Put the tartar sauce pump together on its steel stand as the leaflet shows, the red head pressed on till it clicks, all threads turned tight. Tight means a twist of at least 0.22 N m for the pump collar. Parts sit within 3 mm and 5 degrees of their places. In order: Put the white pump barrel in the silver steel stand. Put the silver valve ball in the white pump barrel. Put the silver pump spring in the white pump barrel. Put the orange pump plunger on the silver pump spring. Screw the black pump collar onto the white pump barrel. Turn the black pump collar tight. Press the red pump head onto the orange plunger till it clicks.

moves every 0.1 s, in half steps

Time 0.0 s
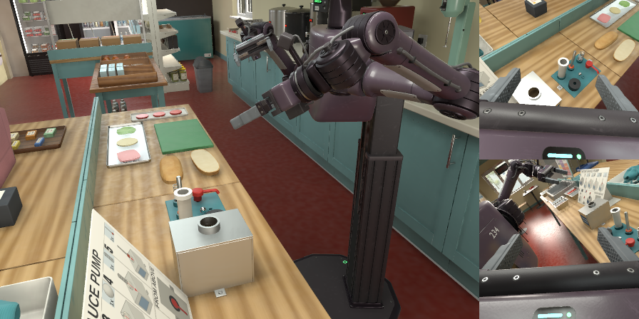C525 R511558579503514401408539503110e560598676 L502565439427553543551502586110e614559444

R503500503 L502498502
B499503506
R502498500 B496510521
B492518539
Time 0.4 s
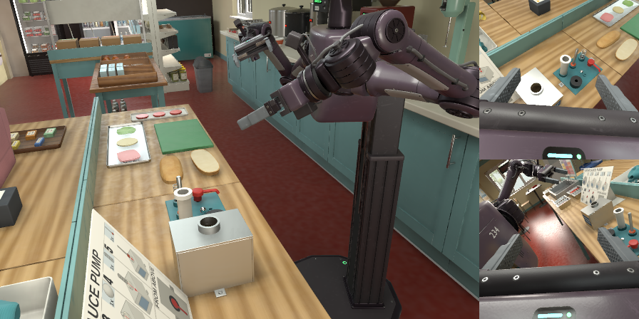C525 R510558575507514401408539499110e557598674 L507565434425554539548502588110e618559443

B489523551
L509502488 B488524554
B490522547
B493515533
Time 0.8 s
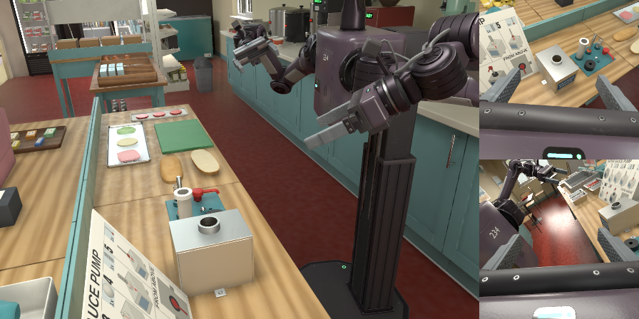C525 R515558549522515404409538485110e544599657 L533565410420553528534501594110e640559439

B497506514
R495502515
hold
hold
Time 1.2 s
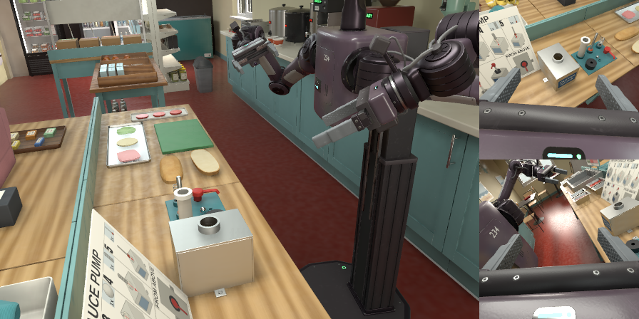C525 R513558551523514404409539484110e542598655 L534565412420553527533502594110e643559439

hold
hold
hold
hold
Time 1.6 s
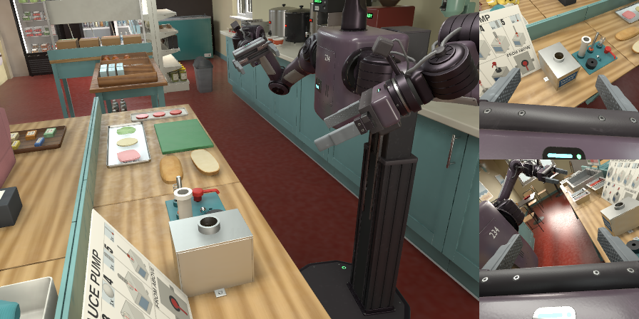C525 R514558549523515404409539484110e542598655 L534565410420553527533501594110e643559439

hold
L482510519499496496460
L460524534498494489460
L443536547499492485460
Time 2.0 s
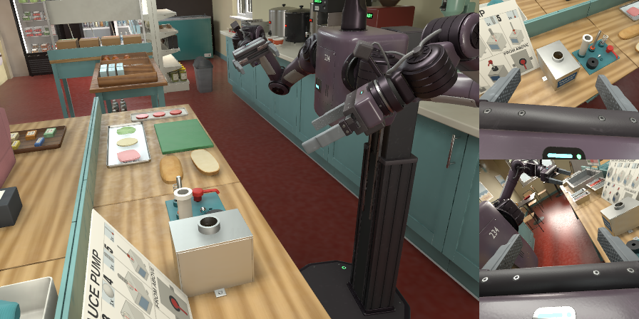C525 R514558550523514404409539484110e542598655 L528569415422558524530501595110e642560437

L431544555499488484500
L426546560498486481500
L428546560498488481466
L428544560497488483500e428488444
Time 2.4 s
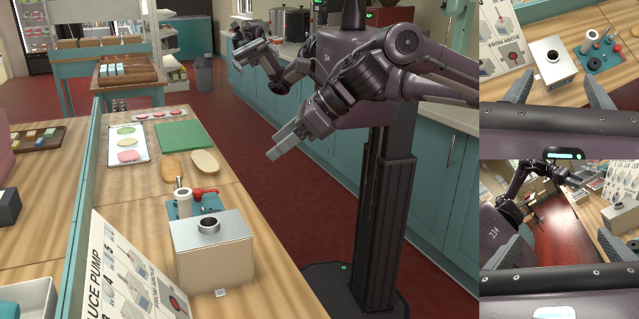C525 R514558550523514404409539484110e542598655 L511580427429569516520498598068e632558428

L428546560497488483500
L428546558498488481500
L428546558498488481500
L426544560498486481500
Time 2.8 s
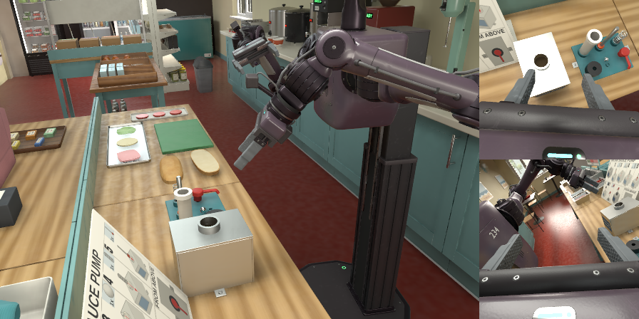C525 R514558549523515404409539484110e542598655 L494590440439579509511497599068e609555415

L428544560498486481500
L428544560497488483500
L428544560497488483500
Re498500500 L429544563498488481500e348504523
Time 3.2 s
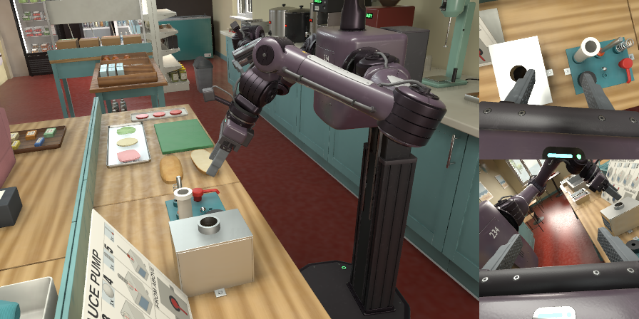C525 R514558549523515404409539484110e542599655 L478601453450587503500497600068e575559412

Re498500500 L429544563498488481500e363480536
L430540561497488483500e375468549
L435540558497490483500e388468556
L447532546499492487500e413470553
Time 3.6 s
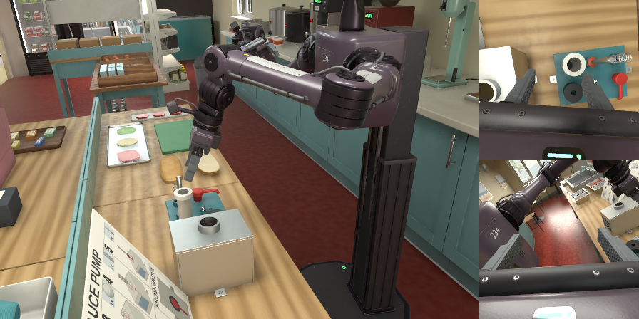C525 R514558550523514404409539484110e542599654 L462610466463593497492499600068e547553421

L464524533500494492500e445474539
L485510515499496496500
L497500503
hold
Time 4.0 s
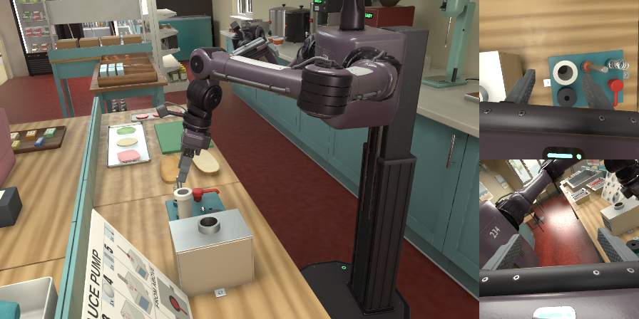C525 R514558550523514404409539484110e542599655 L458613469466594496489501599068e539549427

hold
hold
hold
L504498501
hold
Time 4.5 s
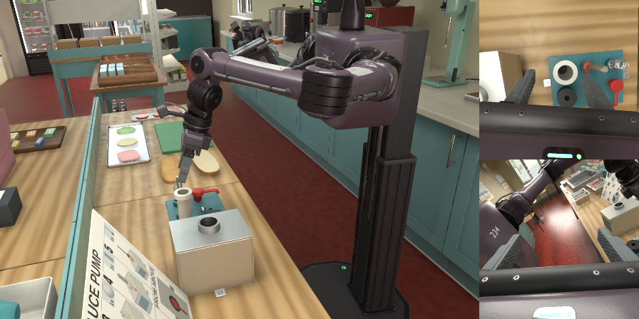C525 R514558550523514404409539484110e542599654 L458613469466594496489500599068e540550427

L504496499
hold
hold
hold
L500522508e495502503
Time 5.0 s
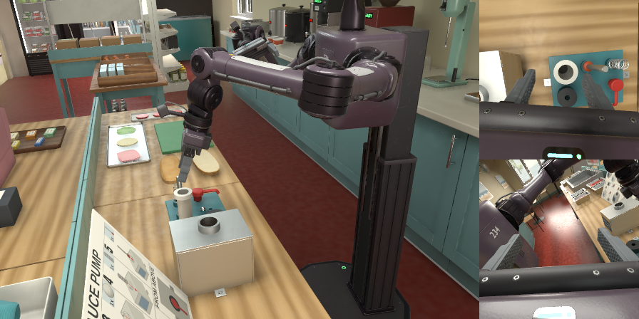C525 R514558550523514404409539484110e542599654 L459612469466594496489500599068e540550427

L497544514e490498508
L494556517e487492512
L495558515502500500500e488502510
L498550510e488514508
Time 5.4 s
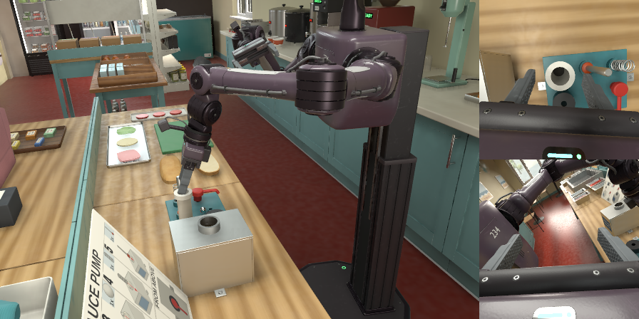C525 R514558550523514404409539484110e542599655 L457624472466594496489500599068e537549428

L503540503e493518503
L504520499e498508502
L502504498e498504502
Le498504502
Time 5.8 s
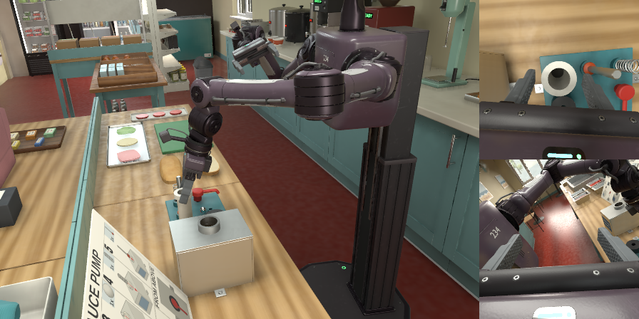C525 R514558550523514404409539484110e542599654 L457630472466594497489500599068e537551429

L502498500500500500475
hold
L502498500
hold
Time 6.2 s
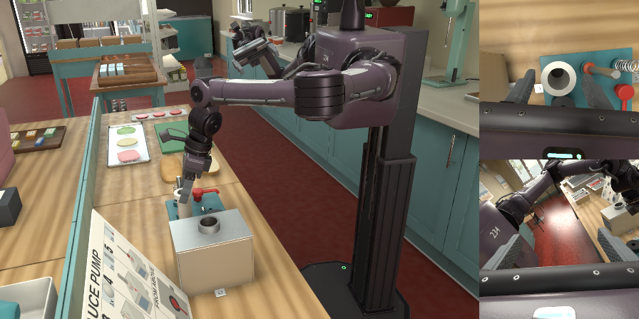C525 R514558550523514404409539484110e542599655 L457630473466594497489500599062e537551429

hold
hold
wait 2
L502498500500500502494
hold
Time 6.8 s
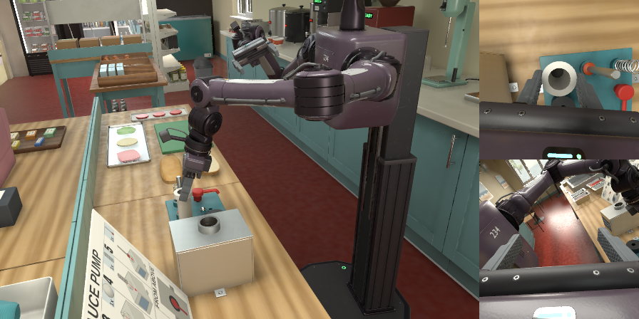C525 R514558550523514404409539484110e542599655 L457629473465594496489500599048e537551429

hold
L502476498
L502452498
L504426499e501468504
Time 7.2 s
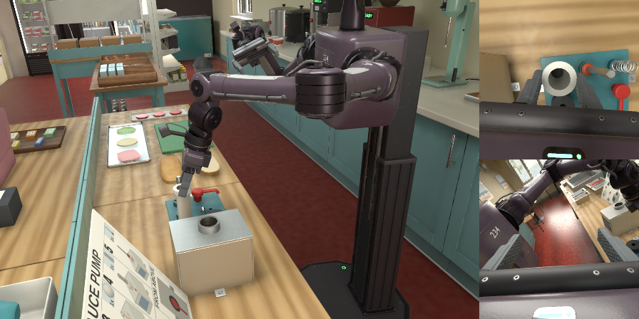C525 R514558550523514404409539484110e542599655 L457624472465594497489500599048e538550428

L508412493e507446506
L516408471500494500500e525430499
L528416447500486500500e541430492
L536428428500482500500e552440487
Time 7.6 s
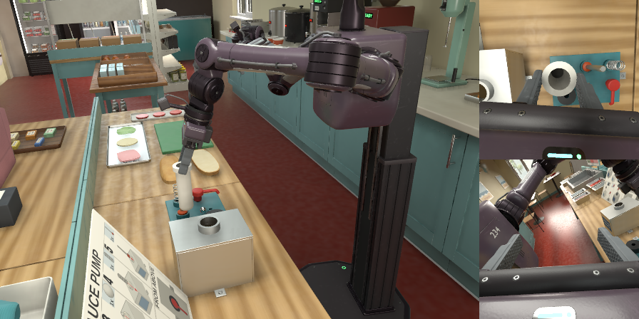C525 R514558550523514404409539484110e542599654 L460605466465594495484500599048e544536427

L540438417500480498500e558450486
L543446413500478498500e560460486
L543452413500476500500e557478483
L543456413498478500500e551490482
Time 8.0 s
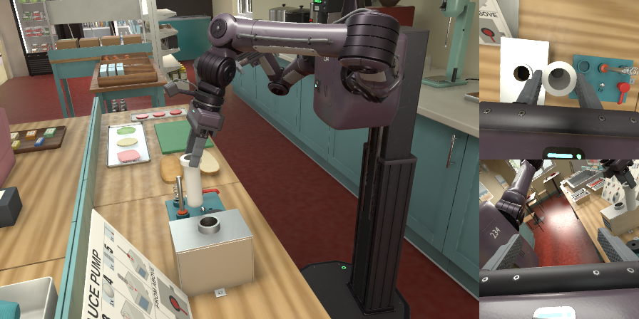C525 R514558550523514404409539484110e542599654 L469593447467594490468499595048e558528423

L542464417498480500500e546494485
L535478434500482500500e535500487
L527496451500486500500
L517514469498492500500
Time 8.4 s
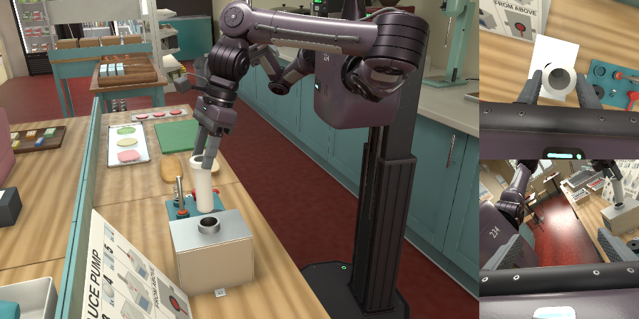C525 R514558550523514404409539484110e542598655 L477589432469594486456499590048e567529419

L509524486498496500500
L505518495
hold
hold
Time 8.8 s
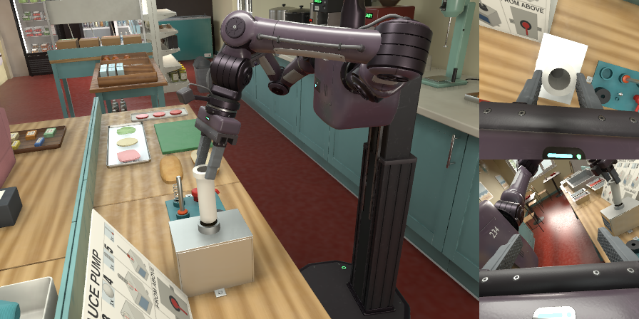C525 R514558550523514404409539484110e542598655 L478593430469594484454500589048e568531418

hold
hold
hold
L502498502
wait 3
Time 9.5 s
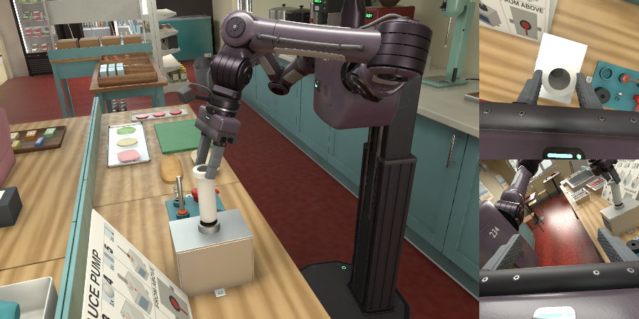C525 R514558550523514404409539484110e542598655 L478593430469594484454500589048e568531418

L502508502
L502520502
L502538500
L504554501
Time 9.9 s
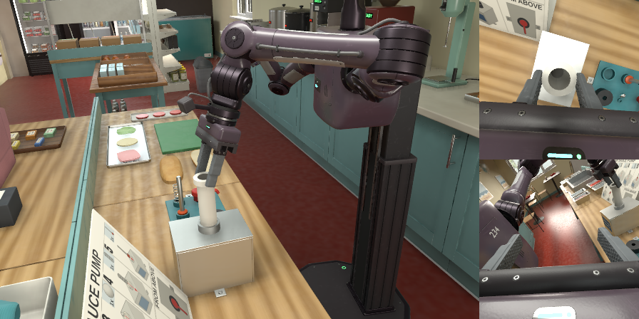C525 R514558550523514404409539484110e542598655 L477599430469594484454500589048e568533417

L504566501
L502574500
L502576502
L503570503e491534494
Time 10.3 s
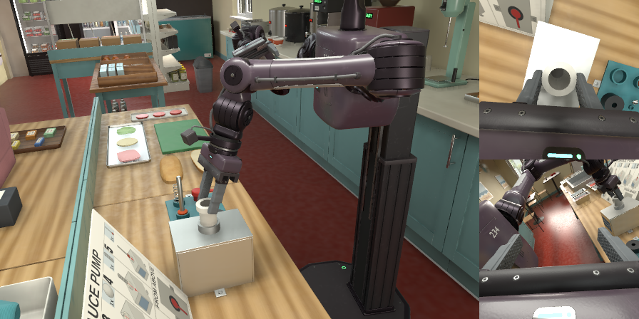C525 R514558550523515404409539484110e542598655 L477616430470594484454500589048e567538416

L504552501e491536494
L502532500
L502514500
hold
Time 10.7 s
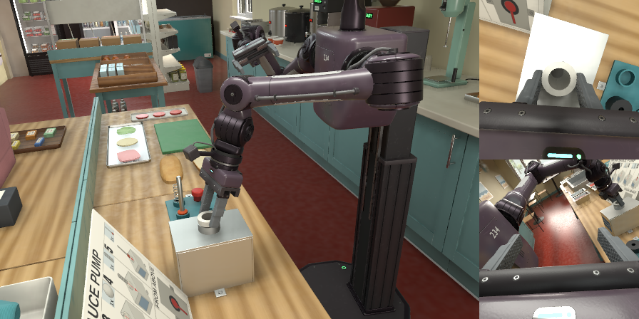C525 R514558550523514404409539484110e542599655 L478622430469594484454500589048e566543415

hold
hold
L502498502500500500515
L502496502
L502494502
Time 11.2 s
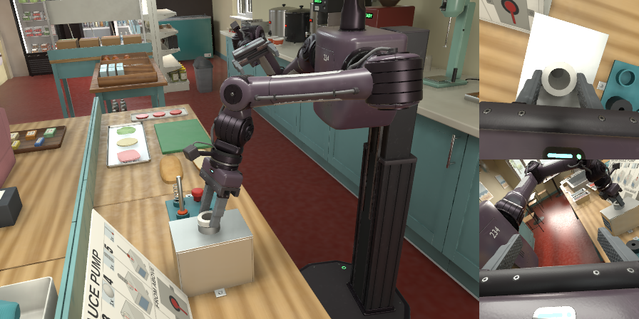C525 R514558550523514404409539484110e542599655 L477622430469594484454500589056e566543415

L502488502
L503466503
L501450513500502500470
L493468550500508500500
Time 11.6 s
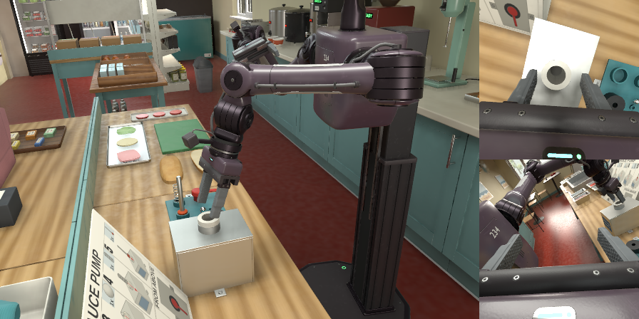C525 R514558549523515404409539484110e542599655 L477615432469594485455500590063e567542415

L485496589500514500500
L481518606500516498500e441476526
L481526608500518500500e436476533
L483532607500518500500
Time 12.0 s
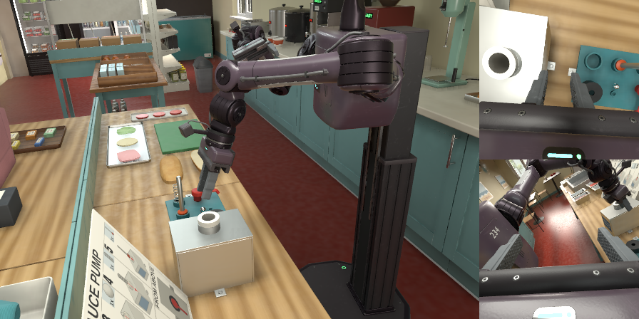C525 R514558550523514404409539484110e542599655 L473619455468594488467501595033e555537421

L484532605502518500500
L484530605502518500500
L484532603500518498500
L485538601500518498500e431502555
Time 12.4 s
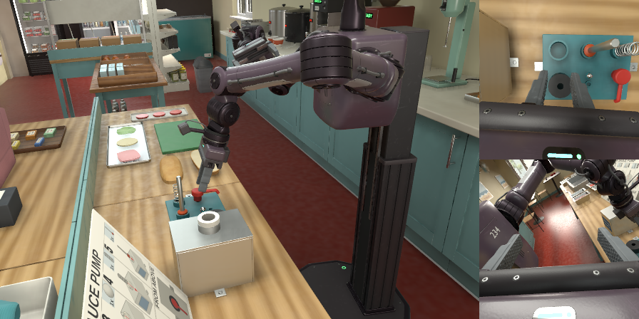C525 R514558550523514404409539484110e542599655 L469627479467594493481501598033e540536430

L485548597502516500500e435510558
L487562581502514500500e442522553
L491574561500512500500
L496568536
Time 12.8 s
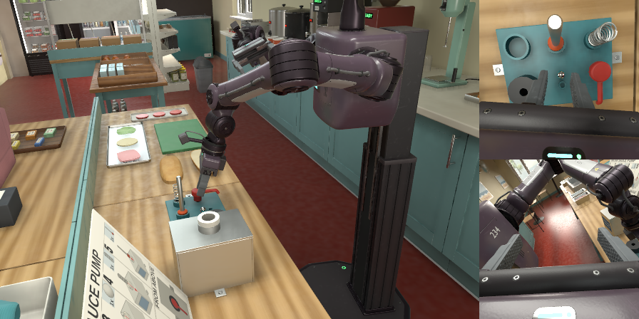C525 R514558550523514404409539484110e542599655 L466642495468595496490501600033e527541442

L499552514502502502500
L502526502
hold
L503498497
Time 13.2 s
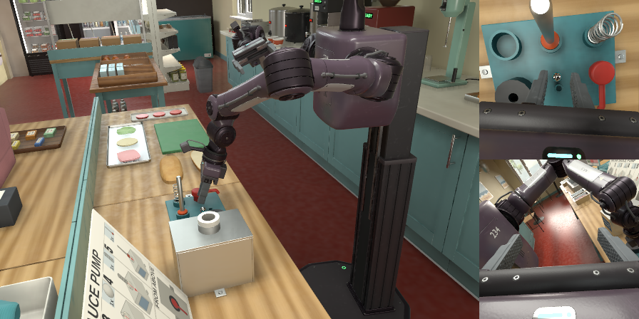C525 R514558550523514404409539484110e542599655 L466647496467594497491500600033e524545444

hold
hold
hold
L500498498
hold
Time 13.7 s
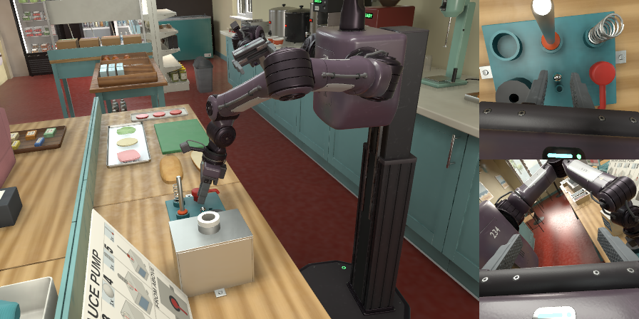C525 R514558550523514404409539484110e542599655 L465647496467594497490500600033e524545444

hold
hold
L502506498500508500500
L502514498500518500500
L502524498500522500500
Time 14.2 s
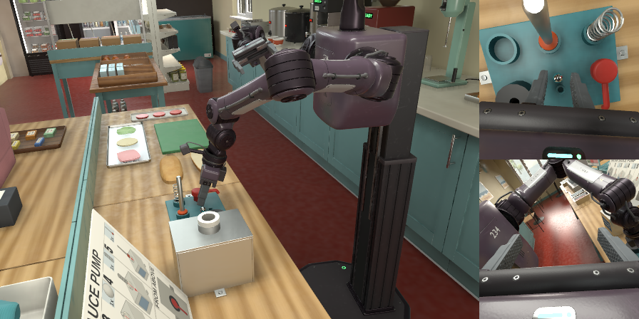C525 R514558550523514404409539484110e542599655 L465649496467594500499500600033e525546443

L502530500500524500500
L502534500
L502534498500504500500
L504522499
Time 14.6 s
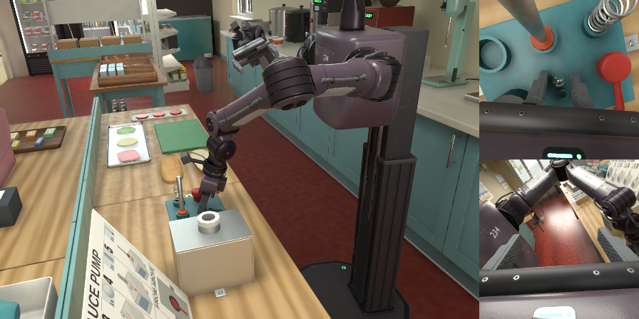C525 R514558550523514404409539484110e542599655 L465657496467594502508500600033e524549443

L502506500
hold
L502498500500500500481
hold
L502498498
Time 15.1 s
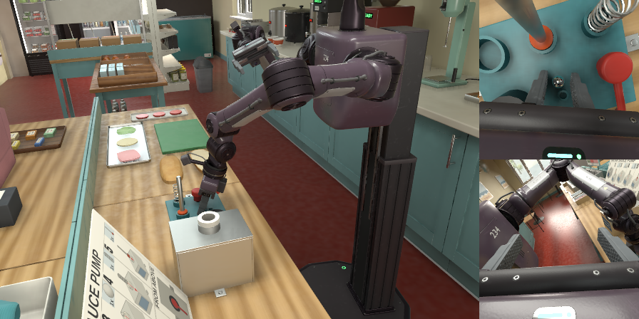C525 R514558550523514404409539484110e542599655 L465657496467594502508500600030e524550443

hold
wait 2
L502498500500500500496
hold
hold
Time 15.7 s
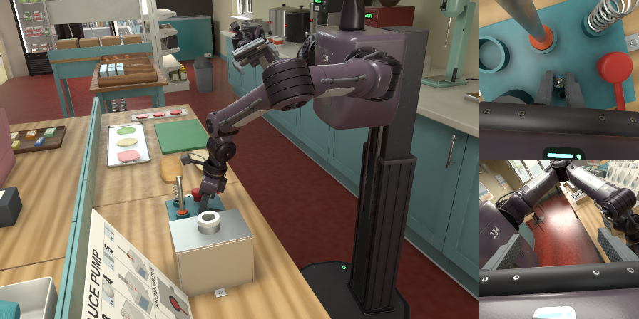C525 R514558550523514404409539484110e542599655 L465657496467594502508500600017e524550443

hold
L502472498
L503442495e512464492
L505420477502494500500
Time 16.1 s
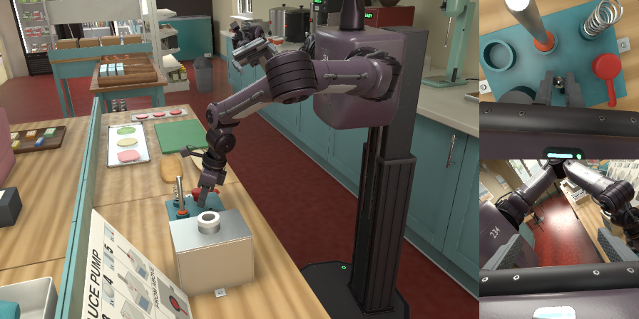C525 R514558550523514404409539484110e542599655 L465649495467594503508500600017e525546442

L510416453500488500500
L513424431500484500500
L516436414500480500500
L519446404500478500500
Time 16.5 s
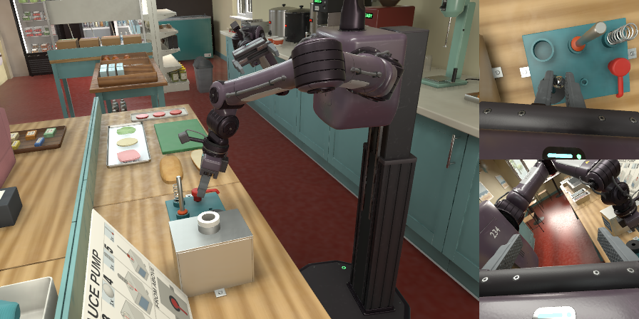C525 R514558550523514404409539484110e542599654 L468633479466594499494499600017e537539432

L519452402500476500500
L517454401500476500500
L517452401498476500500e557508463
L519452402498476500500
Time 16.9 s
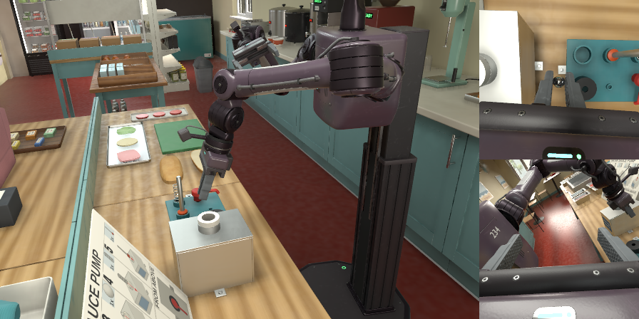C525 R514558550523514404409539484110e542599654 L472623457467594492476500597017e551539422

L519454402498476500500
L516458405500476502500
L517466410500476502500
L516482426498482500500
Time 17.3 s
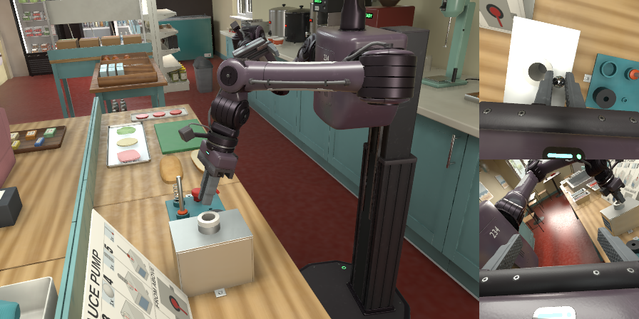C525 R514558550523514404409539484110e542599655 L476615436468594487459499591017e563542416

L512498445498486500500
L508514465498490500500
L504524482e500502500
L501518494500498500500
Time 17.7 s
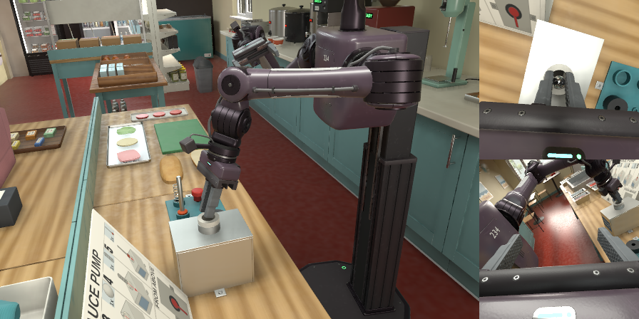C525 R514558550523514404409539484110e542599655 L477618429470594484454500589017e566543415

L502504500
hold
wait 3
L502498502
hold
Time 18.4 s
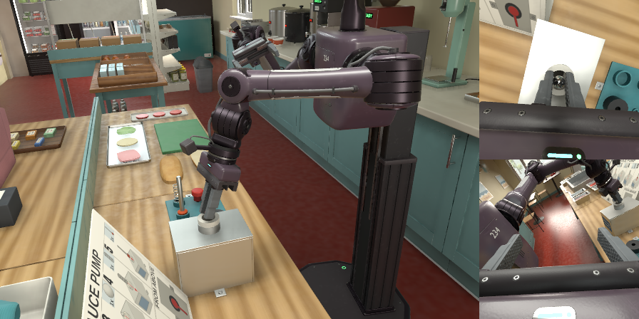C525 R514558550523514404409539484110e542599655 L477619429470594484454500589017e566543415

hold
L502498502
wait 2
L504496501500500500513
hold
L502494502
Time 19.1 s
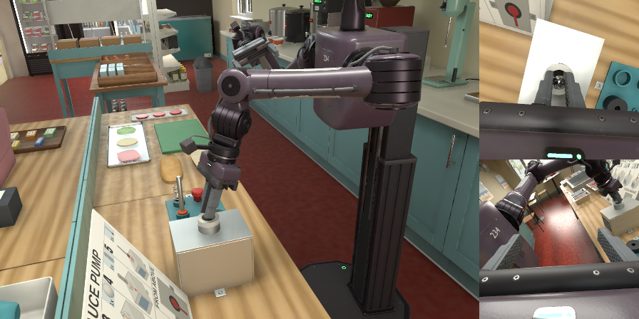C525 R514558550523514404409539484110e542599655 L477618430470594484454500589017e566543415

L501490504
L497478514500502502500
L490468529500506502513
L479478561500510500500
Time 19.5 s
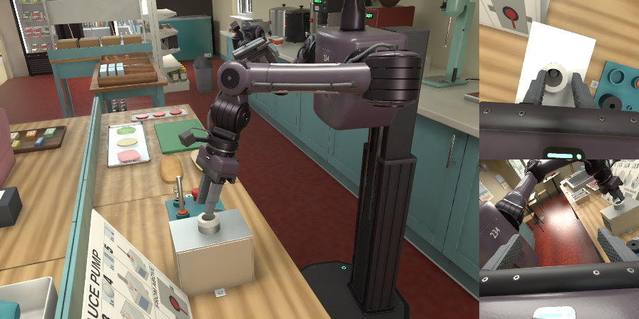C525 R514558549523514404409539484110e542599655 L475614433469594485456500590043e565542416

L469496589500514500500
L464506603500518500500e433472535
L463506605500518502500
L464504603500518502500
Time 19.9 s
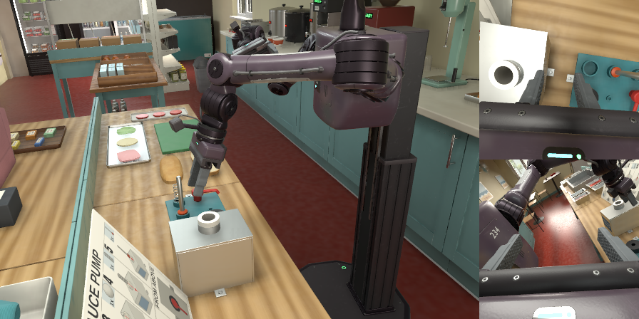C525 R514558550523514404409539484110e542599655 L467614454467594489467500594043e551536423

L464506601500518502500
L462506602500516502500
L462506602500516502500e435490558
L464508601502518500500e438492562
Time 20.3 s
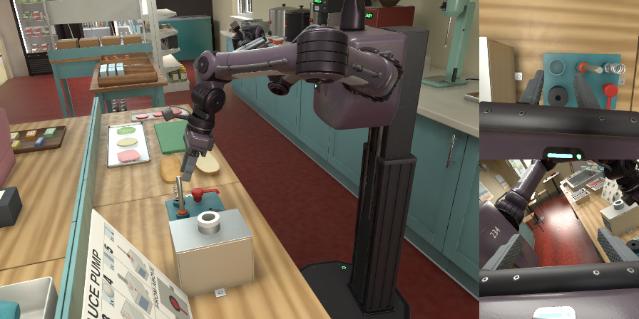C525 R514558550523514404409539484110e542599655 L458616476465593492479500598043e537534434

L464508601502518500500e441498565
L465514599500516502500e442506569
L465524595500516502500e446512570
L470544584500516502500
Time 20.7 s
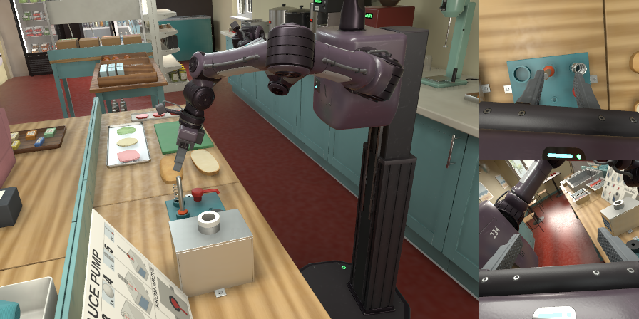C525 R514558550523514404409539484110e542599655 L450620499464593497492500600043e524534449

L476560566502512502500
L488560538502506502500
L497548512
L502526500
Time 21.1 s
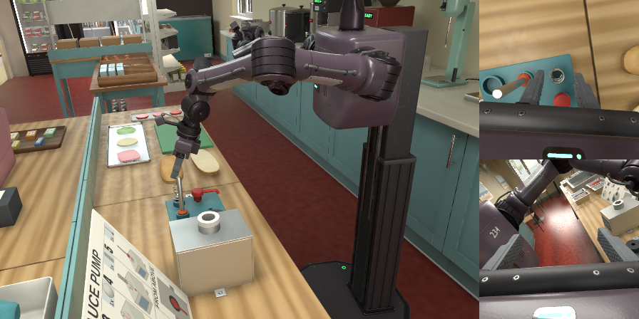C525 R514558550523514404409539484110e542599655 L446633509463593499498500600043e518541457

L503506497
L502498498500502500500
hold
hold
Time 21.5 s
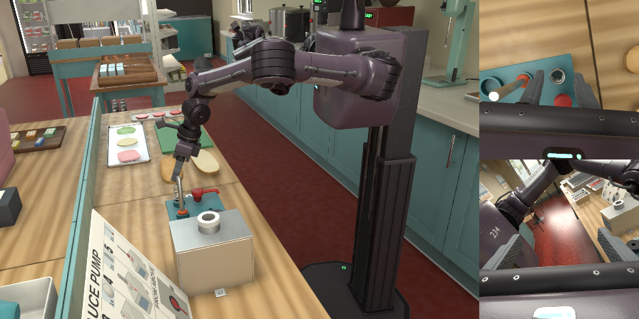C525 R514558550523514404409539484110e542599655 L446634509463593500499500600043e518542457

hold
hold
L503498495
hold
L503500497
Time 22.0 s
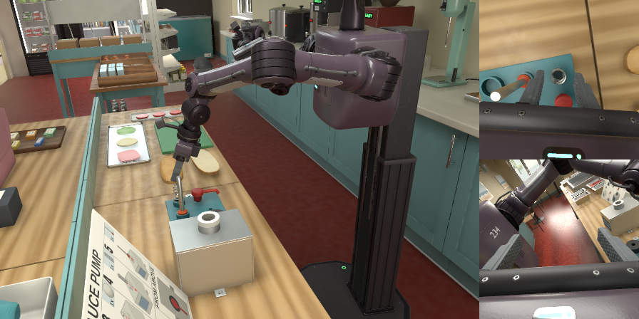C525 R514558550523514404409539484110e542599655 L446634508463593500499500600043e518542457

hold
hold
hold
L504518499
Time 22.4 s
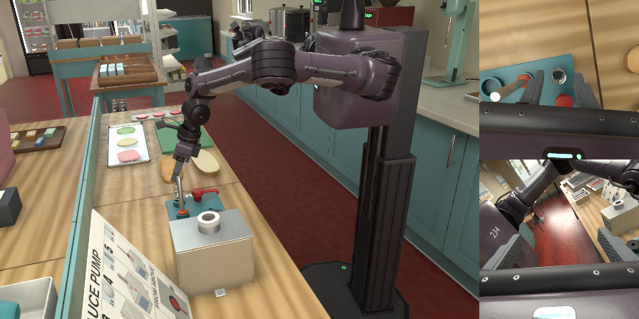C525 R514558550523514404409539484110e542599655 L446634508463593500499500600043e518542457

L504540499
L502546498
L500538498
L502520498
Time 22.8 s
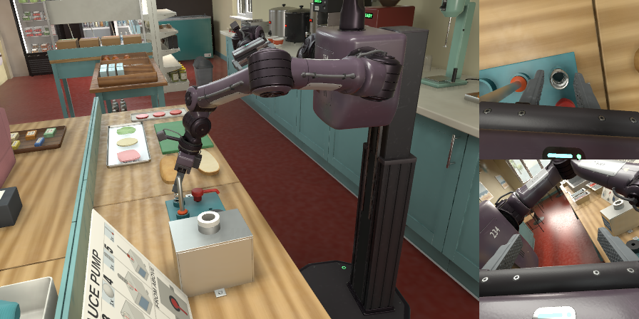C525 R514558550523514404409539484110e542599655 L446644508464593499499500600043e516547457

hold
L504498501
L502498498500500500481
hold
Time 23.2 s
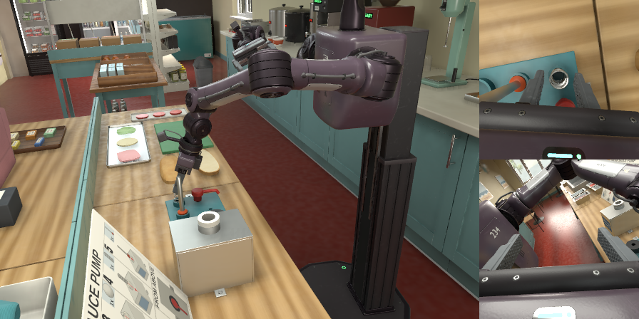C525 R514558550523514404409539484110e542599655 L446644508463593499499500600043e516547458

hold
hold
hold
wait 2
L502498500500500500497
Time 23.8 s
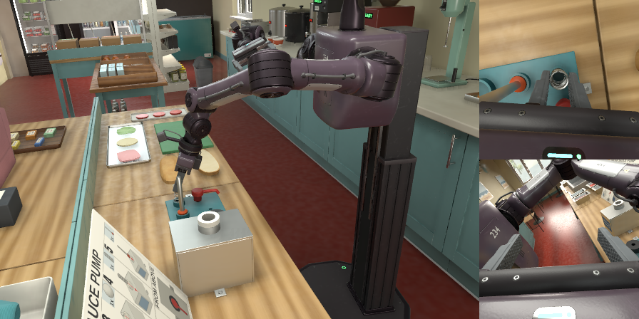C525 R514558550523514404409539484110e542599655 L446644508464593499499500600026e516547458

hold
hold
hold
L503478497
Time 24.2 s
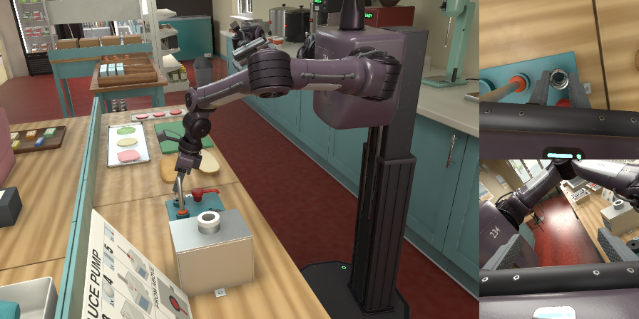C525 R514558550523514404409539484110e542599655 L446643508464593499499500600026e516547458

L503452497
L502428498e511458496
L504412499
L505400497500498500500
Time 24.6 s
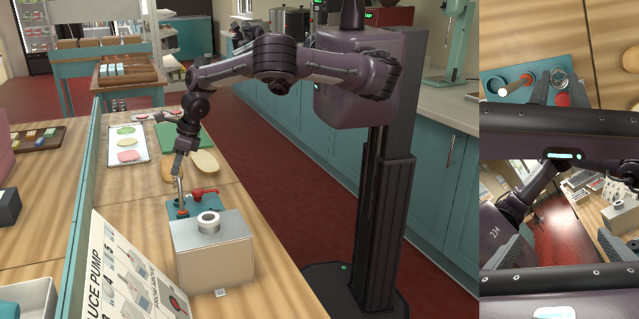C525 R514558550523514404409539484110e542599655 L446626508463593499499500600026e518539457

L506396493
L509400475500496500500
L517408457500492500500
L528430434500490500500
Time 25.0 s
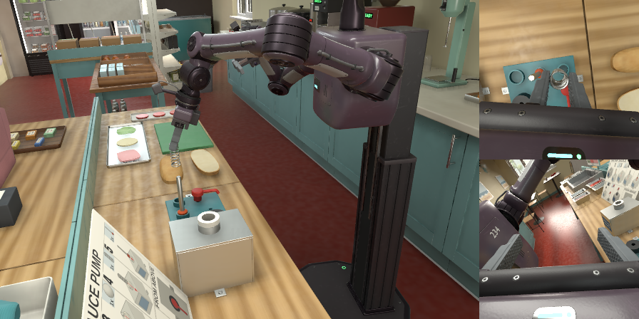C525 R514558550523514404409539484110e542599655 L449605502463593498494500600026e524529452

L535454413500486500500e546480446
L539474402500484500500e549490441
L542488401500484500500e553492444
L540496400500484500500e556490449
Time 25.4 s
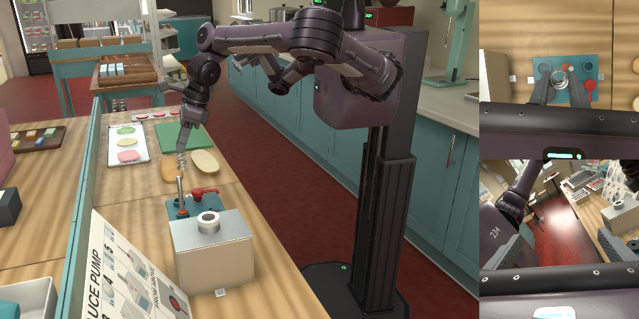C525 R514558550523514404409539484110e542599654 L457601480463593494483500598026e536526439

L540498400500482500500e556500451
L542498401500482500500e556512451
L542498401500484500500e555518452
L542496401500484500500
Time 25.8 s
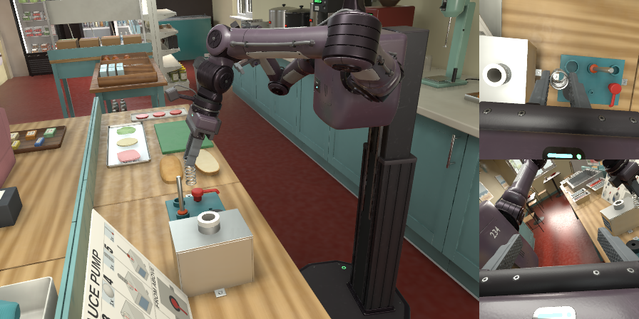C525 R514558550523514404409539484110e542599655 L466600458464593489470499595026e550528427

L542496401498482500500
L541498402498482498500
L538502408500484498500
L530502425500488500500
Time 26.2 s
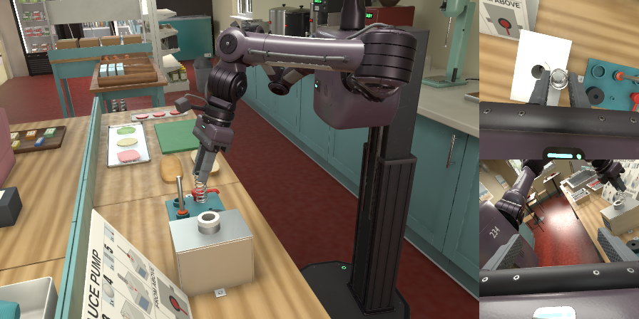C525 R514558550523514404409539484110e542599655 L474601437467593485458499591026e563534418

L524506444498490500500
L518512463498492500500e518506494
L513516476
L506508491500498502500
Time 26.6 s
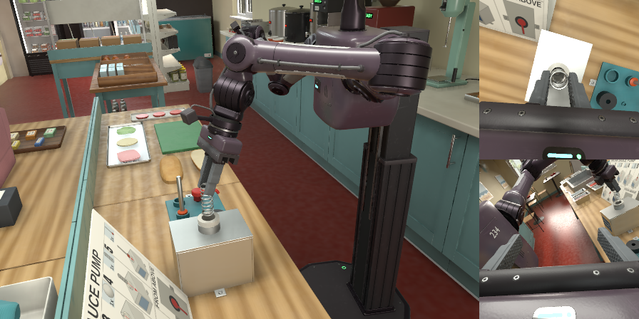C525 R514558550523514404409539484110e542599655 L477604430468593483454500589026e568537416

L502502498
hold
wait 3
L503498505
hold
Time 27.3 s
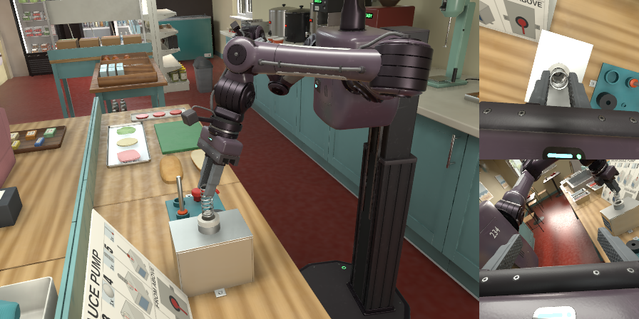C525 R514558550523514404409539484110e542599655 L477604430467593483454500589026e569538416

hold
hold
L502506500
L502518500
L502528500
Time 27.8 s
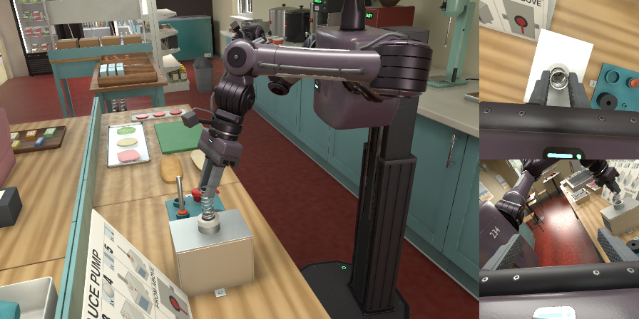C525 R514558550523514404409539484110e542599655 L477606430467593483454500589026e569539415

L502534500
L502542500500500500500
L502548502
L502538502
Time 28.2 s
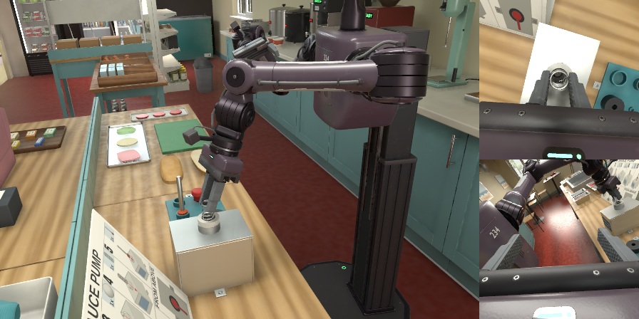C525 R514558550523514404409539484110e542599655 L477615430467593483454500589026e568541415

L502524502
L503512503
L504502501
hold
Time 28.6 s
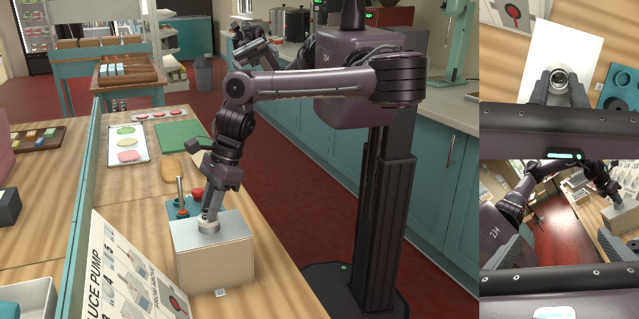C525 R514558550523514404409539484110e542599655 L477619430467593483454500589026e568543415

hold
L502496500500500500513
hold
L502494502
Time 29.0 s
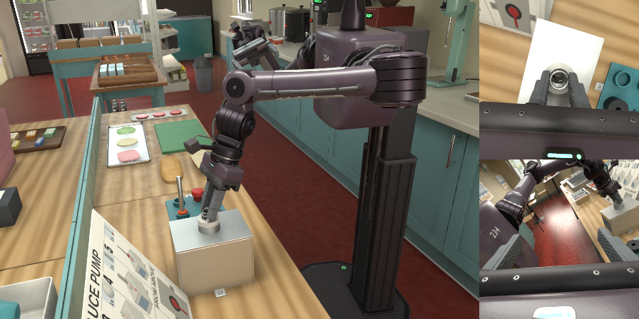C525 R514558550523514404409539484110e542599655 L477619430467593483454500589032e568543415

L501490504
L497478512500502500500
L491468525500506500497
L478478557500514500500e463470519
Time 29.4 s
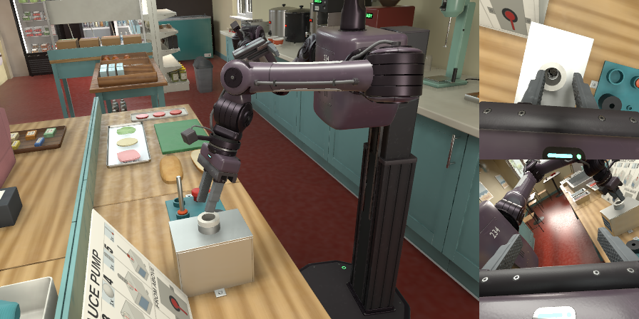C525 R514558549523515404409539484110e542599655 L475614434467593485457500590039e566541415

L466494585500520500500
L459502598500522500500
L458506599500524500500
L461506598500524500500
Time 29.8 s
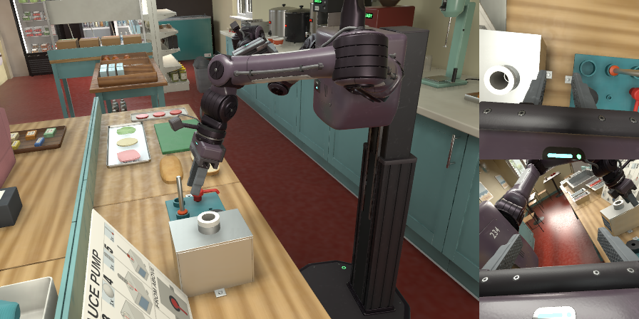C525 R514558550523514404409539484110e542599655 L466615455465593490473500596036e553535422

L463504596502524500500e435482545
L461504596502524500500
L461506596500524500500
L461506596500522500500
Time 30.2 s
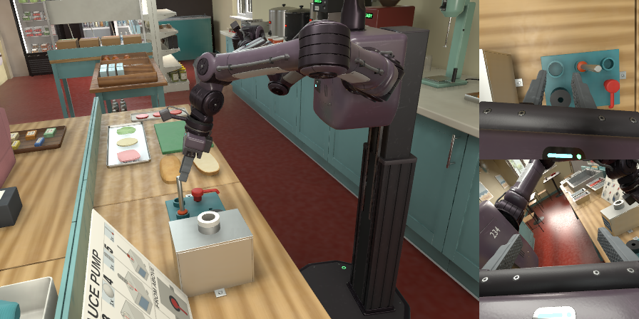C525 R514558550523514404409539484110e542599655 L457617476464593497491500600036e539532433

L462504590500522500500
L473504570502518500500
L482502547502512500500
L493498523e485496521
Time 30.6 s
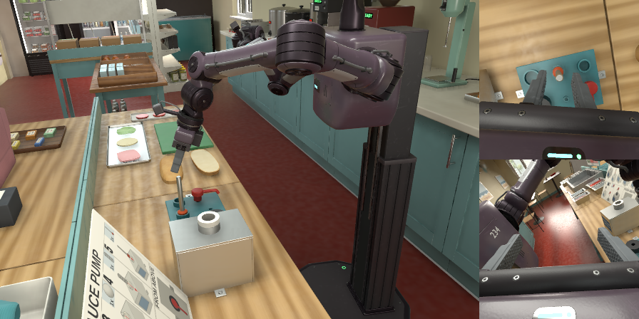C525 R514558550523514404409539484110e542599655 L451618491465594501503500600036e530532442

L501498506
hold
hold
hold
hold
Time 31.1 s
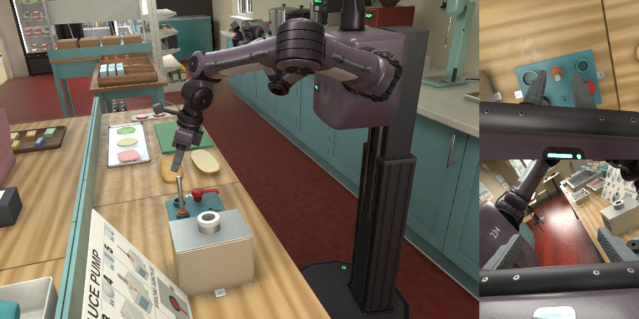C525 R514558550523514404409539484110e542599654 L451617491465593501503500600036e530531443

L503498497
L503500495
hold
hold
hold
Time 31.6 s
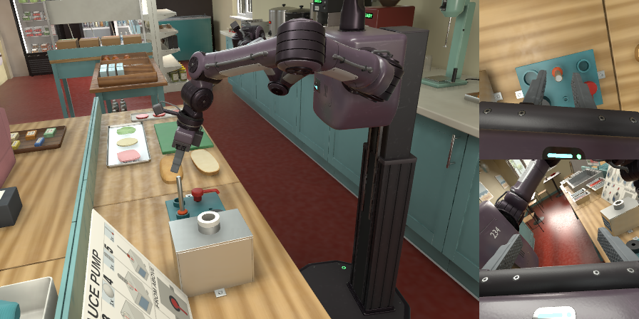C525 R514558550523514404409539484110e542599655 L451618490464593501503500600036e530531443

L502516500
L502534500
L502546498
L500546498
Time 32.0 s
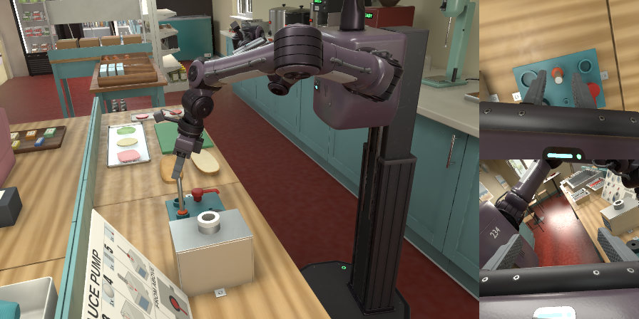C525 R514558550523514404409539484110e542599655 L451624490465593501503500600036e528535443

L502542498
L504534499
L504518499
hold
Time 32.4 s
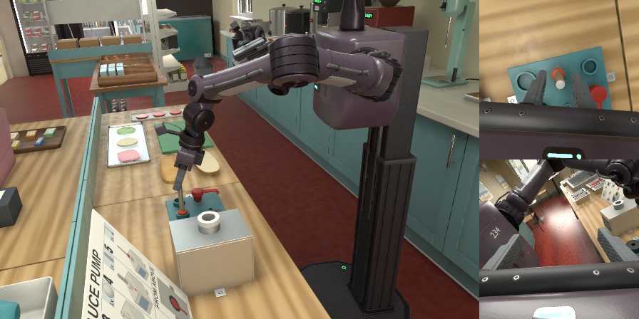C525 R514558550523514404409539484110e542599655 L451632490465594501503500600036e527538443

L502498500
L502498500500500500473
hold
hold
hold
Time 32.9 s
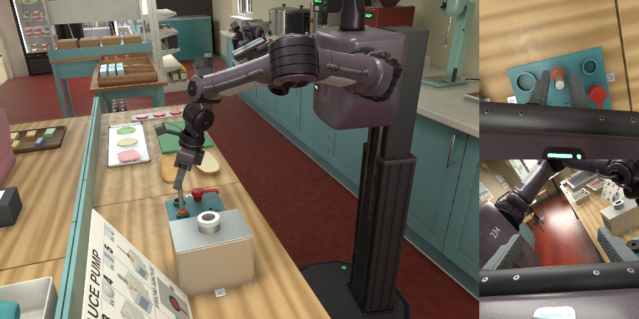C525 R514558550523514404409539484110e542599655 L451632490465594501503500600019e527538443

hold
hold
hold
L502498498500500500495
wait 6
L502478500
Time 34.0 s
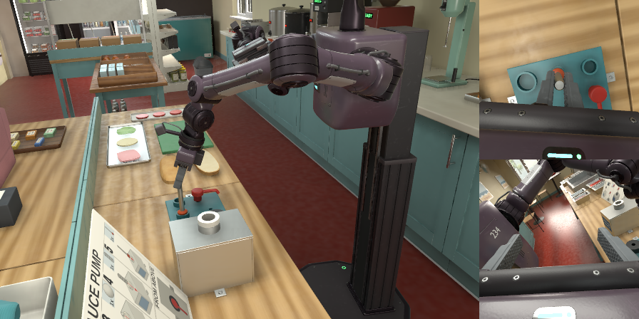C525 R514558550523514404409539484110e542599655 L451631490465594501503500600013e527538443

L505454497
L514438474500494500500
L523432450500488500500e537468471
L531432431500484500500e549470461
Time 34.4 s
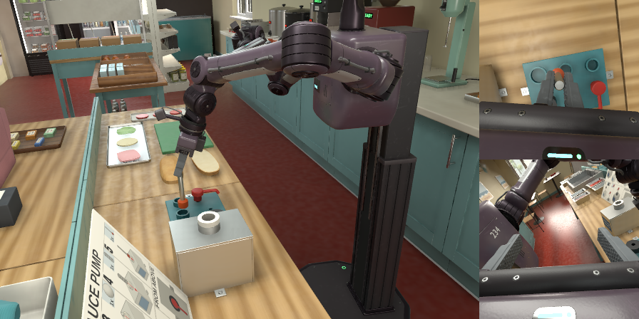C525 R514558550523514404409539484110e542599655 L454618483464593499497500600013e532533439

L538438418500482500500e554478458
L539442412500480500500
L537444412500478500500
L537444414498478500500
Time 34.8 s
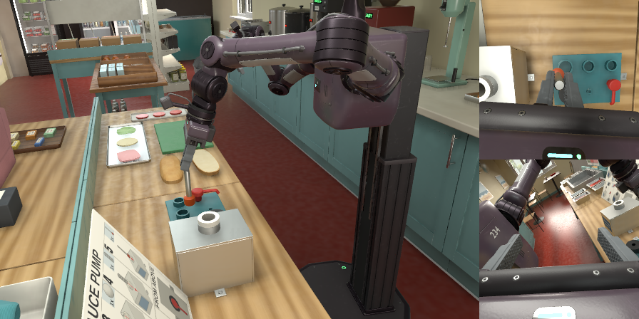C525 R514558550523514404409539484110e542599654 L462605464465593494481499598013e546529429

L537444414498480500500
L539444414500480500500
L539444412500478500500e550496478
L539448414500478500500e546488487
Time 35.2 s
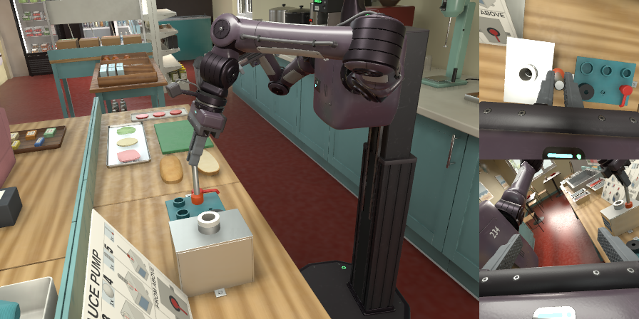C525 R514558550523514404409539484110e542599655 L470593444466593488466499594013e559529422

L538456418498480500500e543488491
L533472433498484498500e528498492
L523490448500486500500e520506492
L515510466500492500500
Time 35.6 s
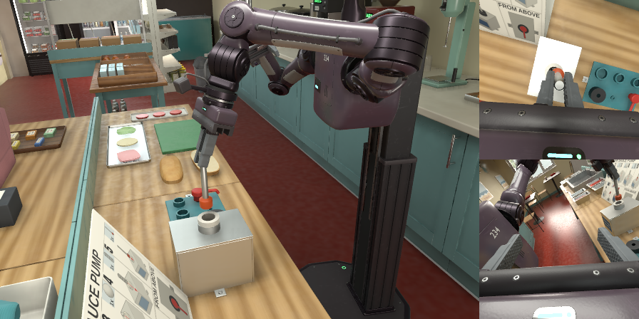C525 R514558550523514404409539484110e542599655 L476589431468593485455499589013e567529419

L510522484498496500500
L505518495
hold
hold
hold
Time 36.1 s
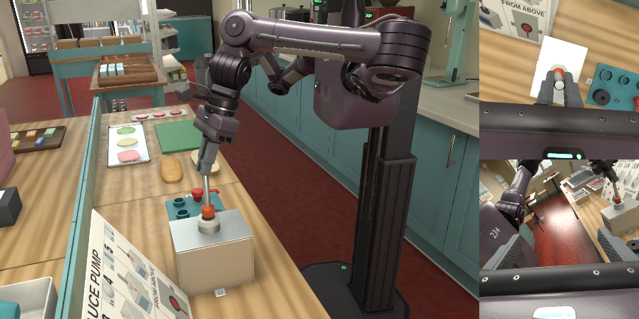C525 R514558550523514404409539484110e542599655 L477592429469593483454500589013e568531418

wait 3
L502496502
hold
L502498502
hold
hold
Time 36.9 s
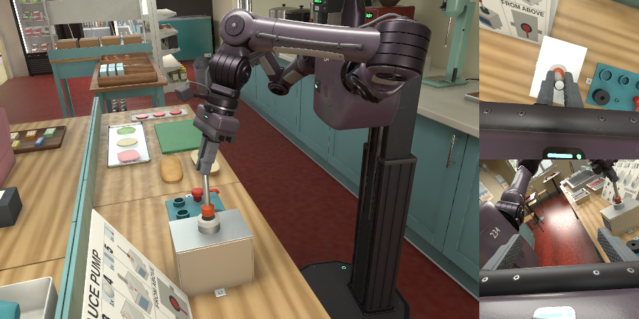C525 R514558550523514404409539484110e542599655 L477592429469593483454500589013e568531418

L503506503
L503516503
L504524501
L502530500
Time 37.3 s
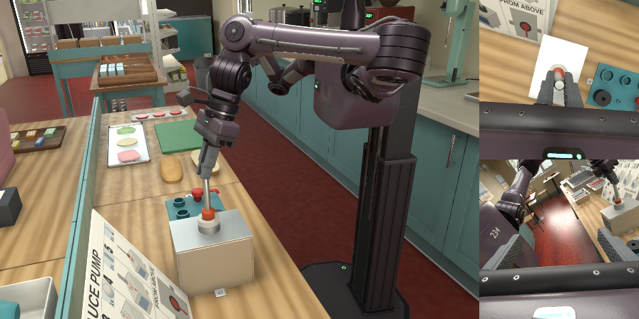C525 R514558550523514404409539484110e542599655 L477595429469593483454500589013e568532418

L502538500
L504544501
L503536503
L502522502
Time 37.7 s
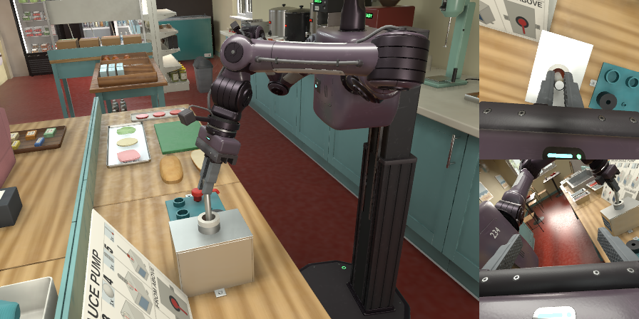C525 R514558550523514404409539484110e542599654 L477604429469593483454500589013e568535417

L502510502
hold
hold
L502498500500500500521
L502496500
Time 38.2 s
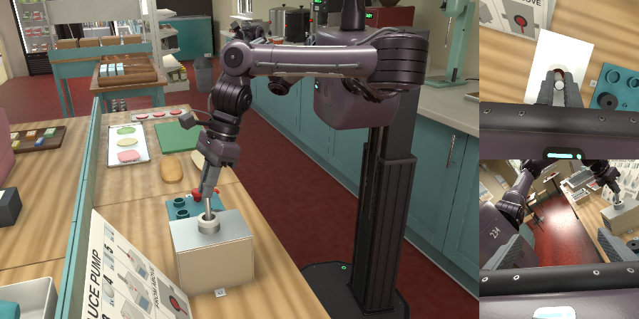C525 R514558550523514404409539484110e542599655 L477606430469594483454500589013e568536417

L502494500
L502488500
L504466501
L503442505e498472510
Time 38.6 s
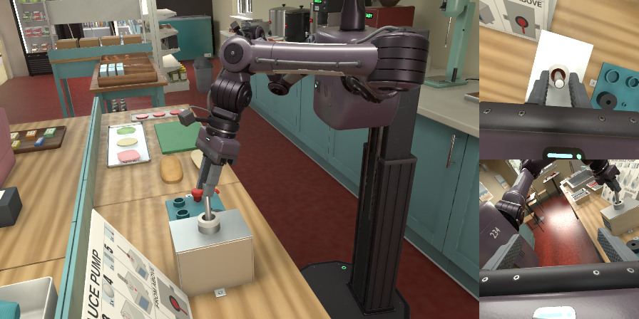C525 R514558550523514404409539484110e542599655 L477602429469593483454500589034e568535417

L503426517502496498500
L503428535505492495540
L503478562508484490540e458458532
L502530584511478486530e443468535
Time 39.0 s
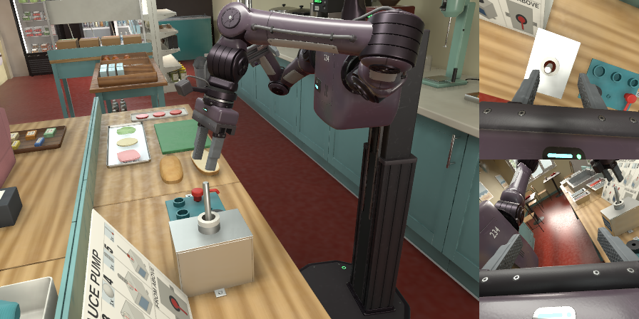C525 R514558550523514404409539484110e542599655 L477590437473595485448499585063e564526421

L503560591512478484500
L504568589511480486500
L504570585513480486500
L505570583513480486500
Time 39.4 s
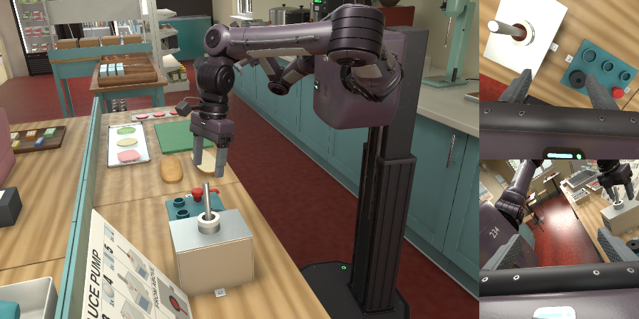C525 R514558550523514404409539484110e542599655 L477605457487599491434498576078e550526428

L503572580511480488500
L504578577510482490500e442522533
L502584566510486490500
L503590554508488491500
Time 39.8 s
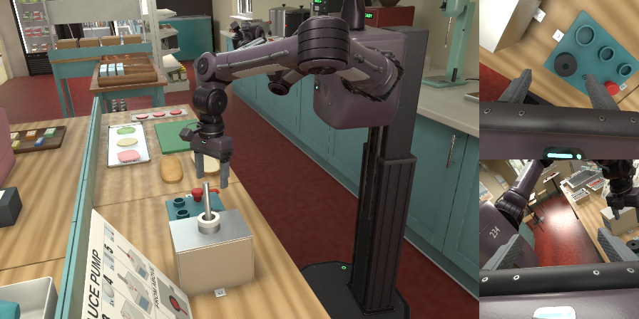C525 R514558550523514404409539484110e542599655 L477623473497600497425500566078e537531434

L504596540505490495500
L503596525505492497500
L503578513
L503554503e483524511
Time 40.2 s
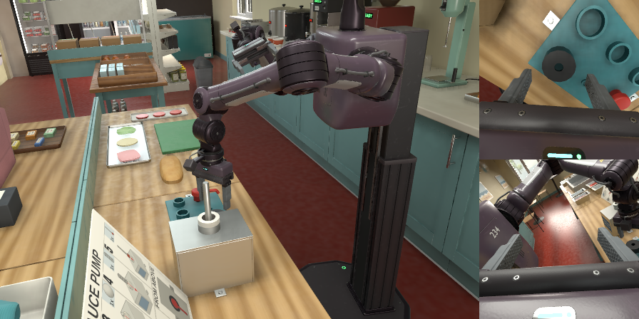C525 R514558550523514404409539484110e542599655 L477643480500600500421500561078e530542438

L502526500
hold
L502498498
hold
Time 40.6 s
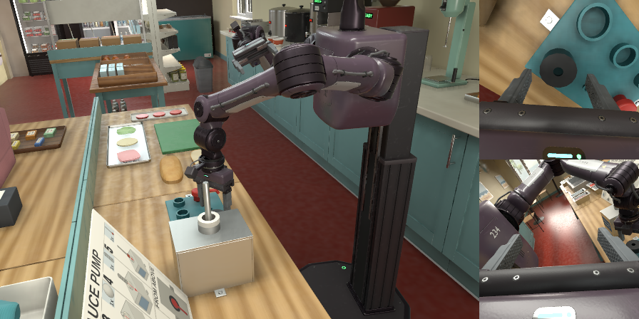C525 R514558550523514404409539484110e542599654 L477647480500600500421500561078e529542438

hold
hold
hold
L502498498
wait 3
L502510498500504500500
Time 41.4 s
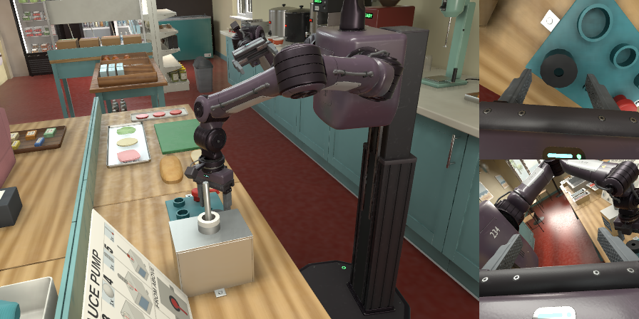C525 R514558550523514404409539484110e542599655 L477647480500600500421500562078e529542438

L502522498500508500500
L502526498
L502524498
L502516498
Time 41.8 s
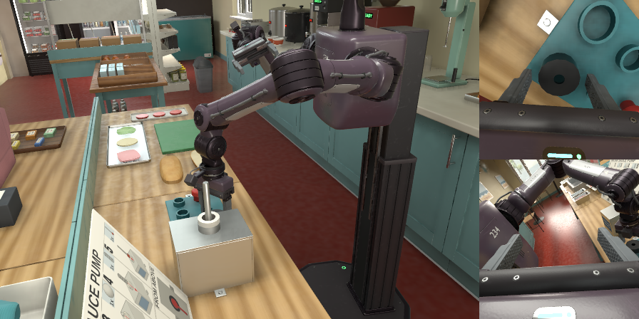C525 R514558550523514404409539484110e542599655 L478652479500600500423500564078e528545439

hold
hold
L502498500500500500476
hold
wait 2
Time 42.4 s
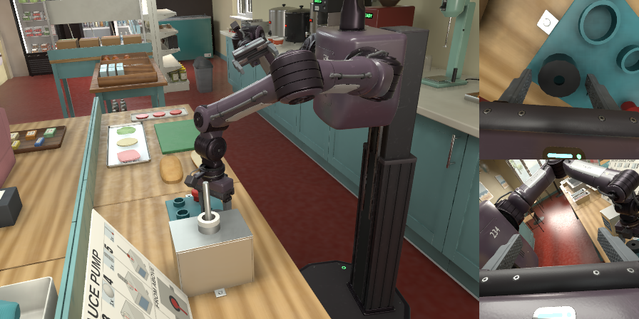C525 R514558550523514404409539484110e542599655 L477653480500600500423500564076e528546439

hold
hold
hold
hold
L502470500500500500494
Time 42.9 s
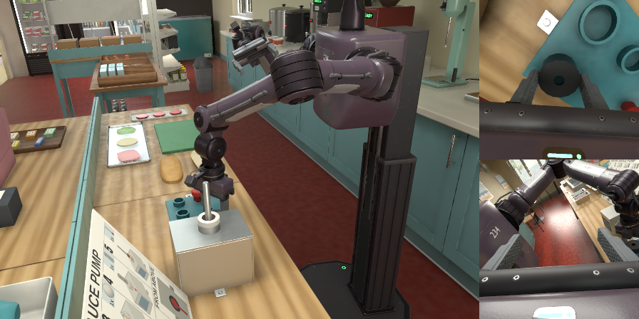C525 R514558550523514404409539484110e542599655 L477653480500600500423500564059e528546439

L502440498
L502416498
L503400497500494500500e522452494
L503396484500474500500e526454491
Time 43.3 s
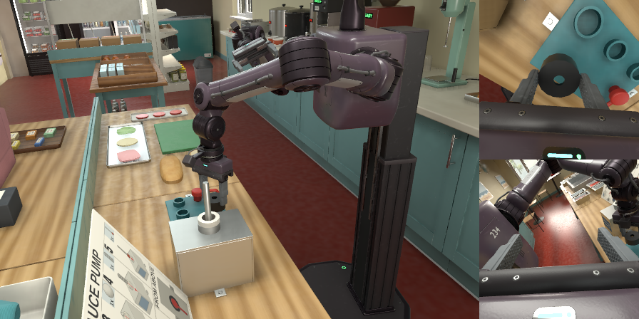C525 R514558550523514404409539484110e542599654 L477636479500600500422500563059e532537437

L502400470500452500500e530466486
L502414460500432498500e529464490
L502428451500422498500e528462494
L503438449500418500500e527464498
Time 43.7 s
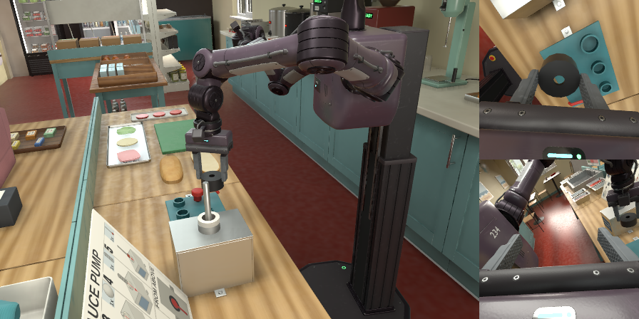C525 R514558550523514404409539484110e542599654 L478616471500600500402500520058e540529434

L502448451500418500500e525472497
L502450451500416500500e520474500
L502452451498416500500e518478500
L502452451498418500500e518476504
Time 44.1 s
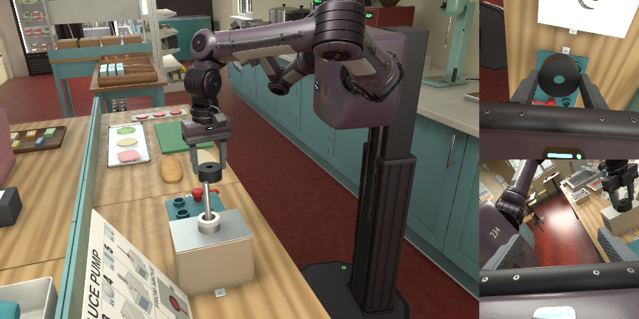C525 R514558550523514404409539484110e542599655 L477605460500600500410500457058e546523432

L504454452500418500500e517472508
L502452451500418500500e515474507
L502452451500418500500e510476510
L502452453500418500500e507476514
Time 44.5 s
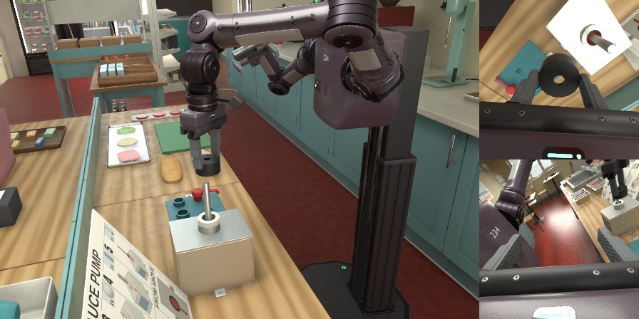C525 R514558550523514404409539484110e542599655 L478595449500600500453500412058e551517433

L502454453500418500500e506474518
L502454451500416500500e503478517
L504458452498418500500e499484514
L504470452498420500500e495488513
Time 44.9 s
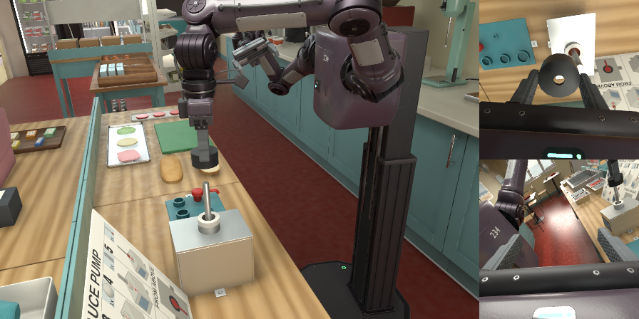C525 R514558550523514404409539484110e542599655 L478585438500600500515500401058e553512436

L503486458500424500500e494496507
L503510466500440500500e493510496
L503528476500458500500e492518488
L503536486500478500500e492520488
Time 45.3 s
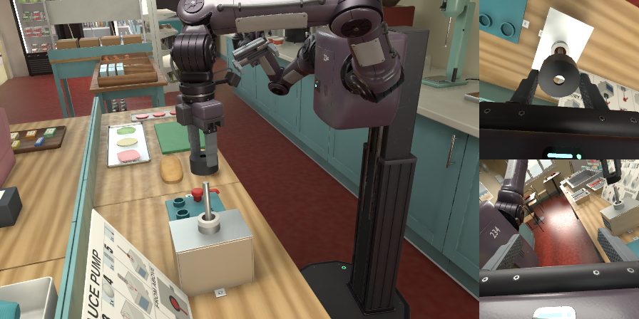C525 R514558550523514404409539484110e542599655 L478586430500600500558500419058e553514435

L503534497500492500500e494516491
L502520500
hold
L503498503
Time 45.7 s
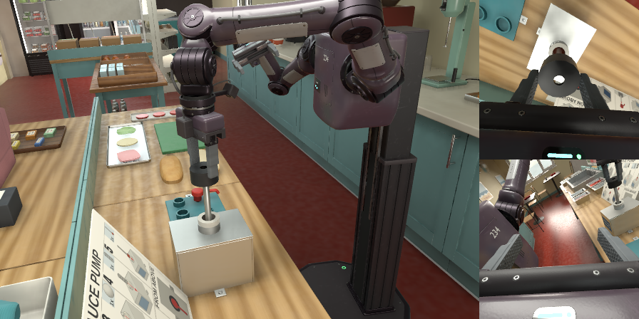C525 R514558550523514404409539484110e542599655 L478591430500600500561500421058e552516433

hold
hold
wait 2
L503498503
hold
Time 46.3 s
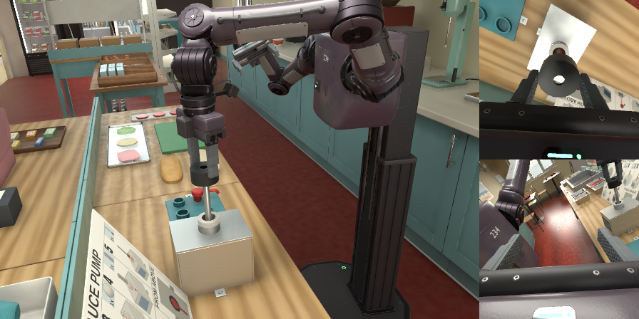C525 R514558550523514404409539484110e542599655 L478591430500600500561500421058e553516433

L504498501
hold
hold
L502520500
L502538502
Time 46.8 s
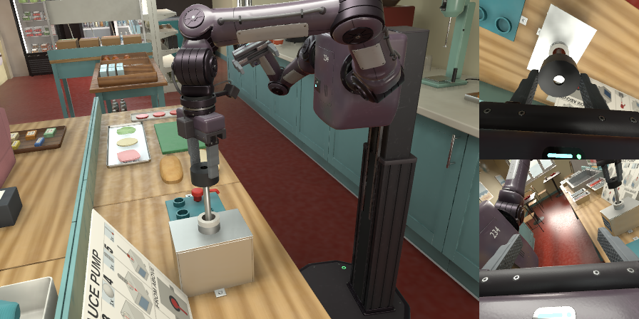C525 R514558550523514404409539484110e542599655 L478593430500600500561500421058e553517433

L502540500
L502530500
L504526501
L503526503
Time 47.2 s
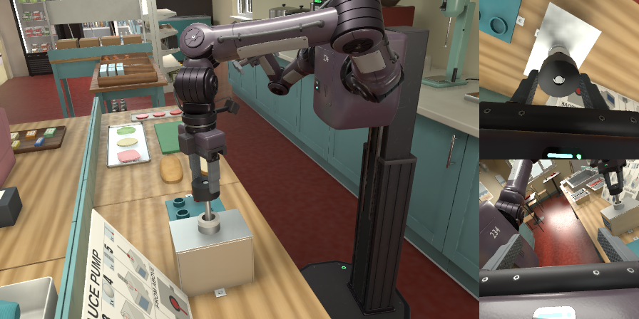C525 R514558550523514404409539484110e542599655 L478601430500600500561500421058e552520430

L502536502
L502550500e490530488
L504554501e491536484
L502550500e491534486
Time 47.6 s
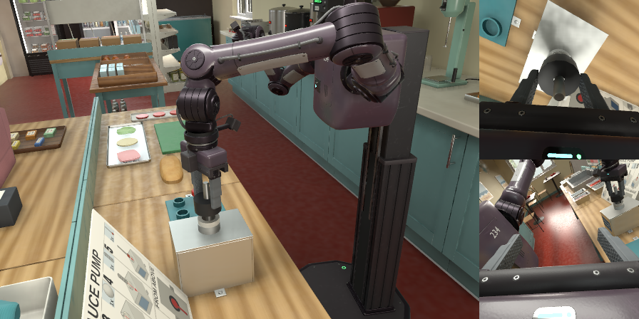C525 R514558550523514404409539484110e542599655 L478611430500600500561500421058e551526427

L502538500e492528490
L504524501e493520494
L503518503
L502516502
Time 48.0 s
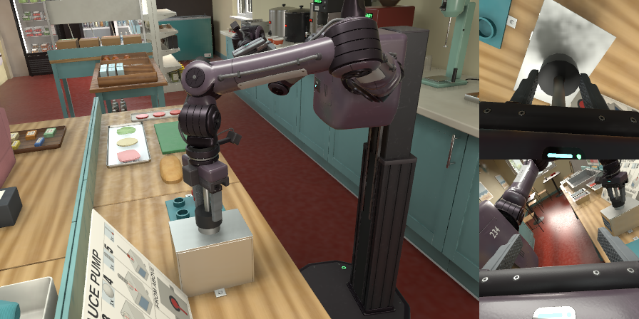C525 R514558550523514404409539484110e542599655 L478618430500600500561500421059e551530425

L502512502
hold
hold
hold
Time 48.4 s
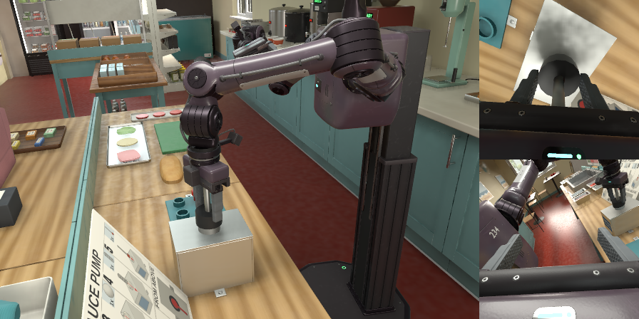C525 R514558550523514404409539484110e542599655 L478618430499600500561501421059e551531425

L500506500
L500500500500500498512
hold
L502494500
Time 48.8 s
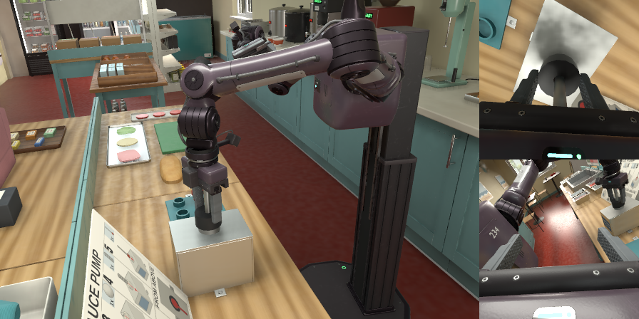C525 R514558550523514404409539484110e542599655 L478619430501600500561500421058e550531426

hold
hold
hold
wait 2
L502504500
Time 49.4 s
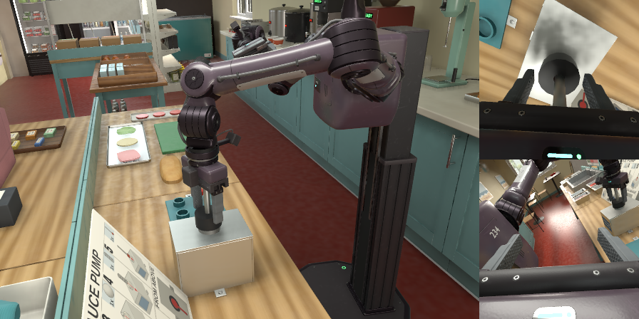C525 R514558550523514404409539484110e542599655 L478618430500600500561500421071e550531425

L504508501500500502485
L504506501
L502500500500500500500
hold
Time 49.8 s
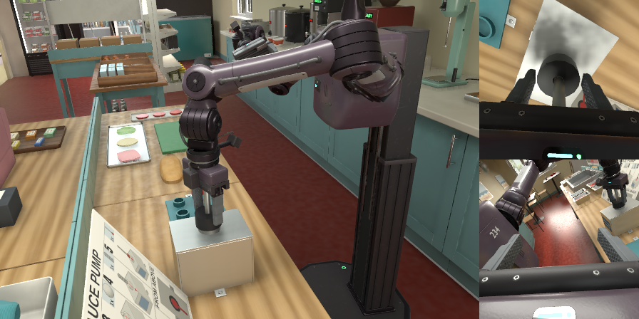C525 R514558550523514404409539484110e542599655 L478619430500600500561500421060e550531425

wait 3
L504500501500500500496
hold
hold
L504500501500544500500
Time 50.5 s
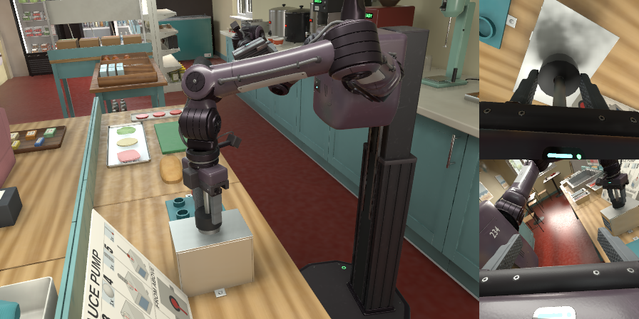C525 R514558550523514404409539484110e542599655 L478619430500600500561501421059e550531425

L504500501500588500500
L504500501500602500500
L504500501500602500500e493504503
L504500501500602500500
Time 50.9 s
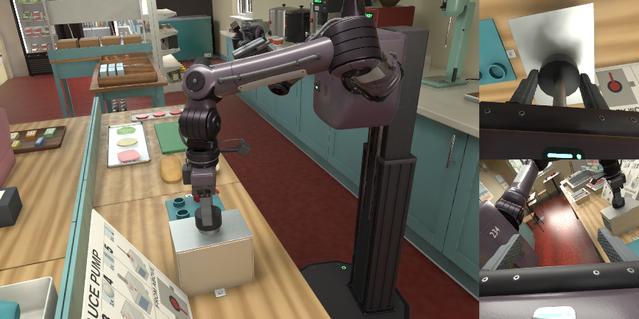C525 R514558550523514404409539484110e542599655 L478619430500600500494500400059e550531425

L504500501500604500500
L504500501500604500500e494506501
L504500501500604500500
L504500501500604500500
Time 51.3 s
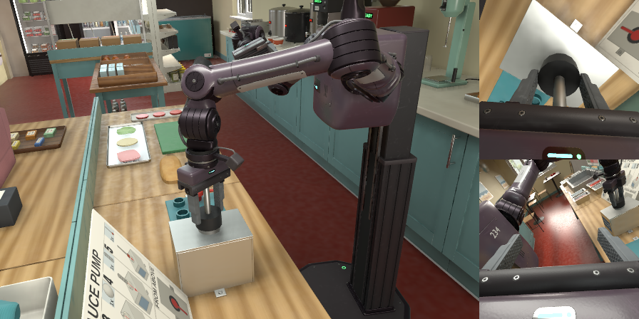C525 R514558550523514404409539484110e542599655 L478619430500600500425500434059e550531425

L504500501500604500500e493502503
L502500500500602500500
L502500500500604500500e496504501
L502500500500604500500
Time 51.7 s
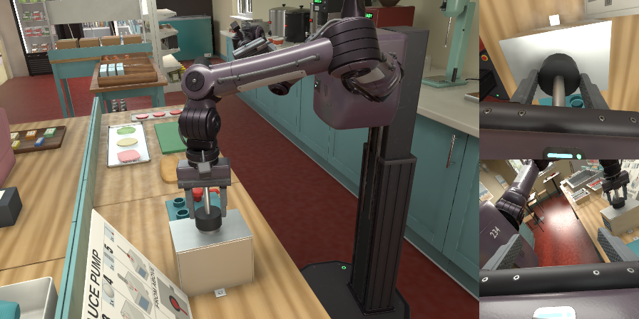C525 R514558550523514404409539484110e542599655 L478619430500600500400500506059e550531426

L502500500500604500500e496504501
L502500500500604500500
L502500500502604500500
L502500500502604500500e496502501
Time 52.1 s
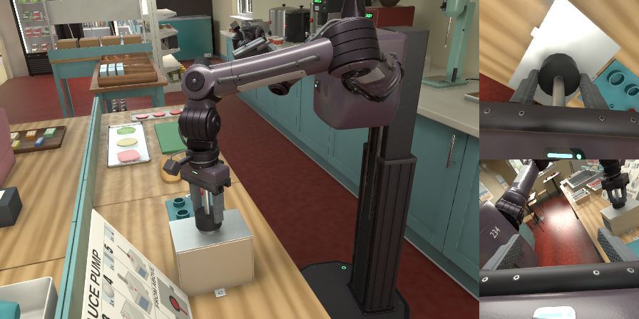C525 R514558550523514404409539484110e542599654 L478619430500600500434500575059e550530426

L502500500500604500500
L502500500500604500500e496504501
L502500500500604500500
L502500500500602500500e496504501
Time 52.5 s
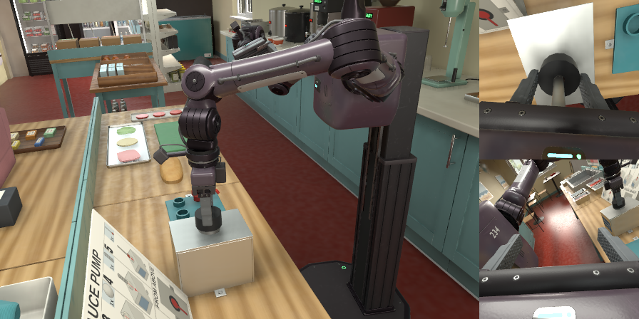C525 R514558550523514404409539484110e542599655 L478619430500600500507500600059e550531426

L502500500500604500500
L502500500500604500500
L502500500500604500500e496502501
L502500500500604500500
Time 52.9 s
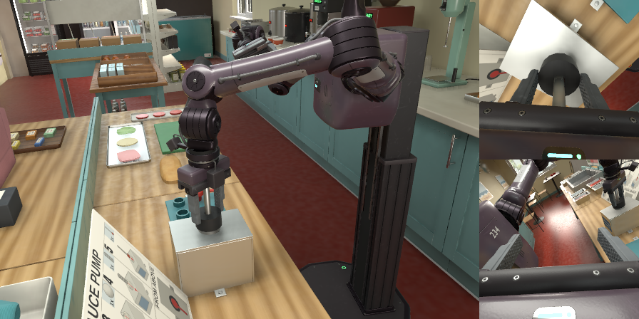C525 R514558550523514404409539484110e542599655 L478619430500600500576500566059e550531425

L502500500500604500500
L504500501500604500500
L504500501500596500511
L504500501500560500500
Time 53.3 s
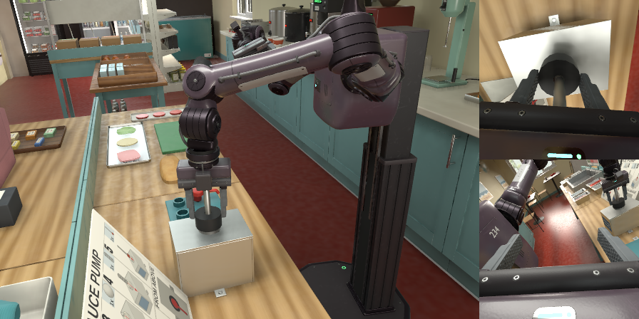C525 R514558550523514404409539484110e542599655 L478619430500600500600500495059e550528427

hold
hold
L502500500500500500500
hold
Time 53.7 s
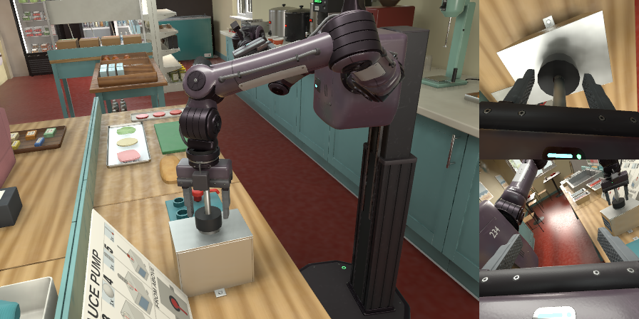C525 R514558550523514404409539484110e542599655 L478619430500600500599500485070e550528427

hold
hold
L502500500500456500500
L502500500500412500500
L502500498500398500500
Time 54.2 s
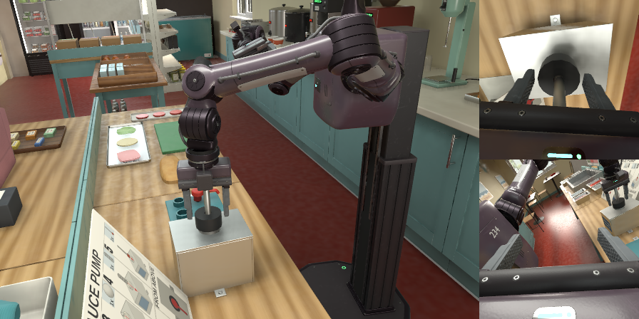C525 R514558550523514404409539484110e542599655 L478619430500600500598500518070e550530426

L504500501500398500500
L502500500500398500500e497512497
L502500500500398500500
L502500500500398500500
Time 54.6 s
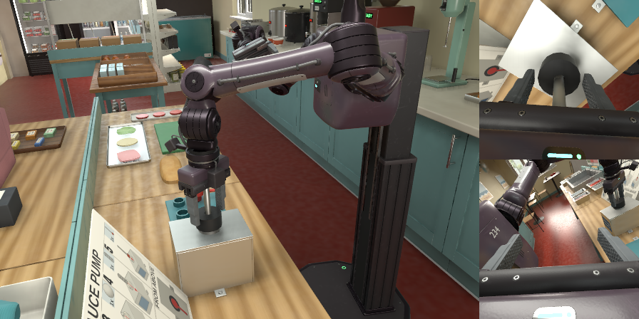C525 R514558550523514404409539484110e542599655 L478619430500600500557500582070e550533424

L502500500500398500500
L502500500500396500500
L504500501500396500500e494508501
L504500501500398500500
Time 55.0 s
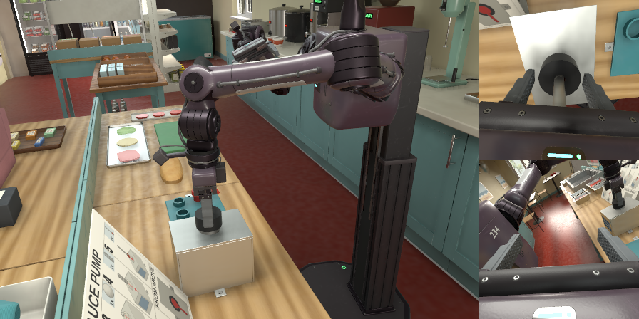C525 R514558550523514404409539484110e542599655 L478619430500600500482500598070e550536423

L502500502500398500500
L502500500500398500500
L502500500500398500500e493496505
L502500500500396500500
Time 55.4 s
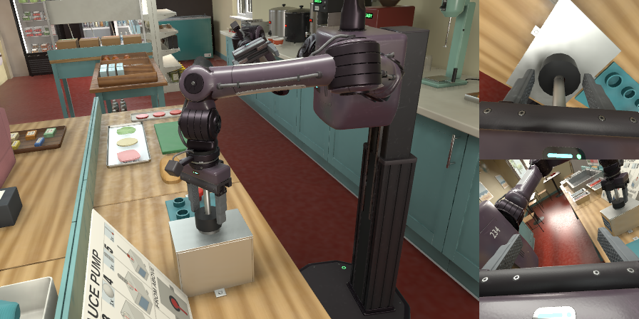C525 R514558550523514404409539484110e542599655 L478619430500600501418500557070e551537423

L502500502500398500500
L502500500500398500500e493498505
L502500500500398500500
L502500500500398500500e493498505
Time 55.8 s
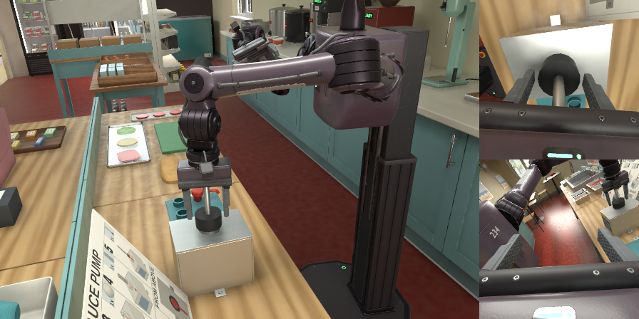C525 R514558550523514404409539484110e542599655 L478619430500600500402500483070e551538423

L504500501500396500500e493496505
L504500501500396500500e493496505
L502500500500398500500
L502500502500398500500e493504503
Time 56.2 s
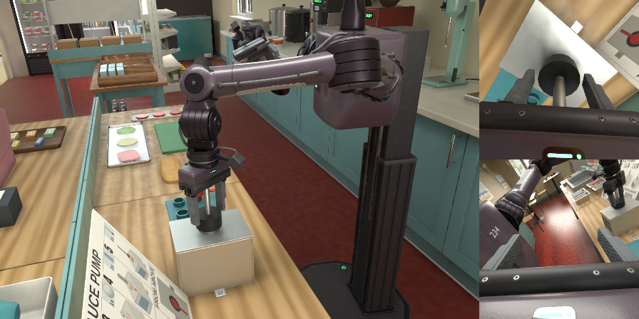C525 R514558550523514404409539484110e542599655 L478619430500600500443500418070e550537423

L502500500500398500500e495494505
L502500500500398500500
L502500500500398500500
L502500500500398500500e495496505
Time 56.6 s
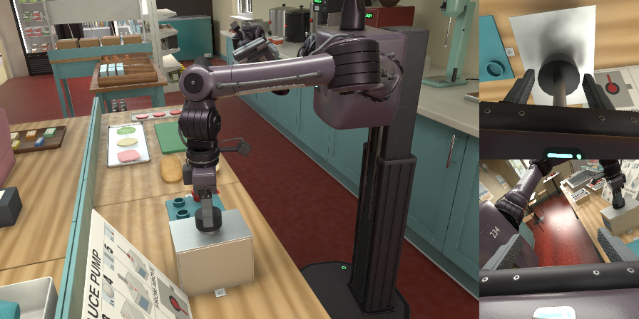C525 R514558550523514404409539484110e542599655 L478619430500600500518500402070e550538422

L502500500500404500500
L502500500500440500500
L502500500
hold
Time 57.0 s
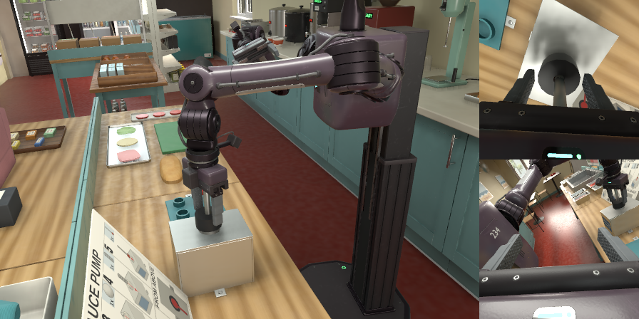C525 R514558550523514404409539484110e542599655 L478619430500600500560500420070e550538423

L504500501500500500487
hold
hold
hold
hold
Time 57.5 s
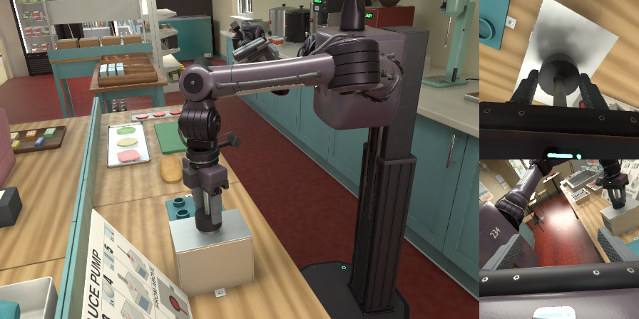C525 R514558550523514404409539484110e542599655 L478619430500600500560500420059e550538423

L502500500500500500497
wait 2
L502500500500544500500e495492505
L502500500500588500500
L502500500500602500500e496486507
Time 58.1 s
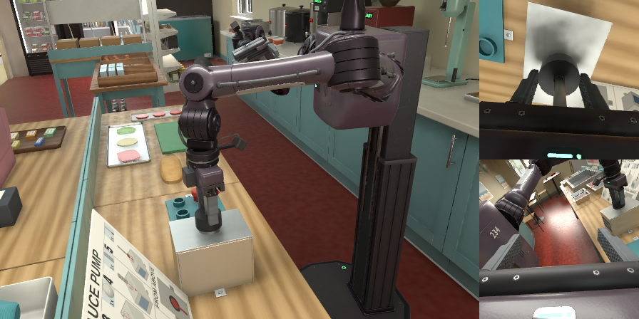C525 R514558550523514404409539484110e542599655 L478619430500600500531500405059e550536423

L502500500500602500500
L502500500500604500500
L502500500500604500500e494484509
L502500500500604500500
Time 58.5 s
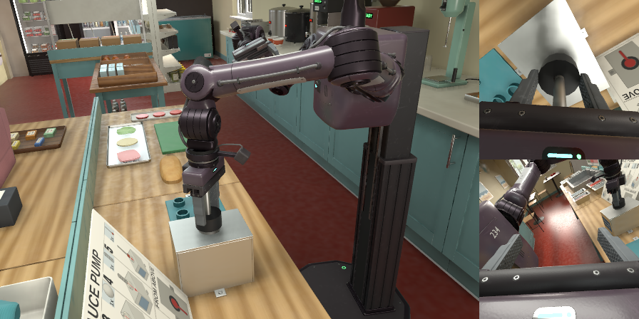C525 R514558550523514404409539484110e542599655 L478619430500600500454500411059e550533424

L502500500500602500500
L502500500500602500500e496486509
L502500500500604500500e497494505
L502500500500604500500
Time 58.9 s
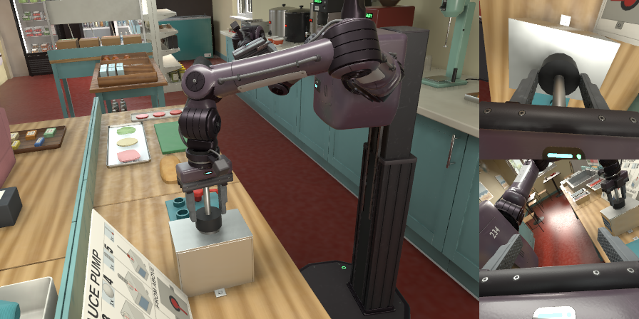C525 R514558550523514404409539484110e542599655 L478619430500600500405500470059e550531425

L502500500500602500500
L504500501500602500500e496502501
L504500501500604500500
L504500501500604500500e496504501
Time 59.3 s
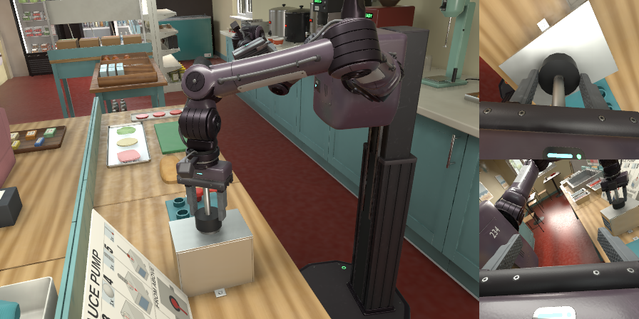C525 R514558550523514404409539484110e542599655 L478619430500600500411500546059e550531425

L504500501500604500500
L504500501500604500500e493502503
L504500501500604500500
L504500501500602500500
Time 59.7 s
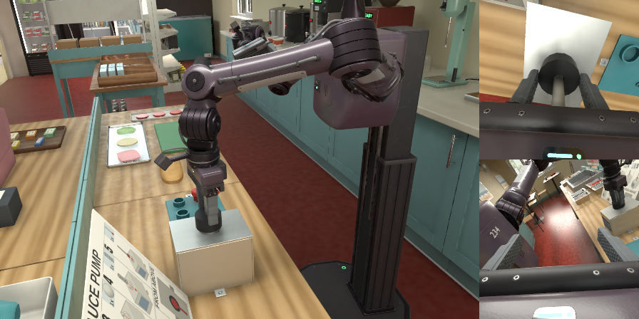C525 R514558550523514404409539484110e542599655 L478619430500600500470500595059e550530425

L504500501500604500500e493504503
L504500501500604500500
L504500501500602500500e494504501
L504500501500602500500
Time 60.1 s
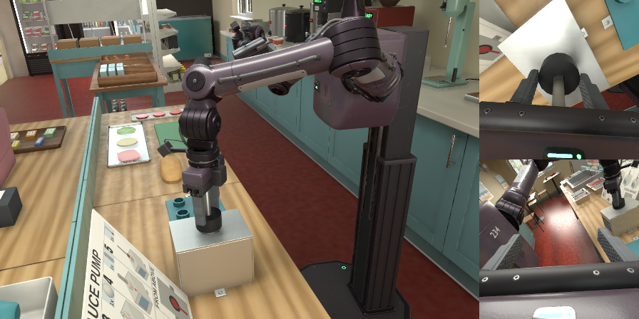C525 R514558550523514404409539484110e542599655 L478619430500600500546500589059e550531425

L504500501500604500500e493500505
L504500501500604500500e493506503
L502500500500604500500
L502500500500604500500
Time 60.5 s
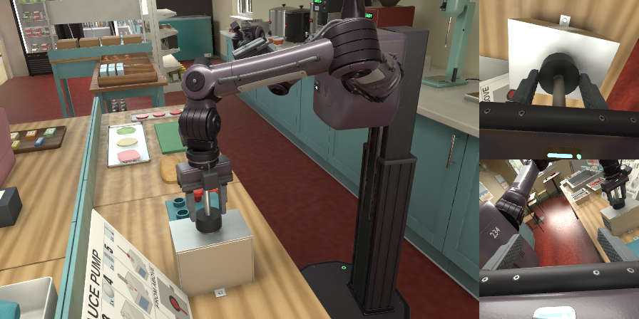C525 R514558550523514404409539484110e542599654 L478619430500600500596500529059e550530426

L504500501500596500511
L504500501500558500500
L504500501500520500500
hold
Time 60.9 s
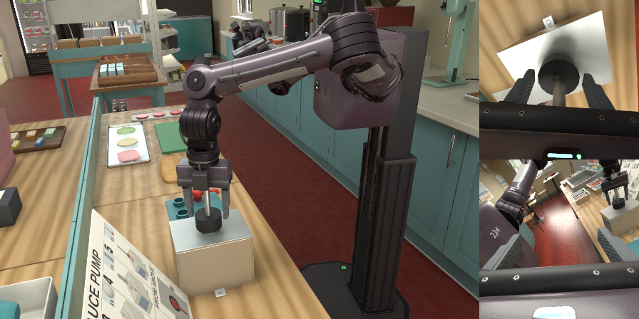C525 R514558550523514404409539484110e542599654 L478619430500600500599500484070e550529426

L502500500500500500500
hold
hold
L502500500500454500500
L502500500500408500500
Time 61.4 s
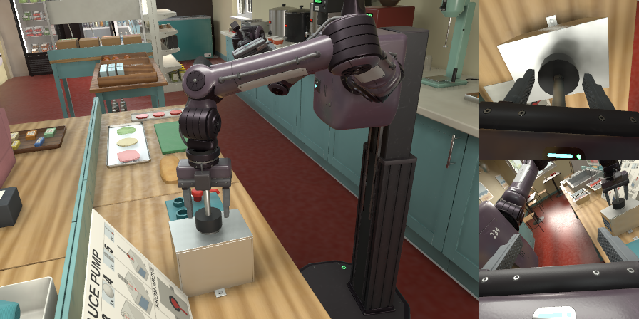C525 R514558550523514404409539484110e542599655 L478619430500600500600500507070e550529426

L502500498500394500500
L502500498500394500500
L502500500500392500500
L502500500500394500500e494510499
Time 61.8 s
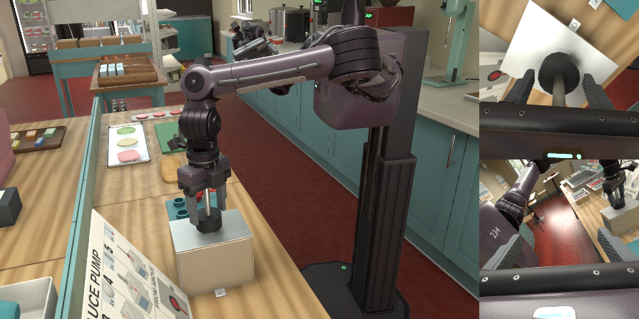C525 R514558550523514404409539484110e542599655 L478619430500600500563500578070e550534424

L502500500500394500500
L502500502500394500500
L502500500500394500500
L502500500500394500500
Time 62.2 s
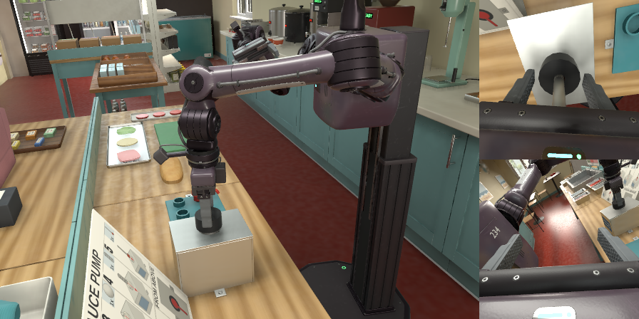C525 R514558550523514404409539484110e542599655 L478619430500600501487499599070e550536423

L504500501500394500500e494508501
L502500500498394500500
L502500502498394500500e493496505
L502500502500394500500
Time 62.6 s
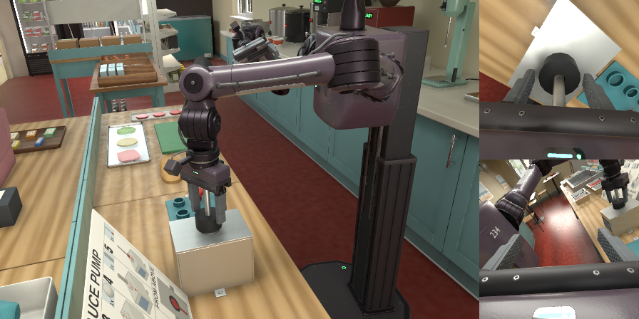C525 R514558550523514404409539484110e542599655 L478619430500600500419500559070e550537423

L502500500500394500500e495500503
L502500498500394500500e495494505
L502500500500394500500
L502500502500394500500
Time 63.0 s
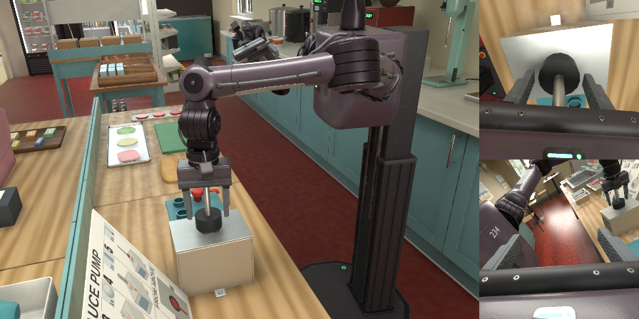C525 R514558550523514404409539484110e542599655 L478619430500600500402500482070e550537423

L502500500500392500500e495496505
L504500501500394500500
L504500501500394500500e496504501
L502500500500394500500e493496505
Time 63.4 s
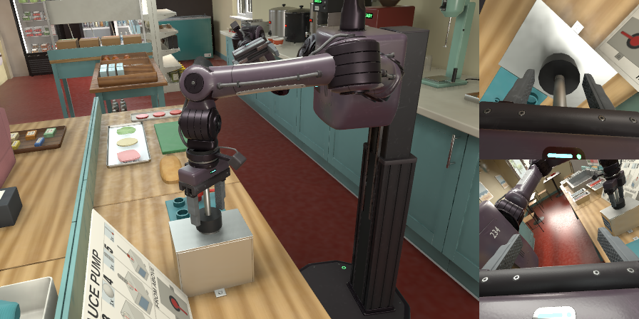C525 R514558550523514404409539484110e542599655 L478619430500600500446500416070e551538423

L502500500500394500500
L502500500500394500500e493504503
L502500500500392500500e493498505
L502500500500394500500e495494505
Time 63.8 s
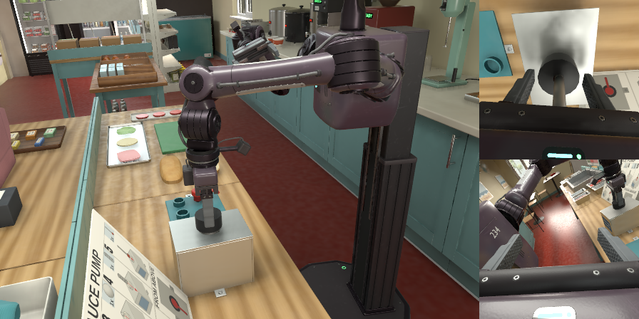C525 R514558550523514404409539484110e542599655 L478619430500600500524500403070e550537423

L502500500500394500500
L502500500500402500500
L502500500500440500500
L504500501500478500500
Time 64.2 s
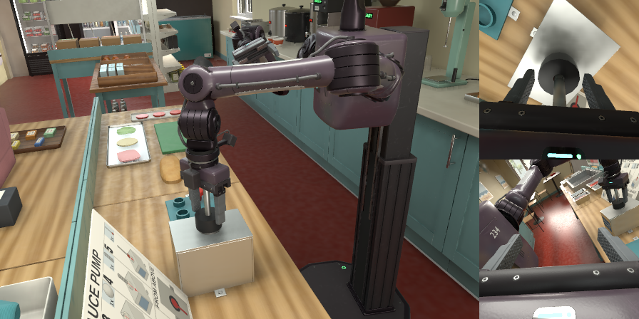C525 R514558550523514404409539484110e542599655 L478619430500600500573500431070e550539422

hold
L502500500500500500497
hold
hold
hold
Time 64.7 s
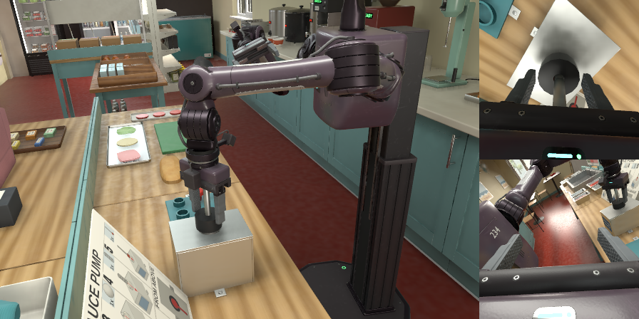C525 R514558550523514404409539484110e542599655 L478619430500600500573500432067e550539422

L502500500500502500497
hold
L502500500500500500497
hold
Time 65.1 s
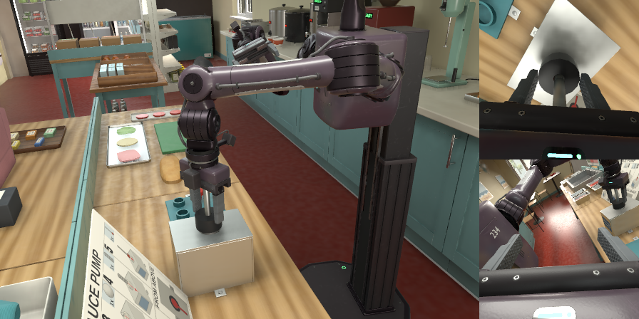C525 R514558550523514404409539484110e542599655 L478619430500600500573500432061e550539422

L504500501500500500497
hold
L504500501
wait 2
L504500501500546500500e497490505
L504500501500590500500
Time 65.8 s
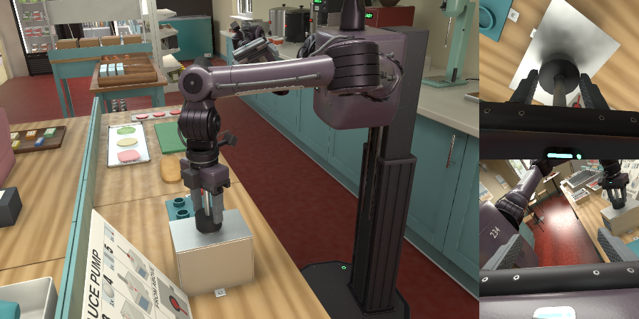C525 R514558550523514404409539484110e542599655 L478619430500600500563500422060e550538423

L504500501500604500500
L504500501500606500500e494488507
L504500501500608500500
L504500501500608500500
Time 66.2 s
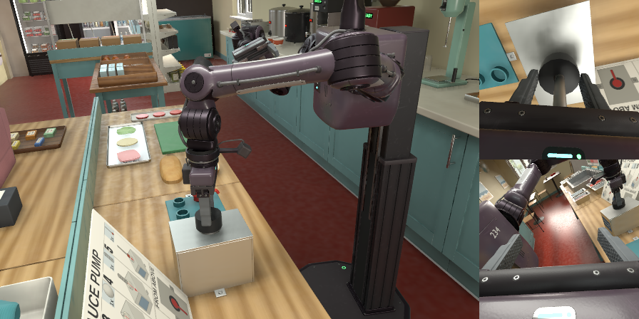C525 R514558550523514404409539484110e542599655 L478619430500600500487500401060e550535423

L504500501500606500500e494484509
L504500501500606500500
L504500501500606500500
L504500501500606500500e491484512
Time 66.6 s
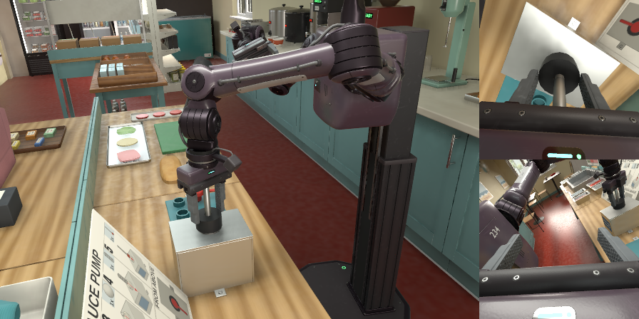C525 R514558550523514404409539484110e542599655 L478619430500600500419500441060e550533424

L502500500500606500500
L502500500500606500500e493498505
L502500500500608500500
L502500500500606500500e496504501
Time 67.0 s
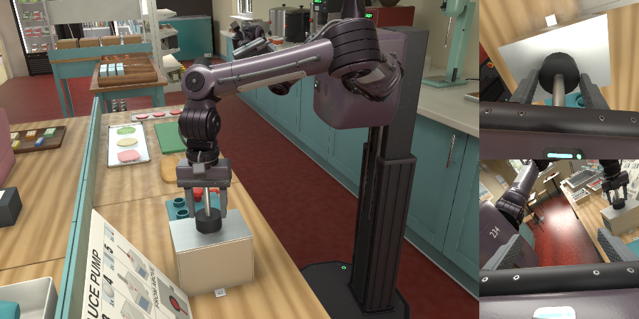C525 R514558550523514404409539484110e542599655 L478619430500600501402500518060e550531426

L504500501500606502500
L502500500500606502500e496502501
L502500500500606500500
L502500500500606500500e495498505
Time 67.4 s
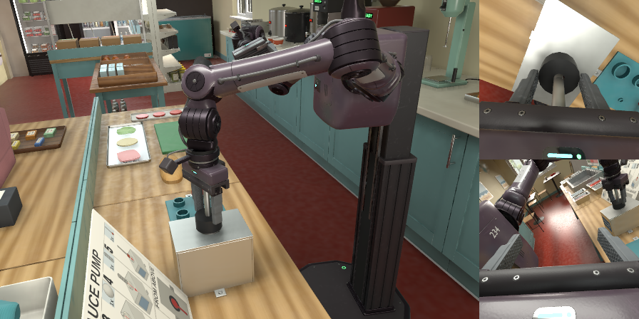C525 R514558550523514404409539484110e542599655 L478619430500600500445500584060e550530426

L502500500500608500500e496506501
L502500500500606500500
L502500500500606500500e496502501
L502500500500606500500
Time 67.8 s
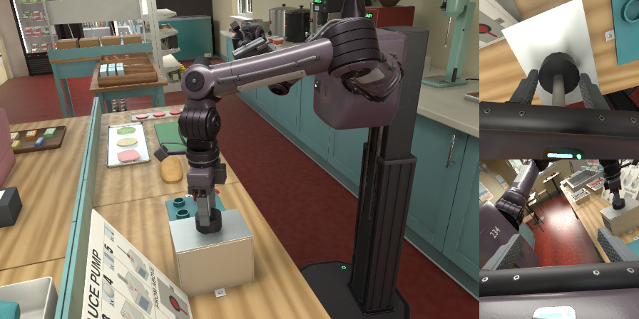C525 R514558550523514404409539484110e542599655 L478619430500600500524500597060e550531425

L502500500500606500497
L502500500500606500500e498502502
L502500500502606500500
L502500500502606500500
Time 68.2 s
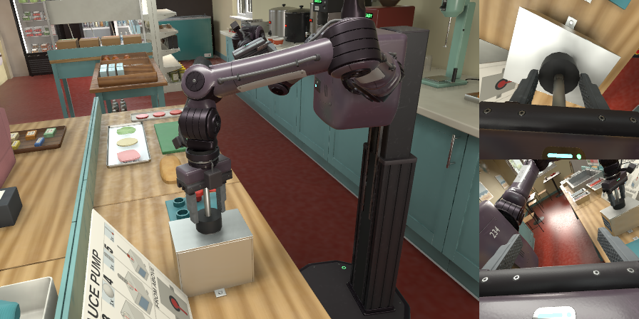C525 R514558550523514404409539484110e542599655 L478619430500600500587500550059e550530426

L502500500500608500500e495500503
L502500500500600500511
L502500500500562500500
hold
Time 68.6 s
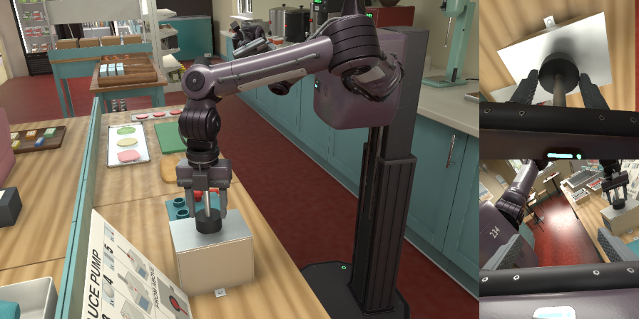C525 R514558550523514404409539484110e542599655 L478619430500600500599500485059e550530426

hold
hold
hold
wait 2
L504496501500464500500
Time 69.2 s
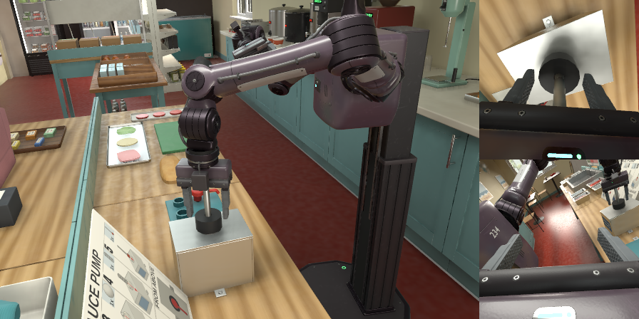C525 R514558550523514404409539484110e542599655 L478619430500600500599500488070e550529426

L504494501500424500503
L502492500500406500500
L502488500500398502500
L502488500499394504500
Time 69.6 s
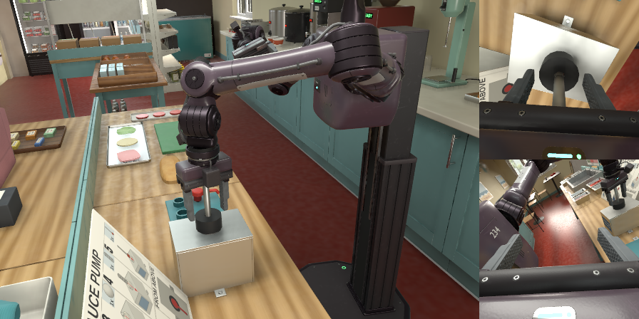C525 R514558550523514404409539484110e542599655 L478618430499600500582500558071e551532424

L502492500501394506503e508510491
L502494502501396515500e522512484
L500494502497396522500
L500494502496396528500
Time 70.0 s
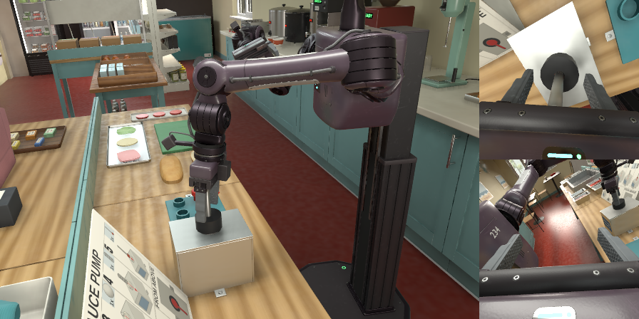C525 R514558550523514404409539484110e542599655 L477617430488599495515507599073e556536420

L500496502496398530500
L500498500496398530500e512510492
L502498500494398529500
R502500502 L504500499492396527500
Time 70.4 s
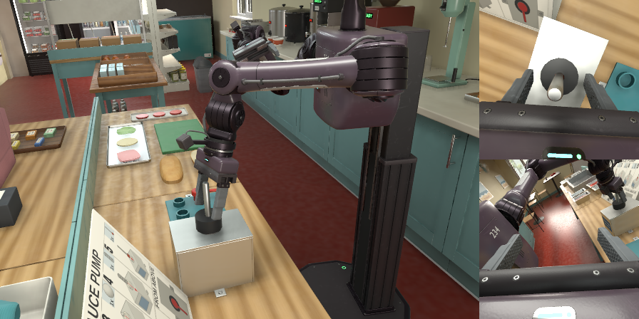C525 R514558550523514404409539484110e542599655 L477616430477594476440506580073e560539418

L504506499493396523500e452486524
L502520500495396515500e425472545
L504530501497400505500e411468561
L504526501500420502500e423472561
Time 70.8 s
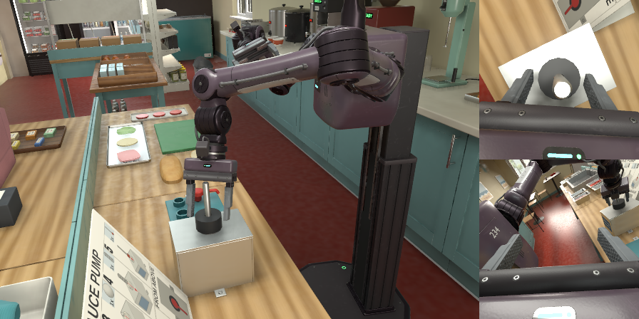C525 R514558550523514404409539484110e542599655 L478621430494591460401501516073e546534426

L504518501500442502479e446480550
L504508501500468502500e469490530
hold
hold
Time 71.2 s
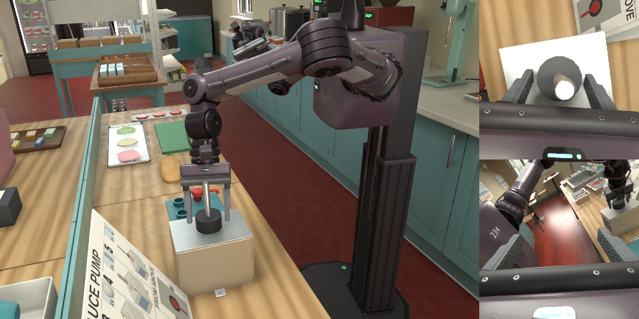C525 R514558550523514404409539484110e542599655 L478623430501591459400500496069e539531433

hold
hold
hold
hold
L504500501500506500500
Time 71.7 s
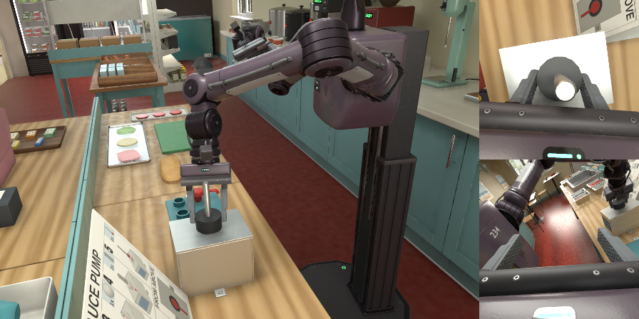C525 R514558550523514404409539484110e542599655 L478623430501591459400500496059e540531433

L502500498500538500490
L502500498500570500500
L502500500500584500500
L502500500500586498500e576536443
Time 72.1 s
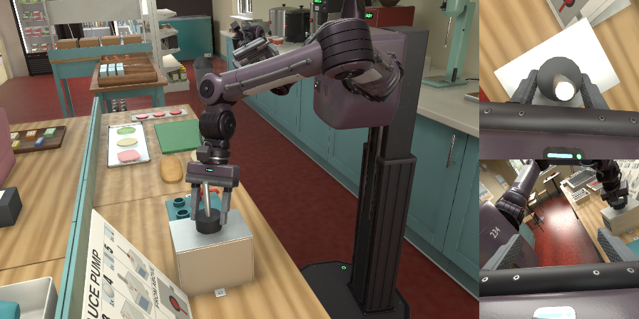C525 R514558550523514404409539484110e542599655 L478623430484591463408500539059e550531425

L502500502500588498500e583566438
L502500502500588500500e585572447
L502500502500586500500e580562462
L502500500500586500500
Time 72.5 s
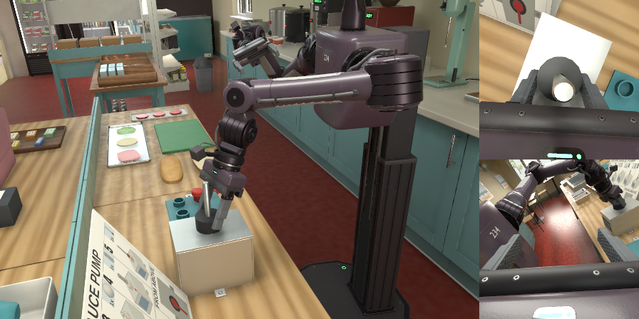C525 R514558549523515404409539484110e542599654 L478623430464591480452500588059e568545414

L502500500500586500500
L502500500500586500500
L502500502500588500500
L502500502500584500500
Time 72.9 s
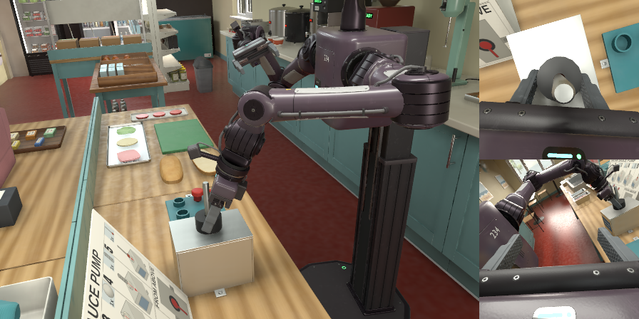C525 R514558550523514404409539484110e542599655 L477623430460591506516500599059e578551412

L502500500500570500500
L502498500500556500500
L502498500500544500500
L502498500500534500500
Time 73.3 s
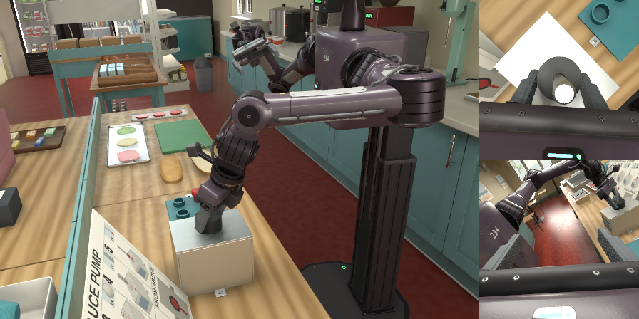C525 R514558550523514404409539484110e542599655 L478623430467591523558500582059e575550412

L502498500500526500500
L502498500500520500500
L502498500500514500500
hold
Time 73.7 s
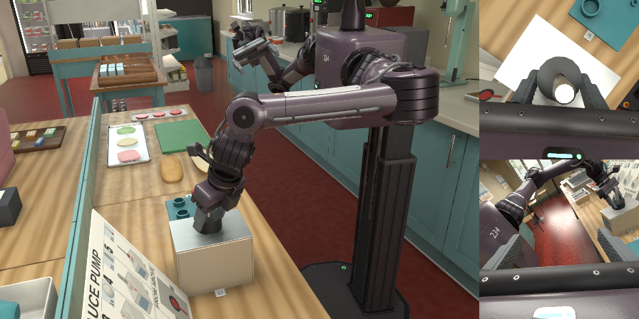C525 R514558550523514404409539484110e542599655 L478623430470591528568500574059e573549413

hold
L502498500500506500514
L502496500
hold
L502494500
hold
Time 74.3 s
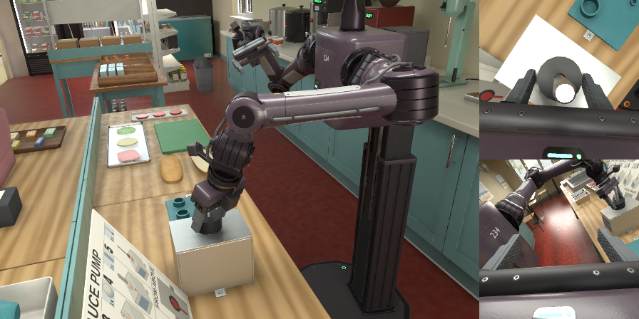C525 R514558550523514404409539484110e542599655 L477623430470591528569500573073e573549413

L503490503
L503468503
L502442502500500500500
L502418500
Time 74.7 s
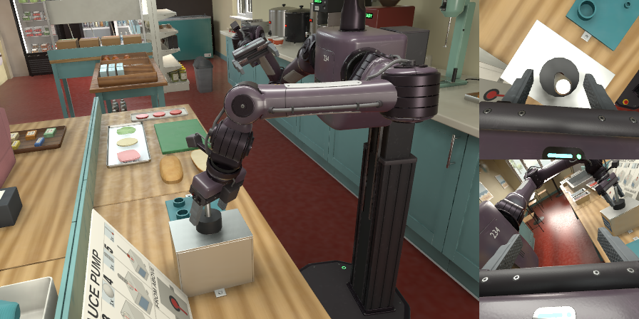C525 R514558549523514404409539484110e542599654 L478616430471591528569500572073e573548413

L501402504
L498402520500494500500
L493416541500486498483
L488454567498476498500
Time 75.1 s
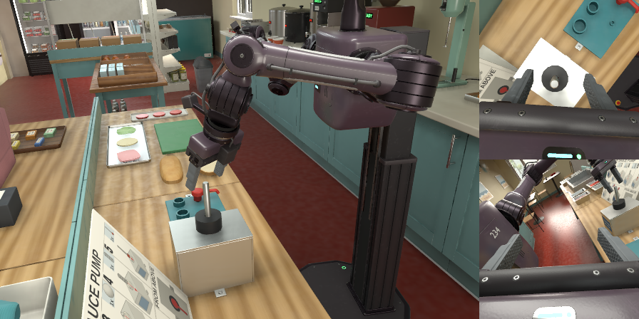C525 R514558549523514404409539484110e542599654 L477596434469591527566500575073e571543414

L483496588498468498500
L482528594500466498500
L482540592500468498500e465488511
L485546591500468498500
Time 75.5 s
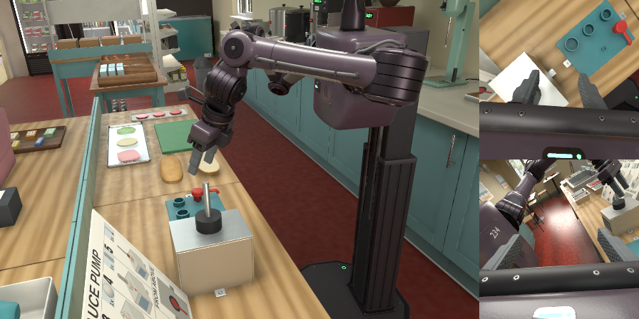C525 R514558550523514404409539484110e542599655 L472600454466592518545499589056e566541416

L485546591500468498500
L485546591500466498500
L485546591500466500500
L483546588500468500500e418490548
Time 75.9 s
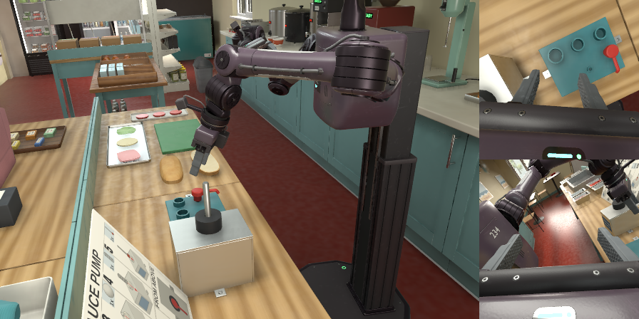C525 R514558550523514404409539484110e542599655 L468611474464593509521499598056e551539422

L486546587500468498500e413488561
L486544587500468498500
L485546589500468498500
L486548587500468500500
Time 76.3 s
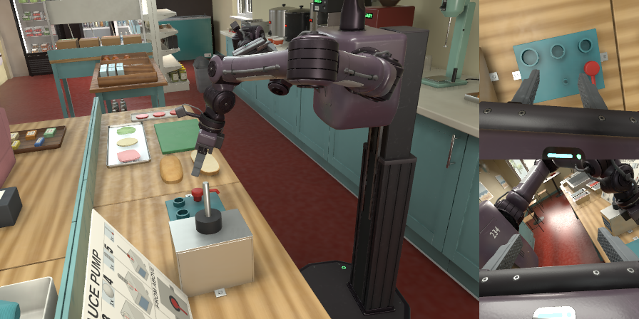C525 R514558550523514404409539484110e542599655 L464622494464593500497499600056e532538437

L486552583500468500500
L488558577500470498500
L490562567500474498500
L495556542500484500500
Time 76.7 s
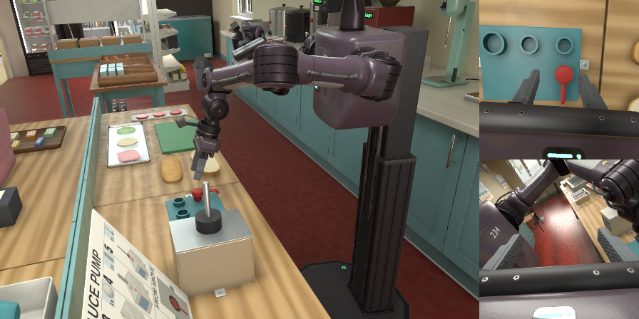C525 R514558550523514404409539484110e542599655 L461635511467594491475500597056e517544456

L500544518500492502500e483520533
L501524504
L502506498500500500500
hold
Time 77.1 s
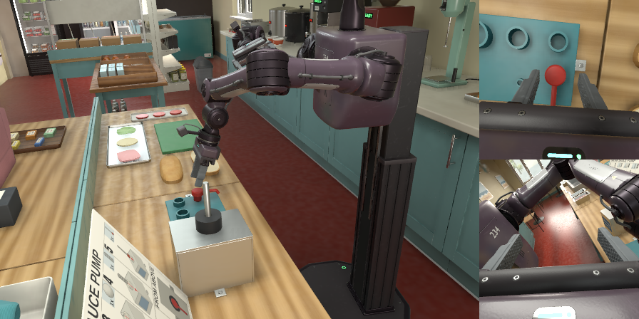C525 R514558550523514404409539484110e542599654 L461641514467594490471500596056e515547461

hold
hold
hold
L501496496
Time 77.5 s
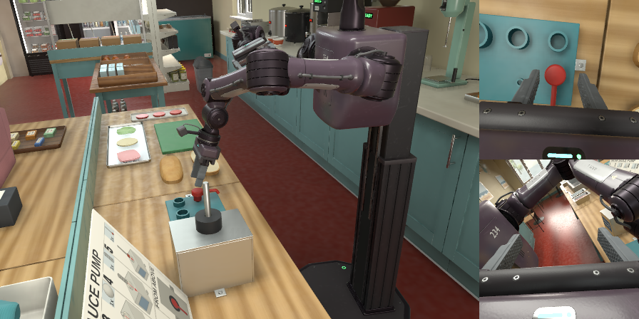C525 R514558550523514404409539484110e542599655 L461641514467594490471500596056e515547461

hold
hold
hold
L501514494
L502530490
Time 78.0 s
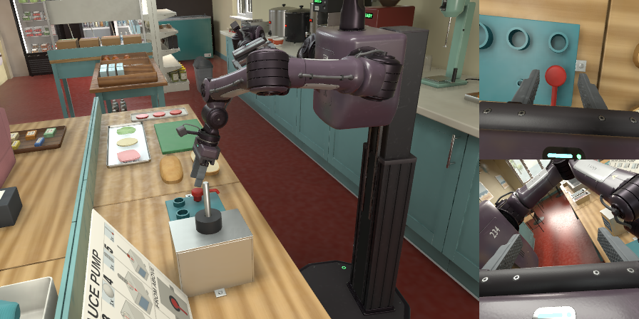C525 R514558550523514404409539484110e542599655 L460642513467594490471500596056e515547460

L502540492
L503542495
L502536498
L502526498
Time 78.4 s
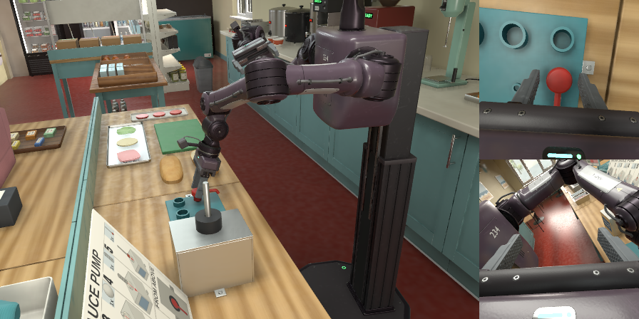C525 R514558550523514404409539484110e542599655 L460651512467594490471500596056e514552461

L502514498
hold
hold
L502498498500500500471
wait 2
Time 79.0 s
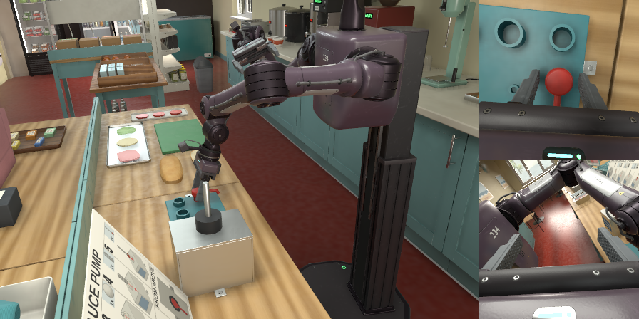C525 R514558550523514404409539484110e542599655 L460653512467594490471500596056e514554461

hold
hold
hold
hold
hold
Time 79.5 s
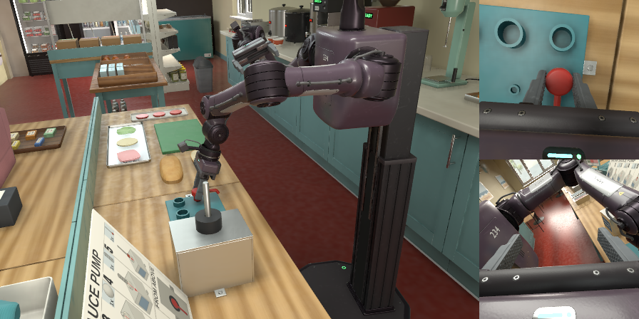C525 R514558550523514404409539484110e542599655 L460653512467594490471500596036e514554461

hold
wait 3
L502478498
L503458495
L507448479
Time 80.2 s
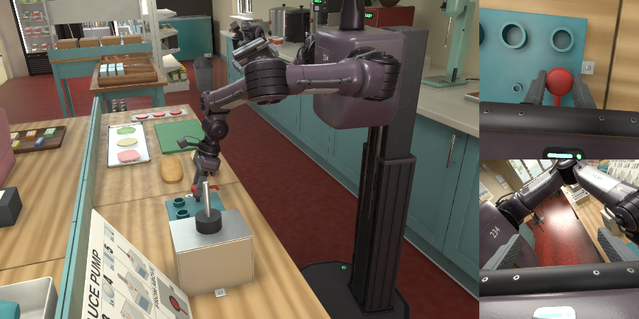C525 R514558550523514404409539484110e542599655 L460649512467594490471500596036e515551460

L511444459
L515440440
L516438424502500498500
L517440420e549464435
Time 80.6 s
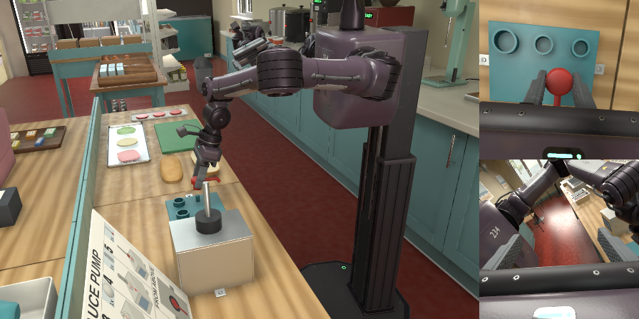C525 R514558550523514404409539484110e542599654 L463636500467594491471500596036e522544448

L519440420500500498500
L519440420
L518440418498500498500
L517440420501500496500
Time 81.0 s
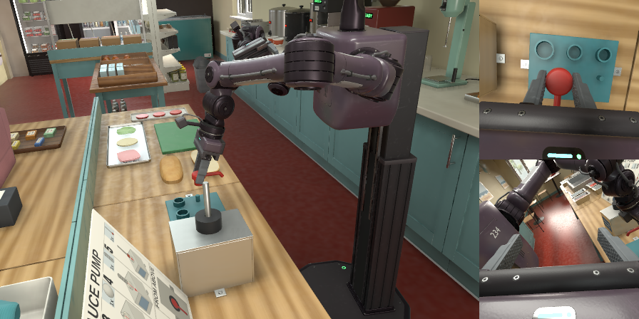C525 R514558550523514404409539484110e542599654 L467623482468594491472500596036e535538434

L517440420e558482457
L520440418e560470466
L520440418e557472473
L519440420500500498500e556472479
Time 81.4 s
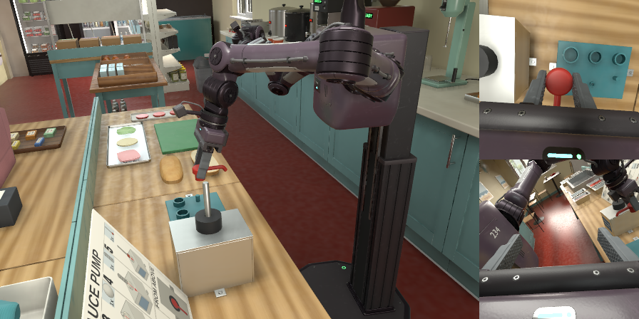C525 R514558550523514404409539484110e542599655 L470609464469595492472499596036e549533425

L517440420e551480482
L517440420498500498500
L517442420e539490488
L517446422500500498500e539484492
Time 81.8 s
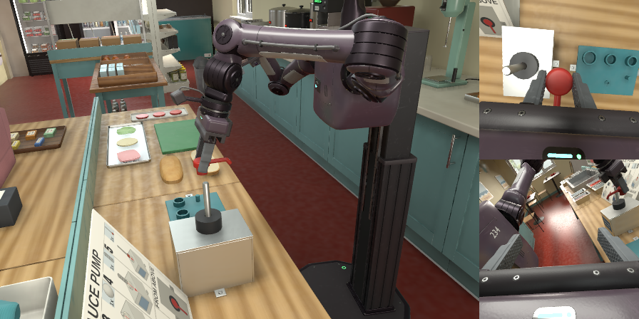C525 R514558550523514404409539484110e542599655 L474597446471595492472500596036e561530421

L518452424e530490494
L516468436
L512488452
L508510471
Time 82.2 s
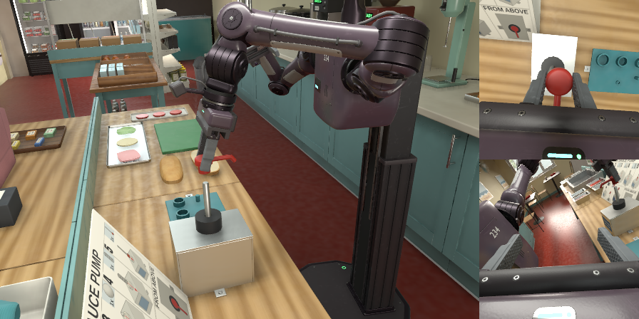C525 R514558550523514404409539484110e542599655 L477590432471596492472499596036e567530419

L503522484
L503516495
hold
hold
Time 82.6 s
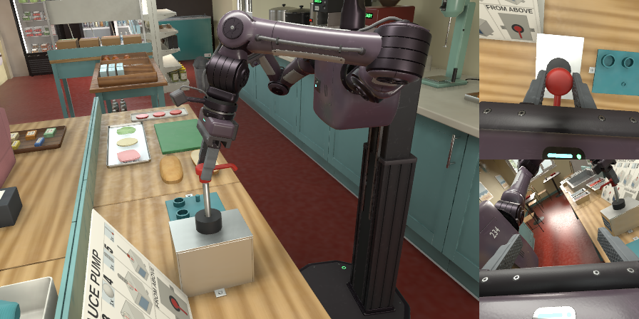C525 R514558549523514404409539484110e542599655 L477593429472596492472500596036e568532418

hold
L502498502500500498500
hold
L502504502
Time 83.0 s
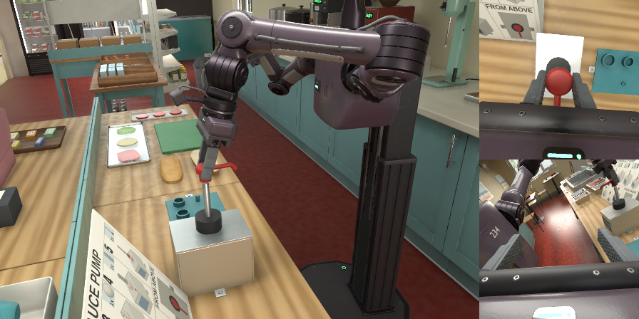C525 R514558550523514404409539484110e542599655 L477593430472596492472500596036e567532418

L502510502
L502518500
L502522500
L502524500
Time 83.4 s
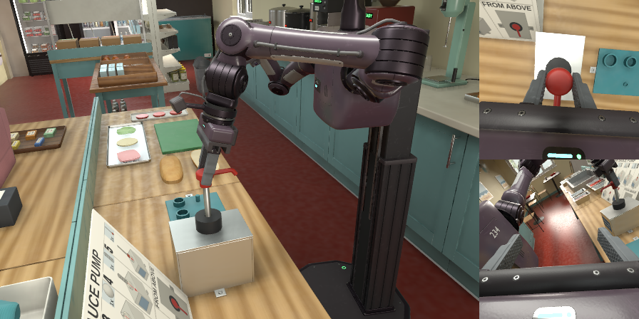C525 R514558550523514404409539484110e542599655 L477597430472596492472500596036e567533418

L502524500
L503524503
L504534501
L504538499
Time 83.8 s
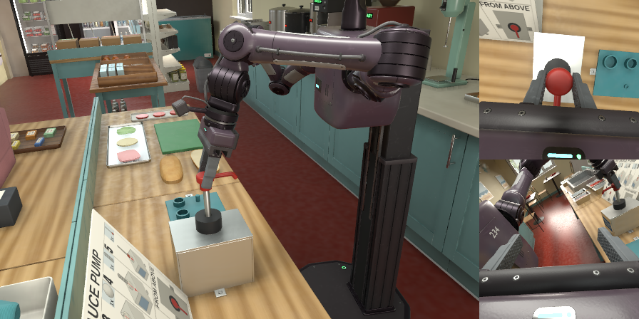C525 R515558550523514404409538484110e542599655 L477599430470595491472500596036e568534417

hold
hold
hold
hold
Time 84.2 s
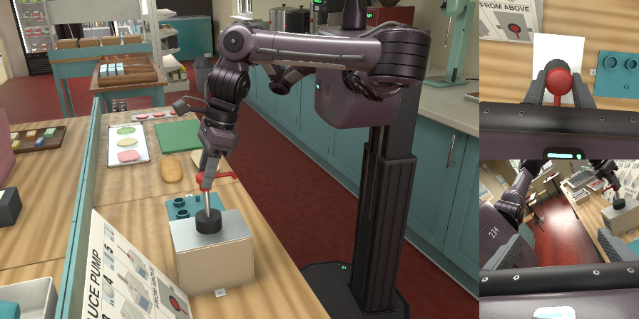C525 R515558550523514404409539484110e542598655 L477599430470595491472500596036e567534417

L505526495
L505516495
L505508497
L504500499502500498526
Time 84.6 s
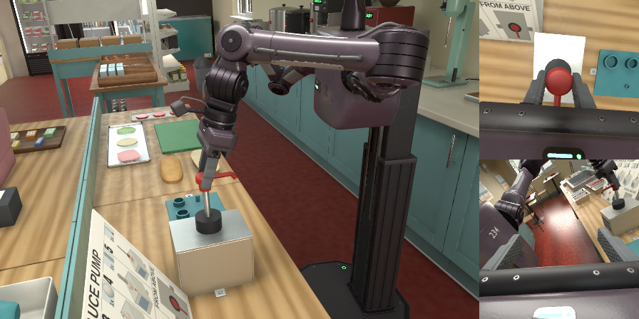C525 R514558550523514404409539484110e542599655 L477599430472596492472500596036e567534417

hold
L506498501500500498500
hold
hold
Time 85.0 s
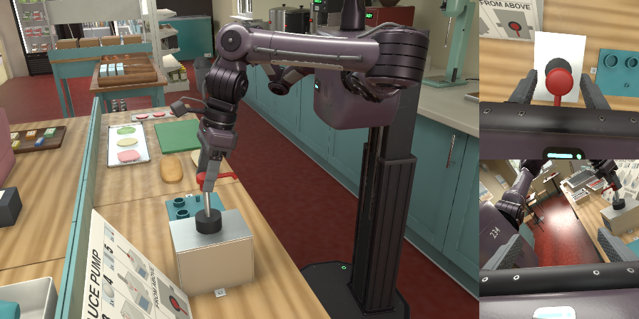C525 R514558550523514404409539484110e542599655 L477599430472596492472500596062e567534417

hold
L502496500
L502478500e499484506
L503454503500500500508
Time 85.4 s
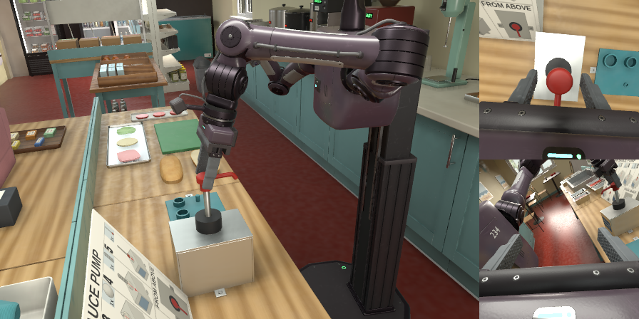C525 R514558549523514404409539484110e542599655 L477595429472596492472500596062e567533418

L515432505
L527422510e519458514
L544428514e539444519
L557438518e550448517
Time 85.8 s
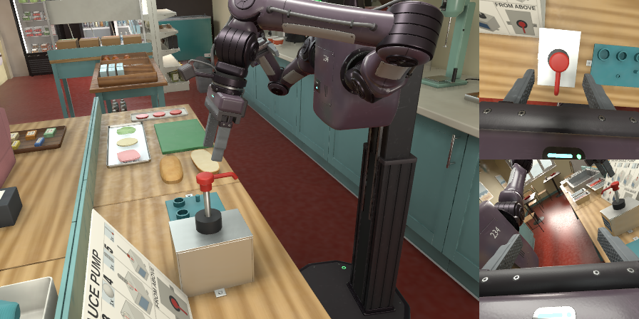C525 R514558550523514404409539484110e542599654 L484580432472596492472500596070e573525420

L552456515e542464513
L535472509e529476510
L515488505e511486506
Le501492504
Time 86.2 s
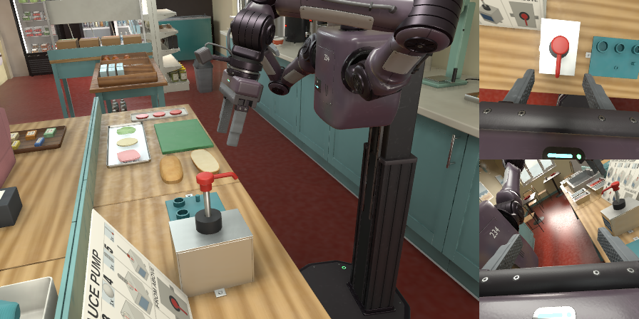C525 R514558550523514404409539484110e542599655 L490575434472596492472500596070e580519422

L502500500
hold
hold
hold
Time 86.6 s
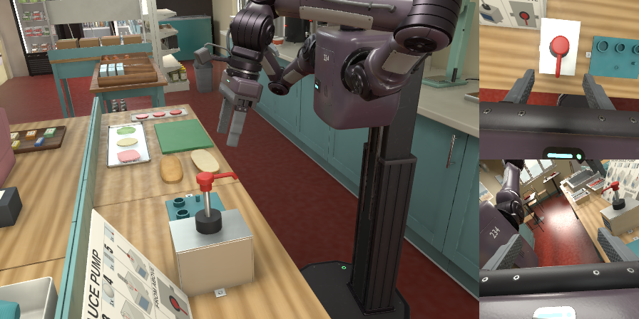C525 R514558550523514404409539484110e542599655 L490575434473596492472500596070e580519422

L503498503
L503500505
hold
hold
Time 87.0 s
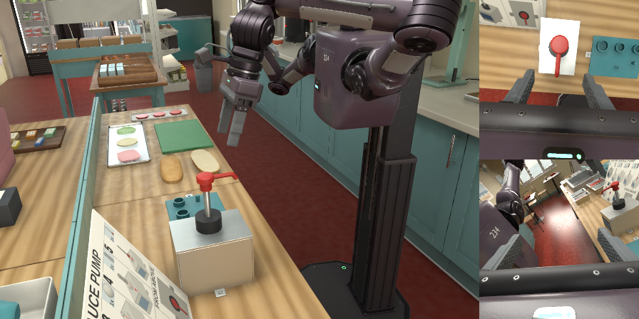C525 R514558550523514404409539484110e542599655 L490575434473596492472500596070e580519422

L502498500
hold
hold
hold
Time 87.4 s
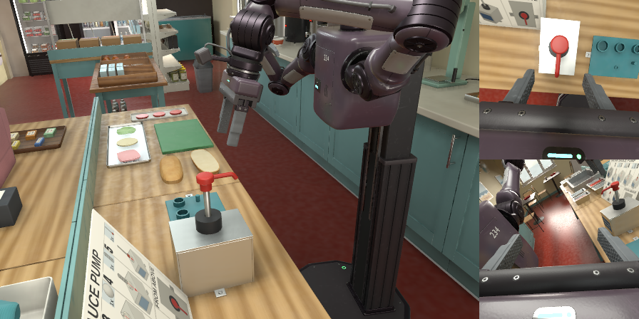C525 R514558550523514404409539484110e542599655 L490575434473596492472500596070e580519422

hold
hold
hold
hold
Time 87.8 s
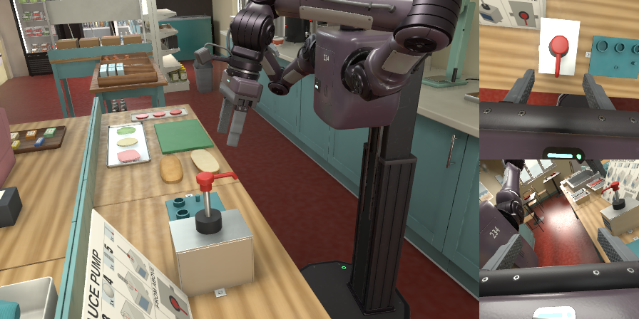C525 R514558550523514404409539484110e542599655 L490575434473596492472500596070e580519422

done
